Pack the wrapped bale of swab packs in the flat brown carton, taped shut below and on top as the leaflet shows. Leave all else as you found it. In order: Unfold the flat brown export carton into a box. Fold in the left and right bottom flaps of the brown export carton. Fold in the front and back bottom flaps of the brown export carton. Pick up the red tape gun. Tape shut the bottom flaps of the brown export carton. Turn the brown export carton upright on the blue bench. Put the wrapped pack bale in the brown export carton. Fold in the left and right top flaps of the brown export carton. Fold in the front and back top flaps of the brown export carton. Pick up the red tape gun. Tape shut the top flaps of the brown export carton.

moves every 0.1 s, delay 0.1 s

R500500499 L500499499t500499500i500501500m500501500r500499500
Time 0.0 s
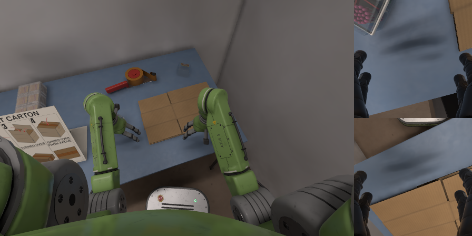C562 R525669319500600500400500506126t518426647i518574647m482574647r482426647e548621246 L435678321500600500600500494126t518574647i518426647m482426647r482574647e451631247

R509499511505494495500t500506500i500494500m500494500r500506500 L500491501500507500500t500494500i500506500m500506500r500494500
R523497530512486487500t500512500i500489500m500489500r500511500 L500478504500517501500t500488500i500512500m500512500r500488500
R532494543516480481500t500511500i500489500m500489500r500511500 L500472506500525501500t500489500i500512500m500512500r500488500
R534490548517477479500t500509499i500489499m500489499r500510499 L501476507499527501500t500491500i500511500m500511500r500489500
R532485548516477478500t500506500i500489500m500489500r500511500 L500482507499527501500t500494500i500511500m500511500r500489500
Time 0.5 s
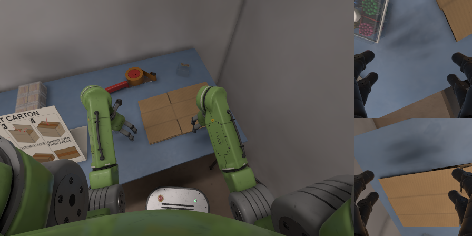C562 R535667332517597517403519486108t518438647i518562647m482562647r482438647e547622249 L435670323499600500595501469107t518562647i518438647m482438647r482562647e450629249

R529480547516477477500t500505500i500489500m500489500r500511500 L500485506500527501500t500495500i500511500m500511500r500489500e499491509
R526475546515478475500t500506500i500488500m500488500r500512500 L500490505499527501500t500495500i500511500m500511500r500489500e499492507
R523471544515478474500t500507500i500489500m500489500r500511500 L500495506499526501500t500493500i500511500m500511500r500489500
R518468543514478474500t500508500i500489500m500489500r500511500 L500499506499526501500t500492500i500511500m500511500r500489500
R515466541513479473500t500508500i500489500m500489500r500511500 L500499506499527501500t500491500i500511500m500511500r500489500
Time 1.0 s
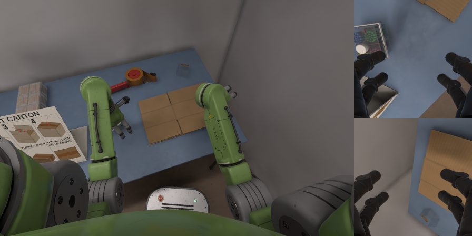C562 R550656358540576552431562462082t518448647i518546647m482546647r482454647e546624253 L435666327497600500569502428082t518552647i518454647m482454647r482546647e449626254

R511464539511480472500t500508500i500495500m500495500r500505500 L500499506499527501500t500491500i500505500m500505500r500495500
R508461537511480472500t500509500i500495500m500495500r500505500 L500499506499526501500t500491500i500505500m500505500r500495500
R503459535510480471500t500509500 L500500506499526501500t500492500
R500459532510481471500t500499500i500496500m500496500r500504500 L501500506499527501500t500498499i500507499m500507499r500493499
R496459530510482470500t500508499i500483497m500483497r500517497 L500499506499527501500t500487498i500522495m500522495r500478495
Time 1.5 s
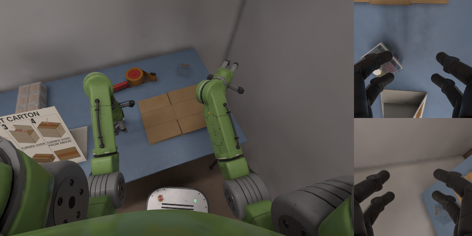C562 R554635378546542578485590460060t518461647i518537647m482537647r482463647e545626256 L435666330495600499527501404060t518539647i518463647m482463647r482537647e449628258

R492460527509483470500t500503500i500499500m500499500r500501500 L500499506499527501500t500497500i500503500m500503500r500497500
R488461524509483469500t500510499i500492498m500492498r500509498 L500499506499527501500i500494501m500494501r500506501
R485464522508484469500t500500501i500508501m500508501r500492501 L501500506498526501500i500488502m500488502r500512502
R482466519508484468500t500499500 L501499506498526501500
R479467517508485468500 L500499506498527501500
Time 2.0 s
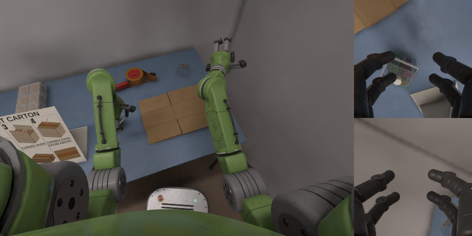C562 R548615393533508594544587477048t518466647i518531646m482531646r482469646e545626260 L435666334493600499478498402054t518535647i518466647m482466647r482534647e449630262

R477470514508485468500 L500499506498527501500
R475473512507486468500 L500499506498526501500
R473477509507486468500 L500500506498526501500
R471480507507486467500 L500499506498527501500
R471486505507487467500 L501499506498527501500
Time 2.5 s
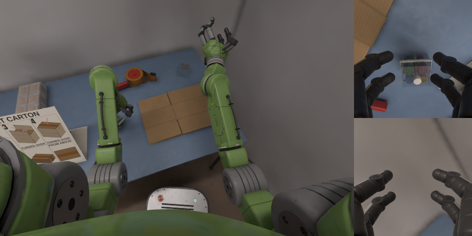C562 R534601400506484599587549502055t518464646i518535647m482535647r482464647e545624263 L435666337491600500435494424055t518536647i518464646m482464646r482536646e448632266

R471490503508487467500 L500499506498526501500
R471495501507487467500 L500499506498526501500
R471499499507487468500 L500499506498527501500
R472504497507486468500 L501500506497527501500
R474509496507486467500 L500500506497526501500
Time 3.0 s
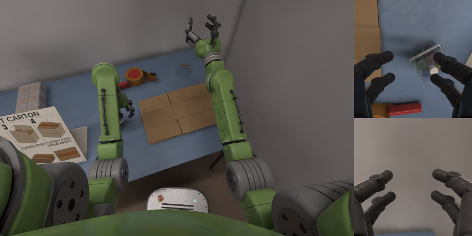C562 R518598401473478594596491526055t518464646i518536647m482535647r482464647e546618266 L435666341489599500407490464055t518536647i518464646m482464646r482536646e448632270

R476513494507487467500 L500500506497526501500
R478517493506487468500 L500501506497527501500
R482521491506486468500 L500501506497527502500
R485525490506485468500 L500501506497526502500
R490529488506485468500 L501501506497526501500
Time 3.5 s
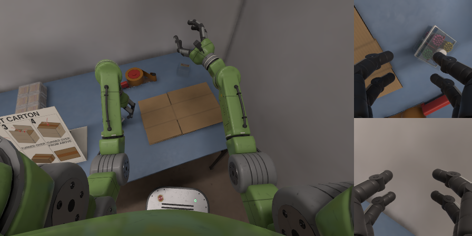C562 R505607398443492581567438541055t518464646i518536647m482535647r482464647e547615269 L434667345487599500402487512055t518536647i518464646m482464646r482536646e448633273

R494533487506484468500 L501501506497527501500
R499535485505484468500 L501501506497527501500
R503537483504483469500 L500501505497527501500
R509539481503482469500 L500501505497526501500
R515540480503481470500 L500500506496526501500
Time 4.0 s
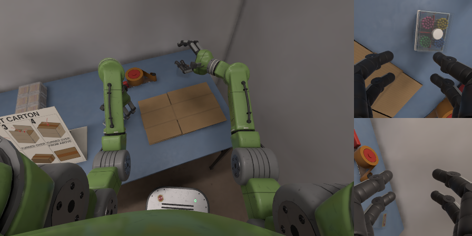C562 R503626390426523563510411545055t518464646i518536647m482535647r482464647e549614273 L434668348485599500419488557055t518536647i518464646m482464646r482536646e448635277

R521541478502481470500e507492509 L500501506496526501500
R526541476501480471500 L500501506496527502500
R533540474500479471500 L500501506496527502500
R539538472499478472500 L501501506496526501500
R544536469498477473500 L501501506496526501500
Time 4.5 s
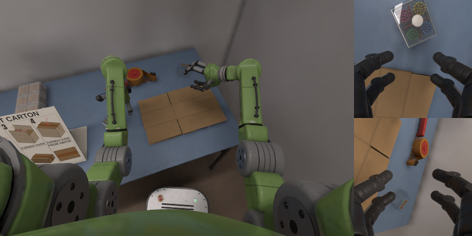C562 R517648377430560538450420533055t518464646i518536647m482536647r482464647e552612276 L434668352483599500455492589055t518536647i518464646m482464646r482536646e449636280

R550534467496476473500 L500500506496526501500
R556530464494476474500 L500500506496527501500
R560526462492475475500 L500501506496527501500
R547517471493481482500 L500501504497520501500
R523507486496491491500
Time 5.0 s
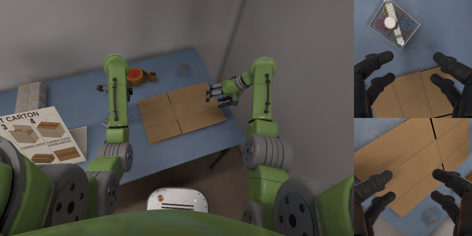C562 R545665359454589506412454508055t518464646i518536647m482535647r482464647e557610279 L434669356482598501501499600055t518536647i518464646m482464646r482536646e449637284

hold
L500499498500500500500
R499499499
hold
hold
hold
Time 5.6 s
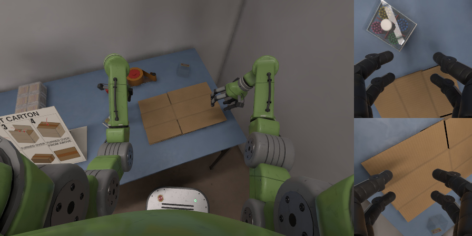C562 R549666357458591502410458505055t518464646i518536647m482536647r482464647e558609280 L434669356481598501505500600055t518536647i518464646m482464646r482536646e449637284

L500499498
R499498498
hold
hold
R500500499
B500499501
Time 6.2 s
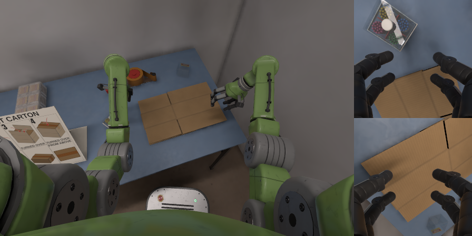C562 R548666357458591502410458505055t518464646i518536647m482536647r482464647e558609280 L434669356481598501505500600055t518536647i518464646m482464646r482536646e449637284

B501493507
B503482516
B506469528
B508459538
B510450546
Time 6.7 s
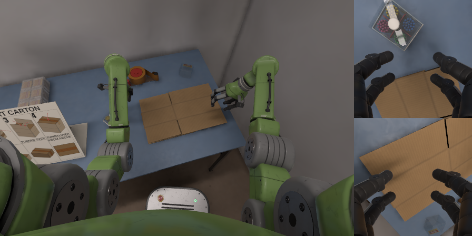C562 R550666357458591502409458505055t518464646i518536647m482536647r482464647e559609279 L436669356482598501505500600055t518536647i518464646m482464646r482536646e450637285

L503498499 B511443552
B512440555
B513440556
B513442554
B511446550
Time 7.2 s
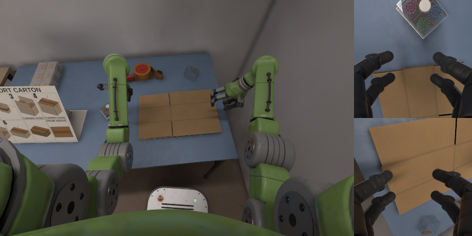C562 R548666357458590502410457505055t518464646i518536647m482536647r482464647e555609279 L434669356481598501505500600055t518536647i518464646m482464646r482536646e446637285

B509453544
B507462535
B505474524
B503487512
hold
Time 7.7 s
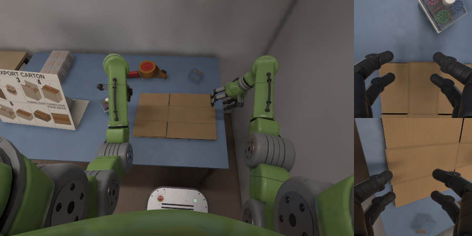C562 R547666357457590502410457505055t518464646i518536647m482536647r482464647e555609279 L433669356481598501505500600055t518536647i518464646m482464646r482536646e446637284

hold
hold
hold
hold
hold
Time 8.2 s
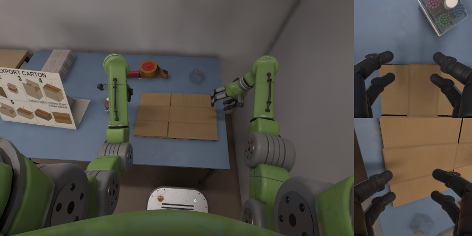C562 R549666357458591502410458505055t518464646i518536647m482536647r482464647e558609280 L434669356481598501505500600055t518536647i518464646m482464646r482536646e450637284

hold
hold
hold
R499517500 L499517500
R499534502 L499534501
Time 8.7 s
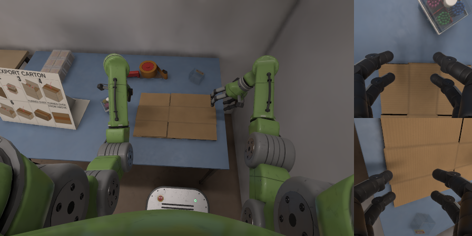C562 R549666357458591502410458505055t518464646i518536647m482536647r482464647e558609280 L434669356481598501505500600055t518536647i518464646m482464646r482536646e449637284

R499544503 L499543503
R499543504 L499543504
R499543502 L499543503
R499540502501499499500 L499540501
R500530500 L499529500
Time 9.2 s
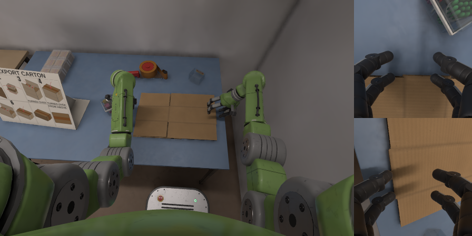C562 R548689359457590501410457505055t518464646i518536647m482536647r482464647e558617283 L433692357481598500505501600055t518536647i518464646m482464646r482536646e449642281

R500518499 L500518499
R500512499 L500512499
R500509499 L500510498
R500506499 L500508498
hold
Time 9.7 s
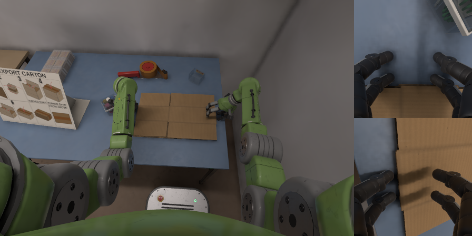C562 R548697360458591502409458504053t518466646i518536647m482536647r482465646e558620286 L433699359481598501505500600055t518536647i518464646m482464646r482535646e448642281

Rt500497501 Lr500501501
hold
R497504499t500496501r500497500 L501507498m500501502
R495502499t500495502r500497501 L502505497
R492501499r500497501 L504503497r500502502
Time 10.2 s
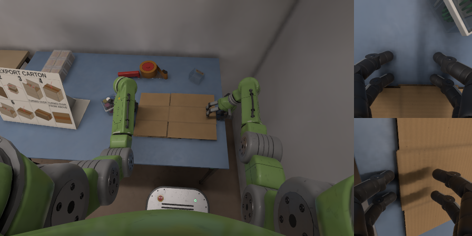C562 R548697360459591502409459504053t519466646i518536647m482536647r482465646e558620287 L433699359482598501505500600055t518536647i518464646m482464646r482535646e448642282

R490500499t500496501 L506502498r500502501
R489498498r500501500 L506500498r500502501
R491493498
R492488499 L502500498
R493484499t500501500i500498500m500498500r500503499
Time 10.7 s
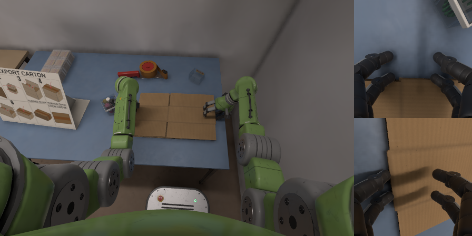C562 R544695359459591502409459504059t519461647i518536647m482536647r482461647e557620284 L435699358481598501505500600055t518536647i518464646m482465647r482536647e449642280

R492483499t500509499i500489499m500489499r500513498
R491484499t500519497i500478495m500478495r500527495 Lm500499500r500501500
R491484500t500529492i500467488m500467488r500540488
R490482500t500526493i500475490m500475490r500536489 L505502499500501497500
R489480500t500513497i500496499m500496499r500521495 L508503499500501495500m500499499
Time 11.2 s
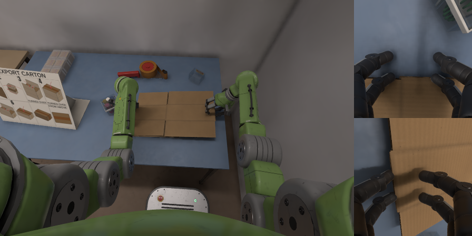C562 R543686359460592502408460504024t519470645i518510640m482510640r482470645e555617283 L433698358480598501504500600055t518536647i518464646m482465647r482537647e449642280

R487479499500500503500t500502501i500515507m500515507r500507500 L512503499500502493500r500500499
R487480499t500496502i500523509m500523509r500499502 L516503499500502492500
R489480499i500517505m500517505r500502501 L517503499499502493500
R491479500t500504500i500510502m500510502r500507500 L520502499499502492500m500499500
R490476499t500507500i500506501m500506501r500509500 L527502498499502488500
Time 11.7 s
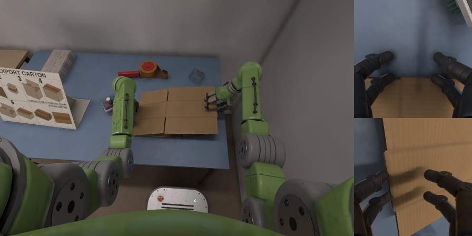C562 R541675360460592503409460505048t519460647i518525645m482525645r482460646e555613282 L437699358489599500504500600055t518536647i518464646m482464646r482536646e449642281

R491471499t500503500i500505501m500505501r500505500 L532502497499501484500
R485472499t500505500i500503501m500503501r500507500 L536500497500501480500r500500501
R480476499i500502500m500502500r500507500 L538498498500502479500
R473483499499500501500t500511499i500496499m500496499r500513499 L538497500500502479500
R474485501499500496500t500509498i500493498m500493498r500512498 L533497499499502481500
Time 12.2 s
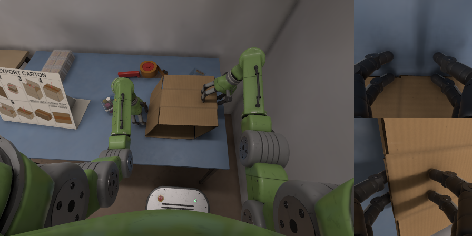C562 R536660360460591503409460505054t519462647i518532646m482531646r482462647e554607282 L453699357517599500504500600055t518536647i518464646m482463646r482537647e448642281

R474489500499500491500t500509499 L528497498499501481500m500501500r500499500
R473496500499499487500t500507499i500492499m500493499r500510499 L521498497499501481500
R470502500499499487500t500503500i500497500m500497500r500505500 L507497496499500481500
R468505500499500488500t500503500i500498501m500498501r500504500 L494494494499500481500r500499499
R467507501499500490500t500502500m500499501r500503500 L480489491500500486500
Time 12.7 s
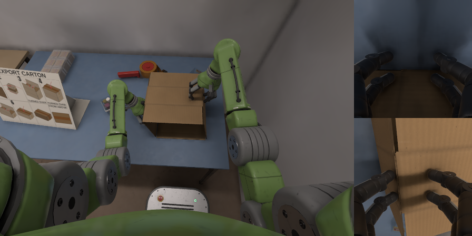C562 R522657361476597501403476505045t519467646i518529646m482528645r482468646e546604283 L463697356547588498505500600055t518536647i518464646m482464646r482536647e446642281

R468509501500500492500 L471485488500500492500
R469511500500500493500t500501500 L468484486500500496500r500501500
R471513500500500494500 L468484485
R472515500500500494500t500498500i500505500m500506500r500497500 L468484485
R474515500500500495500t500495500i500509500m500511500r500494500 L471485486
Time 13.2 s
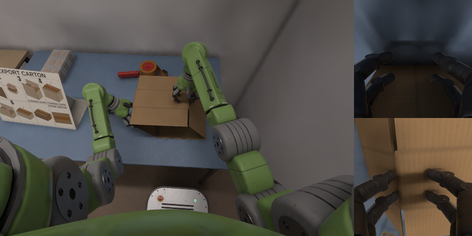C562 R506663361490600500401490505041t519470646i518527646m482527646r482470646e536603287 L449690349557582498504499600056t518536647i518464646m482464646r482536646e440642278

R484509500501500497500m500512500 L481490491
R494503499m500510500 L493496496499501500500
hold
Rm500499500
hold
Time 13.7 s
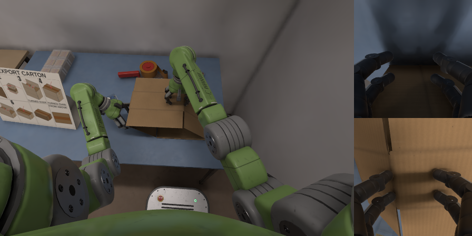C562 R500666361494600501400494505055t519465646i518536646m482540646r482464646e531604289 L442687346558582497505500600056t518536647i518464646m482464646r482536646e437641277

Rm500496500
R501499499
R502499499
hold
hold
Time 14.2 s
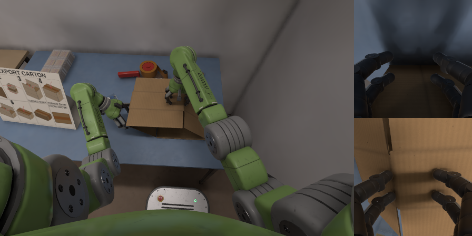C562 R500666361494600501400494505055t519465646i518536646m482536646r482464646e532604288 L442687346557582497505500600056t518536647i518464646m482464646r482536646e437641278

hold
R501500499
hold
hold
Ri500499500
Ri500499501
hold
hold
hold
hold
Ri500498500
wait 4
Ri500498499
hold
Ri500498499
hold
Ri500499500
hold
R505491499500500503500 L500496499496496498500
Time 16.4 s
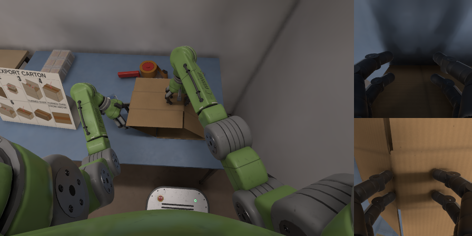C562 R500666361494600501400494505054t519465646i518535646m482536646r482464646e532604288 L442687346557582497505500600056t518536647i518464646m482464646r482536646e437641278

R511476498500500508500 L499492499489490495500
R518466498501501512500i500501500 L499489500483486492500
R524466497501502513500 L499488500481485491500
R530472497500503512500 L498488499481484491500
R536478497499504511500e521501495 L498488499481484491500e493493506
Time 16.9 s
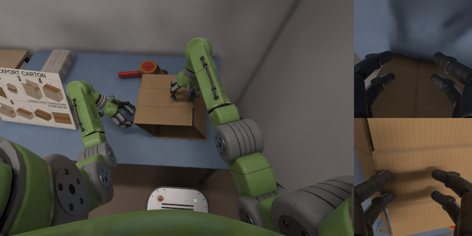C562 R506655361480598502402480506054t519465646i518535646m482536646r482464646e538601285 L442683347566574492489521597056t518536647i518464646m482464646r482536646e434638282

R539481497499505510500 L499489500481484491500
R540483496500505510500e521507496 L501490502480485491500
R540487496500506512500e522510496 L505492504481485491500
R539494496500508515500e523512495 L508495507481484491500
R539499497499509517500e523509494 L510497509481484491500
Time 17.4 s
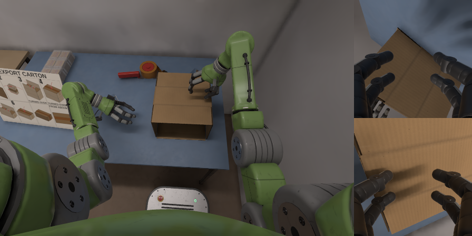C562 R525646360461592505409461514054t519465646i518535646m482536646r482464646e549604281 L442679348580559489470556577056t518536647i518464646m482464646r482536646e429631287

R538501496500509518500 L511497510481484491500
R538501497500510518500 L511497510482484491500
R537504496500510517500 L511497510482484492500
R535510498500510517500 L511497509481484492500
R531519500500510518500 L511497509481484491500
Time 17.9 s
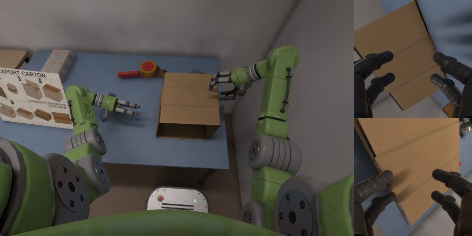C562 R544645359436576514429435529055t519465646i518535646m482536646r482464646e560607277 L447676354591542497464583543056t518536647i518464646m482464646r482536646e427629290

R529525501500510518500 L511497509482484491500
R528527501500510517500 L511498509482484491500
R528527501500510517500 L511497509482484491500
R527527501500510517500 L512497508481484491500
R520527500501510517500 L512496509481484491500
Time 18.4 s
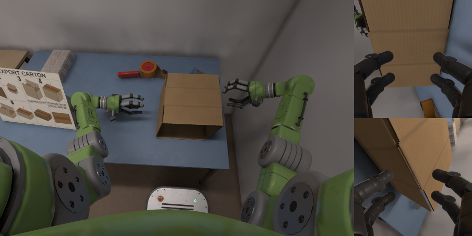C562 R558657360419552526460417539055t519465646i518535646m482536646r482464646e571613278 L453675360595528511472596502056t518536647i518464646m482464646r482536646e428631288

R507527499501510517500 L511497509481484491500
R498527499501510517500e504521498 L511497509482484491500
R495527499501510517500 L511497509482483491500
R495521498501508514500 L508497506486487492500
R497510498 L504498503493493496500
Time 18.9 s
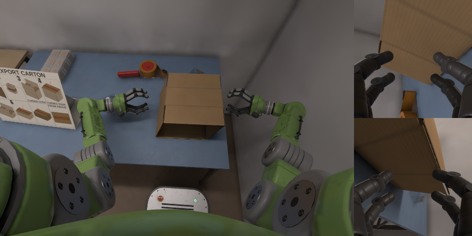C562 R562669361412524541495410542055t519465646i518535646m482536646r482464646e576621279 L459672366593520531492593464056t518536647i518464646m482464646r482536646e434636280

hold
hold
hold
hold
hold
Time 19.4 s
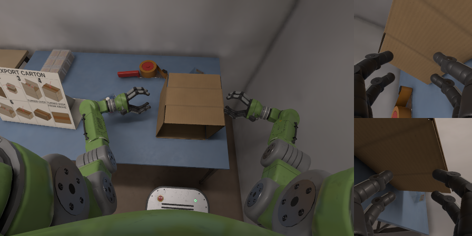C562 R562672361412519544502409542055t519465646i518535646m482536646r482464646e576623279 L460672367592519535497590457056t518536647i518464646m482464646r482536646e435636278

R499499499
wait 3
R488499500500499500500e494505498 L519499496
R479499501e487510496 L537499494500499500500
R479499501500499500500e488509495 L534499494
R485499500 L520498496
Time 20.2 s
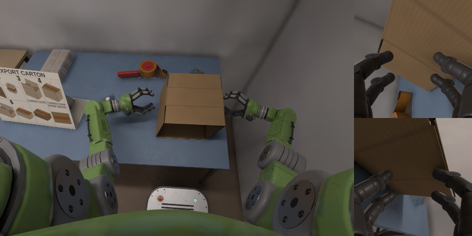C562 R557672362412519543501409542055t519465646i518535646m482536646r482464646e573625277 L468672366591519535497590457056t518536647i518464646m482464646r482536646e439638275

R487499500 L512499498
R488498500499500501500 L511498499499500499500
R491490501493500501500i500500501 L508490501493499500500
R494481502486500500500 L505481502486500500500t500501500
R493477501482500500500 L504477501483500501500
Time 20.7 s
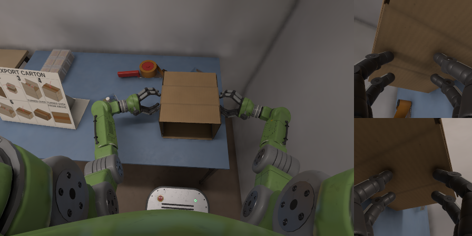C562 R552670362412520543502411546055t518464646i518535645m482536646r482464646e570626276 L474670365591521536498589454055t518536647i518465646m482464646r482536646e442639272

R492479499481500501500 L502478499482500501500
R492482498481499501500t501500501i500502502 L502481498481500501500i500497502
R491483498481499500500 L502482499481501501500
R491485498481500500500 L502485499482501501500t501499500i500496502
R491488497481500501500 L502487498482501501500
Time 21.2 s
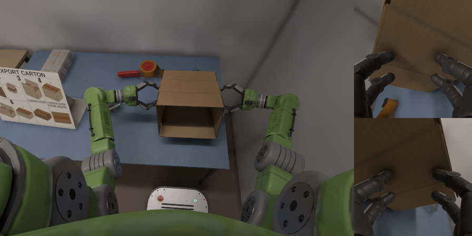C562 R551660362411531534503431572055t518464647i518535646m482536646r482464646e569619277 L473660366591532527497569428055t518537646i518466646m482464646r482536646e441634276

R491490496481500501500i500503502 L502490496482501501500i500495502
R491492496482500500500 L502491496482500501500
R491494496482500500500e498495508 L502494496481500502500t501500501
R490497496481499500500e499500509 L502496496481501502500i500496502
R490499496481499500500e499501510 L502499496481501501500i500496502
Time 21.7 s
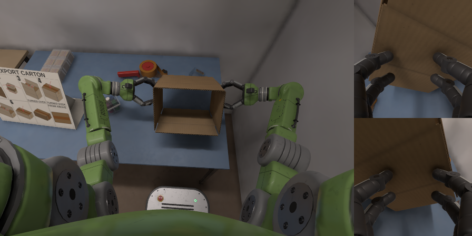C562 R549655360411539523505458590055t519464647i518535647m482536646r482464646e569613279 L471655364591539515497542409055t518535646i518464646m482464646r482536646e439629281

R491501496481500501500i500503501e499500510 L502501496482501501500
R491504495481500501500i500504501e499501511 L503503495482501502500t500502501
R490506494482500500500e499501511 L503505495481501502500
R490508494482499500500t500499500e499502512 L502508494481501502500
R490510494481499500500e500502513 L502510493481501502500t500503500
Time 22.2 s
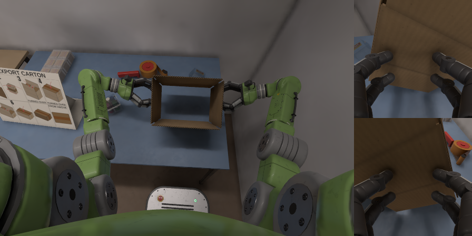C562 R547657358410543509505490599055t518465647i518536647m482536646r482464646e570614284 L469657362590543501496510401054t518534647i518464647m482464646r482536646e437623288

R490514493481500501500e500503513 L502513493481501502500
R491515493481500501500t500498500e500501513 L503514493482502501500t500504500
R491518493481499500500 L503517493482502501500
R491518494482499500500 L503518494482502502500
R492515496486499500500i500503502 L503516495486502502500t501502500i500497501
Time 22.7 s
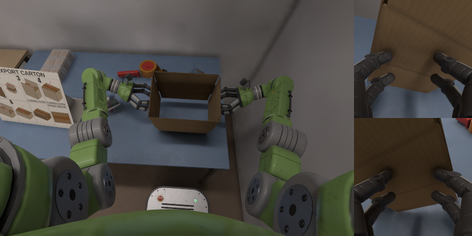C562 R546663355409542496506523597055t518464646i518536646m482536646r482464646e571613290 L468663359590542486496477403057t518536647i518463647m482464646r482536646e434618296

R493512497490498500500 L505513496490501501500
R494510498493498500500 L506511496492501501500
R494509497494499500500t501498501 L506510496493502501500i500498501
R494506498496499500500 L506507496496502501500
Lt500501501
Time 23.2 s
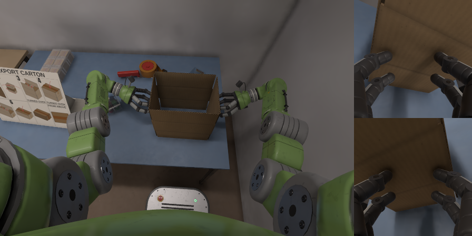C562 R545669353409540488506541591056t518464646i518536647m482536646r482464646e574611297 L467669358589539478496459409058t519537646i518463646m482464646r482536646e432615303

Li500500501m500502500r500498500
Lt499495500i500507500m500507499r500493499
R495501498 L504502497t499491499i500513498m500513498r500487498
R504501498t501500500i500505501e503501503 L495502497t499490498i500514498m500512498r500488498e498501503
R513500497t500501500 L486500498t500493499i500508499m500504499r500496499
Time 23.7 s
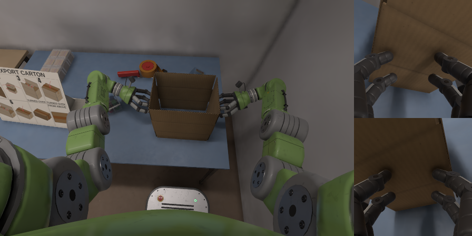C562 R545670354409539487505542591056t519463647i518535647m482536646r482464646e574611298 L467670358589539477496458409053t518535647i518466646m482470646r482530646e432615304

R514499497i500501500 L486499500t500503501i500494502m500492502r500508502
Ri500498499 Lt500507501i500489502m500488502r500512502
Ri500497499 L499499498
hold
hold
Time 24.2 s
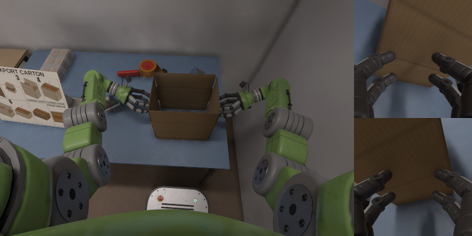C562 R549669353409540486505542591058t519463647i518537647m482536646r482464646e576610299 L463670358589540477495458409052t518535646i518466647m482466647r482534647e430613305

hold
R500496499e500497502 L500496499e500496502
R500488499e500490502 L500488499e500489502
R500480498e500481501 L500480498e500482501
R499474497e500476501 L500474497e500476501
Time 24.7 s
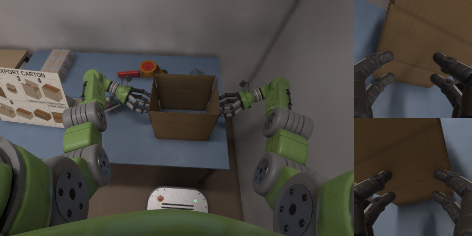C562 R549669353409540486505542590057t519463647i518537647m482536646r482464646e576611298 L463669358589540477495458409055t518535646i518465647m482464647r482536647e430614305

R499472497e500474501 L500472497e500474501
R499473498e500475502 L500473498e500475502
R500478499e501478503 L500479499e500478503
R500487499e501486503 L500487499e499485503
hold
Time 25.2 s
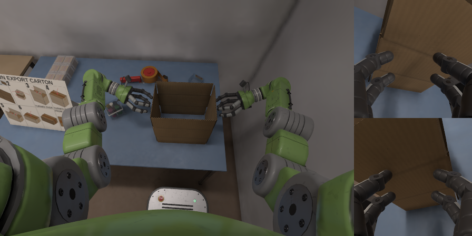C562 R549668353409540486505542591057t519463647i518537647m482536646r482464646e576610299 L463669358589540477495458409055t518536646i518465647m482464647r482536647e430613305

hold
hold
hold
hold
R497488495506500499500 L503489494506500501500
R494477492512499498500e486508472 L505478490512500501500e510508470
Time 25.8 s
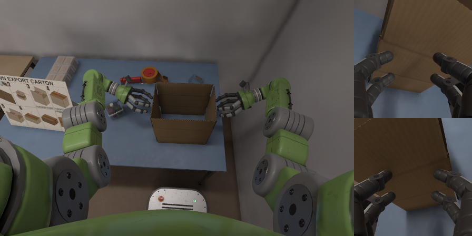C562 R549669353409540486505542591057t519463647i518537647m482536646r482464646e576609299 L463669358589540477495458409055t518536646i518465647m482464647r482536647e430612305

R492471488515499497500 L506472485515500501500
R492471486515499497500 L506470484516501501500
R492472488515499497500 L506472486515501501500
R492473490515499498500 L506473489515501501500
R492473491515498498500 L506473489515501501500
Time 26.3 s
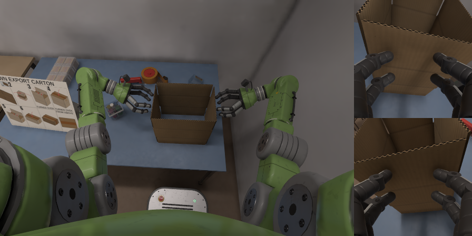C562 R546657349412547496506519598057t519463647i518537647m482536646r482464646e568613283 L466657353587547488496482402055t518536646i518464647m482464647r482536647e436616289

R491475491514498498500 L508475489513501501500
R483483494509499498500 L516483491508501501500
R474493497 L525493495503500501500
R470501500500499498500 L529501497501500502500
R470505502499500497500 L530505498500500502500
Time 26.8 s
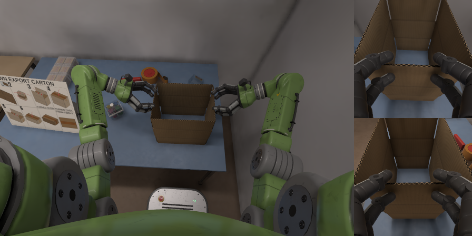C562 R538647346414551504505499600057t519464647i518537647m482536646r482464646e562614272 L473647349586552496496500400055t518536646i518464647m482464647r482536647e441617277

R471509502500500497500r500500501 L529509498500500503500
R472513500500500497500m500500501 L528513498500500504500
R475517499500500494500r500500501 L525517497500500506500
R477521499499500492500e494505497 L522521497501500508500e509513496
R481524500499500489500 L519524497501500510500
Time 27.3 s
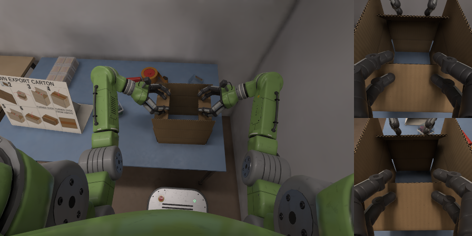C562 R525653347419558503504500600057t519464647i518537647m482536647r482465647e556617270 L487653348581558496495500400055t518536646i518464647m482464646r482536646e446621274

R484527500499501487500 L516527498500500513500
R489528499499501484500r500499501 L511528498500500516500
R493527499499500484500m500501500r500499500 L507527498501500516500
R496518499500500489500 L504518499501500511500
Lm500499501
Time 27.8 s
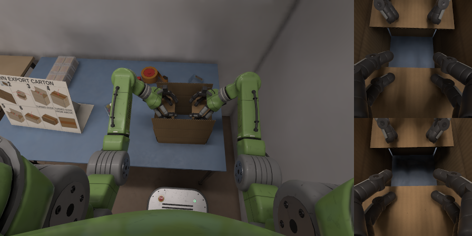C562 R518665347435576502504500600057t519464647i518537647m482536647r482465647e551619269 L493666348565576497495500400055t518536646i518464647m482464646r482536646e451625273

hold
Rr500498500
R502497499500500501500t500498500i500502500m500503500r500495500 L499498499500500499500t500503500i500497500m500496500r500502500
R509479499501500510500t500492500i500508500m500508500r500488500 L494488499500500494500t500509500i500491500m500489500r500508500
R517461498501500518500t500487500i500513500m500515500r500481500 L489476499499500489500t500514500i500486500m500481499r500514500
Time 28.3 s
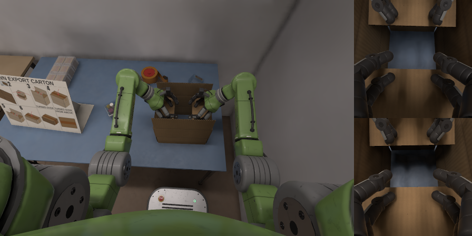C562 R518666347437577502504500600058t519463647i518537647m482537647r482463646e551619268 L493667348563578497495500400058t518537646i518463647m482464647r482537646e451625273

R518455498502496517500t500483500i500517500m500520500r500475499 L487469500499500486500t500517500i500483500m500474498r500520500
R512458499504492512500t500482500i500518500m500519500r500472497 L487469499499500486500t500514500i500485500m500474497r500522499
R503466502507485502500t500484499i500519499m500518499r500478497 L489469499499501488500m500487499r500519498
R495474503509480494500t500482499i500519499m500516499r500487499 L493468498500503492500m500501501r500513498
R491477503510478489500t500488500i500515499m500513499r500495501 L501467496501507500500m500507502r500501500
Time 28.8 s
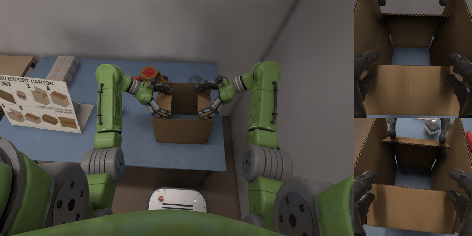C562 R523646347424565497489492599109t519438647i518562647m482564647r482428645e555612273 L488651348578563496495500400098t518557646i518443647m482434645r482564646e447621274

R491479503511478488500m500508500 L508469492501509507500m500507501r500494501
R492484505511477488500t500496500i500503500r500501502 L511475485501509509500r500492501
R492490508511477488500t500498500 L510482478501508508500
R491493510511478488500 L509489472501507506500
R489496512511478488500e486485520 L508493468501505505500
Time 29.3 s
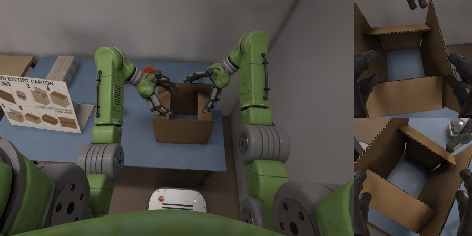C562 R519639350444581483448481583126t519425647i518574646m482574647r482425646e551602283 L492639341569571487481501402099t518558646i518442647m482442646r482559646e449612274

R489498512511478488500 L507495466501505505500
R489497512512479488500 L506496465500505504500
R489498511512479487500 L507497465500505504500
R489498511511478487500e482487510 L508496466500504504500e502516483
R489498511511478488500e482486507 L508497466500504504500e501515482
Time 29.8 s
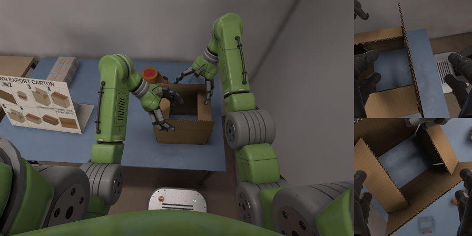C562 R514639357470594483416483552126t519426647i518574646m482574647r482426647e544599292 L495638324562577484473501404099t518558646i518442647m482442646r482559646e451612261

R490498512512478488500 L507499466500503503500
R490498512512478488500e483499504 L507500465
R490499511511479489500 L507504466
R487500518510483491500e483499508 L505515473499501500500e498503486
R486503523508487493500 L502523482
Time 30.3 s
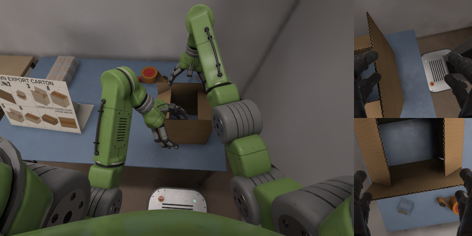C562 R510638364495600495401495513126t519426647i518574646m482574647r482426647e535594295 L499637307559579483471501404099t518558646i518442647m482442646r482559646e451616249

R491503518504493496500 L500518491
R497502507 Le501511501
hold
hold
hold
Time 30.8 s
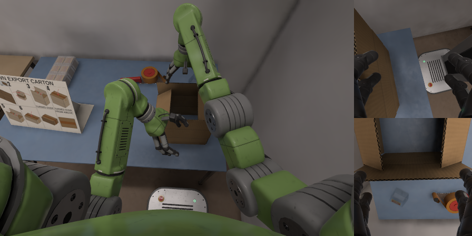C562 R507639370500600499400500504126t519426647i518574646m482574647r482426647e530593299 L499643304559579481470500405099t518558646i518442647m482442646r482559646e450620243

R501499498501500500500
R500500499 L501500499
L501500499
hold
hold
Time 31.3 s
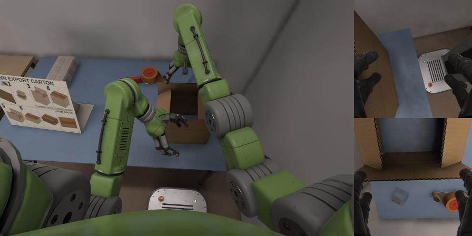C562 R507639371500600500400500504126t519426647i518574646m482574647r482426647e530594299 L499643304559579482470500405099t518558646i518442647m482442646r482559646e450620244

hold
hold
R501517498 L500503499
R500534498 L500507500
R501544498 L501509501
R500540499e501514498 L501508502e501509503
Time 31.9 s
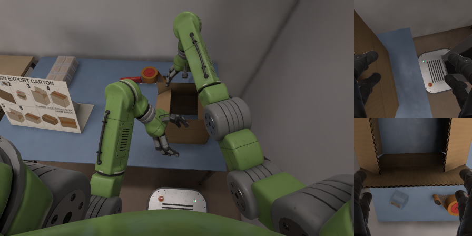C562 R507646370500600500400500504126t519426647i518574646m482574647r482426647e530598299 L499644304558579482470500405099t518558646i518442647m482442646r482559646e450621244

R501534498 L500506502
R500525497 L500502502
R501522496 L501499502
R501520496i500499501 L501499504
R501514498t499501500 L502499512e502494512
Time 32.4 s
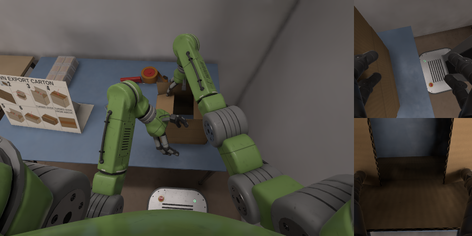C562 R506662370500600500400500504126t519425647i518575646m482574647r482426647e531605297 L499647306559579482470500405099t518558646i518442647m482442647r482559646e450623245

Ri500499501 L502500521m500499500e503492519
Re500512500 L501503525e504492522
Re500513500 L501507524e503499521
Rt501501500i500498501 L501511522m500494499
L501514520m500493499
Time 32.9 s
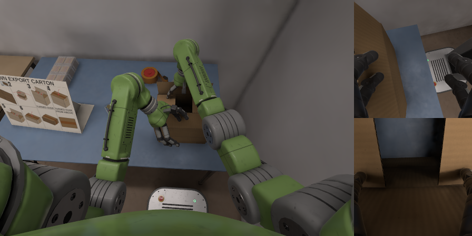C562 R506665370500600500400500504126t517426646i518575646m482574647r482426647e531608297 L500648315559579481470500405099t518558646i518442647m482446647r482558646e451621254

Ri500497501 L501519516m500492498
L501523512m500491498
Rt501501501 L501527508m500491499
R500501498i500498500 L500527504m500491499
L500519501
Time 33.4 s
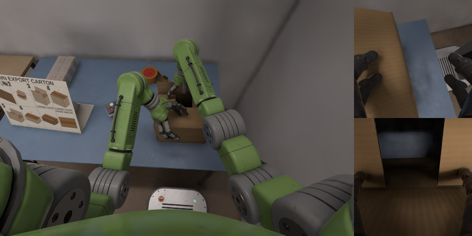C562 R506666370500600500400500504126t518426646i518574647m482574647r482426647e531608297 L500657324559579482470501405099t518558646i518442647m482443646r482558646e452625261

R501499498r500501500 L501506498m500494500
R501491498 L500483492
R501483498i500501500m500499500 L500465483
R500477498t500499500 L499464470
R500476498 L499477459m500499500e495491468
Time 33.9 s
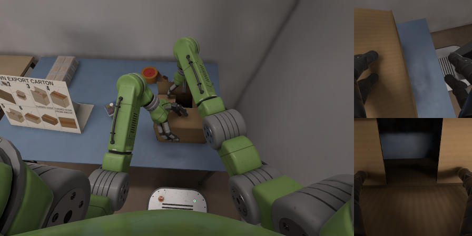C562 R506663369500600500400500504126t519427647i518572647m482574647r482427647e531607296 L500654321559579482470501405099t518557646i518442647m482438646r482558646e452624258

R500476498m500501500 L499504459m500503500
R501477499m500501500 L499530467m500505500
R500479500e499491504 L500544484e497511484
R500480499 L501543499
R500488489 L501527504
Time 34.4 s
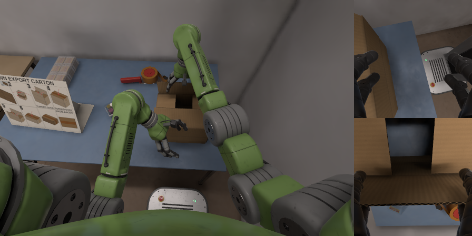C562 R506651370500600500400500504126t519425647i518574647m482574647r482427647e531602298 L499660306559579482470500405099t518558646i518442647m482441646r482558646e450626244

R500497479 L500510501
R500504473
R499509472 Lm500499500
R499515473r500499500 Lm500497500
R499519476m500499500 Lm500494499
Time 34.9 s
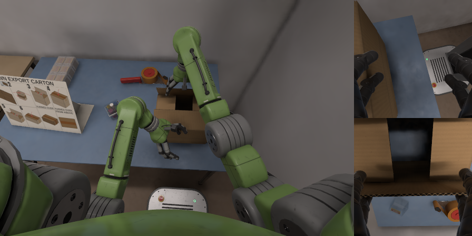C562 R506649361500600501400500504126t519425647i518574647m482575647r482426647e532604289 L499667307559579482470501405099t518558646i518442647m482447647r482558646e450628243

R499522481 Lm500493499
R500525485 Lm500492499
R501529489 Lm500492498
R501529493 Lm500493498
R501520497m500498501 Lm500495499
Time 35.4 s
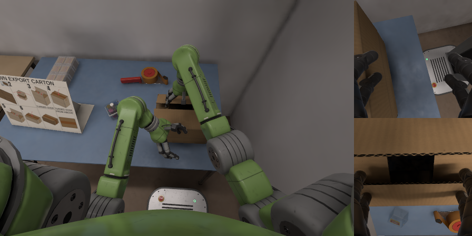C562 R506660352500600501400500504126t519425647i518574647m482575646r482425646e534611281 L499667307559579482470501405099t518558646i518442647m482442647r482558646e450628244

R500508499r500501500 L501497499
R501487502 L500484493
R501469505m500497501r500502501 L500470488m500501500e499498494
R501458507e498486507 L500462493m500503500e500494502
R501457508r500502501e496475514 L501460503m500504500e501496506
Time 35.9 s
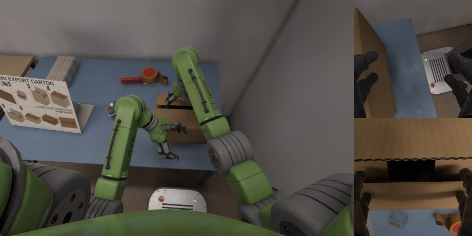C562 R506658352500600500400500504126t519425647i518574647m482575646r482425646e533610282 L499660305559579482470500405099t518557646i518442647m482438646r482558646e449627242

R501459515m500499501 L501459509
R501466519m500501500r500500499 L501463511m500502501
R502480514r500499500 L501477507
hold
hold
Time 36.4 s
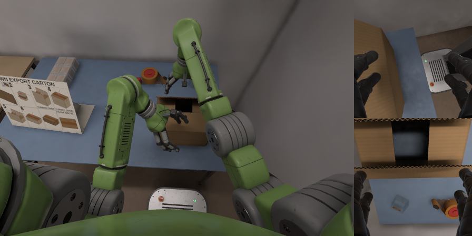C562 R506641360500600500400500504126t519426647i518574647m482573647r482427647e532599290 L499644308559579482470500405099t518558646i518442647m482442647r482558646e451621248

L500499497
R500499498
hold
hold
hold
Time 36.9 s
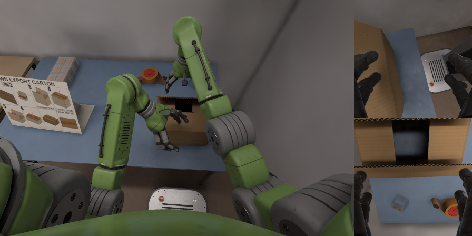C562 R506641360500600500400500504126t519426647i518574647m482574647r482426647e532599290 L499643308559579482470500405099t518558646i518442647m482442647r482558646e451621249

L501500500
R501500499 L501500500
R501500499
hold
hold
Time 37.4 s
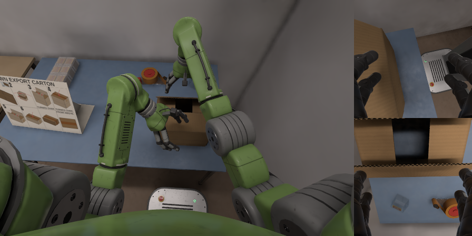C562 R506641360500600500400500504126t519426647i518574647m482574647r482426647e532599290 L499644309559579482470500405099t518558646i518442647m482442647r482558646e451621249

R514498500500512500500t500506500i500495500m500495500r500506500 L492500508502499503500
R527498501500523500500t500512500i500489500m500489500r500512500 L484500517504498506500
R534498500500528500500i500489500m500489500 L480500522504497508500
R534498500500529500500t500509499i500489499m500490499r500510499 L481500521504497508500
R534498500500529500500t500506499i500489499m500490499r500510499 L481500521505497508500
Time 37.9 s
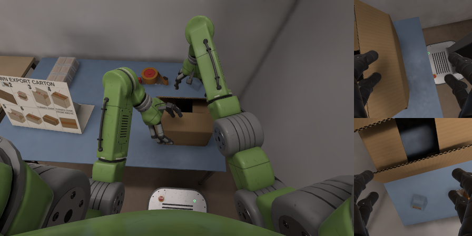C562 R517641360500600500406500535109t519437647i518562647m482562647r482437647e536598289 L492644316552584486473502404099t518558646i518442647m482442647r482558646e451619252

R534497501500529500500t500506500i500489500m500489500r500511500 L480500521505497508500
R533497500500529500500t500506500i500488500m500488500r500511500 L480500521505497508500
R533497500500529500500t500507500i500487500m500488500r500512500 L480499521505497508500
R533498500500529499500t500508500i500488500m500488500r500511500e512500502 L481498518506496510500
R533498501500529499500t500508500i500488500m500488500r500512500e512503503 L481496516507495512500
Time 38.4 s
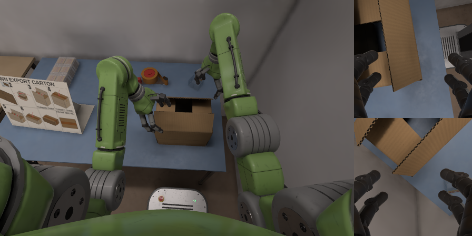C562 R534640361500600500437500578081t519447647i518545646m482546647r482454647e543595287 L482644328541591496477506403099t518558646i518442647m482442647r482558646e451617259

R533498501500528500500t500508500i500488500m500488500r500512500e512500503 L482494513508495513500
R533497501500528500500t500509500i500494500m500489500r500512500e513499503 L482493512508495513500e501500502
R533497500500529500500t500509500i500495500m500495500r500505500 L482494511508495514500
R533497500500529500500t500510500i500496500m500496500r500504500e512499503 L482494511508495514500e502501503
R533497500500529500500t500504500i500499500 L482494511508495514500
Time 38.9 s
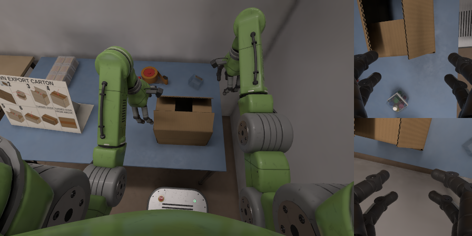C562 R551637362500600500485500599056t519461647i518533647m482532647r482468647e549594287 L471640335518598511484514402099t518558646i518442647m482442647r482558646e452616261

R533498500500528499500t500508499i500486497m500485497r500515497 L482494511508495514500
R533498501500528499500t500502500i500499500m500499500r500501500 L482494512508495514500
R532497501500529500500t500505500r500499500 L482495512508495514500
R533497500500529500500 L482495511509495514500e503509504
R531497500501527499500 L484495510508495513500
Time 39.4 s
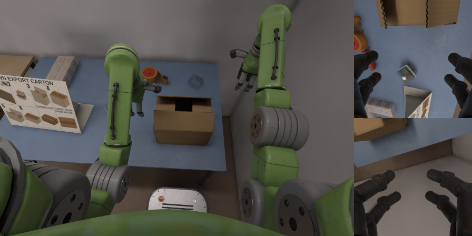C562 R568636363499600500536501593044t519468647i518529646m482528646r482472646e556590289 L461638342492596525488524404099t518558646i518442647m482442647r482558646e453620263

R520498499501517499500 L489496506505497508500
L496498501502499503500
hold
hold
R498500499500500500500
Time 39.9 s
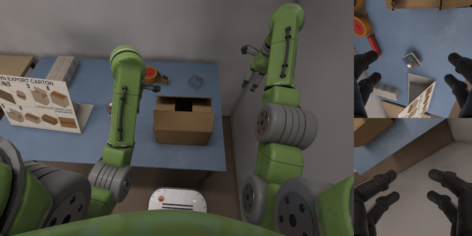C562 R575636364500600500554500584044t519470647i518530647m482530647r482471646e559589289 L457636345482593531489529405099t518558646i518442647m482442647r482558646e454622264

R499500499
L499499499
L499499498
hold
hold
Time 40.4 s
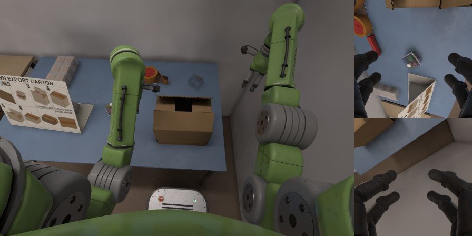C562 R575636364500600500555500584044t519470647i518530647m482530647r482471646e559589289 L456636345482593531489529405099t518558646i518442647m482442647r482558646e454622264

hold
B501502502
B505508510
B511516520
B517525531
B522534541
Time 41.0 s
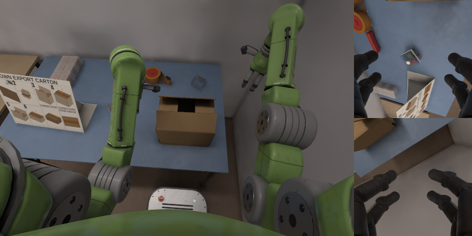C562 R574636364499600501555500584044t519470647i518530647m482530647r482471646e557589291 L456636346481593531488529405099t518558646i518442647m482442647r482558646e452622266

B526542551
B529548558
B532553564
B534557569
B536559572
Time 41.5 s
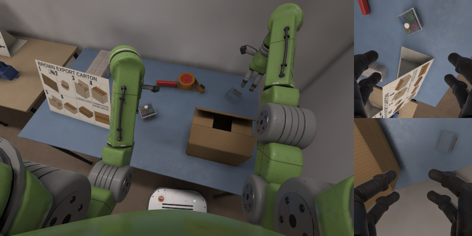C562 R574636364500600500554500584044t519470647i518530647m482530647r482471646e558589289 L456636345482593530489529405099t518558646i518442647m482442647r482558646e453622263

B536561574
B536561573
B535559571
B533555567
B530550562
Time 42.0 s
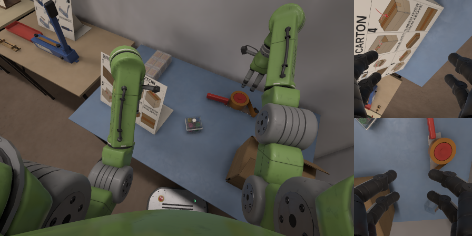C562 R575636363500600500555500584044t519470647i518530647m482530647r482471646e559589288 L456636344482594530489529405099t518558646i518442647m482442647r482558646e454622263

B527544555
B524537546
B519530537
B514521526
B508512515
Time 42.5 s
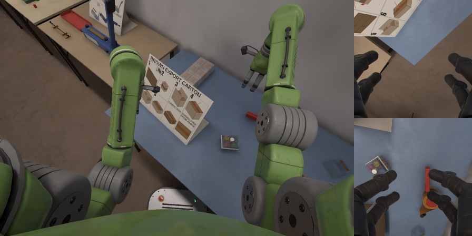C562 R576636363500600500555500584044t519470647i518530647m482530647r482471646e561589288 L457636344482594531489529405099t518558646i518442647m482442647r482558646e455622263

hold
hold
hold
hold
hold
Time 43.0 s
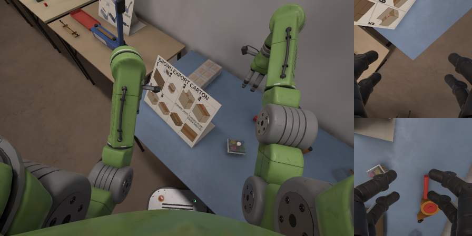C562 R575636363500600500555500584044t519470647i518530647m482530647r482471646e559589289 L457636345482593531488529405099t518558646i518442647m482442647r482558646e453622264

hold
hold
hold
hold
hold
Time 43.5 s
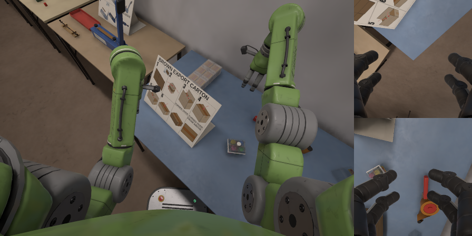C562 R575636364500600500554500584044t519470647i518530647m482530647r482471646e560589289 L457636345482594531489529405099t518558646i518442647m482442647r482558646e454622263

R520502492e508509500 Le500499501
R539504487
R549506484
R550504484
R549506484
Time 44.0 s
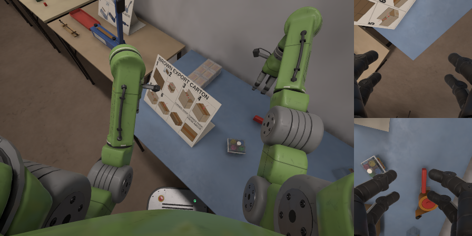C562 R588636360500600500554500584044t519470647i518530647m482530647r482471646e564591288 L457635345482593531489529405099t518558646i518442647m482442647r482558646e454621264

R549505484
R548505484
R548505484
R548505484
R545508485
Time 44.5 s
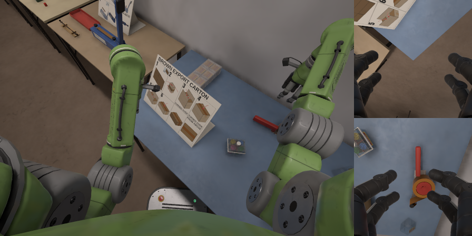C562 R614640352499600500555500584044t519470647i518530647m482530647r482471646e576592287 L456635345482593531489529405099t518558646i518442647m482442647r482558646e454621264

R528524490500501499500
R510543495
R499554498
R497554500
R497554500
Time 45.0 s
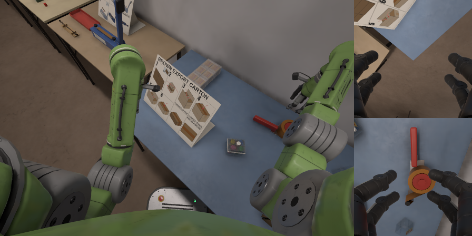C562 R627656348499600499555501583044t519470647i518530647m482530647r482471646e581600287 L456635345482593531489529405099t518558646i518442647m482442647r482558646e453621264

R497555499
R498556499
R498551500
R498532500
R497512499
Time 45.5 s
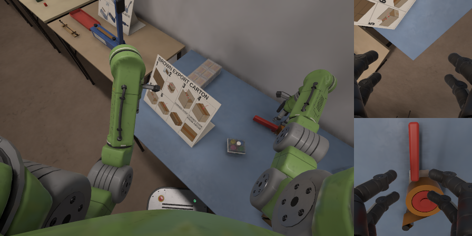C562 R627684348499600499555501583044t519470647i518530647m482530647r482471646e582612287 L456635345482593531489529405099t518558646i518442647m482442647r482558646e454621264

hold
hold
hold
R499499500
R500507500e502496503
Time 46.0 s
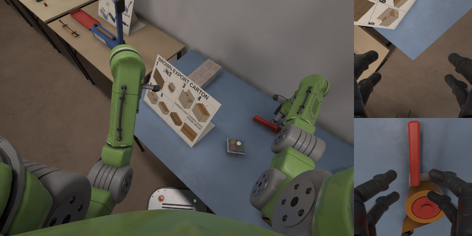C562 R627687348500600500555500583044t519470647i518530647m482530647r482471646e581614286 L456635345482593531489529405099t518558646i518442647m482442647r482558646e454621264

R500522501
R499533501
R499537500
R499533500
R499527499
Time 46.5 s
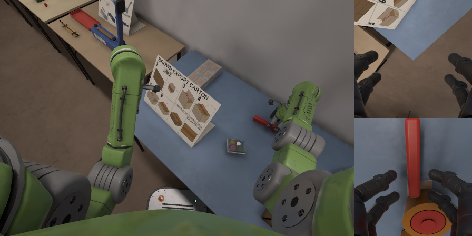C562 R627700349499600499555501583044t519470647i518530647m482530647r482471646e583615289 L456636345482593531489529405099t518558646i518442647m482442647r482558646e454622264

R499517499
R499507499
hold
hold
Rt500505500i500495500m500495500r500505500
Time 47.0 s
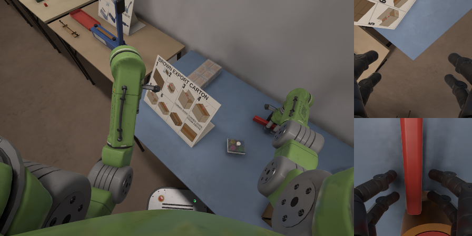C562 R627709349500600500555500583044t519470647i518530647m482530647r482471646e584616291 L456636345482593531489529405099t518558646i518442647m482442647r482558646e454622264

hold
Rt500505500i500495500m500495500
Rt500505500i500495500m500495500r500505500
Rt500505500i500495500m500495500r500504500
Rt500505500i500495500m500495500r500504500
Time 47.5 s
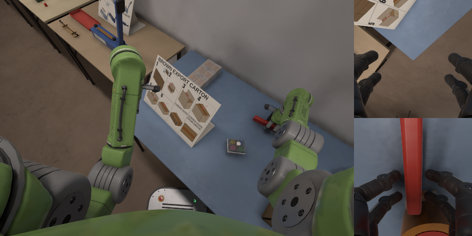C562 R627709349500600500555500583032t519476647i518525647m482524647r482476646e584616291 L456636345482593531489529405099t518558646i518442647m482442647r482558646e454622264

Rt500505500i500495500m500495500r500504500
Rt500505500i500495500m500495500r500504500
Rt500505500i500495500m500495500r500504500
Rt500502500i500498500m500499500r500504500
Rt500500499i500500499r500504501
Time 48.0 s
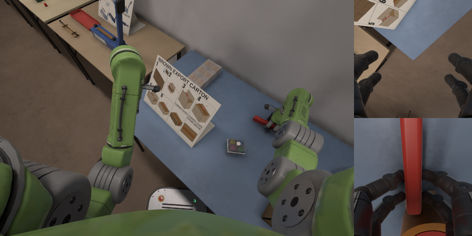C562 R627708349500600500555500583019t519483647i518518647m482518647r482482646e584616291 L456636345482593531489529405099t518558646i518442647m482442647r482558646e454622264

Rt500502499i500498499m500497499r500501500
Rt500514495i500480493m500480492r500517493
Rt500525488i500465482m500464481r500532482
Rt500532482i500456472m500455471r500542472
Rr500541473
hold
Rm500457472
hold
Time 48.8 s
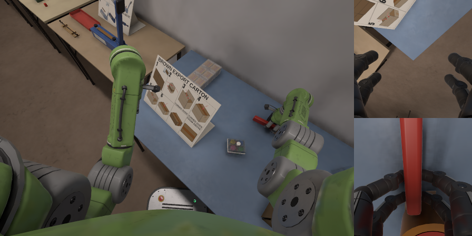C562 R627709349500600500555500584015t519485646i518516646m482516646r482485646e584616291 L456636345482593531489529405099t518558646i518442647m482442647r482558646e453622264

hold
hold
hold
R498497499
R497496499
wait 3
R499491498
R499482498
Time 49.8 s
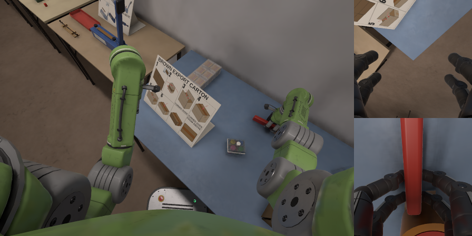C562 R626708349500600500555500583015t519485646i518516646m482516646r482485646e584617291 L456636345482593531489529405099t518558646i518442647m482442647r482558646e453622264

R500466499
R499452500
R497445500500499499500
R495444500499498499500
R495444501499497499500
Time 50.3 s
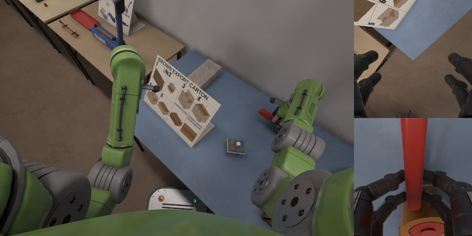C562 R626691349499600501555500584015t519486646i518516646m482516647r482485646e581613286 L456636345482593531489529405099t518558646i518442647m482442647r482558646e453622263

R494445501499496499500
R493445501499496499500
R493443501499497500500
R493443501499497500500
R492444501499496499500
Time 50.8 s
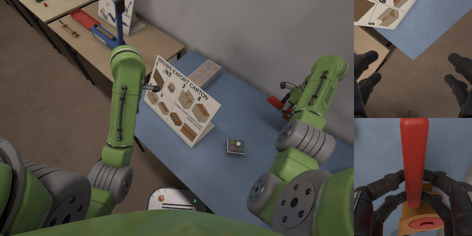C562 R623663349499600501550500587015t519486646i518516646m482516647r482485646e579603285 L456636345482593531489529405099t518558646i518442647m482442647r482558646e453622264

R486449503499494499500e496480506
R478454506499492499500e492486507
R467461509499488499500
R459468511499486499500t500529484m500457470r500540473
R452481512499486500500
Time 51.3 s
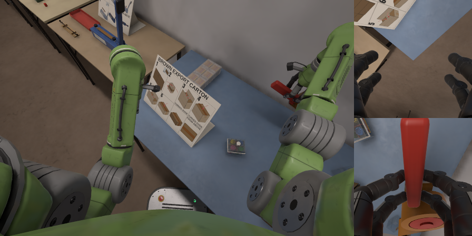C562 R614639352500600501538499592015t519486646i518516646m482516647r482485646e575593287 L456636345482593531489529405099t518558646i518442647m482442647r482558646e453621264

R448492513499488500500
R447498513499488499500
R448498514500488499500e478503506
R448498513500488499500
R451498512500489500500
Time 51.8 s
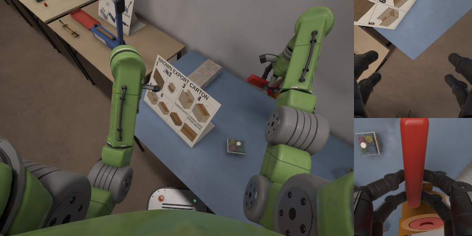C562 R589635359500600500516500599015t519486646i518516646m482516647r482485646e565591288 L456636345482593531489529405099t518558646i518442647m482442647r482558646e454621264

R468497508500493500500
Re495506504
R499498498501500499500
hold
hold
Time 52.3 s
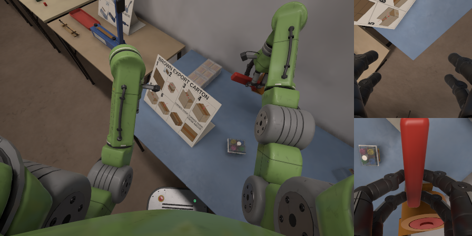C562 R576635363499600500506500600015t519486646i518516646m482516647r482485646e560591289 L457635345482593531489529405099t518558646i518442647m482442647r482558646e454621263

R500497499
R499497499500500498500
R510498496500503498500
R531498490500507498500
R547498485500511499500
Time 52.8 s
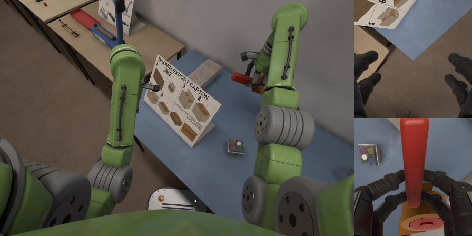C562 R577635362500600500507500600015t519485646i518516646m482516647r482485646e560591289 L457635345482593531489529405099t518558646i518442647m482442647r482558646e454621264

R553497483501512499500
R553498483501512498500
R552498484500512498500
R548504485500513498500
R545515486500514498500
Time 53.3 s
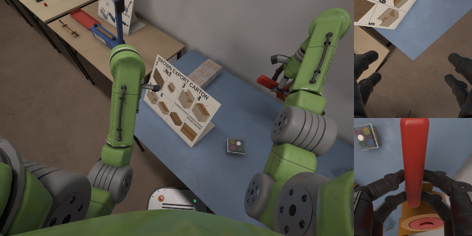C562 R603635355499600500527500596015t519486646i518516646m482516647r482485646e570590288 L456635345482593531489529405099t518558646i518442647m482442647r482558646e453621264

R538527487500514498500
R530536490501512498500
R521542492501509498500
R513548494500507498500
R508550496500506498500
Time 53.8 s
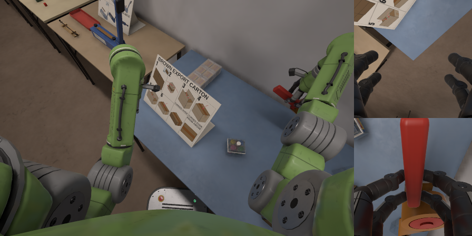C562 R622650350499600500548500588015t519486646i518516646m482516647r482485646e579597286 L456635345482593531489529405099t518558646i518442647m482442647r482558646e453621264

R506552497501506498500
R504548498501504498500t499529485m500456469r500541472
R501541498
R499534499
R498532499
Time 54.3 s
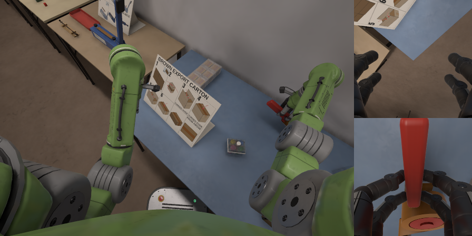C562 R626676349499600500555501584015t518485646i518516646m482516647r482485646e581608286 L456635345482593531489529405099t518558646i518442647m482442647r482558646e453621264

R497532499
R497532500
R498532500
R498532500
R497530499r500540474
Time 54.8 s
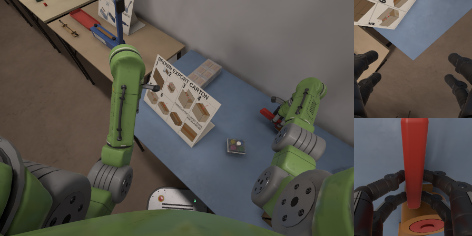C562 R627694349500600500555500583015t518485646i518517647m482516646r482486645e582614288 L456635345482593531489529405099t518558646i518442647m482442647r482558646e454621264

R497523499t500528485i500455470r500538476
R497518499i500454468r500536479
R497518498
R497517498502500503500t500515493i500474487m500475489r500521491
Rt500501499i500501500m500501501r500502500
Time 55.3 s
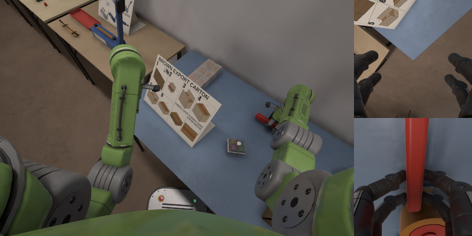C562 R627704349503600498555499583015t518486647i518517648m482516645r482485643e583616290 L457635345482593531489529405099t518558646i518442647m482442647r482558646e454621264

Rt500500499i500502500m500502502r500502500
R498503498t500500499i500503500m500503502r500502500
Rt500499500i500502500m500502501r500501500
Rt500498500i500502500m500503500r500500499
Rt500490500i500508499m500509500r500491501
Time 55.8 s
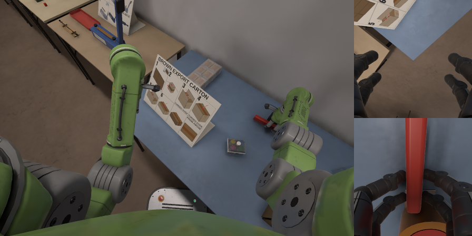C562 R627707349501600500555500583021t518484646i518521648m482519647r482483644e583617290 L456635345482593531489529405099t518558646i518442647m482442647r482558646e454621264

Rt500487500i500512498m500513499r500482502
Ri500509499m500509500r500484503
Ri500504499m500504500r500492502
Rr500500501
Ri500499500
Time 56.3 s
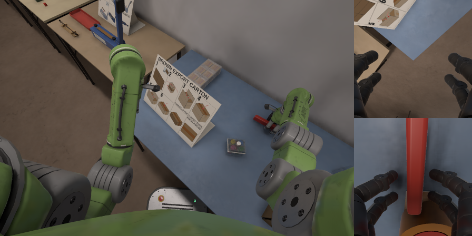C562 R626707349500600500555500584044t518471646i518531646m482530647r482469647e584617290 L456635345482593531489529405099t518558646i518442647m482442647r482558646e454621264

Rr500502500
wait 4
R499499500
hold
hold
R500499499
hold
R499496499e502491503
R499479499e498491499
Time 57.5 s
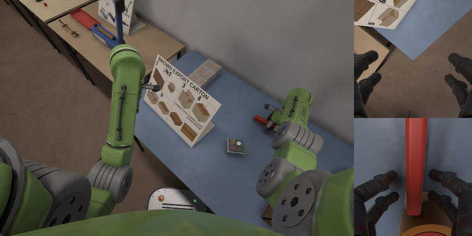C562 R626708349500600500555500584044t518471646i518530647m482530647r482470647e584617290 L456635345482593531489529405099t518558646i518442647m482442647r482558646e454621264

R499461499
R498453498
R498454498
R499470499
R499489499
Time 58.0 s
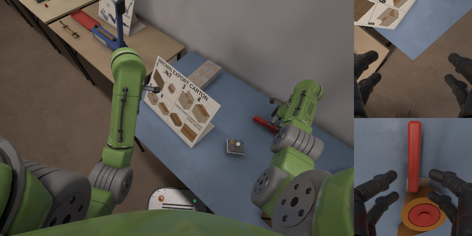C562 R626692349501600501555499584044t518470646i518530647m482530647r482470647e581614287 L456637345482593531489529405099t518558646i518442647m482442647r482558646e454623264

hold
hold
hold
R499498499500501500500
hold
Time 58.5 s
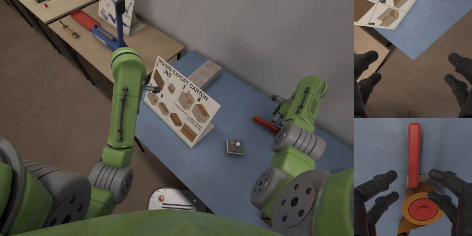C562 R626690349500600500555500584044t518470646i518530647m482530647r482470647e581613287 L456637345482593531489529405099t518558646i518442647m482442647r482558646e453623263

R499499499500501500500
R499500499500501500500
R499499499500501500500
R499499499500501500500
R498499499500501500500
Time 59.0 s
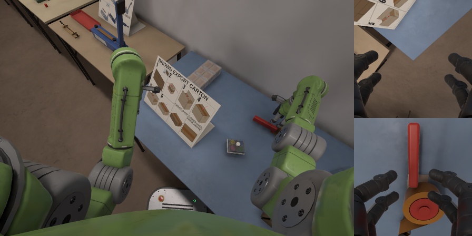C562 R626690349500600500557500582044t518470646i518530647m482530647r482470647e582613287 L456637345482593531489529405099t518558646i518442647m482442647r482558646e454623264

R498499499500501500500
R499499499500501500500
R499499499500501500500
R499498499500501500500
hold
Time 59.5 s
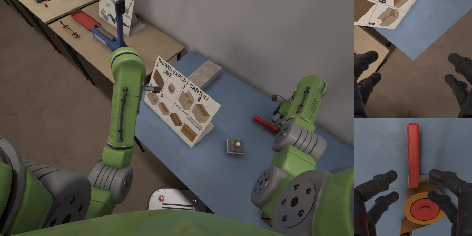C562 R626690349500600500558500581044t518470646i518530647m482530647r482470647e582613287 L456637345482593531489529405099t518558646i518442647m482442647r482558646e454623264

hold
hold
R499514499
R499529500
R499537499
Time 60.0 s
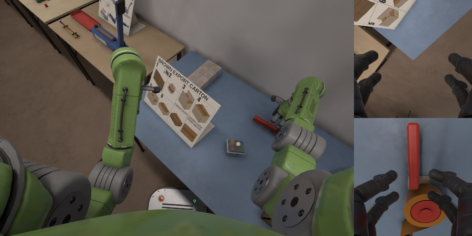C562 R626694349499600500559501581044t518470646i518530647m482530647r482470647e582613288 L456637345482593531489529405099t518558646i518442647m482442647r482558646e454623264

R500535500
R499530499
R499521499
R499512499
R499503499
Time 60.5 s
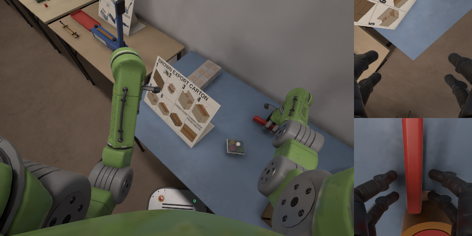C562 R626709349499600499558501581044t518470646i518530647m482530647r482470647e584616291 L456637345482593531489529405099t518558646i518442647m482442647r482558646e453623263

hold
Rt500502500i500497500m500497500r500503500
Rt500505500i500495500m500495500r500505500
Ri500495500r500505500
Rt500505500i500495500m500495500r500505500
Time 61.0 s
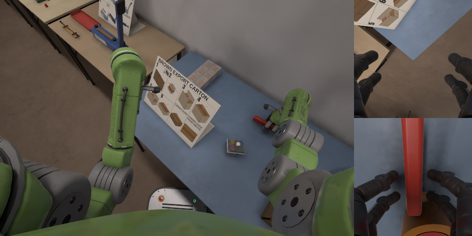C562 R626710349500600500558500581037t518474646i518527647m482527647r482473647e585616292 L456637345482593531489529405099t518558646i518442647m482442647r482558646e454623263

Rt500505500i500495500m500495500r500505500
Ri500495500m500495500r500505500
Rt500504500i500495500m500495500r500505500
Rt500504500i500495500m500495500r500505500
Rt500504500i500495500m500495500r500505500
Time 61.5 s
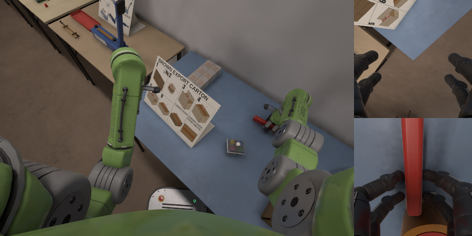C562 R626710349500600500558500581024t518480646i518520647m482520647r482480647e584616292 L456637345482593531489529405099t518558646i518442647m482442647r482558646e454623263

Rt500504500i500495500m500495500r500505500
Rt500505500i500501500m500499500r500505500
Rt500506498i500490497m500491497r500509497
Rt500517492i500473487m500474487r500526487
Rt500527484i500458474m500459474r500538475
Rt500529482i500456471m500457471r500541472
Rt500529483i500457472m500458473r500540473
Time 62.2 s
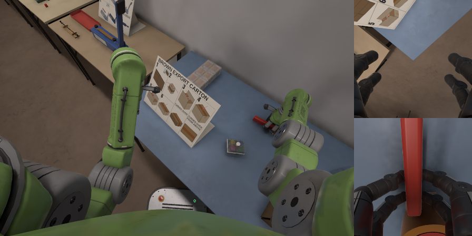C562 R626710349500600500558500581015t518485646i518517646m482517646r482485646e584616292 L456637345482593531489529405099t518558646i518442647m482442647r482558646e453623263

Rt500528484r500540474
hold
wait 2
R499492499
R499482499
R499466499
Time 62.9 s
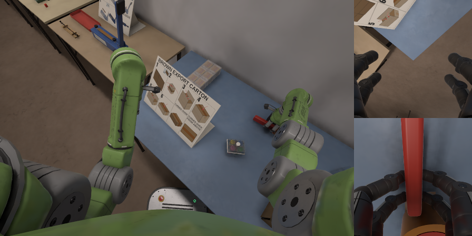C562 R626708349499600500558501581015t518486645i518517646m482517646r482486646e584616291 L456637345482593531489529405099t518558646i518442647m482442647r482558646e453623263

R499452499
R498443500500499499500
R496442500499498499500
R494443501499497499500
R493445501499497499500
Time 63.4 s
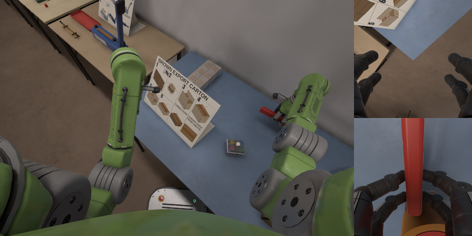C562 R625684349499600501557500582015t518486645i518517646m482517646r482486646e581611287 L456637345482593531489529405099t518558646i518442647m482442647r482558646e453623263

R494445501499496499500
R494445501499496499500
R493444501499496499500
R492445501499496500500e498478505
R486448503499494500500e496483506
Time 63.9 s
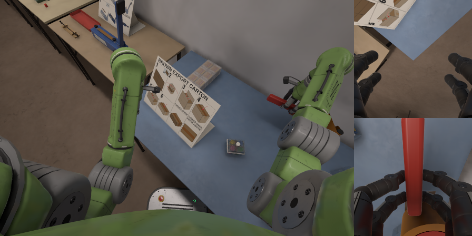C562 R622657350499600501551499586015t518486645i518517646m482517646r482486646e578601285 L456637345482593531489529405099t518558646i518442647m482442647r482558646e453623263

R478454505499491499500e492486506
R467461509499487499500e486484506 Le500501501
R459469511499485499500
R452481512499485499500
R448491513499487499500
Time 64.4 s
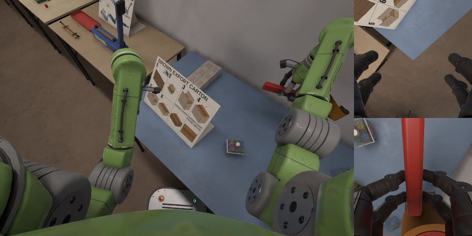C562 R607638354499600501533499594015t518486645i518517646m482517646r482486646e573594287 L456638345482593531489529405099t518558646i518442647m482442647r482558646e453623263

R447497513499487499500
R448498513500487499500
R448498513500487499500
R451497512500488499500m500457472
R469497507500493500500
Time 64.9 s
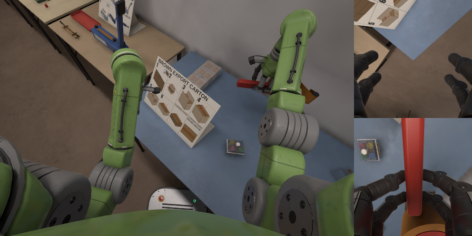C562 R581638361500600500510500600015t518486645i518517646m482517646r482486646e562593288 L456638345482593531489529405099t518558646i518442647m482442647r482558646e454623263

R488497502
hold
R501498498501500499500
R501498498501500498500
hold
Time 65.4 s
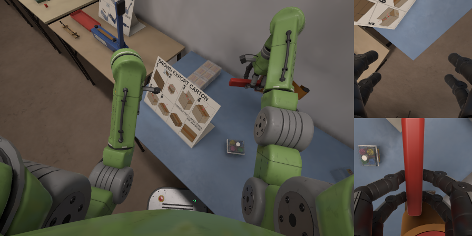C562 R575638363499600500506500600015t518486645i518517646m482517646r482486646e559592289 L456638345482593531489529405099t518558646i518442647m482442647r482558646e453623263

hold
hold
B499500496
R499498499500500498500 B498500488
B496500479
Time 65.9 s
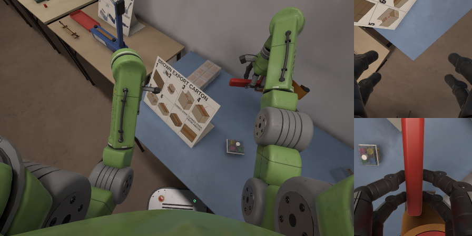C562 R576638363499600500506500600015t518486645i518517646m482517646r482486646e559592289 L457638345482593531489529405099t518558646i518442647m482442647r482558646e454623263

B494499471
B491499462
B490499454
B489499447
B487499440
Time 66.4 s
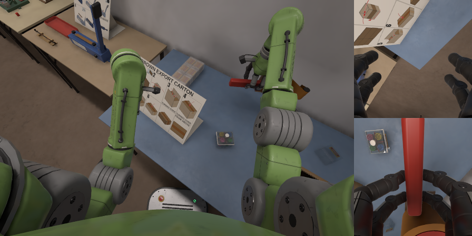C562 R576638363500600500506500600015t518486645i518517646m482517646r482486646e558592290 L456638344482593531489529405099t518558646i518442647m482442647r482558646e453623263

B486499434
B485499428
B484499424
B483499420
B482499418
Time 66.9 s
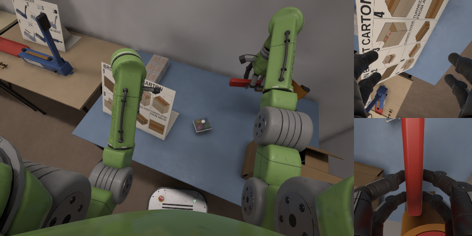C562 R576638363500600500506500600015t518486645i518517646m482517646r482486646e557592291 L456638344482593531489529405099t518558646i518442647m482442647r482558646e452623262

B482499415
B482499414
B482499414
B482499415
B482499417
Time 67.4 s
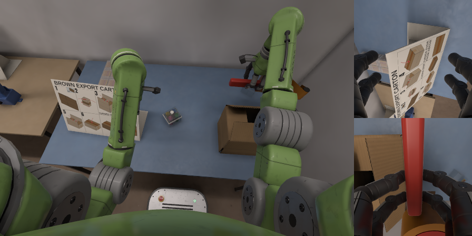C562 R575638363500600500506500600015t518486645i518517646m482517646r482486646e557592292 L456638345482593531489529405099t518558646i518442647m482442647r482558646e452623263

B483499420
B483499423
B485499427
B486499432
Rt500527485i500457472m500457471 B487499438
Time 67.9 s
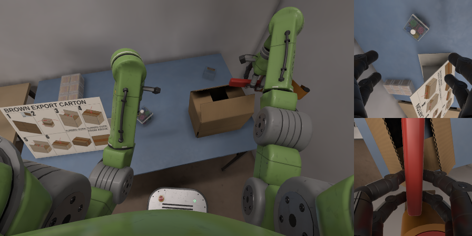C562 R575638363500600500506500600015t518486645i518517646m482517646r482486646e557592292 L456638345482593531489529405099t518558646i518442647m482442647r482558646e452623263

B488499446
B490499453
B492499461
B493499468
B495500477
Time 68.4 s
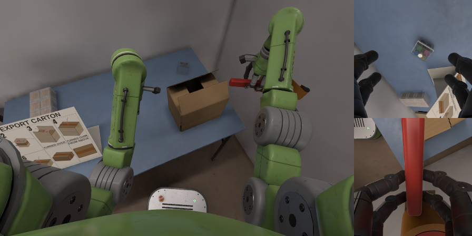C562 R575638363500600500506500600015t518486645i518517646m482517646r482486646e558592291 L456638345482593531489529405099t518558646i518442647m482442647r482558646e453623264

B497500486
hold
hold
R499496500502500500500 L499500500500499499500r500498501 B500500500
R498488503509502505500e505507493 L502499502499495496500t500499500i500501500m500501500r500497500
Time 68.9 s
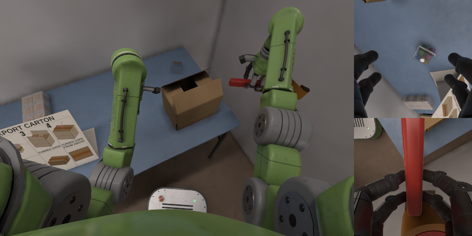C562 R576638363500600500506500600015t518486645i518517646m482517646r482486646e559592289 L457638345482593531489529405099t518558646i518442647m482442647r482558646e454623263

R498478506517505512500e509513487 L506498503499491493500t500491501i500513501m500513501r500486501e500487506
R498473507521506515500e511517484 L507497504499489491500t500498500i500501500m500501500r500498500e500485507
R497473508522506516500e510518485 L507498504499489490500t500494501i500508501m500508501r500491501e500487509
R497473509522506516500e510520485 L507498506498489490500t500503500i500496499m500496499r500505500
R496473510522506516500e508519484 L506498507498488491500
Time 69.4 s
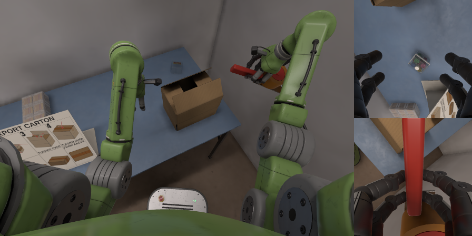C562 R573627368477592531518472594015t518486645i518517646m482517646r482485646e563599283 L460638348490596526509526404087t518552647i518449648m482448648r482550647e453618266

R496474510522506516500e506519483 L506498507498488491500
R496475510522506516500 L507498506499489490500
R496475509522506516500 L507498505499489490500
R495474509522506516500 L506498505499489490500
R495474509522506516500e499510491 L506499505499489490500e499498509
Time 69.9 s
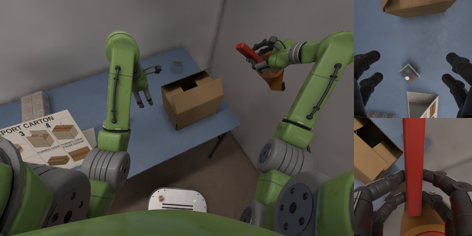C562 R571613375458562566541448575015t518486645i518517646m482516646r482485646e565608274 L464637351502598521533519408094t518555647i518445647m482445647r482555647e453612270

R495475510523506516500e498504491 L506499506499488490500e499499509
R495476511523506516500 L506499506498488491500e499498508
R495477511523506517500e495511491 L506498506498489491500e499499508
R495478511521506517500e496505494 L507498506499489490500e498502508
R498481512518507517500e495501495 L507498506499489490500e498501506
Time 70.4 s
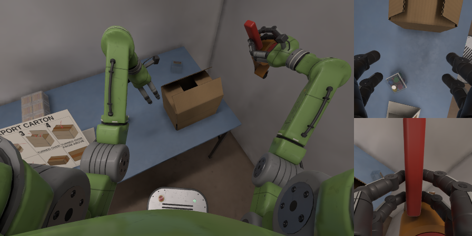C562 R569600382452518586565441548015t518486645i518517646m482516646r482485646e563615266 L468636355514597520554509416094t518555647i518445647m482445647r482555647e453611274

R505498517507506520500 L508500505499490491500e499501506
R513513522495503523500 L511500506499491493500
R517521526489500525500 L517501509499495496500
R519521527488500525500 L523502511
R519523527488501525500 L526503511
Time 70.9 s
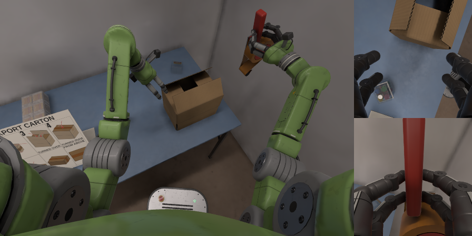C562 R574603394455500589586472543015t518486645i518517646m482516646r482485646e565615270 L476637360523595520566500425094t518555647i518445647m482445647r482555647e453612278

R518522526488501525500 L525503511
R517521525488500524500 L524502510
R516520525487500524500 L524501510
R515523524487501524500 L524502510
R514528520489501522500 L524503511
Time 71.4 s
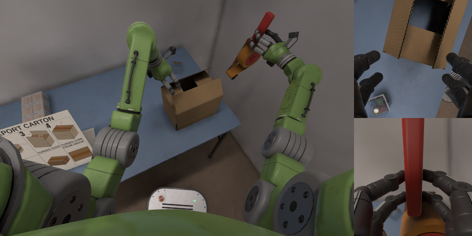C562 R583615408455500589587522544015t518486645i518517646m482516646r482485646e572611283 L489639366523595520566500425094t518555647i518445647m482445647r482555647e458611284

R511538513491500519500 L524502511
R508542505492500515500 L522502510
R503529500495500508500 L514501505
R500509498
hold
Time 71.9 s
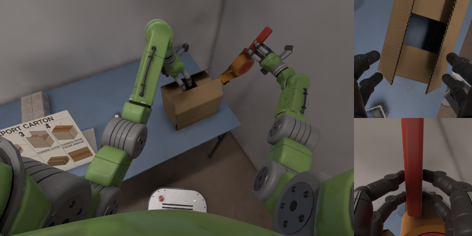C562 R588633413455500589578549539015t518486645i518517646m482516646r482485646e578611292 L499640371523595520566500425094t518555647i518445647m482445647r482555647e463609289

hold
R497497498499501501500
Re499513499
Re500512500
R499498499500500501500
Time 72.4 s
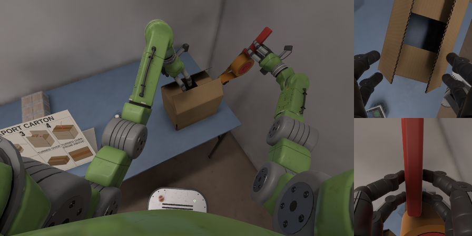C562 R588633414456501590578550538015t518486645i518517646m482516646r482485646e578611292 L499640371523595520566500425094t518555647i518445647m482445647r482555647e463609290

Re501509501 L498499499
Re501509501
hold
Re501504502 Le500499502
hold
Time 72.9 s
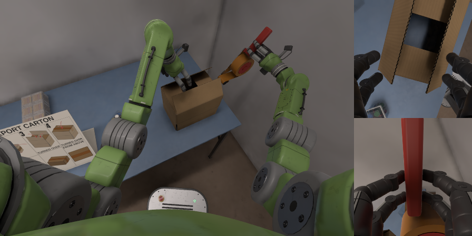C562 R588633414456500590578550538015t518486645i518517646m482516646r482485646e578613292 L499640371523595520566500425094t518555647i518445647m482445647r482555647e463609290

hold
R495503497 L503515500
R490509495 L506532502500499500500
R486513495500499501500 L505541501
R487511495 L502540500
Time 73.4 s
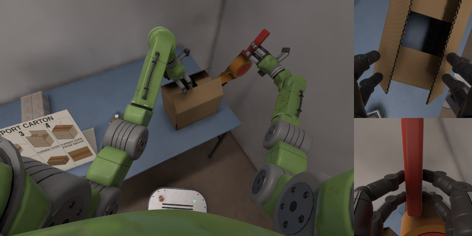C562 R586635413456500590578550538015t518486645i518517646m482516646r482485646e576615291 L501648372523595520566500425094t518555647i518445647m482445647r482555647e463611289

R488510494t500526486 L499534499
R489508494 L498528498
R489506495 L498526498r500498500
R489506495 L498526497m500503501
R489500495 L498521498m500505501
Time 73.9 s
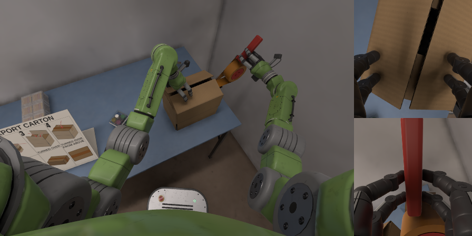C562 R580641411455500589577550539015t518485645i518516646m482516646r482485646e574619289 L502661373523595521566501425094t518555647i518445647m482441645r482557646e463617288

R487496494 Lm500505502r500498501
R486492494 Lm500505502r500498501
R485493494 L498511497m500505502
R485492494t501528485r500538475 Lm500505502
R486493494
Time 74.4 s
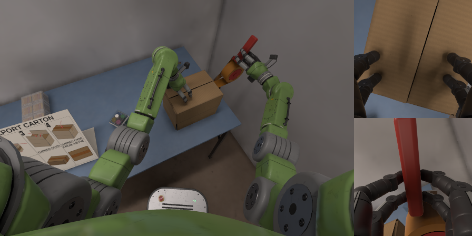C562 R574639408456500590578549539015t517484646i518515646m482518646r482487645e569621285 L501663374522595521567501426094t518555647i518445647m482443646r482556646e463618288

R490495495i500460473r500536476 Lm500506502r500497501
hold
hold
Lm500507502
R496498499r499535477 Lr500497502
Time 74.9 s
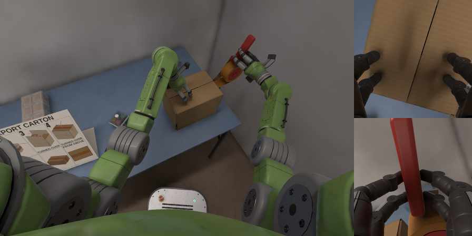C562 R572637407456500590579548539015t517484646i518515646m482519646r482488645e567622282 L501663374522595521567501426094t518555647i518445647m482443646r482556646e463618288

R495492498499499502500
R493486498499499501500 Lm500507501
R492482497500500501500 Lm500507501
R492482497500500501500 L498510497500501499500
R493482497500500501500 Lm500507501r500496501
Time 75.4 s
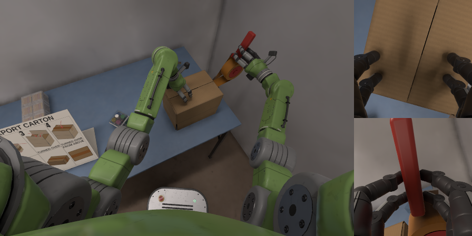C562 R570632406456500590580545540015t517484646i518515646m482520646r482488645e566621280 L501663373522595521567501426094t518555647i518445647m482444647r482556647e463618288

R493481497500499501500 Lm500507501
R493481497500499501500
R492482496500499500500i499460473m499454470r499534477 Lm500508501
R488483494502500496500i499460473m499454470r499534478 Lr500495501
R484483493504500492500
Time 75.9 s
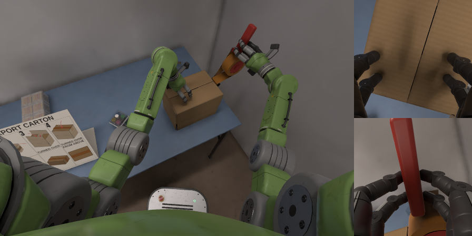C562 R568623405455500590583539541015t517484646i518515646m482519646r482488645e564620278 L501663373523595521567501426094t518555647i518445647m482444647r482556647e463618288

R483487493505500490500
R486489494505499489500t502529484i499460473m499455470r499535477
R491494496506499488500i499460473m499455470r499536477
R492496496507500487500i499459473m499456470r499537476 Lr500494500
R482497491506500488500i499459473m499458472r499540475 Lm500509501
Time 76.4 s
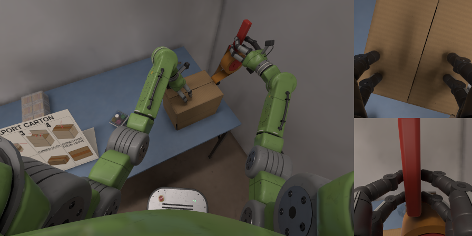C562 R562618402455500589588515544015t518484646i518515646m482516645r482485646e562621275 L502663374523595521567501426094t518555647i518445647m482444646r482556647e463618288

R469496485505500491500
R462495482504500492500 Lr500493501
R460495481504500492500i499460473m499458472r499539475
R460496481503499493500i499460473m499456471r499537476 Lr500493502
R460498481503499494500i499460473m499455471r499536477 Lr500492502
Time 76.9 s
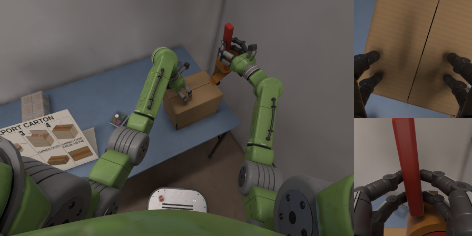C562 R547616394456500590590494544015t518484646i518515646m482519646r482487645e555624265 L501664374523595521567501426094t518555647i518445647m482444646r482556646e463619288

R460498481503499495500i499461474m499455471r499535478
R461497482502499496500i499461475m499454471r499534479 L497506498
R467502485501499496500i499460474m499454470r499535478 L487491504
R476503489502500496500i499460473m499457471r499539475 L476473511
R481504491502500496500i499460473m499458472r499539475 L472460522502500498500m500500501r500499500
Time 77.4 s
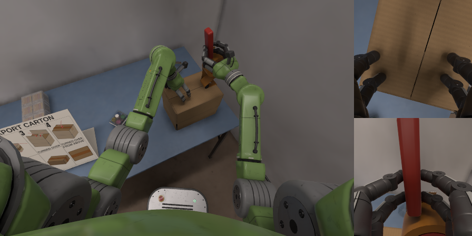C562 R529614386456500590588480543015t519484646i518515646m482516645r482485646e550625254 L499661375523595520566500425094t518555647i518445647m482451647r482550647e463618289

R482504490502499495500i499460474m499458472r499539475 L472460528503500497500m500494499r500504499
R482504489502499495500 L472463530503500496500m500493499r500505499
R482504490502500495500 L471463531503500496500r500504499
R481504490502500495500 L471464531503500497500
R480505489502500495500 L474464529503500497500
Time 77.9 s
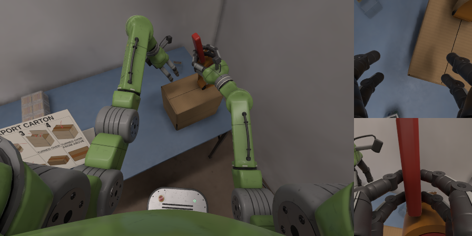C562 R520615381456500590585470542015t519484646i518515646m482516645r482485646e549626248 L484641390529593525566499425094t518555647i518445647m482446647r482554647e457607299

R474510486504500491500 L485470519503500498500r500501500
R466515482506500487500 L497476509
R462519480507499486500 L505479503
R462520479506499486500 L506479502e503491508
R462521480506500486500i499460474m499457472r499538476 L505481503e503493510
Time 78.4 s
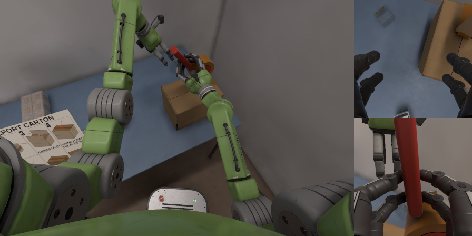C562 R504620373456499590577448538015t518484646i518515646m482517645r482486645e549627242 L480628397531591527566500425094t518555647i518445647m482446647r482555647e455597308

R461521481506500487500i499461474m499456472r499537477e502496496 L505481504e503489509
R460521481506500487500 L505481504
R463518481506499488500 L504482503
R476511485503499493500e499474504 L502487501
R490505492e499497501
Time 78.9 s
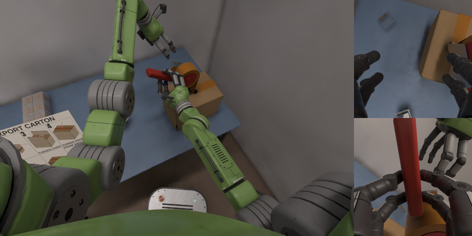C562 R486630363455499590560426529015t518484646i518515646m482518646r482486645e550617240 L482620399530591527566500425094t518555647i518445647m482446647r482555647e456593311

hold
L501499499
hold
R500501499499500501500
L501499498
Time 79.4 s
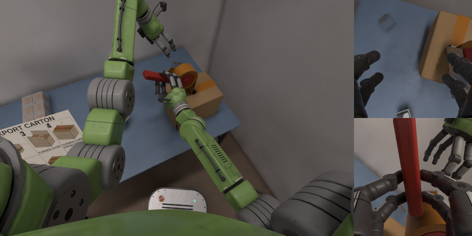C562 R484630363455500590559425529015t518484646i518515646m482518646r482487645e550615241 L482619400530591527566500425094t518555647i518445647m482446647r482555647e456592312

hold
hold
hold
R487506493501500499500e498502503 L514497502
R473512486503500495500e496501507 L527495505499500501500
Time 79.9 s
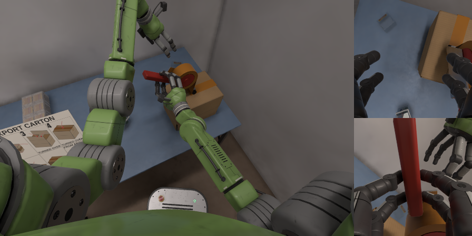C562 R484630363456500590559425529015t518484646i518515646m482518646r482487645e550615241 L483619399530591527566500425094t518555647i518445647m482446647r482555647e457592312

R466515482503500493500e494500509 L533493506e511492507
R466514482503500493500e493503509 L533494506499500502500e518487511
R466514482503500493500e491507509 L533494506e519484510
R467513483503499494500e490508509 L533494505499500501500
R472510485502499496500e491510507 L532504500499499501500e510491505
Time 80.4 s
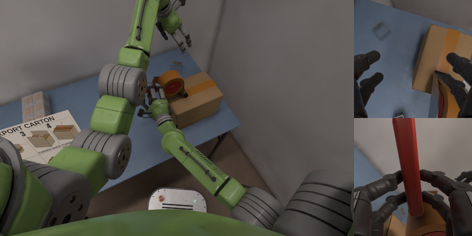C562 R467638354456500590546414523015t518483646i518515646m482518646r482487645e547616244 L500616403528593525566500425094t518555647i518445647m482446647r482555647e465585316

R477506488501500498500i499461474m499456471r499536477 L532513495499499502500
R480505489500500499500i499461474m499456471r499537477 L532518492499500503500
R480504490500499500500i499461474m499456471r499536477 L533518492498500503500
R481505490500499500500i499461474m499456471r499537477 L532520492498500502500
R482505490500500500500i499461474m499456471r499536477 L531522492498500502500
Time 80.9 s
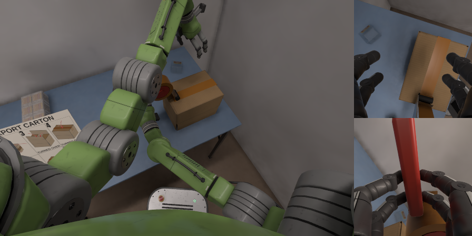C562 R455640349456500590540410520015t518483646i518515646m482518646r482487645e542617247 L517623401524595521566500425094t518555647i518445647m482446647r482555647e475582317

R487503493t501530483i499461474m499456471r499536477 L525533489498500502500
R493501496i499461475m499456472r499536478 L519544486498500503500
R496500497499499502500i499461475m499456472r499536478 L516553484498500503500
R497500497i499461475m499456472r499536478 L515552485498500503500
R497499497i499461475m499456472r499536478 L511554487
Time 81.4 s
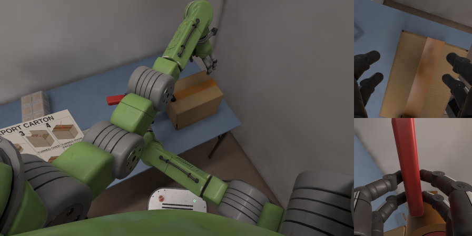C562 R450641346455500590538409519015t518483646i518514646m482518646r482487645e539617249 L528644395519597517566500425094t518555647i518445647m482446647r482555647e482588315

R497499498i499461475m499456472r499536478 L506552491
R496500498i499461475m499456471r499536477 L501538495500500500500
R495500497i499461475m499456471r499536477 L499521498
R494499496i499461475m499456471r499536477 L499511500
R495498496i499461475m499456471r499536477 L499510499
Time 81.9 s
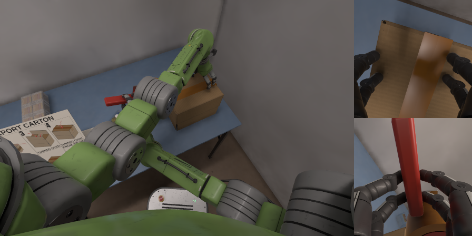C562 R448642345455500589538409519015t518483646i518514645m482518646r482487645e538617249 L531664393518597516566500425094t518555647i518445647m482445646r482555647e484595314

R498494498499500504500i499461475m499456471r499536477 L499508498
R502489501498500505500i499461475m499456471r499536477
R504486503497500505500i499461474m499456471r499537477
R504485503497500505500t501530483i499461475m499456471r499537477
R505485502498500505500i499461475m499458472r499538476 Lm500499501r500500501
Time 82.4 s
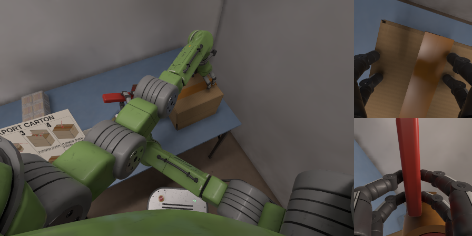C562 R448637346455500589542412521015t519484645i518515646m482516645r482485646e538616250 L531664394518597516566500425094t518555647i518445647m482445646r482555646e485595315

R505485502498500505500i499461474m499459472r499540475
R505488502497500506500i499460475m499461474r499542475
R505492503497500507500i499461475m499461474r499542474
R506500503498500505500i499461475m499461474r499542474
R508505504i499461475m499461474r499542474
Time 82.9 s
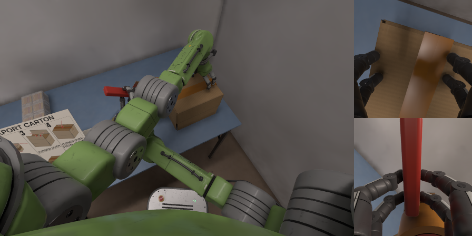C562 R451632347455500589552419526015t519484645i518515645m482514645r482483646e540614248 L531664394518597516566500425094t518555647i518445647m482445647r482555646e485595315

R510501505501501500500
R511494505
R512490505i499460474m499462474r499542474
R513490506501500498500 Le499509498
R513491507i499459474m499463475r499544473 Lr500500501
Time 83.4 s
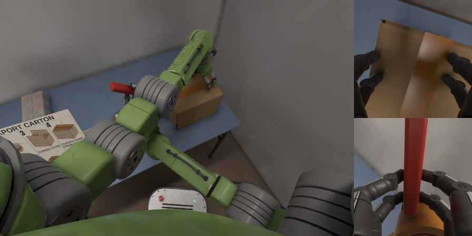C562 R456631349455500590554420527015t520485645i518516646m482512645r482481646e543614247 L531664394518597516566500425094t518555647i518445647m482445647r482555646e485595315

R513491506t499529484i499459474m499464476r499545473
R509494504 Lm500498501
Ri499458474m499466477r499546473
R503499502 Lm500498500
Lm500498500
R503501501
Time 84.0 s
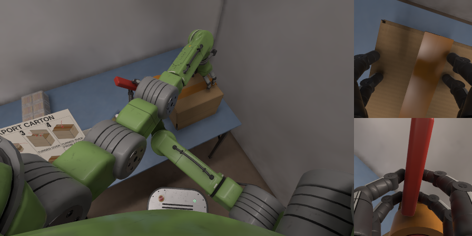C562 R460628351455500589555421528015t520486645i518517646m482511644r482479647e545614246 L531664394518597516566500425094t518555647i518445647m482445647r482555647e485596315

R503507500e501509500 Le499503499
R503514500 Lr500501500
R503517500
R503516501t498528484m500467478r500547472 Lm500498500
R503518500
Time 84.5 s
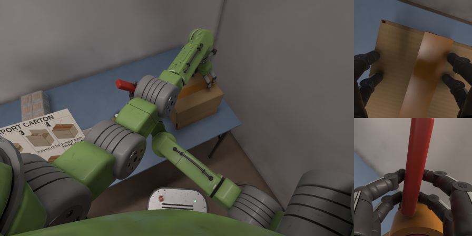C562 R460633351455500589555421528015t520486645i518517646m482511644r482479647e545618246 L531663394518597516566500425094t518555647i518445647m482445647r482555647e485595315

R503518500
R503512500
hold
hold
R487508493503501494500
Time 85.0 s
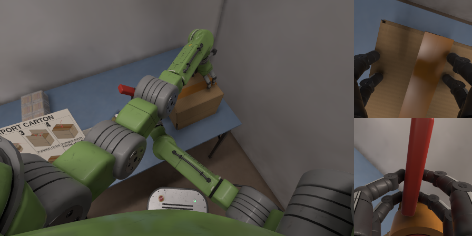C562 R460638351455500589555421528015t520486645i518517646m482511644r482479647e545622246 L531663394518597516566500425094t518555647i518445647m482445647r482555647e485595315

R471516485504501492500
R462518481504500492500 Lm500498500
R460517481503500492500m500464477r500546470 Lr500502501
R459515480504500491500
R459512479505500489500
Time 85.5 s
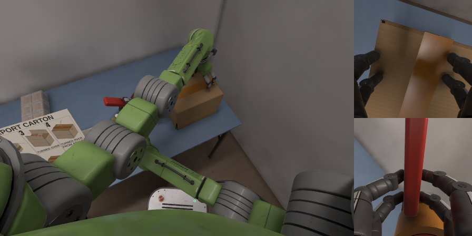C562 R444646343456500590548415523015t519485645i518516646m482513645r482482646e537624250 L531663394518597516566500425094t518555647i518445647m482445647r482555647e485595315

R459510479505500488500m501464477r501545471 Lr500502500
R461509480505499488500
R475505487503499492500
L499505497
R501500500501500498500 L500487497
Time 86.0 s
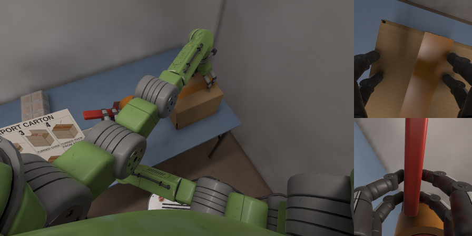C562 R427651334456500590534408517015t519485645i518516646m482513645r482482646e522623253 L531663393518597516566500425094t518555647i518445647m482445646r482555647e485595315

R502501500501500497500 L499466498
R501500499502499497500i501459474m501464477r501545470e500498500 L496448502501500499500m500500499e496487500
R500500498502499497500 L490446503501500498500m500501500r500499500
R500500498502500497500 L487447505502500498500
R500500499501500497500 L485448507502500498500
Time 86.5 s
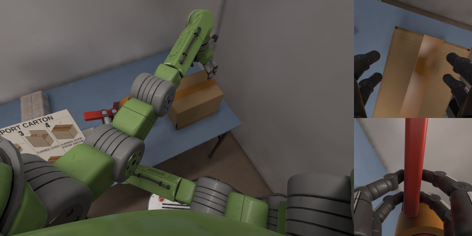C562 R427652334455500589531406515015t519485645i518516646m482513645r482482646e521623252 L528644394520596517566500425094t518555647i518445647m482444646r482556647e483592313

R501501499501500497500 L485449508502500498500m500501500
R501501500502500497500 L484451508501500498500
R501501499502500497500 L478458505501500498500
R501500499501500497500 L468468500502500498500
R501501498501500497500i501459474m501464478r501545471e500498500 L458480495503500497500e475509494
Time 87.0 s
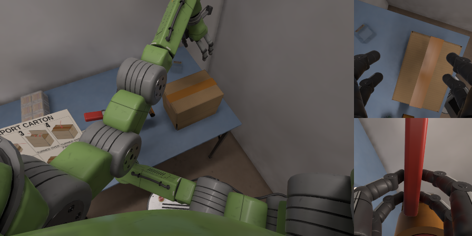C562 R427653334455500589528405514015t519485645i518516646m482513645r482482646e521623252 L518620398523595521566500425094t518555647i518445647m482445646r482556647e478581315

R500500498502500497500i501459474m501464478r501545471e499497501 L451487492502500497500e472515492
R500501499502500497500i501459474m501464477r501545470 L448491491502500497500
R500501499502500497500i501459474m501464477r501545470 L448491492502500497500
R501501499502500497500i501459474m501464477r501545470 L449492492502501497500
R501497499502500496500i501459474m501464477r501545470 L450491492502501498500
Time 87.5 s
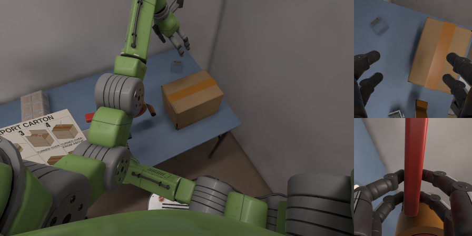C562 R427654334455500589525404512015t519485645i518516646m482513645r482482646e521622252 L493614395529592526567500425094t518555647i518445647m482445646r482555647e464587310

R502481499503501494500t498528484i501459474m501464477r501545470 L455492490501500499500
R502464499504501492500i501459474m502464478r501545470 L461493489
R507459501505500491500i502459474m502464478r501545470 L464494488
R514465505505500490500i502459474m502464478r501545470 L464494488
R526476511505500491500i502459474m502464477r501545469 L464494489e483499496
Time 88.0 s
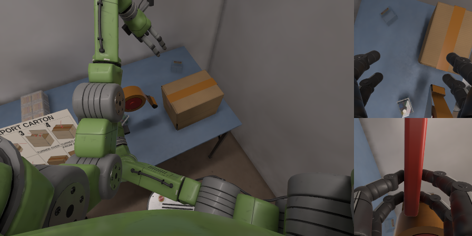C562 R429641335455500590514401507015t518485645i518516646m482513645r482482646e524617251 L471610390531591528566500425094t518555647i518445647m482445646r482555647e452588305

R535484516505500492500i502459474m502464477r501545469 L465494490
R541490519505500492500i502459474m502464477r501545469 L465494490
R538491517504500492500i502459474m502464477r501545470 L467494489
R525493510503501495500i502459474m502464477r502544470 L479495492
Ri502459474m502464477r502544470
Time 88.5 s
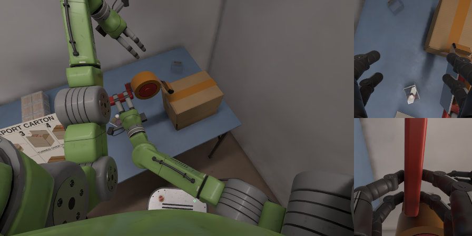C562 R446636343455501589500400501015t518485645i518516646m482513645r482482646e537613249 L453608385531591527566500425094t518555647i518445647m482445646r482555647e444588301

Ri502459474m502464477r502544470
R500499499501500499500i502459474m502464477r502545470 L501499499
Ri502459474m502464477r502545470
Ri502459474m502464477r502544470
Ri502459474m502464477r502544470
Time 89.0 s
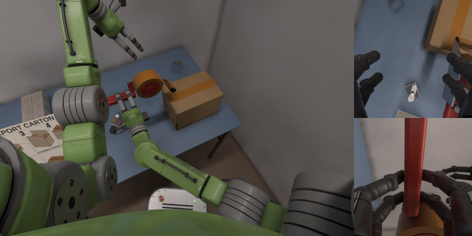C562 R447635344455500589500400500015t518485645i518516646m482513645r482482646e538613249 L452608385531591527566500425094t518555647i518445647m482445646r482555647e443587301

Ri502459474m502464477r502544470
R502498498i502459474m502464478r502545470
R503499498i502459474m502464478r502545470 L502498497
R503499498i502459474m502464478r502545470
Ri502459474m502464478r502545470
Ri502459474m502464478r502545470
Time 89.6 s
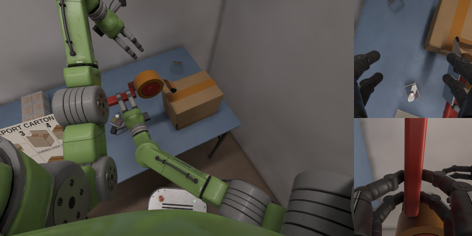C562 R447635344455500589500400500015t518485645i518516646m482513645r482482646e538613248 L452608385531591527566500425094t518555647i518445647m482445646r482555647e443587300

Ri502459474m502464478r502545470
R506498500i502459474m502464478r502545470
R523496506i502459474m502464478r502545470
R540494512i502459474m502464478r502545469
R548493515i502459474m502464478r502545469
R548493515i502459474m502464478r502545469
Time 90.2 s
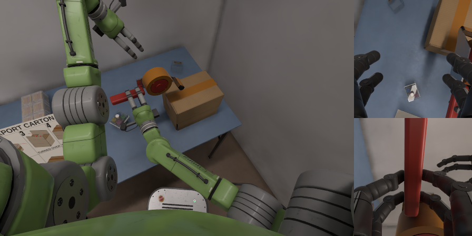C562 R458634347455500589500400500015t518485645i518516646m482513645r482482646e544613246 L452608385531591527566500425094t518555647i518445647m482445646r482555647e443587300

R547493514i502459474m502464478r502545469
R547494514i502459474m502464478r502545469
R546494515i502459474m502464478r502545469
R546493515i502459474m502464478r502545469
R546490514i502459474m502464478r502545469
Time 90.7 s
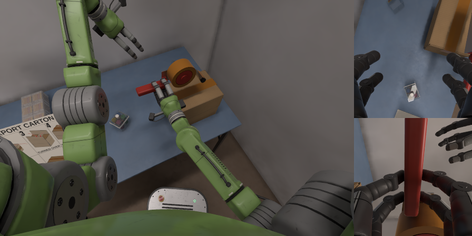C562 R482631356455500589500400500015t518485645i518516646m482513645r482482646e552616237 L452608385531591527566500425094t518555647i518445647m482445646r482555647e443587301

R545486514i502459474m502464478r502545469
R545483514i502459474m502464478r502545469
R535487516499499499500i502459474m502464478r502545469e493504503 L501500497500501501500e500501501
R507500520490494497500i502459474m502464478r502545469 L502504491501505505500
R482512524482490495500i502459474m502464478r502545469e490482537 L502507486501509509500
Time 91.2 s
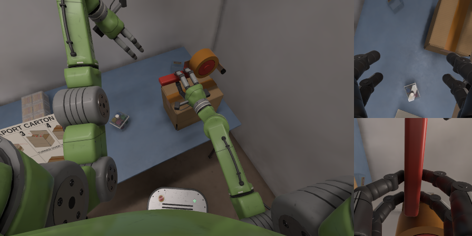C562 R502627364453503588500400503015t518485645i518516646m482514645r482483646e551625233 L452609385530592527565501424094t518555647i518445647m482445646r482555647e443588301

R477518523477490494500i502459474m502464478r502545469e490488543 L502509483501510510500
R486517522476492493500i502459474m502464477r502545469e490490544 L502508484501511510500
R496513519475495493500i502459474m502464477r502545469e492487543 L504508483501511511500
R506512515474497492500i502459474m502463477r502545468e493488543 L504509483501510511500
R517510512475500490500i502459474m502464477r502545469 L504508482501510510500
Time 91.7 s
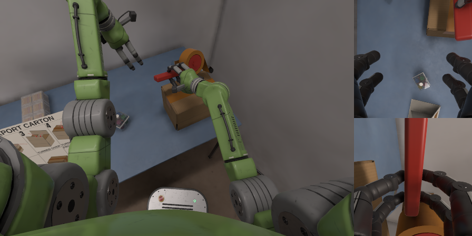C562 R495637376443542571488411543015t518485645i518516646m482514646r482483646e547616253 L453613376517595525549514414094t518555647i518445647m482445646r482555647e447592295

R527508509475502489500i502459474m502463477r502545468 L503508482501511510500
R536506506476504489500i502459474m502463477r502545468 L503509483501511510500
R544504503477506489500i502459474m502463477r502545468 L503509483501510510500
R550502500478507488500i502459474m502463476r502545468 L503509483500510511500
R553499497480508488500i502459474m502462476r502545468 L504509483501510511500
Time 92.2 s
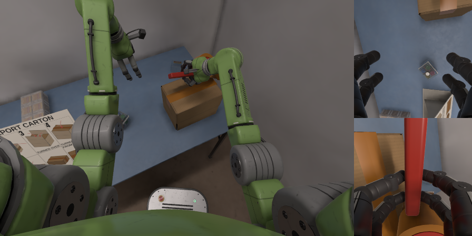C562 R512642379456577547479441578015t518485645i518516646m482514646r482483646e546605272 L454617368504597525528523407094t518555647i518445647m482445646r482555647e451598288

R554498493482509489500i502459474m502462476r502544468 L504509483501511510500
R554497490484509489500i502459474m502462475r502544468 L503510482501510510500t500503500i500497500m500497500r500503500
R553495488486509489500i502458474m502461475r502544468 L503511480500509509500
R552494487487509490500i502458474m502461475r502544468 L503514479500508508500r500502500
R551494485487510490500i502458474m502461475r502544469 L503518478500507507500
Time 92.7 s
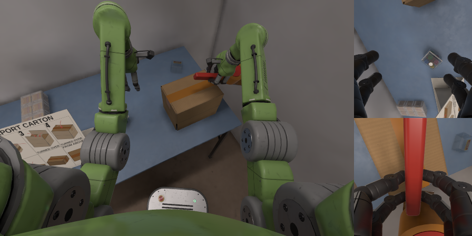C562 R541641375477594525486471595015t518485645i518516646m482515646r482484646e550594282 L456623359492596528507528404099t518558647i518443647m482443647r482558647e454606280

R550493483488510490500i502458474m502461475r502544469 L503520477500506506500
R549492481489509490500i502458474m502461475r502543469 L503521476500505506500
R549491479489509490500i502458474m502460474r502543469 L503520476500505505500e499516475
R549490478490509490500t500527485i502458474m502460474r502543469 L503520476500506505500e498512472
R542490480491508491500i502458474m502460474r502543469 L502518479500505505500e498510476
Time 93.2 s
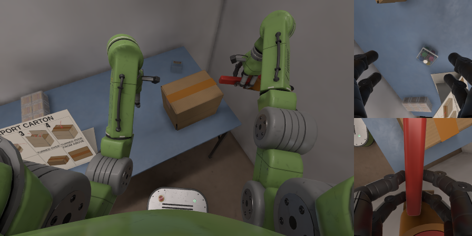C562 R568639366494600507500493600015t518486645i518517646m482516647r482484646e556587286 L457634348484594530493529405099t518558647i518443647m482442646r482558647e454618268

R523494487495505494500i502458474m502460474r502543469 L501511487500503503500
R506497495t499527485i502458474m502460474r502543469
Ri502458474m502460474r502543469e501527508
R498499500i502458473m502460473r502543469
Ri502458473m502460473r502543469e502526508
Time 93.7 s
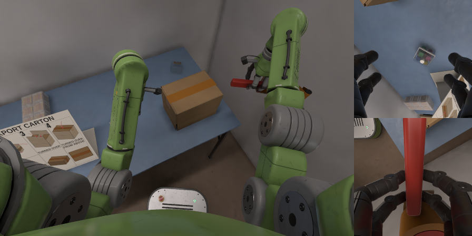C562 R577638362500600501506499600015t518486645i518517646m482516647r482485646e559586287 L458638344482593531488529405099t518558647i518443647m482442646r482558647e453621261

Ri502458473m502460473r502543469e502526508
R498498498i502458473m502459473r502543469 L498500498
Ri502458473m502459473r502543469e501526508
R498498499i502458473m502459473r502543469e502525508
R498498499i502458473m502459473r502543469
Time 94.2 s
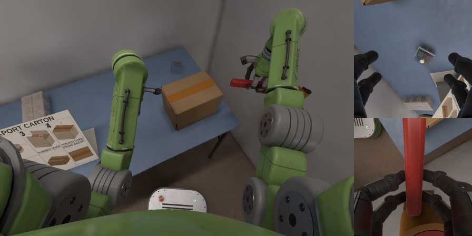C562 R577638362500600501506499600015t518486645i518517646m482516647r482485646e559586287 L457639344482593531488529405099t518558647i518443647m482442646r482558647e453621261

Ri502458473m502459473r502543469e501526508
Ri502458474m502459473r502543469
Ri502458474m502459473r502543470
Rt500527486i502458474m502459473r502543470
Ri502458474m502459473r502543470 B500500502
Ri502458474m502459473r502543470 B502499508
Ri502458474m502459473r502543470 B504497517
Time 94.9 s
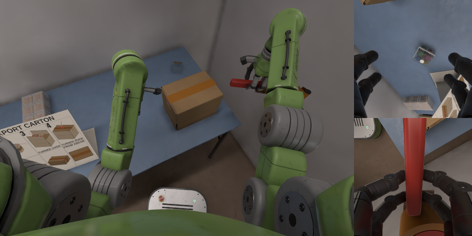C562 R576638362500600501506499600015t518486645i518517646m482516647r482485646e559586287 L457639344482593531488529405099t518558647i518443647m482442646r482558647e453621261

Ri502458474m502459473r502543470 B505496526
Ri502458474m502459473r502543470 B507495535
Ri502458474m502459473r502543470 B509494543
Ri502458474m502459473r502543470 B510493550
R499498499499500499500i502458474m502459473r502543470 B511492557
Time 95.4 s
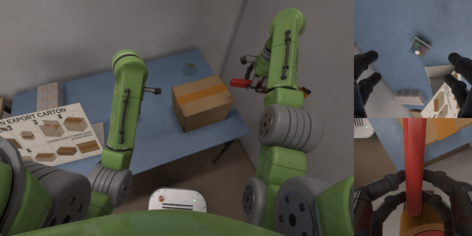C562 R576638362500600501506499600015t518486645i518517646m482516647r482485646e560586286 L457639345482593531488529405099t518558647i518443647m482442646r482558647e454621262

Ri502458474m502459473r502543470 B513491563
Ri502458474m502459472r502543469 B514491569
Ri502458474m502459472r502543469 B515490574
Ri502458473m502459472r502543469 B516489578
Rt499526486i502458473m502459472r502543469 B517489582
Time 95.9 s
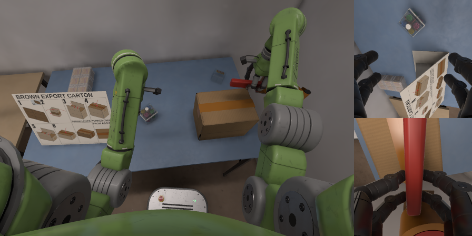C562 R576638362500600500506500600015t518486645i518517646m482516647r482485646e560586285 L457639344482593531488529405099t518558647i518443647m482442646r482558647e454621262

Ri502458474m502459472r502543470 B517489584
Ri502458474m502459472r502543470 B518489586
Ri502458474m502459472r502543470 B518488586
Ri502458474m502459472r502543470 B518489586
Ri502458474m502459472r502543470 B517489585
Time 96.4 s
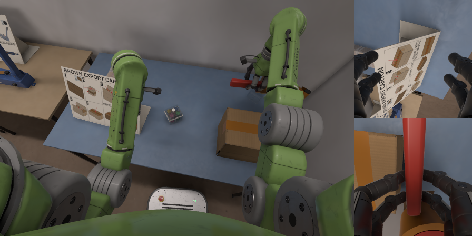C562 R576638362500600500506500600015t518486645i518517646m482516647r482485646e560586285 L457639344482593531488529405099t518558647i518443647m482442646r482558647e454621262

Ri502458474m502459472r502543470 B517489582
Ri502458474m502459472r502543470 B516489579
Ri502458474m502459472r502543470 B516490576
Ri502458474m502459472r502543470 B515490571
Ri502458474m502459472r502543470 B513491566
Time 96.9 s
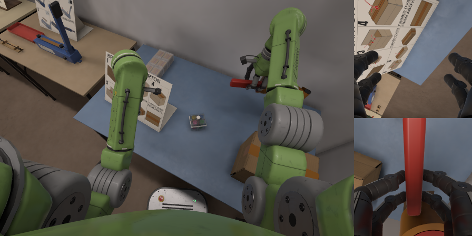C562 R576638362500600500506500600015t518486645i518517646m482516647r482485646e560586285 L457639344482593531488529405099t518558647i518443647m482442646r482558647e453621262

Ri502458474m502458472r502543470 B512492559
Ri502458474m502458472r502543470 B511493552
Ri502458474m502458472r502543470 B509493545
Ri502458474m502458472r502543470 B507495537
Ri502458474m502458471r502543470 L499499498 B506496529
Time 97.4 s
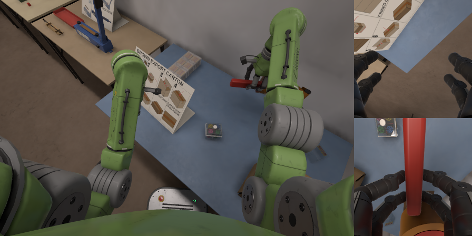C562 R576638362500600500506501600015t518486645i518517646m482516647r482485646e560586286 L457639344482593531488529405099t518558647i518443647m482442646r482558647e453621261

Ri502458474m502458471r502543470 B504497520
Rt499526487i502458474m502458471r502543470 B502498511
Ri502458474m502458471r502543470
Ri502458474m502458471r502543470
Ri502458474m502458471r502543470
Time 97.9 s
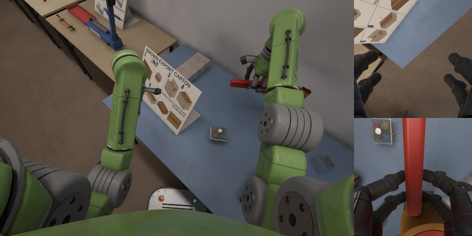C562 R576638362500600500506500600015t518485645i518516646m482516647r482485646e559586287 L457639344482593531488529405099t518558647i518443647m482442646r482558647e453621261

Ri502458474m502458471r502543470
Ri502458474m502458471r502543470
Ri502458474m502458471r502543470
R499497499501500498500i502458474m502458471r502543470
Ri502458474m502458471r502543470
Ri502458474m502458471r502543470
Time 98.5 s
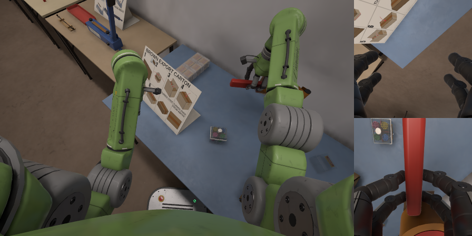C562 R576638362500600500506500600015t518485645i518516646m482516647r482485646e559586287 L457639344482593531488529405099t518558647i518443647m482442646r482558647e453621261

Ri502458474m502458471r502543470
R501498499500501499500i502458474m502458471r502543470
R518498501500507499500i502458474m502458471r502543470e509505507 Le500499501
R537498504500514499500i502458474m502458471r502543470
R548499505501519498500i502458474m502458470r502542470
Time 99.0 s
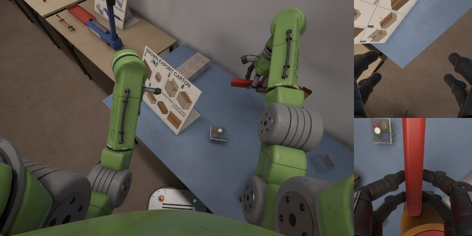C562 R579637363500600500510500600015t518485645i518516646m482516647r482485646e561587288 L457638344482593531488529405099t518558647i518443647m482442646r482558647e454621261

R548502505501520498500i502458474m502458470r502543470
R543514504501520498500i502458474m502458470r502542470
R535526503501519498500t500526487i502458474m502458470r502543470
R522538501501514498500i502458474m502458470r502542470
R511544500501509498500i502458474m502458470r502543470
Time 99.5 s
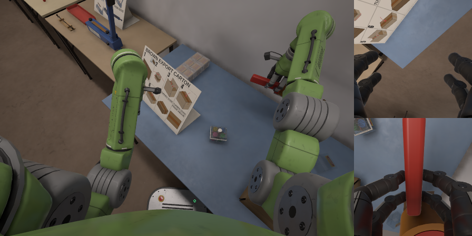C562 R602644365500600500543501590015t518485645i518516646m482516646r482485646e571587295 L457638344482593531488529405099t518558647i518443647m482442646r482558647e453620261

R504549499500506498500i502458474m502458470r502543470
R503549499501505498500i502458474m502458470r502543470
R503548500501505498500i502458474m502458470r502543470
R503546500501505498500i502458474m502458470r502543470
R502530499i502458474m502458470r502543470
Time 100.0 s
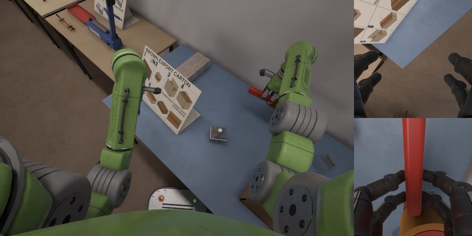C562 R606669366500600500554500584015t518485645i518516646m482516646r482485646e574598296 L457638344482593531488529405099t518558647i518443647m482442646r482558647e453620261

Ri502458474m502458470r502543470e499527499
Ri502458474m502458470r502543470e499522499
Ri502458474m502458470r502543470e499521500
Ri502458474m502458470r502543470e499521501
Ri502458474m502458470r502543470e500520501
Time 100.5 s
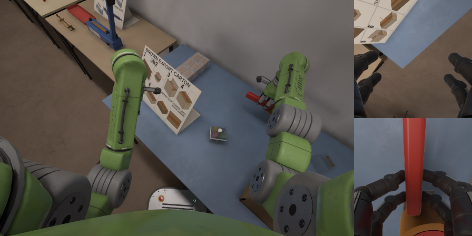C562 R607677366500600501556499583015t518485645i518516646m482516646r482485646e574602296 L457638344482593531488529405099t518558647i518443647m482442646r482558647e453620261

R499498500499500499500i502458474m502458470r502543470
R499497500i502458474m502458470r502543470
Ri502458474m502458469r502543470
Ri502458474m502458469r502542470
Ri502458474m502458469r502543470
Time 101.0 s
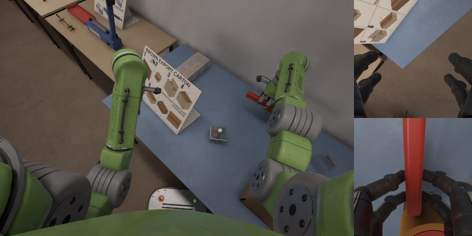C562 R607677366500600500556500583015t518485645i518516646m482515646r482484646e574601297 L457638344482593531488529405099t518558647i518443647m482442646r482558647e453620261

Ri502458474m502458469r502543470
R498499499i502458474m502458469r502543470 L499501499
R499506499i502458474m502458469r502543470e500507503 L499508499e500508502
R499514499i502458474m502458469r502543470e500515502 L499516499e500517501
R499521499i502458474m502458469r502543470e500521502 L499523499e500523501
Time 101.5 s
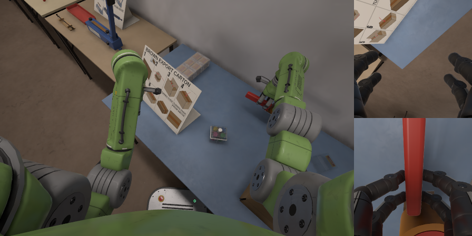C562 R607678366500600500556500583015t518485645i518516646m482515646r482484646e574601297 L457639344482593531488529405099t518558647i518443647m482442646r482558647e453620261

R499522500i502458474m502458469r502543470e500523502 L499524499e500524501
R499521499i502458474m502458469r502543470e500523502 L498523498e500523501
R499514499i502458474m502458469r502543470e500519501 L498517498e500519502
Ri502458474m502458469r502543470e500512501
Ri502458474m502458469r502543470 L499501499
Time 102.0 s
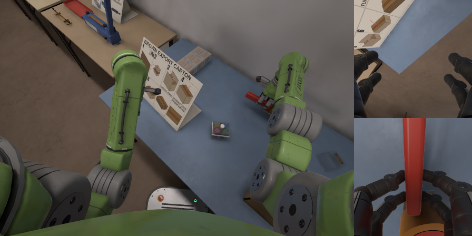C562 R607678366500600500556500583015t518485645i518516646m482515646r482484646e574601297 L457639344482593531488529405099t518558647i518443647m482442646r482558647e453620261

Rt499525487i502458474m502458469r502543470
Ri502458474m502458469r502542470
R499499499i502458474m502458469r502543470
R499500499i502459474m502458469r502542470
R499509499i502459474m502458469r502542470e500508502
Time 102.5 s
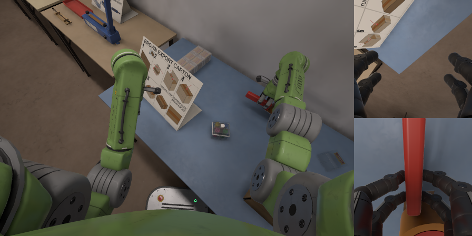C562 R607677366500600500556500583015t518485645i518516646m482515646r482484646e574602297 L457638344482593531488529405099t518558647i518443647m482442646r482558647e453621261

R499520499i502459474m502458469r502542470
R499528498i502459474m502458469r502542470
R499527499500500498500i502459474m502458469r502542470
R498523498i502459474m502458469r502542470
R498516499i502459474m502458468r502542470
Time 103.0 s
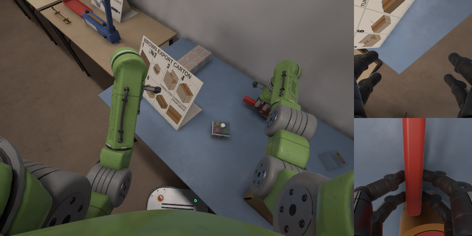C562 R607689366500600500556500583015t518485645i518516646m482515646r482485646e575606298 L457637344482593531488529405099t518558647i518443647m482442646r482558647e453620261

R499512499i502459474m502458468r502542470
R499513499500500500500t500521491i502465481m502464477r502536478
R499508499t500508497i501485495m501484494r501515494
R499502499500500499500t500499500i500500501m500500501r500500501
Ri500501500m500501500r500499500
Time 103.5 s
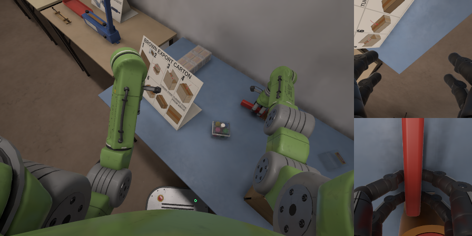C562 R607695367500600500556500583016t518484646i518517646m482515646r482483646e576608300 L457637344482593531488529405099t518558647i518443647m482442646r482558647e453620261

Rt500499499i500502499m500502500
Rt500499499i500502499m500502500r500499499
Rt500495500i500505500m500506500r500496500
Rt500490501i500510500m500512500r500490500
Ri500508500m500510500
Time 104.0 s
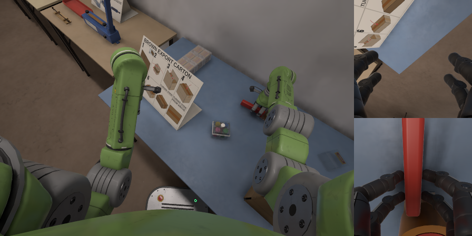C562 R607695367500600500556500583025t518480645i518521646m482521647r482480646e576608300 L457637344482593531488529405099t518558647i518443647m482442646r482558647e453620262

Ri500505500m500506500r500494500
Rm500501500
hold
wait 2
R500482499
R500465499
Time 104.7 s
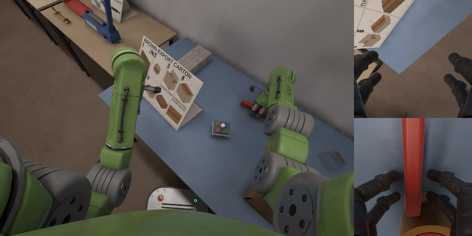C562 R607695366500600500556500583039t518472646i518528646m482528647r482472646e576608300 L457637344482593531488529405099t518558647i518443647m482442646r482558647e453620262

R499456498
R498456497t500497500i500503500m500503500r500497500
R497452498501500502500t500491500i500509500m500509500r500491500
R497448499502500504500t500486500i500514500m500514500r500486500
R497446498502501505500t500483500i500518500m500517500r500483500
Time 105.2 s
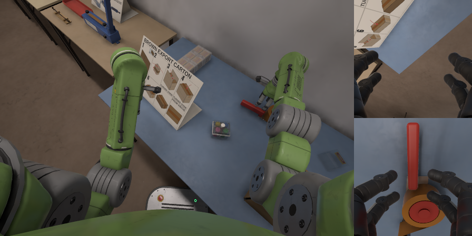C562 R607675366500600501556499583045t518469646i518530646m482531647r482470646e574601296 L457637345482593531488529405099t518558647i518443647m482442646r482558647e453620262

R497446498502501505500t500482500i500519500m500518500r500481500
R497445498502501505500t500483500i500518500m500518500r500482500
R496445498503500506500
R492447497503500507500
R487450496504501508500
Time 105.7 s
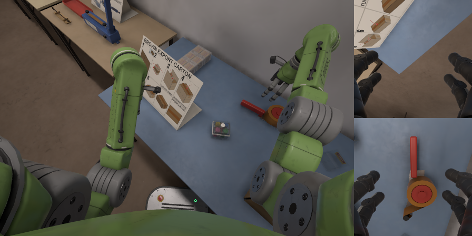C562 R605647366492599507557499582096t518444647i518556647m482556647r482444647e575588293 L457637345482593531488529405099t518558647i518443647m482442646r482558647e453620262

R477455495506502510500
R466462493508502513500
R457471491511502518500
R456479491512502520500
R471488494508502514500
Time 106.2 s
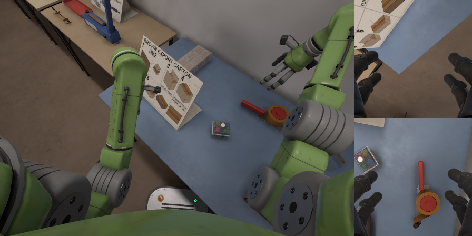C562 R591626364473594521560499580100t518442646i518558647m482558647r482442647e572583285 L457637344482593531488529405099t518558647i518443647m482442646r482558647e453620262

R488495497
hold
R499500500499499502500
hold
hold
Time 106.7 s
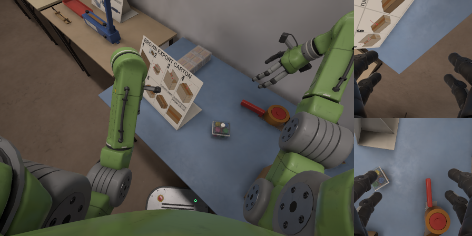C562 R583623364462588527561502579100t518442646i518558647m482558647r482442647e571586281 L457637345482593531488529405099t518558647i518443647m482442646r482558647e453620262

hold
R499499498
R499500498
R500501498
hold
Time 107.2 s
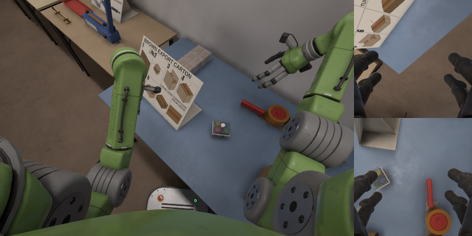C562 R583623363461588527561502579100t518442646i518558647m482558647r482442647e571586281 L457637345482593531488529405099t518558647i518443647m482442646r482558647e453620262

hold
R499499499
hold
B498499497
B494495489
B487489476
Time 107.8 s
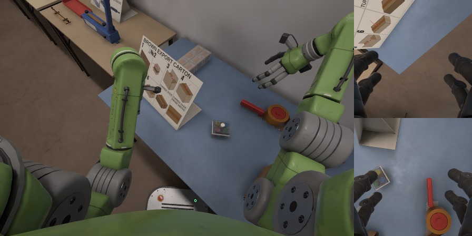C562 R584623363461588527561503579100t518442646i518558647m482558647r482442647e571586281 L457637344482594531488529405099t518558647i518443647m482442646r482558647e453620261

B479483463
R504499495501500500500 B471477451
B465473441
B461470433
B457468427
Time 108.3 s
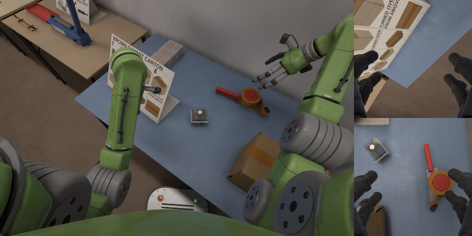C562 R584623362462588527561502579100t518442646i518558647m482558647r482442647e568586283 L457637344482593531488529405099t518558647i518443647m482442646r482558647e451620261

B454466422
B453465420
B454466421
B455467423
B457469427
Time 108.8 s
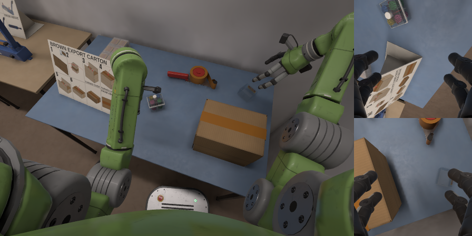C562 R583623363462588527561502579100t518442646i518558647m482558647r482442647e566586285 L457637344482593531488529405099t518558647i518443647m482442646r482558647e450620262

B462471435
B468475444
B474479454
B481485466
B488490479
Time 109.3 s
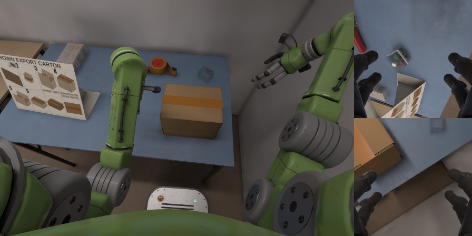C562 R583623364461588527561502579100t518442646i518558647m482558647r482442647e568586284 L456637345482593531488529405099t518558647i518443647m482442646r482558647e451620264

hold
hold
hold
hold
hold
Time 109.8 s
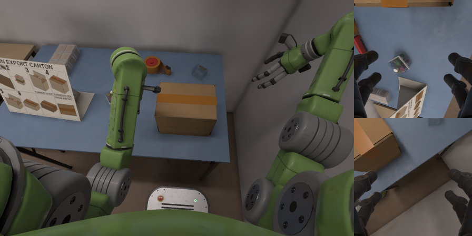C562 R583623363462588527561502579100t518442646i518558647m482558647r482442647e571586280 L457637345482594531488529405099t518558647i518443647m482442646r482558647e454620262

hold
hold
hold
hold
R498500500501499500500 L498500502501501499500
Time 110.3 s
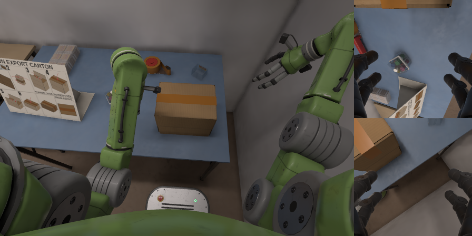C562 R584623363462588527561502579100t518442646i518558647m482558647r482442647e570586281 L457637345482593531488529405099t518558647i518443647m482442646r482558647e453620262

R495503496508495500500 L496500511505506495500
R492506492516491500500 L493500521509511490500
R488509490521488500500 L491500527512515487500
R486511489525485500500 L490499533514518485500
R485514489527483500500 L489500537516520483500
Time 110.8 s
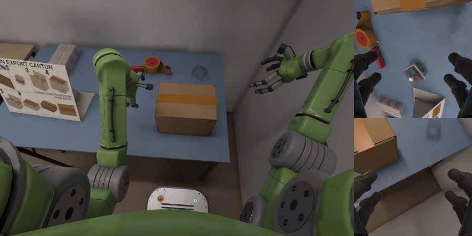C562 R580626361457580542549482585100t518442646i518558647m482558647r482442647e568597274 L455637355502590544478543413100t518558647i518442647m482442646r482558647e451625264

R485515490528483500500 L488501535518521482500
R485514490528483501500 L489503525518521481500
R486514490529482501500 L492506508518521482500
R486514490529482501500 L494508493518521482500
R486514490529483500500 L495509487517521482500
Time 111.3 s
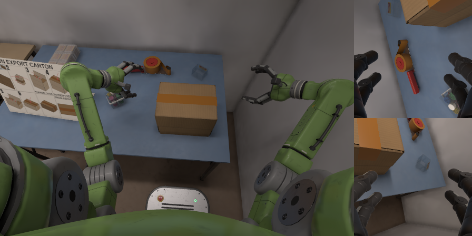C562 R572633357441553560523440576100t518442646i518558647m482558647r482442647e563613260 L452639367547566558468574441100t518558647i518442647m482442646r482558647e445631266

R486515490529483500500 L495509487517520481500
R486515491528483500500 L496509488517520481500
R487515492528482500500 L496510489517521482500
R486515492528482500500 L496510489517521482500
R486514492529483501500 L496509489517521482500
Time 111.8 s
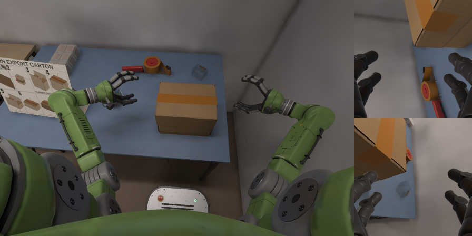C562 R565640353422522558505409540100t518442646i518558647m482558647r482442647e562623258 L451643361583528548481596477100t518558647i518442647m482442646r482558647e440636265

R486514491529483501500 L497509490517520484500
R487514492529483499500 L500510492519519489500
R491515496528485494500 L504512496524515497500
R496516500529488491500 L507514500528511504500
R498516501529490489500 L508515501529509507500
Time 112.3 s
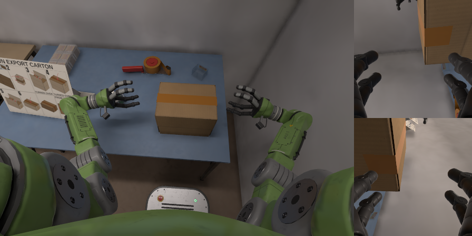C562 R558647349408500538496401489100t518442646i518558647m482558647r482442647e569627266 L451648356597499523497598518100t518558647i518442647m482442646r482558647e431635277

R499516502529491488500 L508515501529509507500
R499516502529491488500 L508515501529509507500
R498516502529491488500 L508515501530509508500
R498516502529491487500 L508515501530509508500
R498515502530491487500 L508515501529509507500
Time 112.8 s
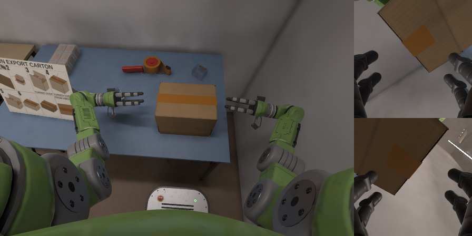C562 R557656350402502522484423439100t518442646i518558647m482558647r482442647e575628277 L456657357600504506493574567100t518558647i518442647m482442646r482558647e428632287

R498515501530491488500e505505514 L507515501529508507500e499495510
R498515501529491488500 L508515500530508507500
R498515501529491488500 L508514500530509507500
R499514502530491487500 L508513501530509508500
R498516501530491487500 L507515501530509508500
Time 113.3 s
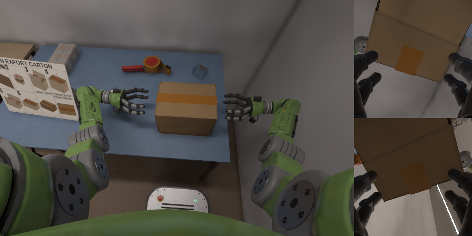C562 R556664351402514510486469406100t518442646i518558647m482558647r482442647e577628284 L460664358599515495500529596100t518558647i518442647m482442646r482558647e428629294

R498513501526492489500 L506513500526508506500
R499507500515495494500 L504507499515504504500
R500502499
hold
L500498499500500500500
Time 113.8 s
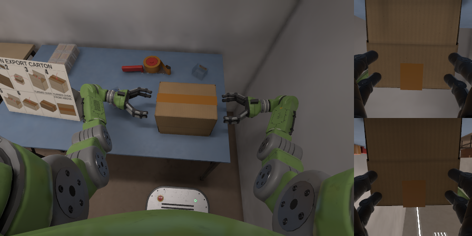C562 R556669351403524506494500400100t518442646i518558647m482558647r482442647e577628286 L462669358597525493507500600100t518558647i518442647m482442646r482558647e430631294

L500499499
hold
hold
hold
R500498499
hold
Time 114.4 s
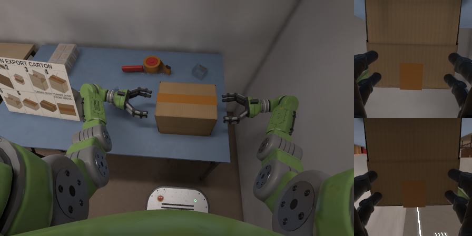C562 R556669351403524506493500400100t518442646i518558647m482558647r482442647e577628286 L462669358597525493507500600100t518558647i518442647m482442646r482558647e430630294

hold
hold
R481493500496500501500 L519493497496500499500
R464486501492500504500 L536486495491499497500
R470481499486501507500 L530481494485499495500
R488478498482501509500 L511478495481499494500
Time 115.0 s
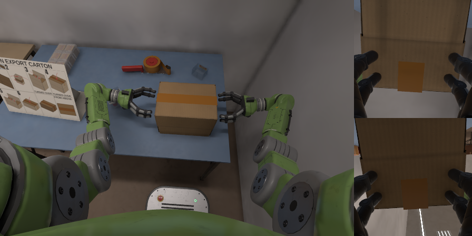C562 R548666352403522505494494400100t518442646i518558647m482558647r482442647e573630284 L469667357597523492507506600100t518558647i518442647m482442646r482558647e434633292

R495480498479502510500 L505480496478499493500
R495484498478502510500m500498500 L505484497477498493500m500501501
R495487497478503509500 L504487497477497494500
R495490497478503509500 L504490496478497494500
R495492496478504509500m500498501r500501501 L504492495478496494500r500498501
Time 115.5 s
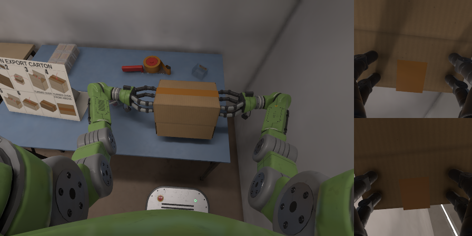C562 R546657351400507504494458409100t518442646i518558647m482559646r482441646e573628284 L472657356599508490506542590100t518558647i518442647m482441646r482559646e434631292

R496495496479505508500m500498501 L503495495477495495500m500501501
R497498496479505508500r500502501 L502498496478495496500
R498500496478506508500m500497501 L502500496478495496500
R498502496478506507500m500499500 L502502497478494496500
R498504496478507507500i500499501m500501500 L502503496478493496500r500501500
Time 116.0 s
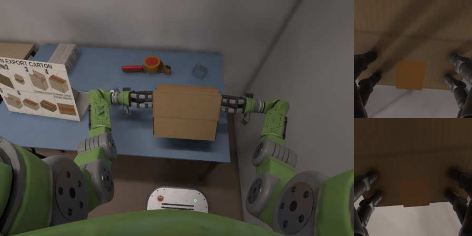C562 R546654350401495512496426433101t518441646i518559646m482557647r482442647e572629281 L472655355600496497505574567101t518558647i518441646m482442647r482557647e435633288

R498506496478508506500r500499500 L502507496478492497500
R498509496478508506500t500501501 L501509496478491497500i500501501m500500499
R497512497478509505500 L502512496478491498500
R497515497478509505500t501502501i500499501 L502515497478491499500t501499499
R497517497478509504500 L502517497478491500500m500499500
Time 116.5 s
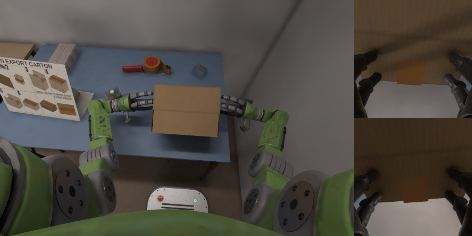C562 R546658350404493526498406466101t518441647i518558646m482558647r482442647e569633273 L471659355599493513503594533101t518559647i518441646m482443647r482558647e437637279

R497516498478509503500t501502500i500499501 L503517497478491501500
R498511499477508502500 L504511498477492501500
R498504500477507501500t500502500 L505504499477493502500t500500501i500503502
R498498501477505501500 L505498500477495503500
R498496501477503501500 L506496500477496503500
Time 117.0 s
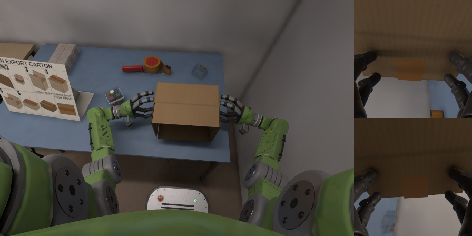C562 R547664350408502540501400506101t519441646i518559647m482558647r482442647e565635265 L471665355596501527500600494101t519558646i518441646m482442647r482558647e440640271

R499497502476502501500t500502501i500498501 L507497501476497503500i500504501
R499500503476502500500 L507501501476497503500
R499504503476503500500 L507504502477498504500
R498506503477502500500t501503501 L507506502477498504500
R498507503477502500500t501503500 L507507502476498504500t500499501
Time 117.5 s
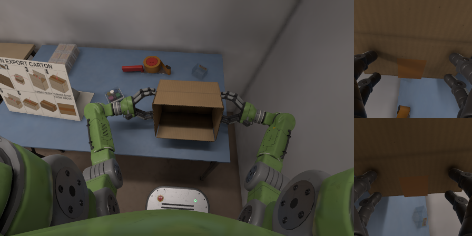C562 R549664351410518540503412547101t518441647i518558647m482558647r482442647e564632264 L472665356595517528498588453101t518559646i518441647m482442647r482558647e441638269

R498507504476502499500 L507509502476498504500
R498509504476502499500t501504500 L507510503477499504500
R499511504476501500500 L507511503477499504500i500503501
R499513504476501500500 L507513503477499505500t501498500
R499514505476501499500 L507514503477499505500
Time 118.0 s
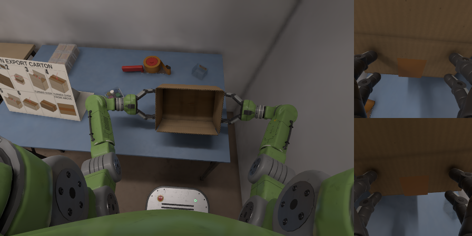C562 R550669353411532531505439579101t518442646i518559647m482558647r482442647e567628270 L473669358593531520496561421101t518559647i518442647m482442647r482558647e441635274

R498516505476501498500i500497501 L507516503477499505500
R498518504476501498500 L507518503477500505500
R497521504476501499500 L506521503477500505500
R496522503477500499500i500496501 L505522502478500504500i500505500
R496519502482500498500i500496500 L505518501483500504500
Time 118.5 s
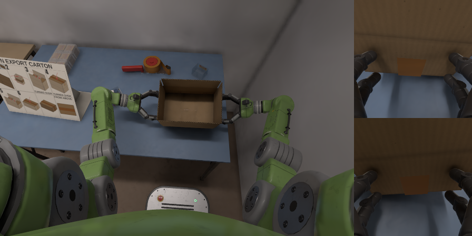C562 R552678355411543516506477597101t518442646i518559647m482558647r482442647e572622282 L474678359590543506495523403101t518558647i518441647m482442647r482558647e439631285

R496514501488500498500i500495500 L504513500489501503500
R496510499492500498500 L504510499492501502500
R496508499493500499500t501503501 L504509498494500502500t500497500i500504501
R495505499i500495501 L504506498496500502500
R495503499 Lt500496501i500504502
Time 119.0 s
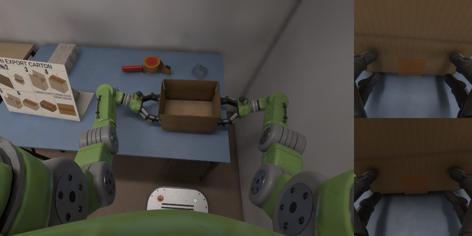C562 R552685355412546506506499600101t519442646i518559646m482558647r482442647e575619291 L474685360589546496495502400101t519559646i518442646m482442647r482558647e437627293

Ri500495501 Li500505502
hold
R497501499i500494502 L502502498
R507500498t500504501e503501501 L492502498t500496501
R516500497 L483501499
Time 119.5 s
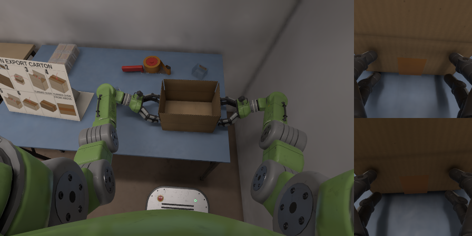C562 R552685355411546505506500600099t519443647i518558647m482558647r482442647e576618293 L474686360588546495495500400099t519557647i518442647m482442647r482558647e437627294

R515499498t499499500i500499500 L484499500t500501500i500500499
Ri500504499e503502501 Li500497499e496496504
R501499498t499497499
Lt500501499
R500498499e500498501 Le499497503
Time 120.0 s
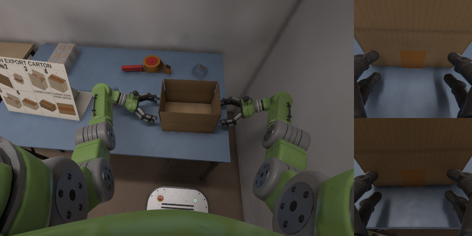C562 R557685355412547505506500600098t518443647i518557647m482558647r482442647e578618292 L469685360588547495495500400098t519557647i518443647m482442647r482558647e435625295

R500494499e501494502 L500494499i500499500e499492503
R500486499e500488501 L500486499e500487502
R500478499e499483499 L500478498e500484500
R499476498e499480499 L500476498e500481500
R499477497e500478501 L499477498e499479502
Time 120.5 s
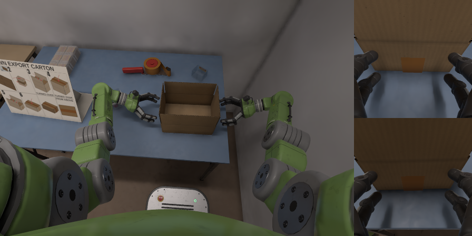C562 R557684355412547505506500600099t518442646i518557647m482558647r482442647e578620292 L469684360588547495494500400099t519557646i518442647m482442647r482558647e435626295

R499478498e501478502 L500478499e499478503
R500479499e501478502 L500479499e499479503
R500484500e502480504 L500484499e499480504
R500492499e502487504 Le498486505
hold
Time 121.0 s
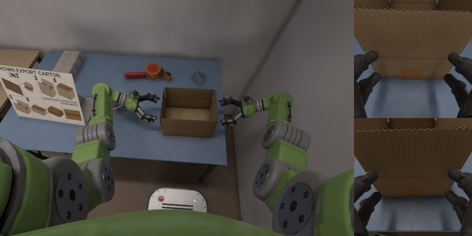C562 R557685355412547505506500600099t518442646i518557647m482558647r482442647e578619292 L469685360588547495494500400099t519557646i518442647m482442647r482558647e435626295

hold
hold
hold
R507489498501501492500 L492490500505508504500t500504500i500496500m500497500r500503499
R514480498502502485500 L485481501510516509500t500510500i500491500m500491500r500509499
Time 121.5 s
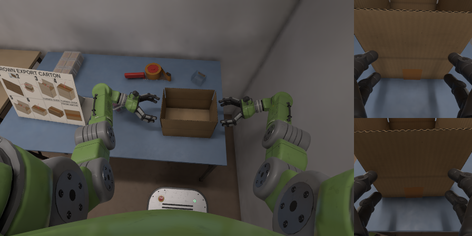C562 R557685355412548505506500600099t518442646i518557647m482558647r482442647e578618292 L469685360588547494493500400099t519557646i518442647m482442647r482558647e435625295

R517475497503502482500 L481475501513519511500t500514501i500486500m500486500r500514500
R515476496503501483500 L482475500513520511500t500509501i500487500m500487500r500513500
R511476495503501483500 L485475501512520511500t500506500m500493500
R505476494503502482500 L490475501512520511500t500503500
R498476492502502482500 L494475500512520511500
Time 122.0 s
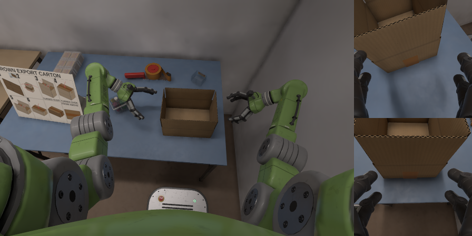C562 R565673354432572512508492599099t518442646i518558647m482558647r482442647e571618281 L460674361572566479459517410126t519572647i518426647m482426647r482574647e435617300

R492476489502501483500 L497473499512520511500t500501500
R489476488503501483500e479501478 L499473499512519511500
R488476488503501483500e480502479 L499473499512519511500
R488476489502501483500 L499473499512520511500
R488476489502502483500 L499474499512520511500
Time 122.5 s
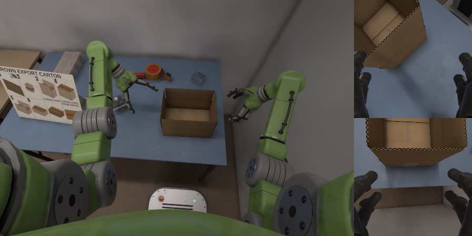C562 R562663349459589518508484598099t518442646i518558647m482558647r482442647e560619268 L458662361549584475427523435126t519574647i518426647m482426647r482574647e440611300

R489477489502502482500 L500475499511519511500
R489477489503502482500 L498474500512519511500
R489477489503501483500 L489475507512520511500
R488477488502501483500e490501490 L480476516512520511500
R488477489502502482500 L474477521512519511500
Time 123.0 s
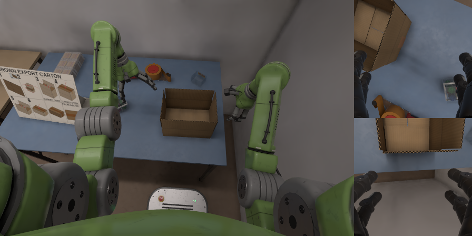C562 R557651344490597524505476597099t518442646i518558647m482558647r482442647e552618258 L454649364522596482406517470126t519574647i518426647m482426647r482574647e446604298

R488477490502502482500e492503495 L474478522512519511500e499480508
R488477490502502483500e495502499 L473477522512519511500e500476504
R490479489502502484500e493499497 L475478520512518510500e499487503
R494487492502501489500e496498498 L485486511508511507500e499499502
Re498498500 L495494503e500502501
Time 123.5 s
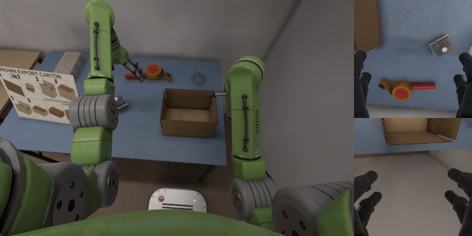C562 R552639339521594529500471596099t518442646i518558647m482558647r482442647e548619254 L440639375501600498400501505126t519574647i518426647m482426647r482574647e446596301

Le500502501
hold
hold
hold
hold
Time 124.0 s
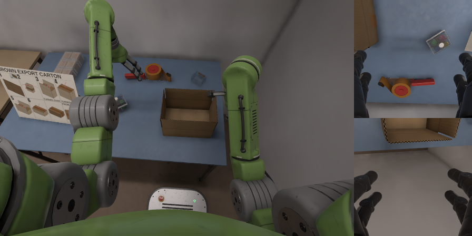C562 R552639339522593529500470596099t518442646i518558647m482558647r482442647e547619254 L439638375500600500400500506126t519574647i518426647m482426647r482574647e446597301

R500500498 L501500499
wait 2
L500499499
hold
B501501500
B503506500
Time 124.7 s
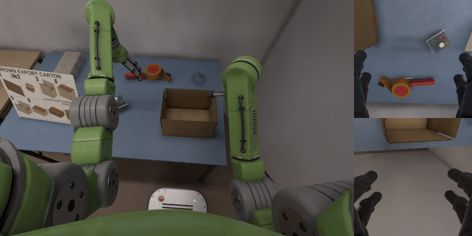C562 R552639339522593529499471596099t518442646i518558647m482558647r482442647e547619254 L440638376500600500400500506126t519574647i518426647m482426647r482574647e446597302

B506513500
B509520499
B512526499
B516532499
B519538500
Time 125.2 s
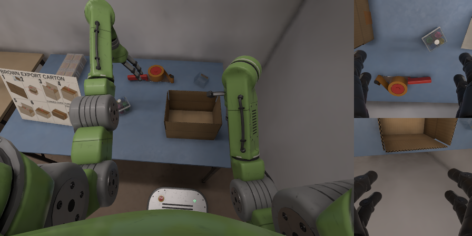C562 R552639339522593529500470596099t518442646i518558647m482558647r482442647e546619255 L439638376499600500400499506126t519574647i518426647m482426647r482574647e444597303

B521544499
B523549499
B526553499
B528557499
B529561498
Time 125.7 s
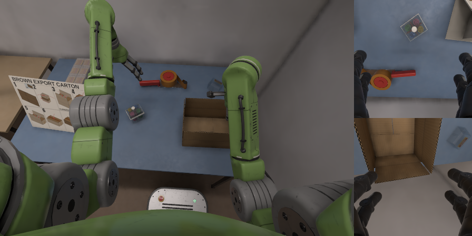C562 R552639339522593529500470596099t518442646i518558647m482558647r482442647e547619254 L439638376500600500400500505126t519574647i518426647m482426647r482574647e445597302

B530564498
B532565499
B533567499
B533567499
B532568498
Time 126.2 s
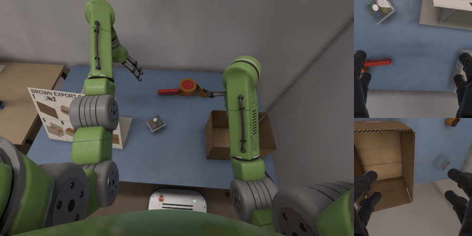C562 R552639339522593529499470596099t518442646i518558647m482558647r482442647e547619254 L440638376500600500400500505126t519574647i518426647m482426647r482574647e446597302

B532567499
B531565499
B530562499
B529560498
B528557498
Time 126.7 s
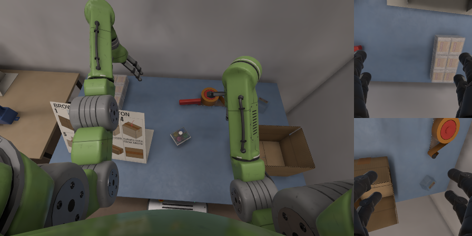C562 R553639339522593529499470596099t518442646i518558647m482558647r482442647e548619254 L440638376500600500400500506126t519574647i518426647m482426647r482574647e447597301

B526553499
B523548499
B520543499
B518537499
B515531500
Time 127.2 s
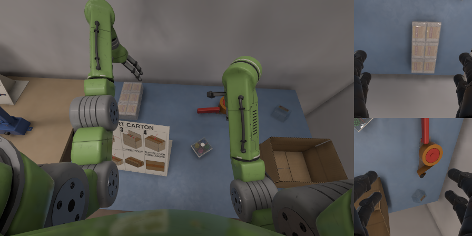C562 R553639338522593529499471596099t518442646i518558647m482558647r482442647e548619253 L440639375500600500400500505126t519574647i518426647m482426647r482574647e447597301

B512524500
B508518500
B506511499
B503505500
hold
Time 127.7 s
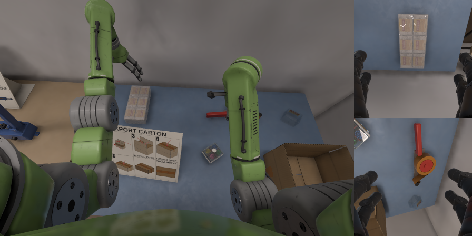C562 R553639338522593529499471596099t518442646i518558647m482558647r482442647e549619253 L440638375500600500400500506126t519574647i518426647m482426647r482574647e447597301

hold
hold
hold
hold
L501514514
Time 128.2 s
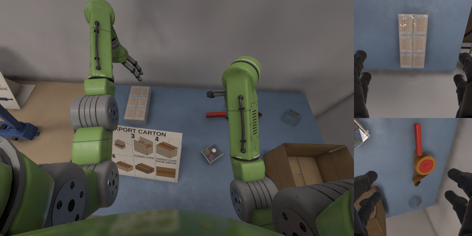C562 R552639339522593529500470596099t518442646i518558647m482558647r482442647e547619254 L439638376500600500400500505126t519574647i518426647m482426647r482574647e445597302

L503529525
L504543522
L503549512
L502552503
L500551499
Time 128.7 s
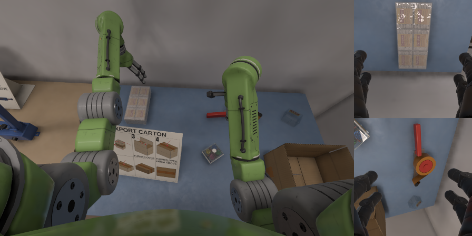C562 R552639339522593529499471596099t518442646i518558647m482558647r482442647e547619253 L441654384500600498400500505126t519574647i518426647m482426647r482574647e446603308

L500551498502500500500
L500548498
L501531499
hold
hold
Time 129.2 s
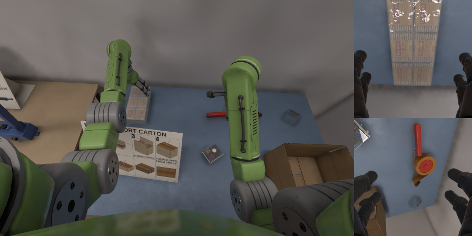C562 R552639339522593529499470596099t518442646i518558647m482558647r482442647e548619254 L441678384500600499400500506126t519574647i518426647m482426647r482574647e446613308

L500499498
L500499498
hold
L500510499
L499530499
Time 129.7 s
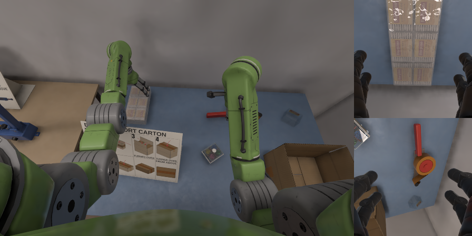C562 R552639339522593529500470596099t518442646i518558647m482558647r482442647e547619254 L441679384500600500400500506126t519574647i518426647m482426647r482574647e446614307

L498545498
L499550498
L500542498
L500528498
L500517499
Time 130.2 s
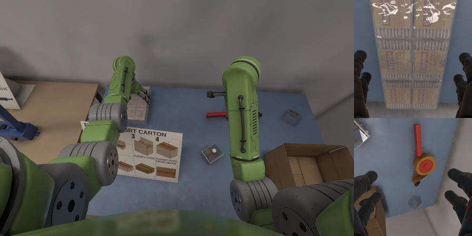C562 R552639339522593529499470596099t518442646i518558647m482558647r482442647e547619254 L440699384500600499400500506126t519574647i518426647m482426647r482574647e446617309

L500514499
L501510499
hold
L500500499
hold
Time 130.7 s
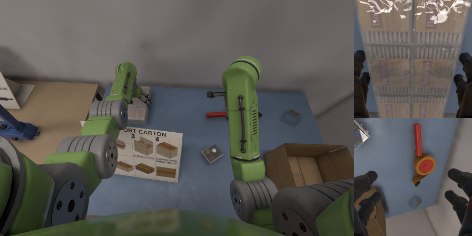C562 R552639339522593529499470596099t518442646i518558647m482558647r482442647e547619254 L440706384500600500400500506126t519574647i518426647m482426647r482574647e446617312

Lt500495500i500505500m500505500r500495500
hold
Lm500505500r500495500
Lt500497500i500503500m500504500r500496500
Lt500497500i500504500m500504500r500496500
Lm500504500r500496500
Lt500497500i500503500m500499500r500496500
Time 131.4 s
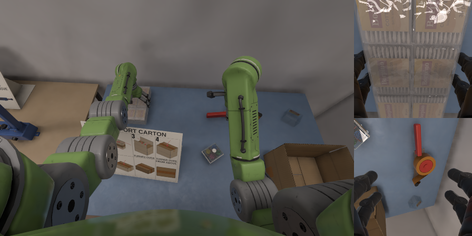C562 R552639339522593529500470596099t518442646i518558647m482558647r482442647e547619254 L440706384500600500400500506118t519567647i518433647m482433647r482566647e445617311

Lt500497500i500500499r500496500
Li500499500r500501500
Lt500497500
Lt500497500
L501499498t500495501i500510502m500510502r500490502
Lt500481502i500533503m500532504r500467502
Lt500467500i500553498m500551499r500448496
Lt500462499i500557496m500556497r500444494
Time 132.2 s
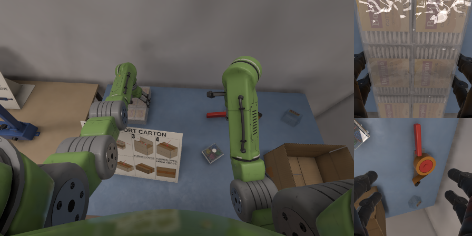C562 R552639339522593529499470596099t518442646i518558647m482558647r482442647e547619254 L440706384500600500400500506111t519562647i518435647m482435647r482562647e446617311

hold
hold
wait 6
L501492498
L501482498
L500465500
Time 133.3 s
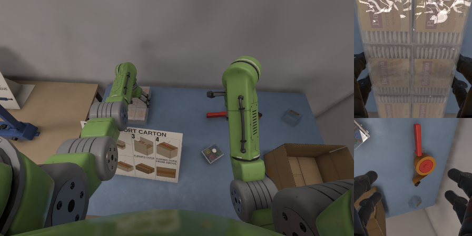C562 R552639339522593529499471596099t518442646i518558647m482558647r482442647e547619254 L440705383500600500400500506109t519561647i518436647m482436648r482561647e446617310

L500450499
L500442499
L500440499
L500441500e499485503
L500441500e499483506
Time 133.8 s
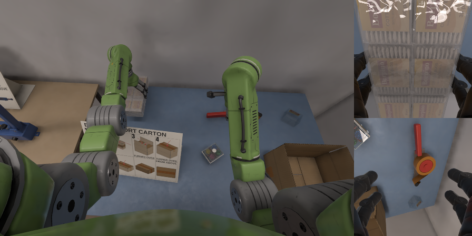C562 R552639339522593529500471596099t518442646i518558647m482558647r482442647e547619254 L440679384500600501400500505109t519561647i518436647m482436648r482561647e446615306

L500442500
L500441500
L500442499
L500445499499498500500
L501460498499491500500
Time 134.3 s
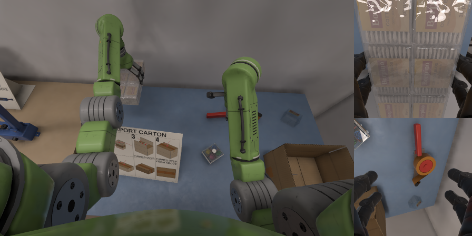C562 R552640339522593529499471596099t518442646i518558647m482558647r482442647e547619253 L440651384500600501400500505109t519561647i518436647m482436648r482561647e446605307

L502476498500484500500
L503486497500481500500
L503487497500481500500
L503487497499481499500
L503487497500480499500
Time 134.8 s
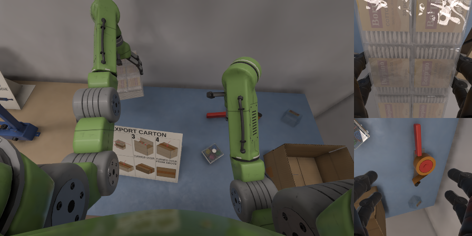C562 R552640339522593529499471596099t518442646i518558647m482558647r482442647e547619253 L441640383500600500403500476109t519561647i518436647m482436648r482561647e446596307

L503487497500480500500
L503488496500481500500
L503489496500481500500
L504493495500481500500
L505496495500481500500
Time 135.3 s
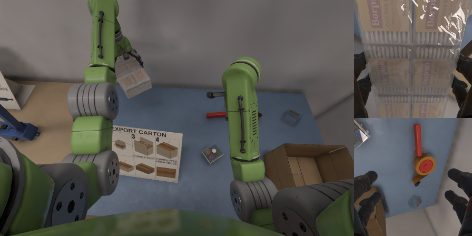C562 R552640339522593529499471596099t518442646i518558647m482558647r482442647e547619254 L443635382500600500418500443109t519561647i518436647m482436648r482561647e447590306

L505497495500481500500e502501498
L505497495500481500500e502503499
L505498494500481500500
L506498494500481500500
Re500499501 L506499494499481500500e502502499
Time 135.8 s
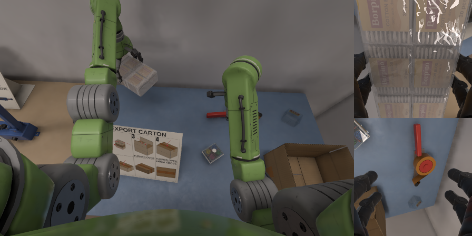C562 R552639339522593529500471596099t518442646i518558647m482558647r482442647e547619254 L445634380500600500442500418109t519561647i518436647m482436648r482561647e448589304

L505498495500481500500
L505499495500481500500
L505498495500481500500
Re500499501 L506498494500481500500e502502498
L506498494500481500500e502502497
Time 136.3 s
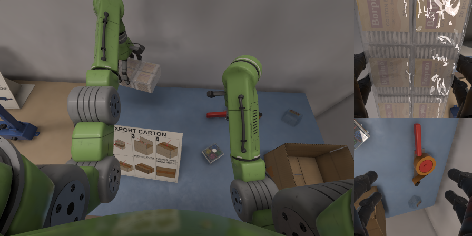C562 R552639339522593529499471596099t518442646i518558647m482558647r482442647e547618254 L448634378500600500474500403109t519561647i518436647m482436648r482561647e449589302

L505498495500483500500e502499497
L503498497500489500500e501497499
hold
hold
hold
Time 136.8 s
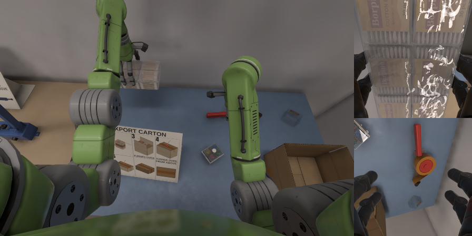C562 R552639339522593529499470596099t518442646i518558647m482558647r482442647e547618253 L449634377500600500494500400109t519561647i518436647m482436648r482561647e450590301

hold
B498497500
B496491500
B492483500
B489476501
B486470501
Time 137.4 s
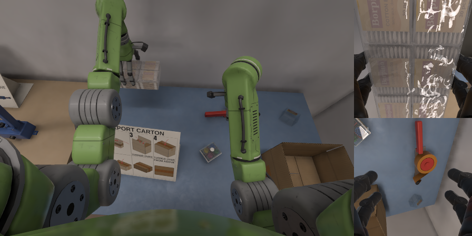C562 R553639338523593529499471596099t518442646i518558647m482558647r482442647e548618253 L450635376500600500494500400109t519561647i518436647m482436648r482561647e451589301

B484464501
Lm500554497 B480458500
B478453501
B476448501
B474444501
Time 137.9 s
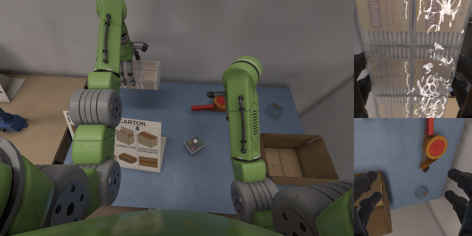C562 R553639338522593529499471596099t518442646i518558647m482558647r482442647e545618254 L450635376500600500494500400109t519561647i518436647m482436648r482561647e448589302

B472440501
B471438501
B470435501
B468433501
B468432501
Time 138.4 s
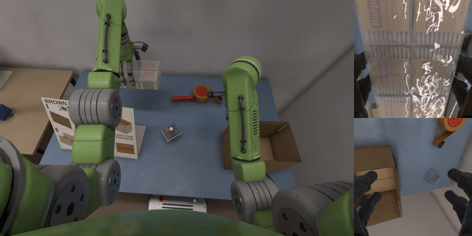C562 R552639339522593529499470596099t518442646i518558647m482558647r482442647e544618255 L449634377500600500494500400109t519561647i518436647m482436648r482561647e447589303

B468432501
B469432501
B469433502
L500498499 B470435502
B471438501
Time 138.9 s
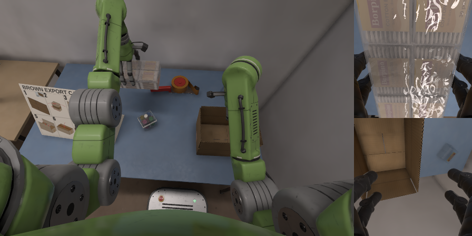C562 R552639339522593529500470596099t518442646i518558647m482558647r482442647e544618255 L449634377500600500494500400109t519561647i518436647m482436648r482561647e446589303

B472441501
B474445501
B476450501
B479455500
B482460501
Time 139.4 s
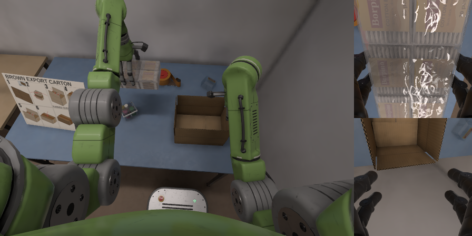C562 R552639339522593529500470596099t518442646i518558647m482558647r482442647e544618255 L449634377500600500494500400109t519561647i518436647m482436648r482561647e447589303

B484466501
B487472501
B490479500
B494486500
B496493500
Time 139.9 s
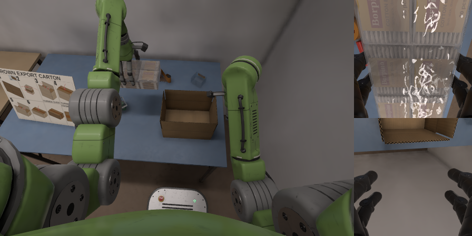C562 R552639339522593529500470596099t518442646i518558647m482558647r482442647e546618254 L449634377499600500494500400109t519561647i518436647m482436648r482561647e448589302

hold
hold
hold
hold
hold
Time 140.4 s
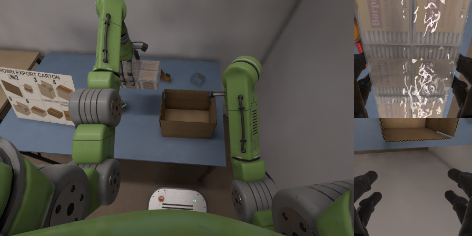C562 R553639339522593529499471596099t518442646i518558647m482558647r482442647e548618253 L449635377500600500494500400109t519561647i518436647m482436648r482561647e451589301

R502500498500500501500 L504498497
R504506502499499508500 L515502493
R506512507498498515500 L527506490
R509515509497498519500e508501511 L533508488
R509516509497498520500e509500513 L535508488
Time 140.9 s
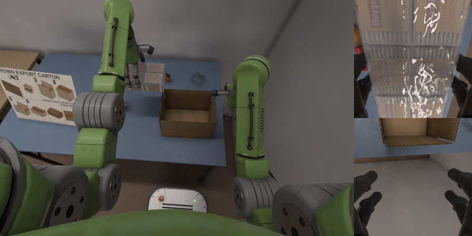C562 R554643341509596527502473596099t518442646i518558647m482558647r482442647e549618255 L457636374500600500494500400109t519561647i518436647m482436648r482561647e452590299

R509516509497498520500e510500514 L535509488
R508516509497498520500 L534508487
R508516508497498519500 L533508487
R508516509497498519500 L533508487
R507516509498498519500 L534509487
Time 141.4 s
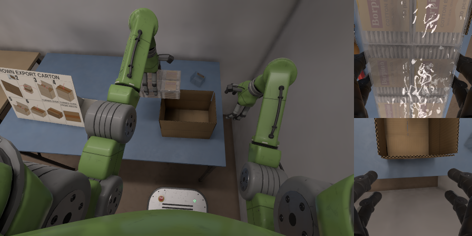C562 R557651346473594520507481598099t518442646i518558647m482558647r482442647e554617262 L474641369499600500494500400109t519561647i518436647m482436648r482561647e459594294

R507517509498498519500 L534509488
R507517509497498519500 L533509488
R507517509497498519500 L533508487
R507517509497498519500 L533508487
R506517508497498519500e512498514 L533508488e513507498
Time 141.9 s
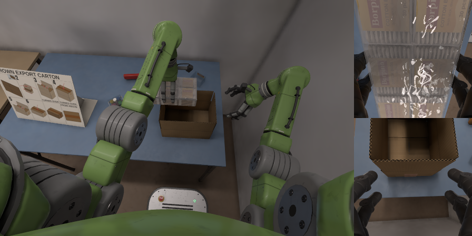C562 R559660351441580512508490599099t518442646i518558647m482558647r482442647e562616272 L492647363499600500494500400109t519561647i518436647m482436648r482561647e465596291

R498517506498499519500 L533508488
R488517503497498519500 L533509487
R481516502497498519500 L531511488
R480516500497499518500 L527514489
R486510499499500511500 L516509493
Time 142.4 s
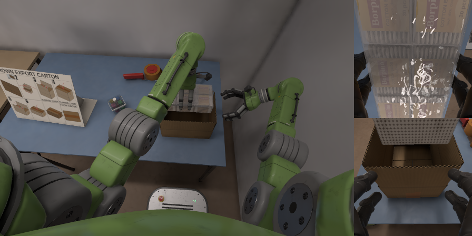C562 R554668354417555506506499600099t518442646i518558647m482558647r482442647e570615283 L509652357499600500494500400109t519561647i518436647m482436648r482561647e472597289

R494502499500500504500
hold
hold
hold
hold
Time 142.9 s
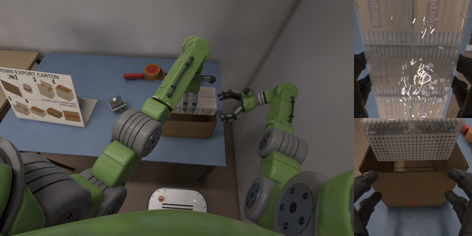C562 R552670354413550505506500600099t518442646i518558647m482558647r482442647e572616285 L512654356500600500494500400109t519561647i518436647m482436648r482561647e474598289

R499500499 L499498499
R498500499 L498498499
Lm500553497r500444493
hold
L498498499
hold
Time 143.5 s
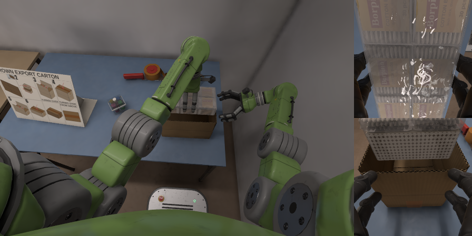C562 R552670354413550505506500600099t518442646i518558647m482558647r482442647e571616285 L512654356500600500494500400109t519561647i518436647m482436647r482561647e474598289

L499510499
L499530499
L499546498
L498550498
L498550498
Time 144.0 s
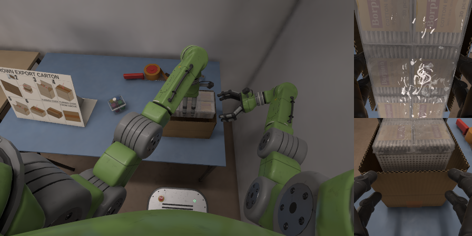C562 R552670354413550505506500600099t518442646i518558647m482558647r482442647e571616285 L512665356500600499494499400109t519561647i518436647m482436647r482561647e474603289

L499550499
L499551499
L499551498
L499542498
L499526499
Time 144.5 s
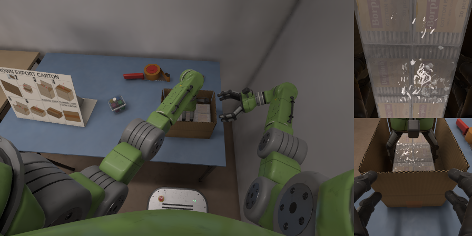C562 R552670354413550505506500600099t518442646i518558647m482558647r482442647e571616285 L512692356499600499494499400109t519561647i518436647m482436647r482561647e475614291

L499514499
L499511499
L499509498t500481501i500530502m500527502r500471501
L499504499t500499500i500500501m500500501r500500501
Lt500501500i500499500m500499500r500501500
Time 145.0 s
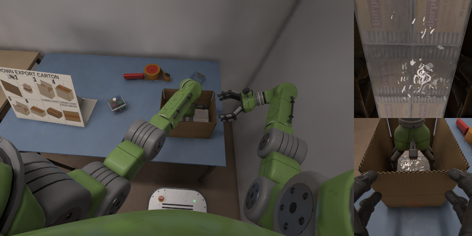C562 R552670354413550505506500600099t518442646i518558647m482558647r482442647e571616285 L512703356500600500494500400109t519561647i518436647m482436647r482561647e475617292

Lt500501500i500499500m500499500r500501500
Lt500502500i500499500m500499500r500501500
Lt500502500i500498500m500498500r500502500
Lt500508501i500494500m500494500r500509500
Lt500510500r500509500
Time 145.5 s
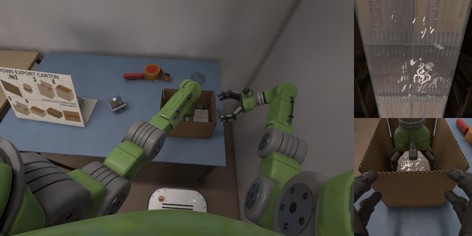C562 R552670354413550505506500600099t518442646i518558647m482558647r482442647e571616285 L512703356500600500494500400118t519565647i518431647m482432647r482565647e475617292

Li500496500m500496500
Lt500503499
hold
hold
L499481499
L499462499r500500499
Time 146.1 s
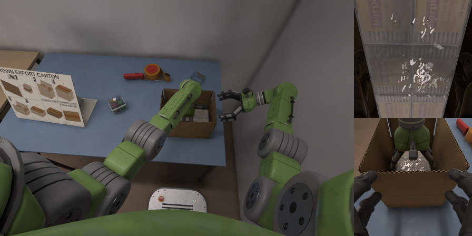C562 R552670354413550505506500600099t518442646i518558647m482558647r482442647e571616285 L512703356500600500494500400126t519574647i518426647m482426647r482574647e475617292

L499453499
L499454498
L499454499e499485499
Re500502501 L499454499r500501500e500484500
L499454499e500483501
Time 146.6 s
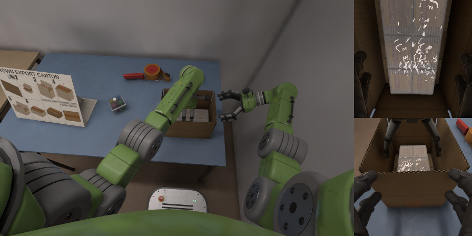C562 R552670354413550505506500600099t518442646i518558647m482558647r482442647e572616285 L512681356500600501494501400126t519574647i518426647m482426647r482573646e473611289

L497456499499500499500t500497500i500503500m500502499r500496500
L488468500499500493500t500491500i500508500m500508499r500490500
L477482500498499487500t500488500i500511500m500511500r500488500
L471489500498499483500t500489500i500511500m500511500r500489500
L471490500499500482500t500492500i500504500m500504500r500495500
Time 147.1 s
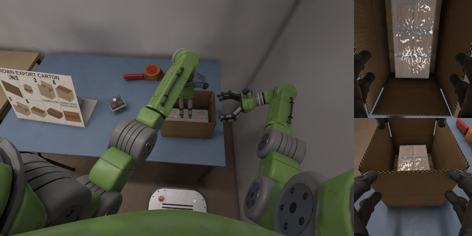C562 R552671354413549505506500600099t518442646i518558647m482558647r482442647e571617285 L508664356510600500495500400116t519566647i518434647m482434647r482565647e468606287

L471493500499500482500i500503500m500504500r500496500
L471496501498500482500t500502500i500503500m500503500r500498500
L470499501498500482500t500501500
L470501501499500482500t500503500i500500499m500501500r500498500
L470502501499500482500t500493501i500511501m500512501r500487501
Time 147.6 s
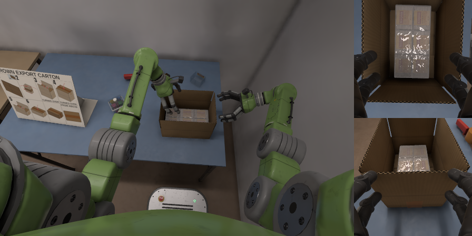C562 R552671354413550505506500600099t518442646i518558647m482558647r482442647e572617285 L494661357541591498495500400103t519560647i518441647m482441647r482558647e456609282

L470502500499500482500t500498500i500500499m500501500r500500499
L472503500499500482500t500493500i500508501m500508501r500493501
L475505500499500482500t500502499i500496499m500495499r500507499
L479507500499500482500r500505500
L482509500499500482500i500495499
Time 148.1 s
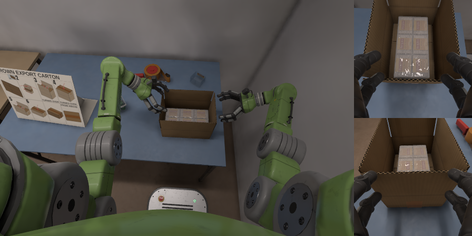C562 R552671354413550505506500600099t518442646i518558647m482558647r482442647e572617285 L481662358569573497495500400092t519555647i518447647m482447648r482552647e446611283

L483511500499500482500
Re500499501 L485510500499500484500e485510514
L490505499499500490500m500499500
L496501499
hold
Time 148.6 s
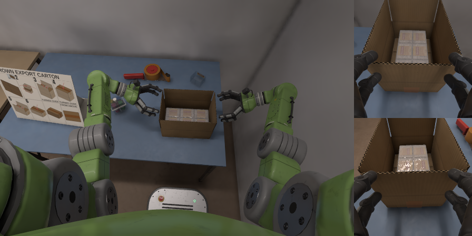C562 R552670354413550505506500600099t518442646i518558647m482558647r482442647e572616285 L473665358586550495495500400100t519558647i518442646m482443647r482558647e439614288

hold
hold
hold
L500500499
hold
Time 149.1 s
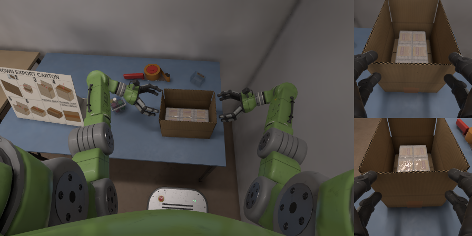C562 R552670354413550505506500600099t518442646i518558647m482558647r482442647e572616285 L473665358586550495495500400100t519558647i518442646m482442647r482558647e439614289

hold
hold
R496499499 L503508498
R491499499 L506515498
R482499500500500499500 L515512498
R473500500500500498500e486509494 L524504498501500501500e505502499
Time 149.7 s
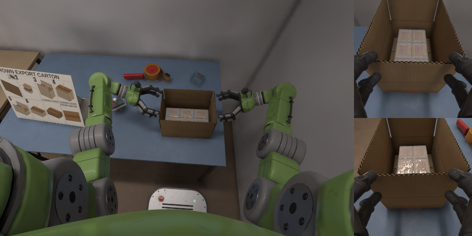C562 R550670354413550505506500600099t518442646i518558647m482558647r482442647e571617285 L474669358586550495494500400100t519558647i518442646m482442647r482558647e439616289

R469502500500500497500e484510493 L529503497501499503500
R470504500500500497500r500501500e484509494 L530504497501499504500
R471508500500500497500 L530508496500500504500
R472513500500500497500 L528512497500500504500
R474518501500500494500r500501500 L525518497500499505500r500499500
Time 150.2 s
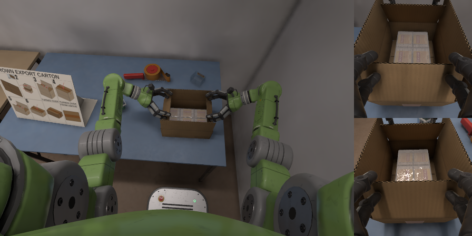C562 R536672355416554504505500600099t518442646i518558647m482559647r482442647e563620281 L488672358583555495494500400100t519558647i518442646m482442646r482559647e445617286

R477521501500500492500m500499500 L523522498500499508500
R480523500500501489500 L519524498501500511500
R484527499499501487500 L515526498501500513500
R488529499499500484500 L511528497501500516500m500502501
R492527500499500484500 L508527498501500517500r500499500
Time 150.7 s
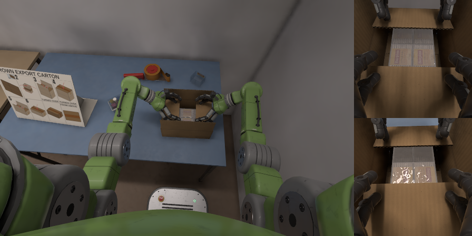C562 R526683356426568504505500600099t518442646i518558647m482559646r482442646e557624279 L498683357573568496494500400100t519558647i518442646m482441646r482558646e451620285

R496517499500501489500 L504518498501500511500
R499507499
R500501499500500499500r500501500
Lm500502500
Lr500500501
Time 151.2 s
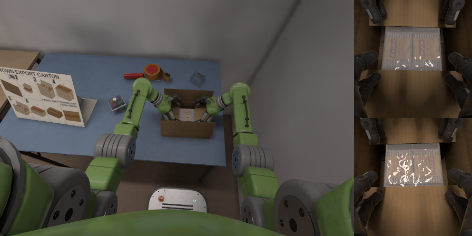C562 R524691356438578503506500600099t518442646i518558647m482558646r482442646e554626279 L500691357562578497494500400100t519558647i518442646m482442647r482558646e454621285

R501497499500500502500t500497500i500503500m500502500r500499500 L499498499500499499500
R509479498501500510500t500492500i500509500m500509500r500492500 L494487500500499495500
R517461498502500517500t500488501i500514500m500517500r500484500 L489476500499500489500e491498500
R518454498503496517500t500489501i500513500m500518499r500484500 L487469500499500486500e489499501
R512458500504491512500m500508500r500487499e512486513 L487469499499501486500m500499500e489496502
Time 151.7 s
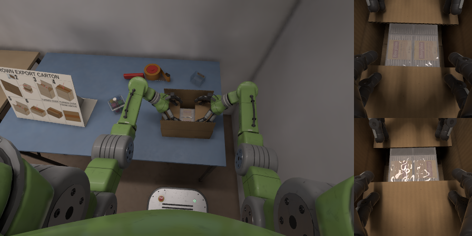C562 R527683355429570504506500600116t518434647i518566647m482567647r482434647e557624278 L498686357568574497495500400100t519558647i518442646m482443647r482558647e452621284

R503466502506485502500t500496499i500503500m500500501r500496499 L490469499500502488500
R496474503508480494500m500497501r500502500 L493469498500503492500r500500499
R492477504510478489500 L500468496501506500500
R491479503511478488500 L507469492501509507500
R491483505511477488500 L511474485501510509500
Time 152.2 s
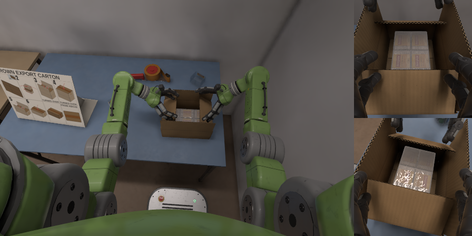C562 R529668356429570492478488597126t518426646i518574647m482574647r482425646e558617285 L494671356577563494491501400100t519558647i518442646m482442647r482557647e449618284

R491489508510477488500 L511482477501508508500
R490494510510478488500 L509489472501506506500
R489497512511478488500 L507493468501505505500
R489498512511478488500 L507495466501505504500
R489497512511478487500 L507496466500505504500
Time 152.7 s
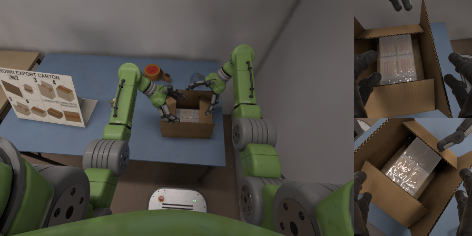C562 R524663361451585482439480576126t518426646i518574647m482574647r482426646e551612294 L499662345567573486478501402100t519558647i518442646m482442647r482558646e452614276

R489497512512478488500 L507496466500505504500
R489497512512478488500 L507496466500505504500
R490498511511479488500 L508497465500504504500
R490498511511479488500 L507499465500503503500
R490498511512478488500 L507501466
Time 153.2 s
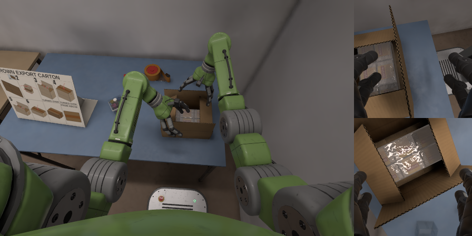C562 R520663368477596486410485542126t518426646i518574647m482574647r482426646e542610300 L503660327560578483471501404100t519558647i518442646m482442647r482558646e453613262

R489499512511479488500 L506504467
R487501518509482490500 L504514474
R486503524507487493500 L501522483
R491503518505493496500 L500517492499501500500
R497501507
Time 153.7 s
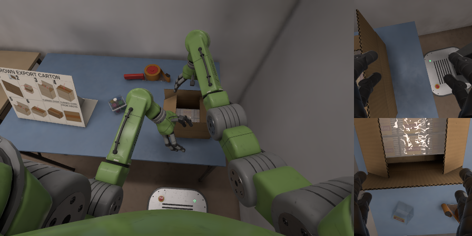C562 R514663378498600498400498507126t518426646i518574647m482574647r482426646e534610305 L505666314558579482470501405100t519558647i518442646m482442647r482558646e451615250

L501501499
hold
hold
hold
hold
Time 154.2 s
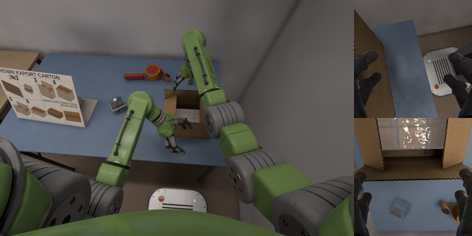C562 R513663379500600500400500505126t518426646i518574647m482574647r482426646e533610305 L505668313558579481469500405100t519558647i518442646m482442647r482558646e451616250

R501500499
hold
Le500529500
Le500529500
hold
R500508498 L500501499
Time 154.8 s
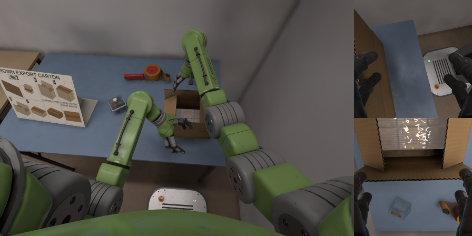C562 R514664379500600500400500505126t518426646i518574647m482574647r482426646e533610305 L505668313558579481469500405100t519558647i518442646m482442647r482558646e451616249

R500525499 L500505500
R500539499e499506500 L500508501e501509503
R501542499e500503500 L500509502e501511503
R501537498e501502499 L500507502e501509503
R500529497e500502498 L500503502e501506504
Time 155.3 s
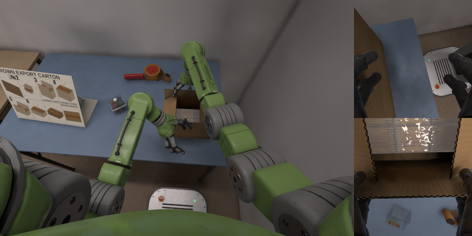C562 R514677379500600499400500505126t518426646i518574647m482574647r482426646e533612305 L505670314558579481469500405100t519558647i518442646m482442647r482558646e451619250

R500523497e500500499 L500500502e501505504
R500522496t501500501e500500499 L500499503e501505505
R501517497 L501499509
R500510498t501501501 L501500517
Ri500499500 L502501523
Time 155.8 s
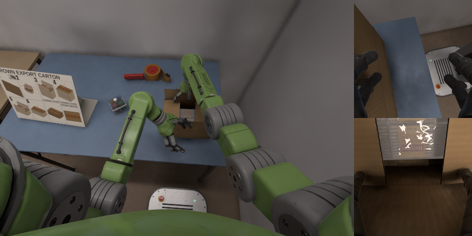C562 R514689379500600500400500505126t518426647i518574646m482574647r482426646e533612305 L505671317558579481469500405100t519558647i518442646m482443647r482558646e452621253

L502504525m500497499
L502508524m500494498
L502513522m500491498
Rt500501500 L502517519m500490498
L501520515m500488498
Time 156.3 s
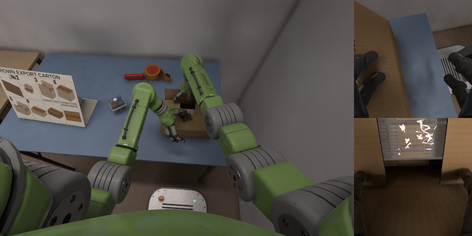C562 R514690379500600500400500505126t519426647i518574646m482574647r482426646e533612305 L506674328558579481469500405100t519558647i518442646m482449647r482558646e454622265

L501524510m500487498
R501502498 L501527506m500486498
L501522502m500486498
Ri500500501 L501513500m500486498
R501496498 L500495495
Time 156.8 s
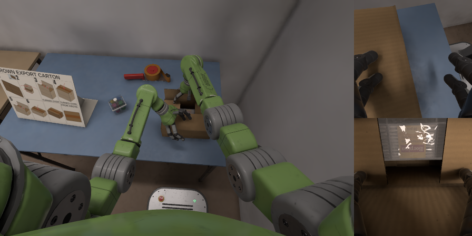C562 R514690379500600500400500505126t518426647i518574646m482574647r482426646e533613305 L506685334559579481469500405100t519558647i518442646m482442646r482558646e455625270

R500487498 L500473489m500493499
R500480498 L499463477m500497500
R500476499 L498469463m500500501
R500477498 L498491458m500503501
R500477498 L499518462m500507501
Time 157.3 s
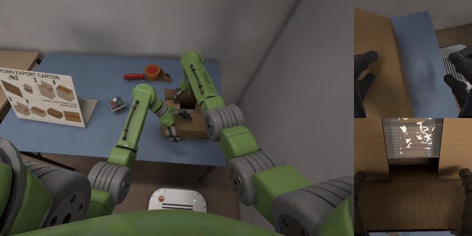C562 R513684378500600500400500505126t519427647i518574647m482574647r482426646e533612303 L505674325558579482470501405100t519558647i518442646m482433645r482558646e453622260

R501478499t500499500 L499538475m500507501
R501478500 L500545492m500506501
R500484494 L501535503
R499493484 L500518503
R499501475 L500504500501500500500
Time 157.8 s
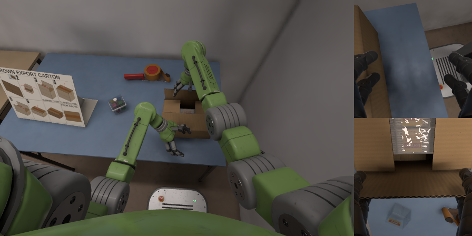C562 R514673378500600500400500505126t519426647i518574647m482574647r482426646e533609302 L505690316558579480469500405100t519558647i518442646m482441647r482558646e452627254

R499507472
R499512473r500500501 Lm500496499
R499517474r500501501
R499520478 Lm500495499
R500523481i500500499m500500499
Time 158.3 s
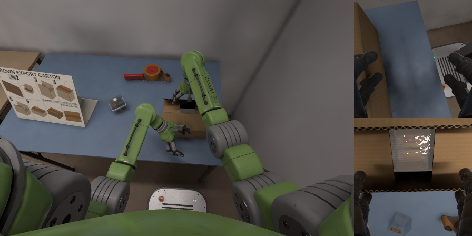C562 R513676366500600501400499506126t519425647i518574647m482574647r482426647e535617291 L505691317559579482469501405100t519558647i518442646m482445647r482558646e452627254

R500526485 L500500499m500495499
R500530490 Lm500494499
R501525495
R501515499m500499501
R501498502r500503501 L500492497m500496499
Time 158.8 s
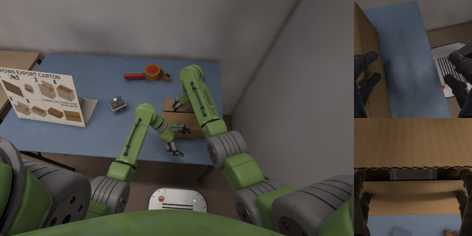C562 R512687361500600500400500505126t519425647i518574646m482575646r482425646e535622287 L505691317558579481469501405100t519558647i518442646m482442647r482558646e452627255

R501478505m500498501 L499478490
R501463507m500498501r500503501 L500465490m500500499
R501457507r500503501 L501460498m500502500e500490498
R502458510 L501459506m500503501
R502461517r500499500 L501459510
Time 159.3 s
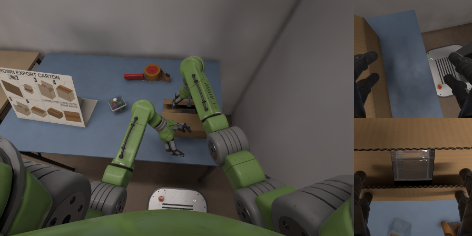C562 R513676363500600500400500505126t519425647i518574646m482574647r482427647e535617288 L505679314558579482469501405100t519558647i518442646m482440646r482558646e451624250

R501473517 L501469509
R501486510m500501500 L500484505e502498507
L500496500
hold
hold
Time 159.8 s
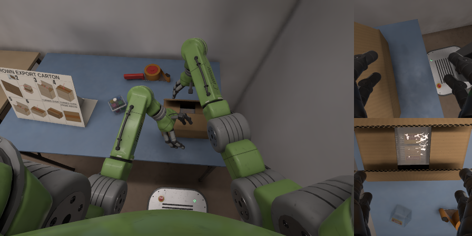C562 R513664368500600500400500505126t519426647i518574646m482574647r482426647e534609294 L505666318558579481469500405100t519558647i518442646m482442647r482558646e452620253

R500499498
hold
L501500499
hold
hold
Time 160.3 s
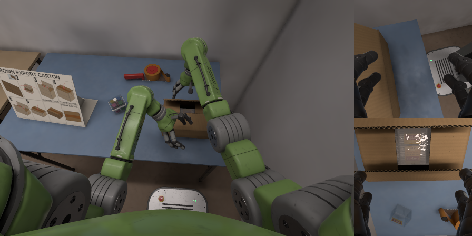C562 R513664369500600500400500505126t519426647i518574646m482574647r482426647e534610295 L505666318558579481469500405100t519558647i518442646m482442647r482558646e452620254

hold
R512498497500512500500t500503500i500496500m500497500r500503500 L492500509502499503500
R525498497500524500500t500509500i500491500m500491500r500509500 L484500520504498506500
R532499497500529500500t500512500i500488501m500488500r500511500 L480500525504497508500
R531498497500529500500t500511499i500488500m500489499r500510499 L480500525504497508500
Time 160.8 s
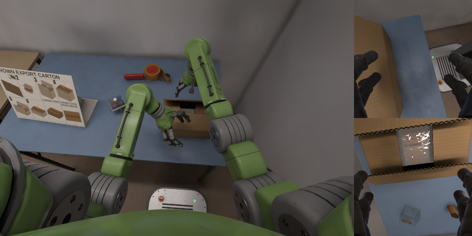C562 R518663368500600500402500522124t519429647i518569647m482570647r482430647e537609294 L502666322556582484470502405100t519558647i518442646m482442647r482558646e452620256

R531497496500529500500t500508500i500488500m500490500r500510500 L480500525505497508500
R531497496500529500500t500506500i500489500m500489500r500510500 L480500524506496508500
R530498496499529500500t500505500i500489500m500488500r500511500 L479500524505496509500
R530498496499529499500t500506500i500489500m500489500r500511500 L479498523505497509500
R530497496500529499500t500507500i500489500m500489500r500511500 L479492518506496510500
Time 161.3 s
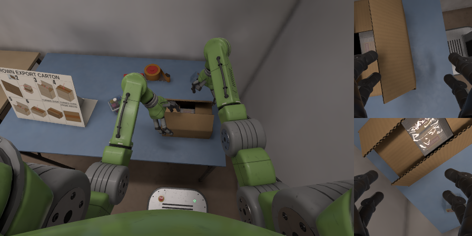C562 R534662367499600500427499568092t518443647i518552647m482552647r482446647e543608290 L491667335544589493475505403100t519558647i518442646m482442647r482558646e452619263

R530497497500529500500t500508500i500488500m500488500r500511500 L479485511507495511500
R531497496500529500500t500508500i500488500m500488500r500511500 L479479505508495513500
R531497496500529500500t500509500i500488500m500488500r500511500 L479476502508495514500e501499493
R530498496500529500500t500509500i500495500m500495500r500511500 L478475502508495514500e501502495
R530498496500529499500t500509500i500495500m500495500r500505500 L478476502508495514500e501501496
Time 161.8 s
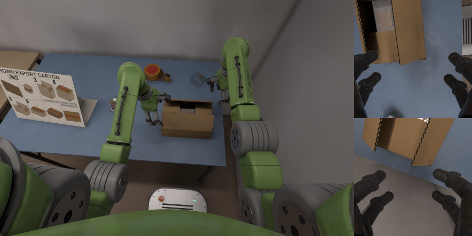C562 R550661366499600500472500596063t518455647i518535647m482536647r482463647e549606288 L479659342525597507481512403100t519558647i518442646m482442647r482558646e452618263

R530497497500529499500t500511500m500497500r500504500 L478476503508495514500e501498496
R530497497500529500500t500503500i500492499m500492499r500507499 L478476503508495513500e502500498
R530498496500528500500t500513497i500478494m500477494r500523494 L478476502507495513500
R530498496500528500500t500504500i500501500m500499500r500501500 L478476501507495514500
R530496497500529499500i500506501m500505501r500495501 L478475502508494514500
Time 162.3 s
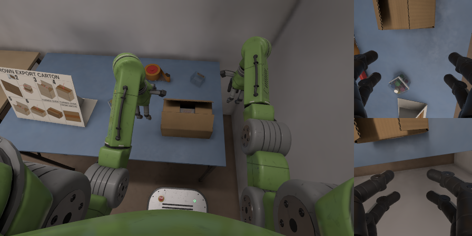C562 R566660364499600500524500597040t518467646i518524646m482525646r482475646e555603288 L466646344501597523486522404100t519558647i518442646m482442647r482558646e453617261

R528497496500527499500 L480478502507495513500
R518498497500517500500m500506501 L487486501505497509500
R507499498500507500500 L495494500
L499499499
Rr500499500
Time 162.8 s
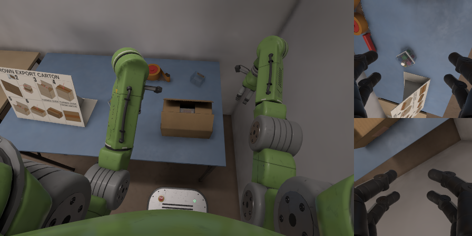C562 R577659364499600500557500582043t518470647i518529647m482529647r482471647e559601289 L458637346482593532488530405100t519558647i518442646m482442647r482558646e453617260

hold
R499499499
R499499500
R499499500
hold
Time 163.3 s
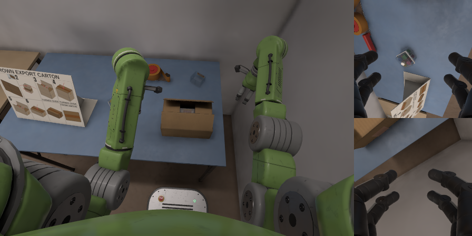C562 R577659364500600500557500582043t518470647i518530647m482530647r482470647e559601289 L458638345482593531488530405100t519558647i518442646m482442647r482558646e453617260

R499499499
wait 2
B502502503
B506507511
B513514524
B520522537
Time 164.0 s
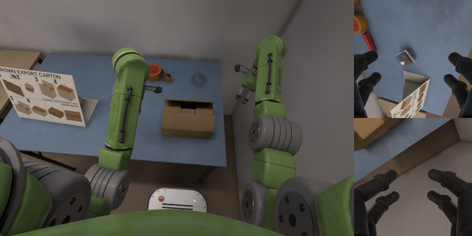C562 R576659364499600500557500582043t518470647i518530647m482530647r482470647e558601290 L458637346481593532488530405100t519558647i518442646m482442647r482558646e452617261

B526530549
B531537559
B536542568
B539546574
B540548578
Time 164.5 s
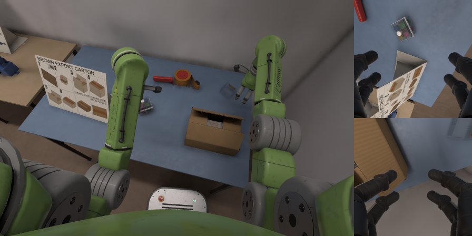C562 R575659364500600500557500582043t518470647i518530647m482530647r482470647e558601289 L457638346482593531488529405100t519558647i518442646m482442647r482558646e452617260

B540550579
B540550579
Le501504506 B539548577
B537544572
B534539565
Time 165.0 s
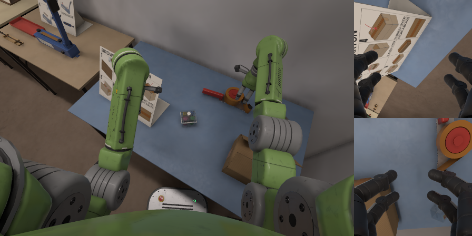C562 R576659364500600500557500582043t518470647i518530647m482530647r482470647e559601288 L458638345482593531488529405100t519558647i518442646m482442647r482558646e453617260

B529534555
B523527544
B517520532
B511512520
hold
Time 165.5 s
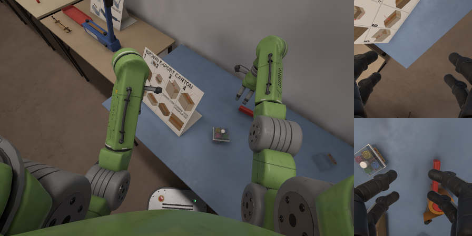C562 R577659363500600499557500582043t518470647i518530647m482530647r482470647e561601287 L458638344482593531488529405100t519558647i518442646m482442647r482558646e455617259

hold
hold
hold
hold
hold
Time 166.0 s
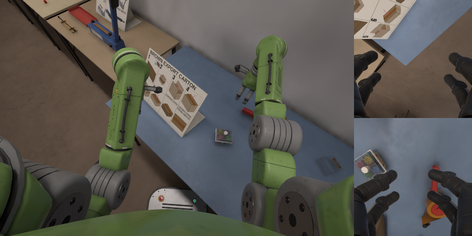C562 R576659364500600500557500582043t518470647i518530647m482530647r482470647e558601289 L458637345482593531488530405100t519558647i518442646m482442647r482558646e452618261

hold
hold
hold
L501499498500500500500
hold
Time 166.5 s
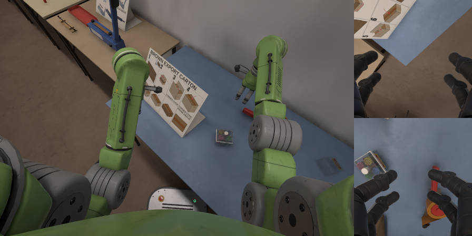C562 R576659364500600500557500582043t518470647i518530647m482530647r482470647e560601288 L458638345482593531488529405100t519558647i518442646m482442647r482558646e454618260

R513502499
R530504498
R542506497
R545506497
R545507497
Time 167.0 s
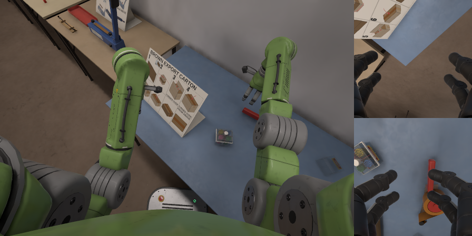C562 R587661364500600500557501582043t518470647i518530647m482530647r482470647e564601290 L458638346482593531488529405100t519558647i518442646m482442647r482558646e454618261

R544506497
R544506497
R543506497501500499500
R531504497
R513501498
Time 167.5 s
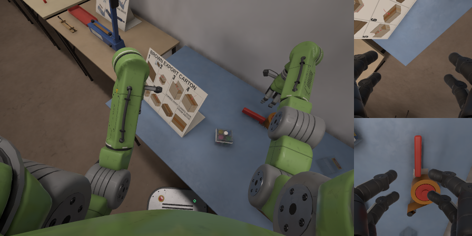C562 R610665363499600500557501582043t518470647i518530647m482530647r482470647e575600294 L458638345482593531488529405100t519558647i518442646m482442647r482558646e453618261

hold
hold
hold
R499499499
R500500499 L499501499
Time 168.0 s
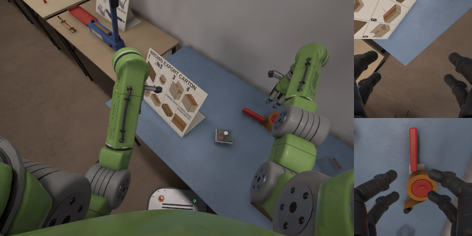C562 R614665362500600500557500582043t518470647i518530647m482530647r482470647e577600294 L458638345482593531488529405100t519558647i518442646m482442647r482558646e453618261

R500506499e500509501 L499506499e500507501
R499514499e500518501 L499514499e500515501
R498522499e500524501 L499522499e500522501
R499523499e500524501 L499524499e500525501
R499523499e500524501 L499524499e500525501
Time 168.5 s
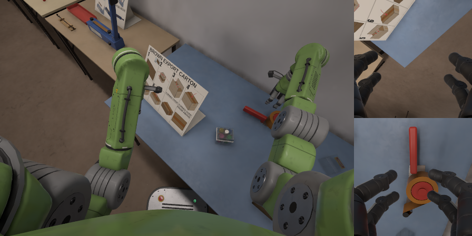C562 R614666363500600500557500582043t518470647i518530647m482530647r482470647e577601294 L458638346482593531488529405100t519558647i518442646m482442647r482558646e453617261

R499518499e500520501 L499518499e500520501
R499510499e500512501 L499510499e500512501
hold
hold
hold
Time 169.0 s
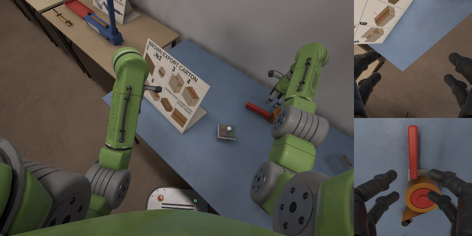C562 R614665363500600500557500582043t518470647i518530647m482530647r482470647e577601294 L458637345482593531488529405100t519558647i518442646m482442647r482558646e453617261

hold
R499503499 L500500499
R499520500
R498536500
R498529499 L499500499
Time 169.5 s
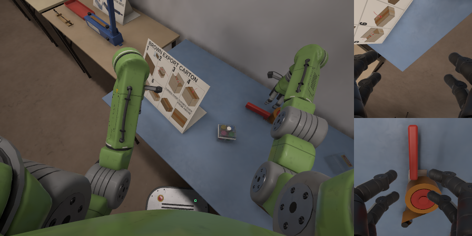C562 R614669363500600500557500582043t518470647i518530647m482530647r482470647e577603295 L458638346482593531488529405100t519558647i518442646m482442647r482558646e453618261

hold
hold
hold
R499514500
R499530501
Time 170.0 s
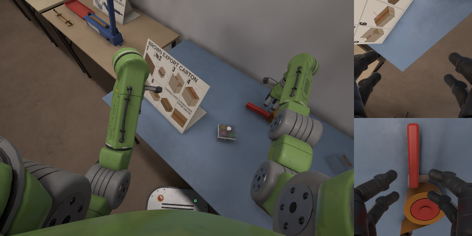C562 R613676363500600500557500582043t518470647i518530647m482530647r482470647e577606295 L458638345482593531488529405100t519558647i518442646m482442647r482558646e453618261

R499538501
R500536500
R500530499
R500522499
R499511499
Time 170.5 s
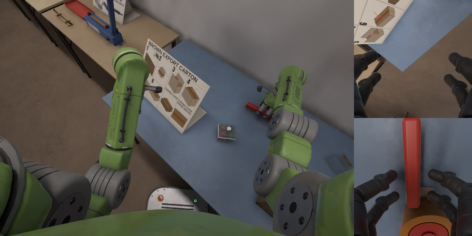C562 R613693363499600499557501582043t518470647i518530647m482530647r482470647e578610297 L458638345482593531488529405100t519558647i518442646m482442647r482558646e453618260

hold
R499500499
Rt500503500i500497500m500497500r500503500
R499499499t500506500i500495500m500495500r500505500
Rm500495500r500505500
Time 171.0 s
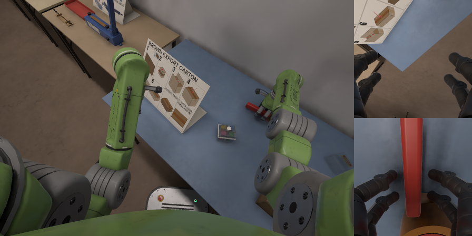C562 R613697363500600500557500582042t518471647i518529647m482529647r482470647e579611298 L458638345482593531488529405100t519558647i518442646m482442647r482558646e453618261

Rt500506500i500495500m500495500r500505500
Rt500506500i500495500m500495500r500505500
Rt500506500i500495500m500495500r500505500
Rt500506500i500495500m500495500r500505500
Rt500506500i500495500m500495500r500505500
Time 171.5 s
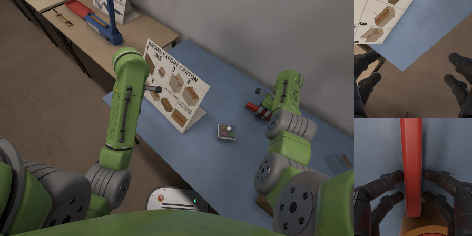C562 R613696363500600500557500582025t518481647i518522647m482522647r482478647e578611298 L458638345482593531488529405100t519558647i518442646m482442647r482558646e453618261

Rt500501500i500495500m500495500r500505500
Ri500499500m500494500r500505500
Rm500499500r500505500
Rt500509496i500490496m500490496r500510496
Rt500522491i500473488m500473487r500526487
Rt500531483i500459475m500459474r500540474
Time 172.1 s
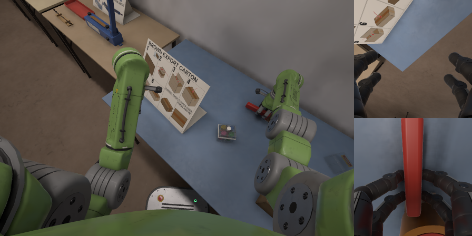C562 R613696363500600500557500582019t518483647i518518647m482518647r482483647e578611298 L458638345482593531488529405100t519558647i518442646m482442647r482558646e453618261

Rt500532482i500457472m500456471r500542472
Ri500457472r500541473
Rm500457472
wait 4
R500497499
hold
hold
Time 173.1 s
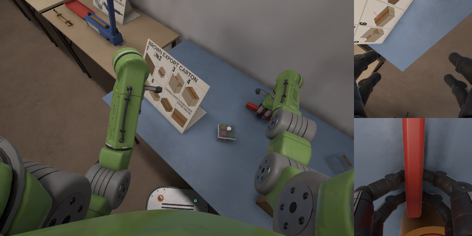C562 R613696363500600500557500582015t519486646i518517646m482516646r482485646e578611298 L458638345482593531488529405100t519558647i518442646m482442647r482558646e453618261

R499498499
hold
R499497499
R499491499
R499483499
R499467499
R498453499
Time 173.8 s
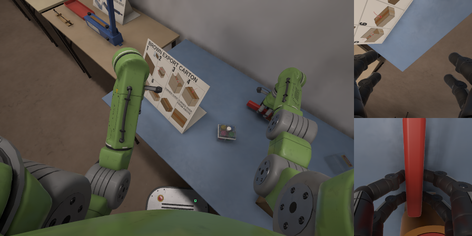C562 R613692363499600500557500582015t519486646i518517646m482517646r482485646e578610297 L458638345482593531488529405100t519558647i518442646m482442647r482558646e453618260

R497445499500498498500
R494443499499496499500
R492444499499494499500
R491445499499493499500
R486449499499491499500e493483501
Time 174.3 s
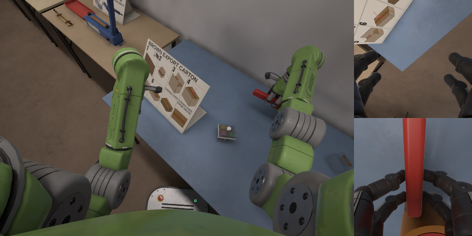C562 R611665363500600502552499585015t519486646i518517646m482517646r482485646e576602294 L458638345482593531488529405100t519558647i518442646m482442647r482558646e453618261

R479453499498488499500e490488501
R469461499498485499500
R460469499499483499500
R452481498499482499500
R448491498499482499500t500529484m500457471
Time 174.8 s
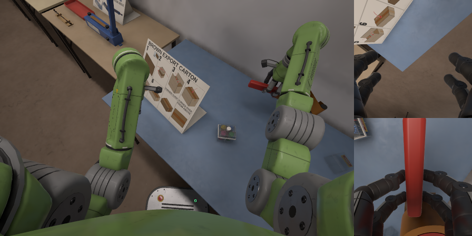C562 R597646363500600501530499595015t519486646i518517646m482517646r482485646e570596292 L458638345482593531488529405100t519558647i518442646m482442647r482558646e453618261

R446497499499482499500
R449499499499484499500
R467499499499490499500
hold
R498498499500499500500
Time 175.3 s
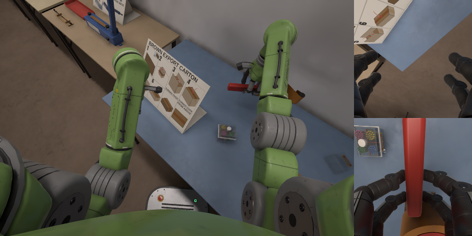C562 R576646363500600500506500600015t519486646i518517646m482517646r482485646e559597288 L458638345482593531488529405100t519558647i518442646m482442647r482558646e454618261

hold
hold
R500497499500500498500
hold
B500500498
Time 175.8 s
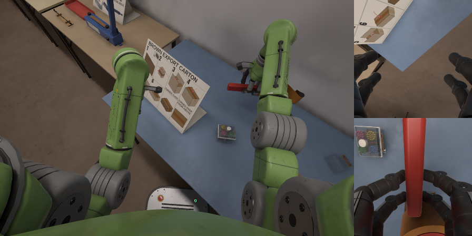C562 R575646363499600500505500600015t519486646i518517646m482517646r482485646e559597289 L458638345482593531488529405100t519558647i518442646m482442647r482558646e453618261

R499498498501500498500 B499501493
B498501485
B496501476
B495502468
R500498498 B494503461
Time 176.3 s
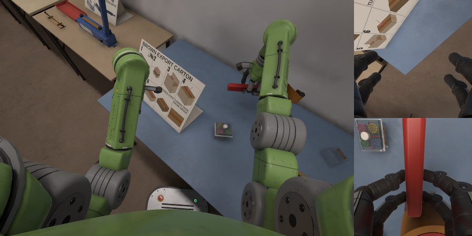C562 R576646363500600500505500600015t519486646i518517646m482517646r482485646e559597289 L458638345482593531488529405100t519558647i518442646m482442647r482558646e453618260

B493503454
B492503447
B491504440
B490504434
B489504429
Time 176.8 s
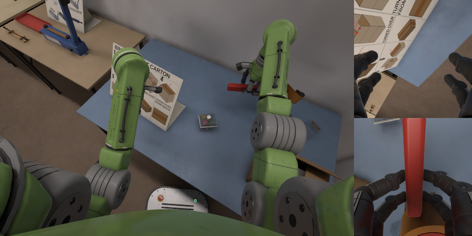C562 R575646363500600500505500600015t519486646i518517646m482517646r482485646e558597290 L458638345482593531488529405100t519558647i518442646m482442647r482558646e453618260

B488505424
Rm500456470 B488505420
B487506418
B487506416
B487506414
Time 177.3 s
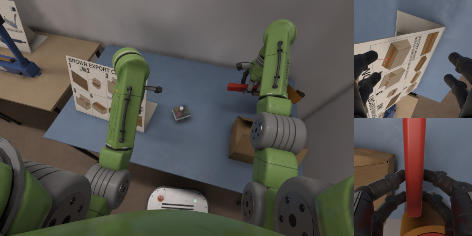C562 R575646363500600500505500600015t519486646i518517646m482517646r482485646e557597291 L458638345482593531488529405100t519558647i518442646m482442647r482558646e452618260

B487506413
B487506413
B487506415
B488505417
B488505419
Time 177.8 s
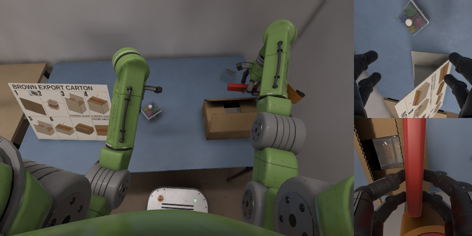C562 R575646363500600500505500600015t519486646i518517646m482517646r482485646e557597291 L458638345482593531488529405100t519558647i518442646m482442647r482558646e452618260

B488505422
B489505427
B490505432
B490504437
B491503443
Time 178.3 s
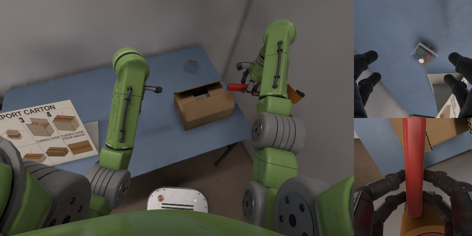C562 R575646363500600500505500600015t519486646i518517646m482517646r482485646e557597290 L458638345482593531488529405100t519558647i518442646m482442647r482558646e452618260

B492503449
B494503456
B495502464
B496502473
B496501481
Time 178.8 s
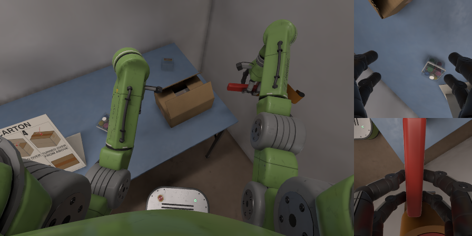C562 R575646363500600500505500600015t519486646i518517646m482517646r482485646e558597289 L458638346482593531488529405100t519558647i518442646m482442647r482558646e453618261

B498501488
hold
hold
hold
R494487505509502506500 L499501501499494496500t500497500i500503500m500503500r500497500
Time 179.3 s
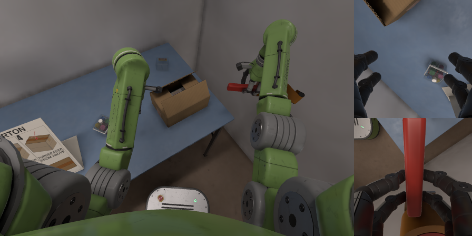C562 R575646363500600500505500600015t519486646i518517646m482517646r482485646e559597288 L458638345482593531488529405100t519558647i518442646m482442647r482558646e453618261

R489475511518504515500e502500492 L499502502499489492500t500493501i500512501m500511501r500488501e500499509
R487469513523505518500 L499502503499487490500t500499500i500503500m500501500r500498500
R487470513523505519500 L499503503499486489500t500494501i500511501m500510501r500489501
R486471514523505519500 L499503504499486489500t500501500i500496500m500497500r500504500
R486472515523505519500t499528485m500456469r500541472 L499504504498486490500
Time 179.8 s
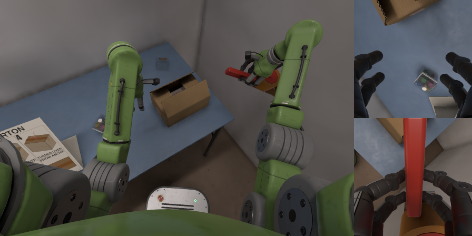C562 R569633370473591532517471594015t519486646i518517646m482516646r482485646e561598281 L458639347490596526512527404086t519553647i518451647m482449648r482549647e453615264

R486472515523505519500 L499503504498487490500t500503499m500495499
R486472514523505519500 L499503504499487490500
R485473514523505519500 L499503504499486490500
R485473515523505519500 L499503503499486490500
R485473515523505519500 L499503503499486490500
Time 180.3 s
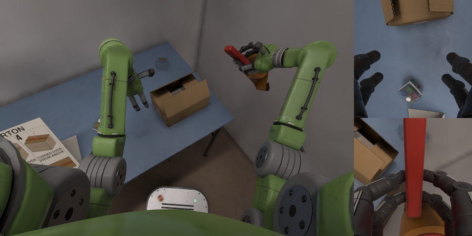C562 R561619380451557566540447575015t518486646i518517646m482516646r482485646e562606272 L458641350502598522540519410094t519555647i518445647m482445647r482554647e452612266

R485473515524505519500 L499503504499487490500
R484474516524505519500 L499503504499487490500
R486476517521505519500 L499503503499487490500
R494488520512505521500 L499503503499486489500
R503502523501504523500 L500504504499487490500
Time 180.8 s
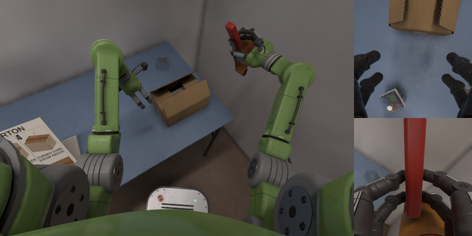C562 R554605390446509583566443549015t518486646i518517646m482516646r482485646e559616267 L459643352514597521563508422094t519555647i518445647m482445647r482554647e450611267

R510515527492502524500 L507504507499490492500
R514521530487501524500 L514503510499493495500
R516524531485501525500 L521503513
R516524530485501525500 L525503514
R516523529484501525500 L527503515
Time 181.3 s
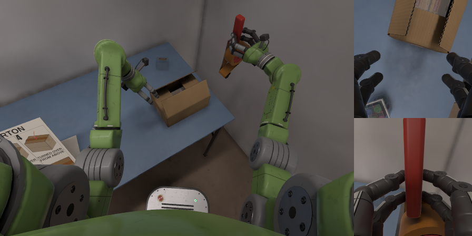C562 R560614405447500585584487553015t518486646i518517646m482516646r482485646e563616278 L465645358521595522573499432094t519555647i518445647m482445647r482555647e450610270

R516523529484500525500 L527502515
R515525528484500524500 L527502515
R513529525485501523500 L527503515
R511539516487501520500 L527503515
R508545507490500515500 L524502514
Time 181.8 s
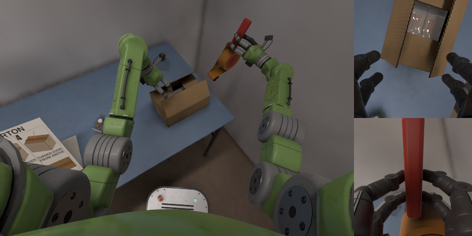C562 R567629420447500585579537549015t518486646i518517646m482516646r482485646e571610296 L480647367521595522573500432094t519555647i518445647m482445647r482555647e454609278

R504532501494500508500 L515501508
R500510499
hold
L498498497
hold
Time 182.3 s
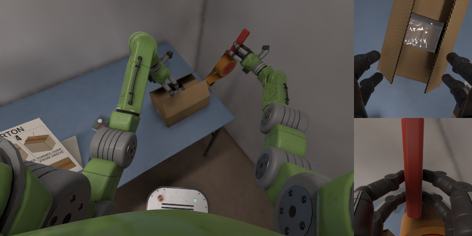C562 R569640421447500585574548546015t518486646i518517646m482516646r482485646e574610302 L485648370521595522573500432094t519555647i518445647m482445647r482555647e457609282

R499498499499500501500
R499498499 L499500500
L499499500
R499498498500500501500
hold
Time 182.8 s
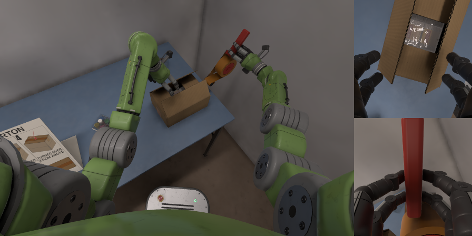C562 R569641421447501585574549546015t518486646i518517646m482516646r482485646e574609302 L485648370521595522573500432094t519555647i518445647m482445647r482555647e457609282

hold
hold
R494504496e497507498 L502516501
R489510495 L505533503
R486514495 L505542502
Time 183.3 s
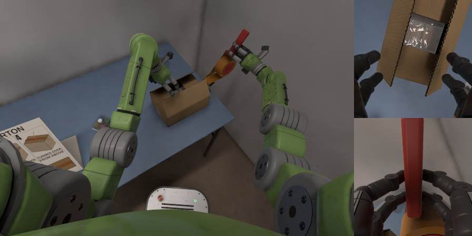C562 R568641421447500585574550546015t518486646i518517646m482516646r482485646e574610302 L486651371521595522573500432094t519555647i518445647m482445647r482555647e457609283

R487510496 L503538501
R488510494 L500533499
R489506493 L499528498
R490506493 L499526497
R490505493 L499525497m500503501
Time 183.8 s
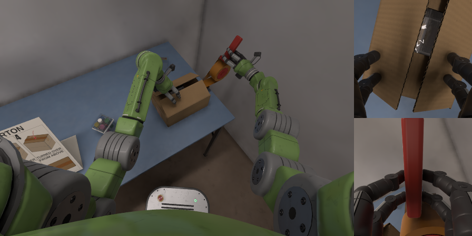C562 R562647419447500585574550546015t518486646i518517646m482516646r482485646e571614300 L487667372521595522573500432094t519555647i518445647m482442646r482557646e458616283

R489501493e493511491 L499521497r500497501e500506499
R488496493 Lm500504501
R487493493 Lm500504501
R486493492 Lr500498501
R486492492t501530484i500459473m500455470r500539474 Lm500505502
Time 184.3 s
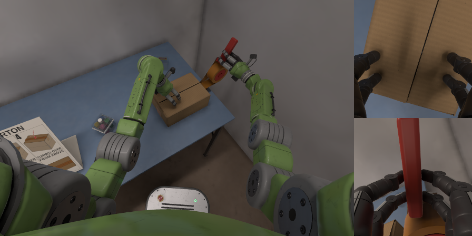C562 R557647416447500585574549546015t517485646i518516646m482518646r482487645e567619295 L487671373520595523573501432094t519555647i518445647m482443646r482556646e458617283

R487492492
R490495495t502530484i500459474r500536475
Lm500506502
R496500499
hold
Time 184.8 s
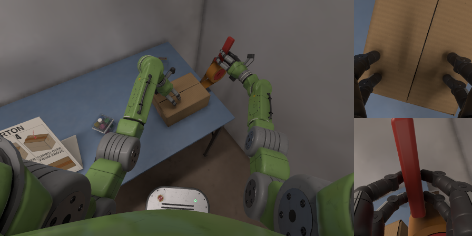C562 R553644414447500585575547547015t517485647i518516646m482520646r482489645e564621290 L487671373520595523573501432094t519555647i518445647m482443646r482555646e458617283

hold
Lm500507502r500497502
R496498498i499459474m499453469r499535476
R495491497499500502500
R493485497 Lm500507501r500497501
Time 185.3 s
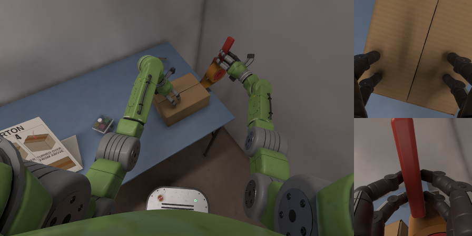C562 R553644413447500585575547547015t517485647i518515646m482520646r482489645e564621290 L487671373520595523573501432094t519555647i518445647m482444647r482555647e458617283

R493481497499499501500
R493482497500499501500 Lm500507501
R493482497500500501500i499460474m499452469r499534477
R493482497500500501500 Lm500508501
R493481497499500501500i499460474m499452469r499534477
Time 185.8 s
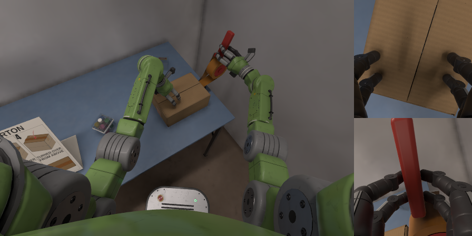C562 R551635412447500585577542548015t517484647i518515646m482520646r482489645e562620286 L487671373520595523573501432094t519555647i518445647m482444647r482556647e458617283

R491482495500499499500i499460474m499452469r499534477 Lr500496500
R487483493503499495500i499460474m499452469r499534477
R485485491505500492500i499460474m499452469r499534477 L499509497
R485487491506500490500i499459474m499453469r499535477
R488490493507499489500i498459474m499453469r498535477 Lm500509501
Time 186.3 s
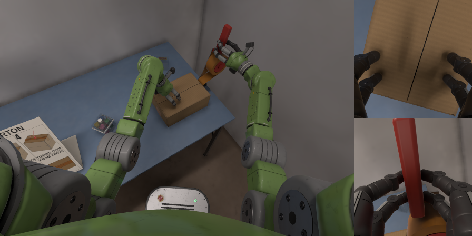C562 R546627409447501585582528550015t517485647i518516646m482519646r482488645e559620282 L487671373520595523573501432094t519555647i518445647m482444646r482556646e458617283

R492495496508499488500t502530483i498459473m499454469r498536476
R490497495508500489500i498459473m499454469r498538475 Lr500495501
R479497488506500490500i498459473m499456470r498540474 L499509497
R469495480505500492500i498459473m499456470r498540473
R464494477505500493500i498459473m499456470r498540473
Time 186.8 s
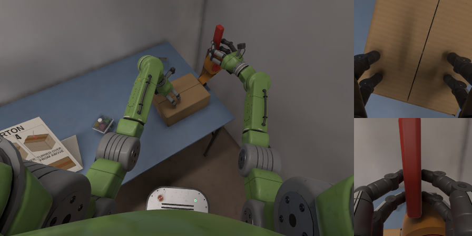C562 R539625405447500585585504553015t519485647i518516646m482517645r482486646e556623277 L487671373520595523573501432094t519555647i518445647m482445646r482556646e458617283

R463496477504500493500i498460474m499456470r498539475 Lr500494501
R462497478504499494500t501531483i498460474m499454470r498537476 Lr500494502
R462499477503499495500i498460474m498454469r498536476 Lr500493502
R462499477503499495500i498460474m498453469r498534477
R465499479502499496500i498460474m498452469r498533478 L495502499m500509502
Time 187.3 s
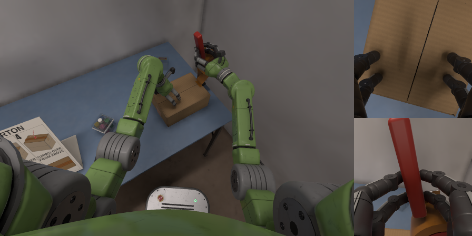C562 R521621393447499585584485552015t517484647i518515646m482521646r482489645e550626264 L487671373521595522573500432094t519555647i518445647m482445646r482556646e458617284

R473504483501500496500i498459474m498454469r498537476 L484485503
R479505488502500496500i498459474m498456470r498539475 L474468511501500499500m500506501
R482505489502499496500i498459474m498456470r498539475 L469459522503500498500m500497499r500502499
R483505488502499496500i498459474m498456470r498539475 L469461526503500497500m500493499r500504499
R483505488502500496500i498459474m498456471r498539475 L469463528503500497500m500493499r500505499
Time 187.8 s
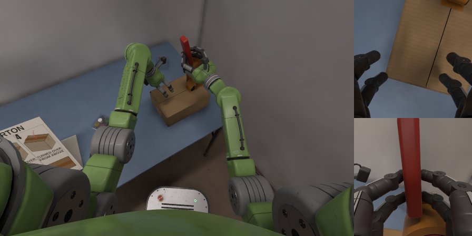C562 R508621386447500585582475551015t519485647i518516646m482517645r482486645e548626256 L477659379523594524573500432094t519555647i518445647m482451648r482551648e455613287

R483505488502500495500i498459474m498456471r498539475 L469463528504500497500
R483505488502500495500i498459474m498456471r498539475 L469464529504500497500
R480507486503500494500i498459474m498456471r498539475 L474466525503500497500
R473512482506500491500i498459474m498456471r498539475 L488472515m500499500
R467517478507499488500i498459474m498456471r498539475 L500477506501499500500
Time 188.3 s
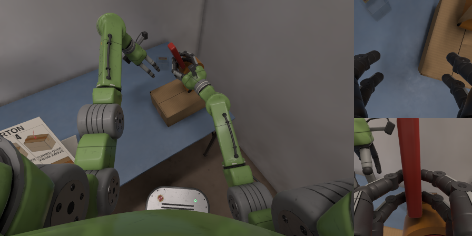C562 R499623379448500585579463549015t519485647i518516646m482517645r482486645e547627251 L463641393528591529573499431094t519555647i518445647m482446647r482555647e449602299

R464520476508499486500i498460474m498456471r498538475 L505480503
R464521476508500486500i498460474m498455471r498538476 L505480503
R464522476507500487500i498460474m498455470r498537476 L505481504
R463521477507500487500i498460474m498455470r498537476 L505481504
R463521477507500487500i498460474m498455470r498537476 L504480504
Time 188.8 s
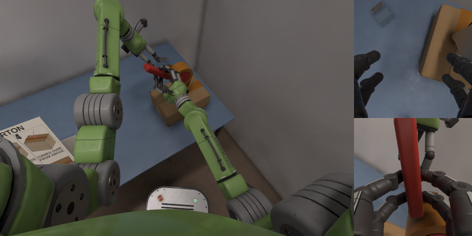C562 R480631368447499585566436540015t518484647i518515646m482518646r482487645e547628246 L464630396528591530573500432094t519555647i518445647m482445647r482555647e449596303

R468517479506499490500i498460474m498455470r498537476 L503483502
R482510487502499495500i498460474m498455470r498537476 L502490501
Ri498460474m498455470r498537476 L502496499
R500501498499500502500i498460474m498455470r498537476
Ri498460474m498455470r498537476
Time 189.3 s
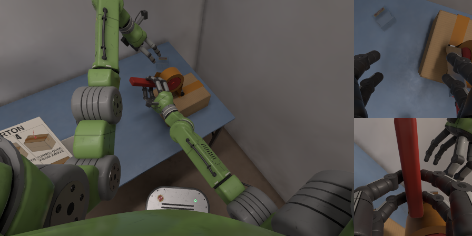C562 R470636362447500585555424535015t518484647i518515646m482518646r482487645e547623246 L466625397528591530573500432094t519555647i518445647m482445647r482555647e450591305

Ri498460474m498455470r498537477
Ri498460474m498455470r498537477
Ri498460474m498455470r498537477
Ri498460474m498455470r498537477
Ri498460474m498455470r498537477
Ri498460474m498455470r498537477 L501500499
Ri498460474m498455470r498537477
Rt501532482i498460474m498455470r498537477
R500501498i498460474m498455470r498537477 L502499499
R490505493500500499500i498460474m498455470r498537477 L511497502
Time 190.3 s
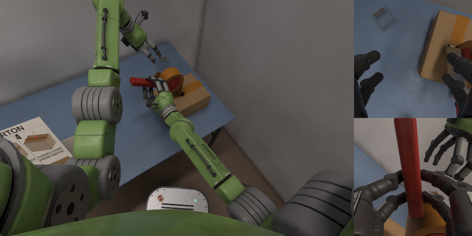C562 R470636362447500585556425535015t518484647i518515646m482518646r482487645e547624246 L466625397528591530573500432094t519555647i518445647m482445647r482555647e450591305

R477511485502500496500i498460474m498455470r498537477 L523495506499500501500
R470514480504500494500i498460474m498455470r498536477 L530493509
R469515479504500494500i498460474m498455470r498536477 L533493509499500501500
R468514480504500494500i498460474m498455470r498536477 L532493509
R468513480503500494500i498460474m498455470r498536477 L532494508499500501500
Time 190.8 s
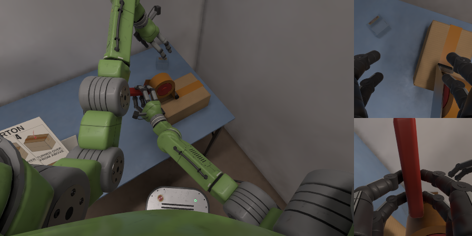C562 R457642354447500585546416529015t518484647i518515646m482518646r482487645e543619248 L479623401527592528573499432094t519555647i518445647m482445647r482555647e455587309

R472510482502500496500t502532482i498460474m498454470r498536477 L532502504499500502500
R478507485501499498500i498460474m498455470r498536477 L533512499499500502500
R481506487501499500500i498460474m498455470r498536477 L533518496499500502500
R482505487500499500500i498460474m498455470r498536477 L533518496498500502500
R482505487500500500500i498460474m498455470r498536477 L533519496498500502500
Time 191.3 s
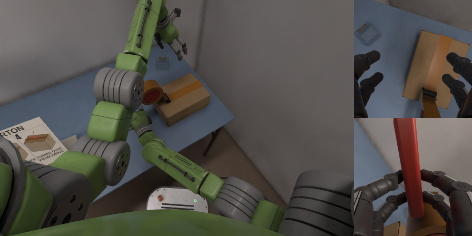C562 R445647346447500585538411524015t518484647i518515646m482518646r482487645e537618251 L495627402523594525573500432094t519555647i518445647m482445647r482555647e464585312

R483504488500500500500i498460474m498454470r498536478 L532521496498500502500
R487503491i498460474m498454470r498536478 L528530492498500502500
R493501495i498460474m498454470r498536478 L522542488498500503500
R496500497499500502500i498460474m498454470r498536478 L518552486497500503500
R497500497i498460474m498454470r498536478 L517553486497500503500
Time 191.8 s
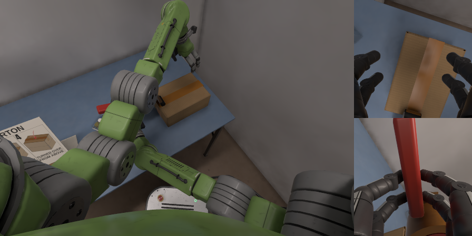C562 R438649342447500585536409522015t518484647i518515646m482519646r482488645e532618252 L510644399519596520573500432094t519555647i518445647m482445647r482555647e472588313

R497500497i498460474m498454470r498536478 L513554488
R497499497i498460474m498454470r498536478 L508554491500500501500
R496499497i498460474m498454470r498536478 L503541495
R496499497i498460474m498454470r498536478 L500522498
R496500496i498460474m498454470r498536478 L499511499
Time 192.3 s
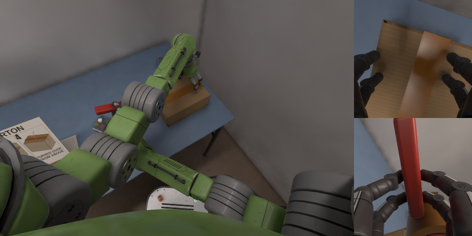C562 R436649341447500585535409522015t518484647i518515646m482519646r482487645e531617252 L514669394516597517573500432094t519555647i518445647m482445647r482555647e476598312

R495499496i498460474m498454470r498536478 L499510499
R498495498498500503500i498460474m498454470r498536478 L500507499
R501489500497500505500i498460474m498454470r498536478
R504486503497500506500i498460474m498455470r498536478
R505486503497500505500i498459474m498455470r498537477
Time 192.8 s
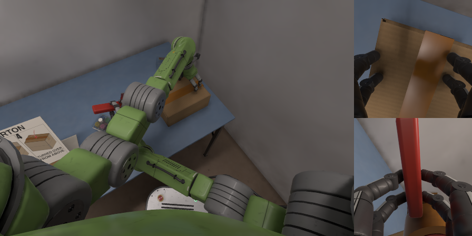C562 R436646341447500585538411524015t519485647i518516646m482517646r482486646e531616253 L515671396517597518573500432094t519555647i518445647m482445647r482555646e476599314

R505485504497500505500i498459473m498456470r498539475 Lm500499500
R505484503497500505500i498459473m498457470r498539475 L500507498
R504487503497500506500t500532482i498459474m498459472r498542474
R504491502497500506500i498459474m498460473r498542474
R506498503498500505500i498459474m498460473r498542474
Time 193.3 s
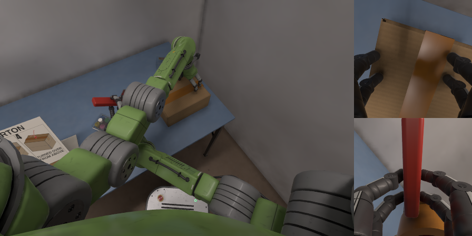C562 R438640342447501585547417529015t520485647i518516646m482514645r482483646e533614252 L514671395516597518573500432094t519555647i518445647m482445646r482555646e476599313

R508504504499500503500i498459474m498460473r498542474 Lr500499501
R510504505i498460474m498460472r498542473 Lm500498501
R511495507i498459474m498460473r498542474
R511491507i498459474m498460473r498542474
R512490507i498459474m498460473r498543473
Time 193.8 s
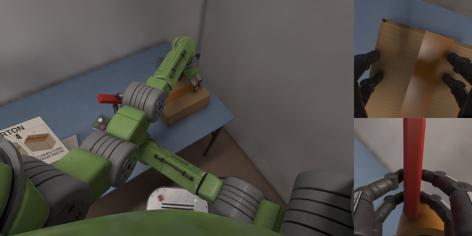C562 R442640345447500585551420532015t520485646i518516646m482513645r482482646e536615251 L515671395516597518573500432094t519555647i518445647m482445647r482555647e476599313

R512490507i498459474m498462474r498544473 Lm500498500
R513491507t499531482i498458473m498463474r498544472
R510493506i498458473m498463475r498545472
Ri498458473m498464475r498546472
Ri499458474m499465476r499546472
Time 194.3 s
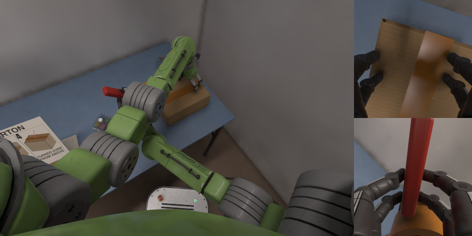C562 R447636348447500585552421533015t521486646i518517646m482511645r482480647e539613250 L515671395516597518573500432094t519555647i518445647m482445647r482555647e477599313

Ri499458473m499465476r499547472
Ri499458473m499465476r499547471
R502505500i499458473m499465476r499547471
R503513500
R503518500
R503518500 Lm500497500
R503517500
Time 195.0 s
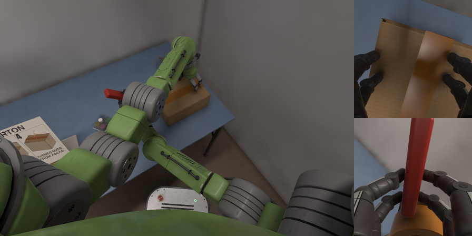C562 R447640348447500585552421533015t521486646i518517646m482511645r482480647e539616251 L515671395516597518573500432094t519555647i518445647m482445647r482555647e477599313

R504522500 Lr500499500
R506521501t497531481m500463474
R505513502501500496500
hold
hold
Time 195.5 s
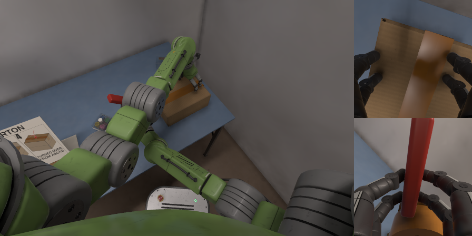C562 R447647347447500585552421533015t520486646i518517646m482511645r482480647e538620251 L515671395517597518573500432094t519555647i518445647m482444646r482555646e476599313

R487507491503501495500 Lm500498500r500499501
R472514482504501493500 Lm500499500
R463517477505500493500
R462517476504500493500 Lr500500501
R461515476505500492500
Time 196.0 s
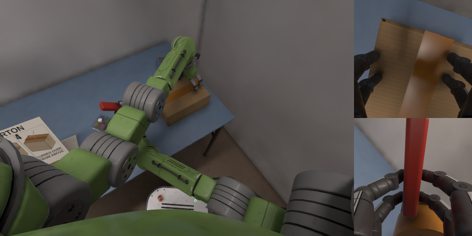C562 R438652341447500585548417529015t519485646i518516645m482512645r482481647e532621252 L515671395517597518573500432094t519555647i518445647m482444646r482555646e476599313

R461512475506500490500
R461510475507499488500 Lm500499501
R463509476506499488500
R477505485504499492500 Lm500500501
L499504497
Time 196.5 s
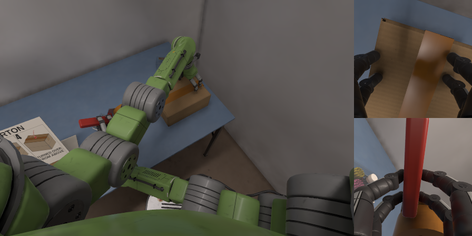C562 R418658329447499585534408520015t519485646i518516645m482512645r482481647e514621254 L515671395517597518573500432094t519555647i518445647m482445647r482555647e476599313

R501500500500500498500 L499486497e498503498
R502500500501500498500 L499465498e497497497
R501500499502500497500t500532481i499459474m499462474r499545472 L496448502501500499500e496488499
R500500498502500497500 L490446502501500499500
R500501498502500497500 L486448504501500498500m500501499
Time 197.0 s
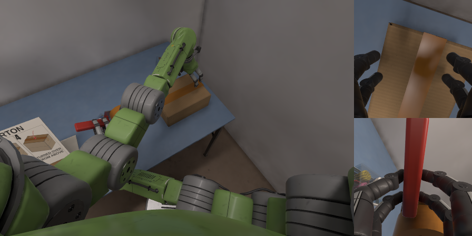C562 R416660327447500585531407519015t519485646i518516645m482512645r482481647e512621253 L514660395517597518573500432094t519555647i518445647m482444647r482555647e475598310

R501502499502500497500 L485449506502500498500
R501500500502500497500 L485449508502500498500
R501500500502500497500 L484450507502500498500
R501500499502500497500 L477458502502500498500r500501499
R501500499 L468469496502500498500
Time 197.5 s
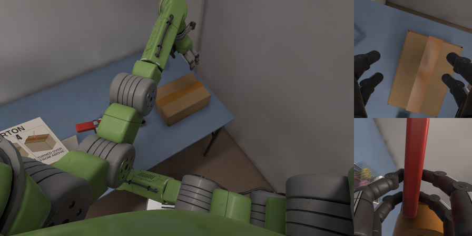C562 R416661327447500585527405517015t520485646i518516645m482512645r482481647e512621253 L506634399521595522573500432094t519555647i518445647m482446646r482554647e471588312

R501500498502500497500 L459480491502500498500
R501501498502500497500 L453487488502500497500
R501501499502500497500i499459475m499462474r499545472 L450491487502500497500
R501501500502500497500 L450491487502501498500e474511487
R501500500502500497500 L450491487502501498500
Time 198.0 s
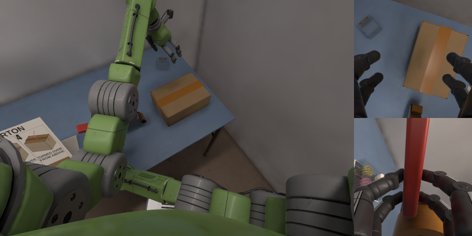C562 R416662327447500585524404515015t520485646i518516645m482512645r482481647e512621254 L485623395525593527573500432094t519555647i518445647m482445646r482555646e459589306

R502498499502500497500 L452492487502500498500
R501480499503500495500 L457492487
R502465499505500492500 L462493485
R507458502506500491500 L465493485500500500500
R514465506506500491500 L466493485
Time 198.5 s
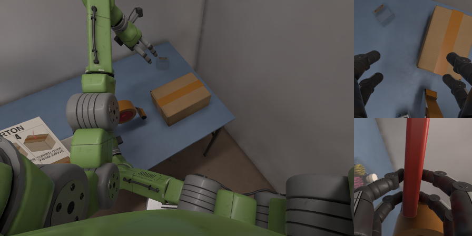C562 R416655327447500585517402511015t520485646i518516645m482512645r482481647e514617253 L461619389528591530573500432094t519555647i518445647m482445646r482555646e448591299

R524475513506500491500i499459475m499462474r499545472 L466494485
R533485520506500492500i499459475m499462474r499545472 L466494486e485501496
R538490523505501493500i499459475m499462474r499545472 L466494486e485503498
R536490521505501493500i499459475m499462474r499545472 L468494487
R523493512i499459475m499462474r499545472 L480496491
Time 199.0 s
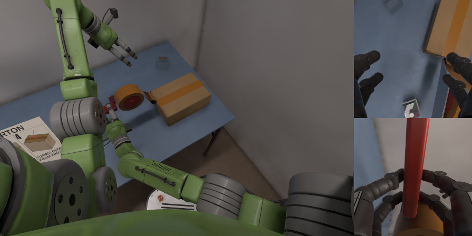C562 R429644335447501585503400503015t520485646i518516645m482512645r482481647e526612252 L442616382528591530573500432094t519555647i518445647m482445646r482555646e440592295

R510497503i499459475m499462474r499545472 L493498495
Ri499459475m499462474r499545472
R501499499i499459475m499462474r499545472
R501499499501500499500i499459475m499462474r499545472
Ri499459475m499462474r499545472
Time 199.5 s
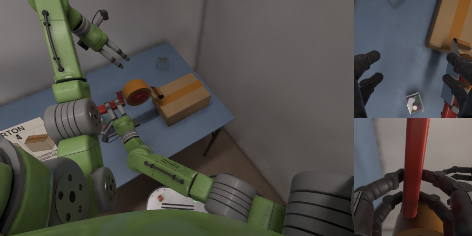C562 R435643339447500585500400500015t520485646i518516645m482512645r482481647e530611252 L437616380528591530573500432094t519555647i518445647m482445646r482555646e438591294

Ri498459475m499462474r499545472
Ri498459475m499462474r498545472 L502498498
Ri498459475m498462474r498545472
Ri498459475m498462474r498545472
Ri498459475m498462474r498545472
Ri498459475m498462474r498545472
R510498504i498459475m498462474r498545472e506503498
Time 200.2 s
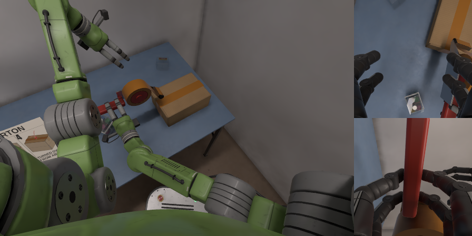C562 R435643339447500585500400500015t520485646i518516645m482512645r482481647e530611252 L437615380528591530573500432094t519555647i518445647m482445646r482555646e438591294

R528496511i498459475m498462474r498545472
R542494517i498459475m498462473r498545471
R546492519i498459475m498462473r498545471
R546493519i498459475m498462473r498545471
R545493519i498459475m498462474r498545472
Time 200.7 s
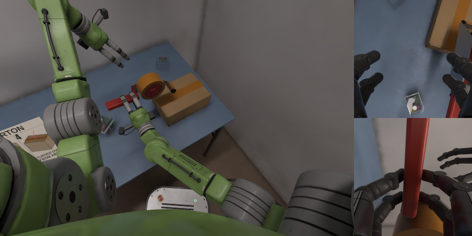C562 R451641346447501585500400501015t520485646i518516645m482512645r482481647e540612249 L437615380528591530573500432094t519555647i518445647m482445646r482555646e438591294

R544493519i498459475m498462474r498545472
R544494519i498459475m498462473r498545471
R545492519i498459475m498462473r498545471
R545488519i498459475m498462473r498545471
R545484519i498459475m498462473r498545471
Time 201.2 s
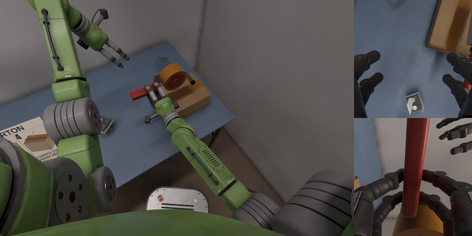C562 R474638357447501585499400501015t520485646i518516645m482512645r482481647e550621242 L437615380528591530573500432094t519555647i518445647m482445646r482555646e438591294

R544481519i498459475m498462473r498545471e500530496
R525487518498497498500i498459475m498462473r498545471 L503500496500502502500
R494499517490491496500i498459475m498462473r498545471 L505503492501506505500
R476508516482487493500i498459475m498462473r498545472e493491519 L507505488501510508500e507511497
R477510516478488492500i498459475m498462473r498545472 L507505487500511509500e508513497
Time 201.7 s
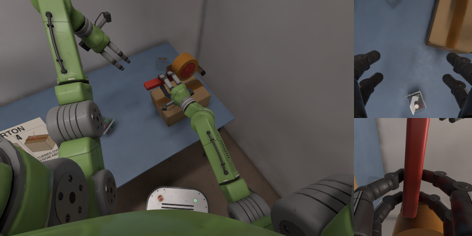C562 R483636367440511579496401511015t520485646i518516645m482512645r482481647e549634243 L438616378525592529569504428094t519555647i518445647m482445646r482555646e439592293

R488511517477491490500i498459475m498462473r498545472 L508505487500510509500
R500510516476494489500i498459475m498462473r498545471 L509505488501510509500
R514511513476497488500i498459476m498461473r498545472 L509506487500510509500
R526508512476500488500i498459475m498462473r498545471 L509504486500510510500
R537508510477503487500i498459476m498461473r498545472 L509505486501511509500
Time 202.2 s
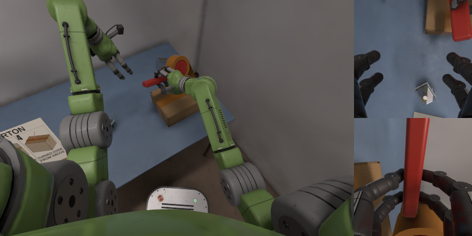C562 R482644375436551558478416549015t520485646i518516645m482512645r482481647e543624263 L442620372514595526553515417094t519555647i518445647m482445646r482555646e443598289

R545506509478506487500i498459476m498461473r498545472 L508506487501511509500
R550505506480508487500i498459476m498461473r498545472 L508505487500510509500
R553503504482508487500i498459475m498461472r498545471 L508505487500510509500
R554502501483509488500i498459475m498461472r498544472 L508505486500510509500
R555501498485510489500i498459476m498461472r498544472 L508506486500510509500
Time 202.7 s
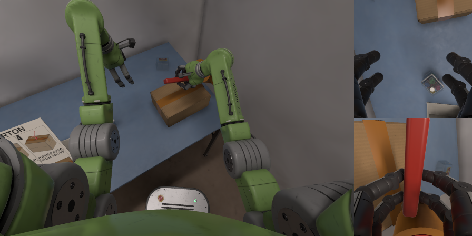C562 R507649378455581539471446579015t520486646i518516645m482513645r482481647e544613277 L445624365503597526533523409094t519555647i518445647m482445646r482555646e448603284

R554500495487510489500i498459476m498461472r498544472 L508506487500510509500
R554499493488510489500i498459476m498461472r498544472 L508506487501510509500
R553497492488510490500i498459476m498461472r498544472 L508506486501510509500t500503500i500497500m500497500r500503500
R553497490488510490500i498459476m498460472r498544472 L509508485500510508500
R552495488489510490500i498459476m498460472r498544472 L510511483500509507500
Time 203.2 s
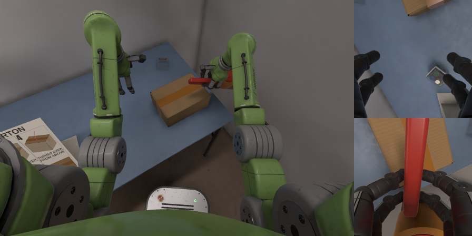C562 R536649376475594523481472594015t520486646i518516645m482513645r482482647e549604284 L449627359492596528512528405096t519557647i518444647m482444646r482557646e451609278

R552495486490510490500i498459475m498460471r498544472 L511513480500507507500
R551494484490510490500i498459475m498460471r498544472e512491507 L512515478500506506500m500499500
R551493482491511490500i498459475m498460470r498544472e512493507 L512516478500506506500e502509490
R550492480491511491500i498459476m498459471r498543473 L512516479500507506500e502514480
R549491479491510491500i498459475m498459470r498543472 L512515479501507505500e501512478
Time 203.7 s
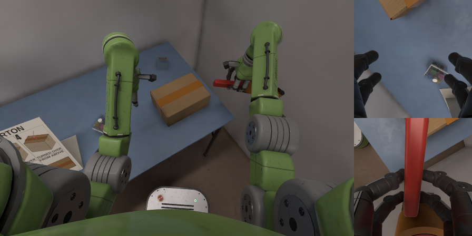C562 R563646368492599508497492600015t520486646i518516645m482513646r482482647e555597287 L455633349485594529496529404099t519558647i518443647m482442646r482558646e453616268

R538493482493508492500i498459475m498459470r498543472 L509513483500505504500e500509482
R518496490i497459475m498459470r498543472e505501504 L504506491e500501494
R503498497i497459475m498459470r498543472e501503504
Ri497459475m498459470r497543472e499501503
R498498500500500498500i497459476m498459470r497543473 L498500499500500500500
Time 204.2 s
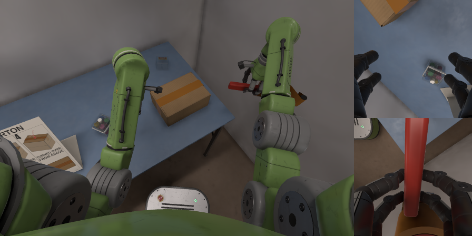C562 R576644363499600500505500600015t520486646i518516645m482513646r482482646e559595288 L458637344482593531489529405099t519558647i518443647m482442646r482558646e453619261

Ri497459476m498459470r497543473 L499500498
Ri497459476m498459470r497543473
Ri497459476m498459470r497543473
Ri497459476m498459470r497543473
R500498498i497459476m497459470r497543473 L498499499
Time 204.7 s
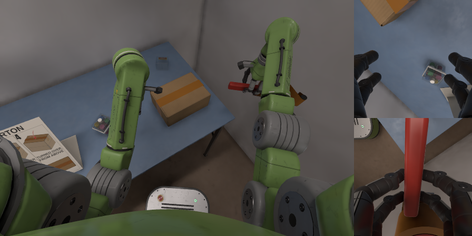C562 R576644363500600500505500600015t520486646i518516645m482513646r482482647e559595288 L458637344482593531489529405099t519558647i518443647m482442646r482558646e453619261

Ri497459476m497459470r497543473 L497500499
Ri497459476m497459470r497543473
Ri497459476m497459470r497543473
Ri497459476m497459470r497543473
Rt500531482i497459476m497459470r497543473
Ri497459476m497459469r497543473 B501500503
Ri497459476m497459469r497543473 B502499510
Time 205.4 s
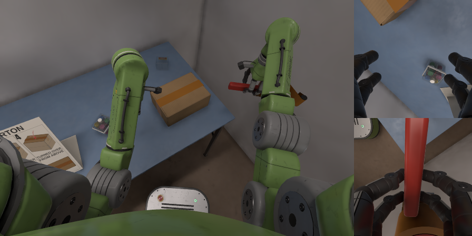C562 R576644362500600500505500600015t520486646i518516645m482513646r482482647e559595288 L458638344482593531489529405099t519558647i518443647m482442646r482558646e453619261

Ri497459476m497459469r497543473 L499499499 B503498519
Ri497459476m497459469r497543473 B504497527
Ri497459476m497459469r497543473 B506497535
R499498499i497459476m497459469r497543473 B507496543
Ri497459476m497459469r497543473 B509495550
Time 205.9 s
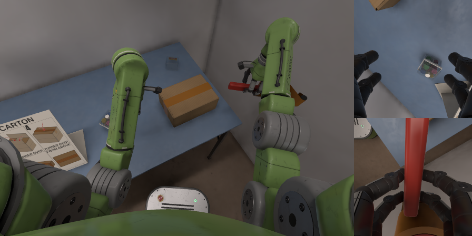C562 R576644363500600500505500600015t521486646i518516645m482513646r482482647e560595287 L458637344482593531489529405099t519558647i518443647m482442646r482558646e454619262

Ri497459476m497459469r497543473 B510494557
Ri497459476m497459469r497543473 B511494563
Ri497459476m497459469r497543473 B511494568
Ri497459476m497459469r497543473 B512493573
Ri497459476m497459469r497543473 B513493578
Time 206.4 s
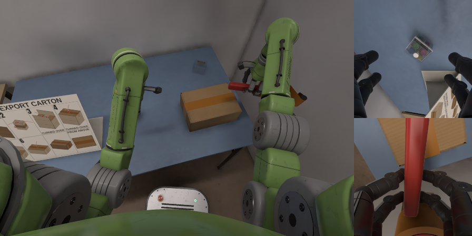C562 R576644362500600500505500600015t521486646i518516645m482513646r482482647e560595286 L457637344482593531489529405099t519558647i518443647m482442646r482558646e454619262

Ri497459476m497458469r497543473 B514493581
Ri497459476m497458468r497543473 B515493584
Ri497459476m497458468r497543473 B515492586
Ri497459476m497458468r497543473 B515492587
Ri497460476m497458468r497543473 B515492586
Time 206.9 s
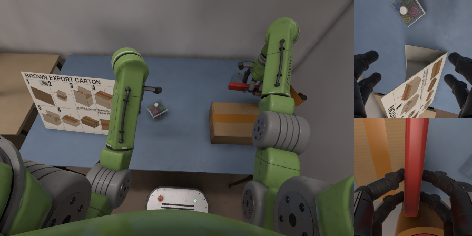C562 R576644362500600500505500600015t521486646i518516645m482513646r482482647e561595285 L458637344482593531489529405099t519558647i518443647m482442646r482558646e454619262

Ri497460476m497458468r497543473 B515492586
Ri497460476m497458468r497543473 B514492585
Ri497460476m497458468r497543473 B514493583
Ri497460476m497458468r497543473 B514493579
Ri497460476m497458468r497543473 B513493575
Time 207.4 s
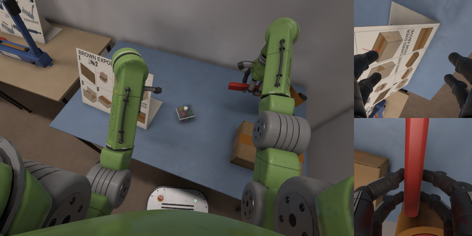C562 R576644362500600500505500600015t521486646i518517645m482513646r482482647e560595285 L457637344482593531489529405099t519558647i518443647m482442646r482558646e454619262

Ri497460476m497458468r497543473 B512493571
Ri497460476m497458468r497543473 B511494565
Ri497460476m497458467r497543473 B510494559
Ri497460476m497458467r497543473 B509495553
Ri497460476m497458467r497543473 B508496546
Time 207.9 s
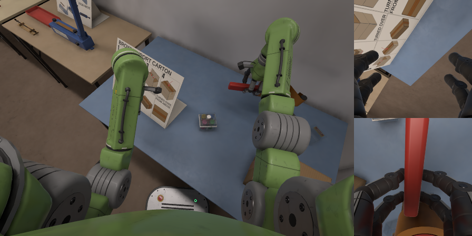C562 R576644362500600500505500600015t521486646i518517645m482513646r482482647e560595286 L458637344482593531489529405099t519558647i518443647m482442646r482558646e454619261

Ri497460476m497458467r497543473 B507497538
Ri497460476m497458467r497543473 B505497530
Ri497460476m497458467r497543473 B503497523
R500497498500500499500i497460476m497458467r497543473 B502498515
Ri497460476m497458467r497543473
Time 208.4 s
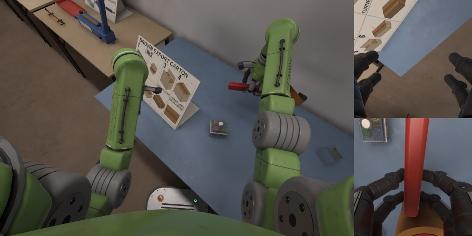C562 R576644362500600500505500600015t521486646i518517645m482513646r482482647e560595287 L458637344482593530489529405099t519558647i518443647m482442646r482558646e454619261

Ri497460476m497458467r497543473
Ri497460476m497458467r497543473
R499498499i497460476m497458467r497543473
Ri497460476m497458467r497543473
Ri497460477m497458467r497543474
Ri497460477m497458467r497543474
Ri497460477m497458467r497543474
Ri497460476m497458466r497543473
Ri497460476m497458466r497543473
Ri497460476m497458466r497543473
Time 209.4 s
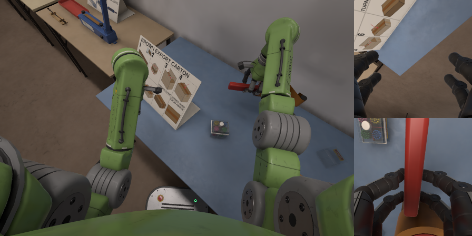C562 R576644362500600500505500600015t521486646i518516645m482513646r482482647e559594288 L458637344482593531489529405099t519558647i518443647m482442646r482558646e453619261

R510498501500504499500i497460477m497458467r497543474
R529498505500512499500i497460477m497458467r497543474
R543499508500518498500i497460476m497458466r497543473
R547502509501520498500i497460476m497458466r497543473
R542512508501520498500i497460476m497458466r497543473
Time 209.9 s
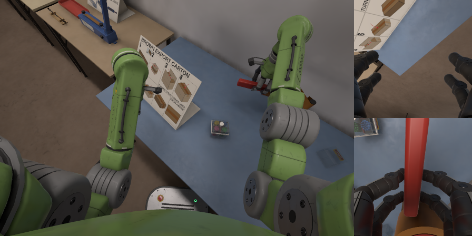C562 R589645365500600499523501597015t521486646i518516645m482513646r482482647e564593292 L458637344482593531489529405099t519558647i518443647m482442646r482558646e453619261

R535525506501520498500i497460477m497458466r497543473
R526535504501518498500i497460477m497458467r497543474
R518541502501516498500i497460477m497458467r497543474
R510547501501511498500i497460477m497458466r497543473
R503553500i497460477m497458466r497543473
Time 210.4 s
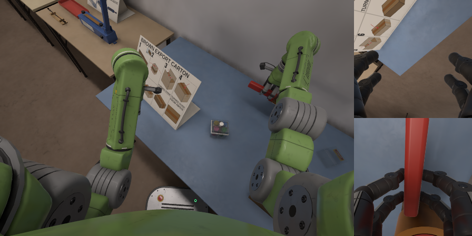C562 R604662368499600499553501585015t521486646i518517646m482513646r482482647e573596297 L458637344482593531489529405099t519558647i518443647m482442646r482558646e453619261

R500555499i497460477m497458467r497543474
R499556498i497460477m497458467r497543474
R498547498i497460477m497458466r497543473
R498530499t499530483i497460477m497458466r497543473
R498516499i497460477m497458466r497543473
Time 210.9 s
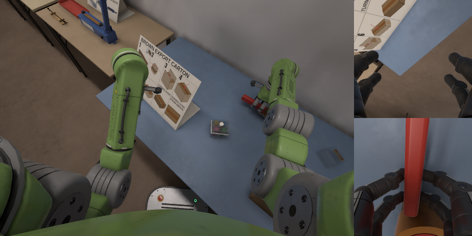C562 R605689368500600500555501584015t521486646i518517646m482513646r482482647e574606299 L457637344482593531489529405099t519558647i518443647m482442646r482558646e453619261

R498512499i497460477m497458466r497543473
R498511498500500499500t500516493i498478491m498475486r498524490
Rt501500500i500499500m500499500r500501500
Rt500499500i500501500m500501500r500499500
R499498499t500499500m500501500r500498500
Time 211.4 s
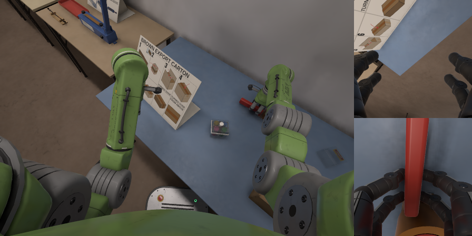C562 R605694368500600500555500584018t521484647i518518646m482515646r482481647e575609301 L458637344482593531489529405099t519558647i518443647m482442646r482558646e453619261

Rt500499499i500501499m500501499
R499499499500500500500t500498499i500501499m500501499r500498499
Rt499491500i500509500m500510500r500492500
Rt498489500i500510500m500511500r500491499
Ri500508501m500510501r500494500
Rt499497500i500503500r500498500
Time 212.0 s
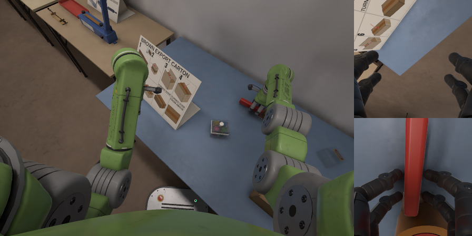C562 R605694369500600500555500584034t520475646i518525646m482523646r482474647e575608301 L458637344482593531489529405099t519558647i518443647m482442646r482558646e453619261

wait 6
R499499500
hold
hold
R499498499
hold
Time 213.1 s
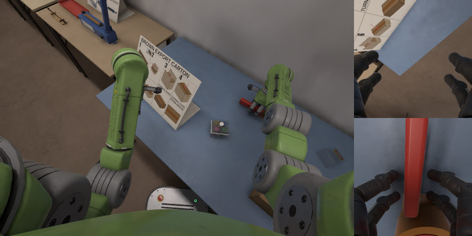C562 R605695369500600500555500584039t519472646i518528646m482528647r482472647e575608301 L458637344482593531489529405099t519558647i518443647m482442646r482558646e453619261

R499495499e501493502
R499481499e499495497
R499464499e497497493
R499456498e497496493
R499453499
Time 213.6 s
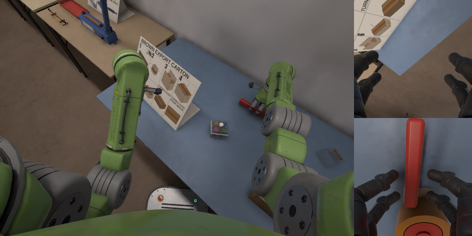C562 R605689369500600500555500584039t519473646i518528646m482528647r482472647e574609299 L458639344482593531489529405099t519558647i518443647m482442646r482558646e453620261

R499454499
R499455499
R500454499
R500457499
R499472499
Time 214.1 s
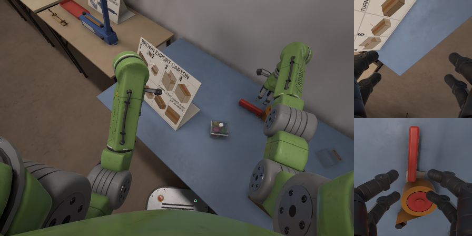C562 R605666369501600501554499584039t519473646i518528646m482528647r482472647e573602298 L458640344482593531489529405099t519558647i518443647m482442646r482558646e453621261

R499489498
hold
hold
hold
hold
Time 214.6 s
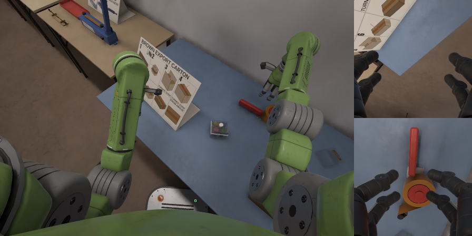C562 R605659369500600500555500584039t519473646i518528646m482528647r482472647e573599298 L458640344482593531489529405099t519558647i518443647m482442646r482558646e453621261

hold
hold
hold
hold
hold
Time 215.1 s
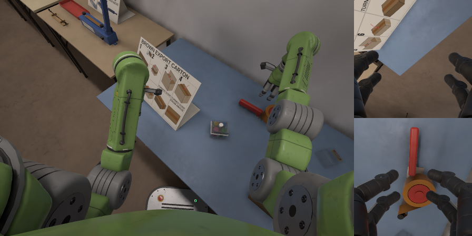C562 R605659369500600500555500584039t519473646i518528646m482528647r482472647e573599298 L458640344482593531489529405099t519558647i518443647m482442646r482558646e453621261

hold
hold
hold
hold
hold
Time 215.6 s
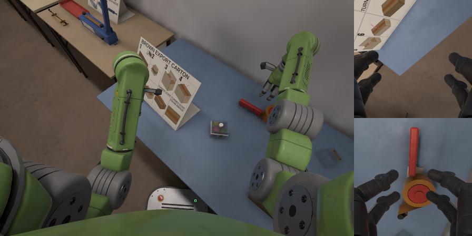C562 R605659369500600500555500584039t519473646i518528646m482528647r482472647e573599298 L458640344482593531489529405099t519558647i518443647m482442646r482558646e453621261

done
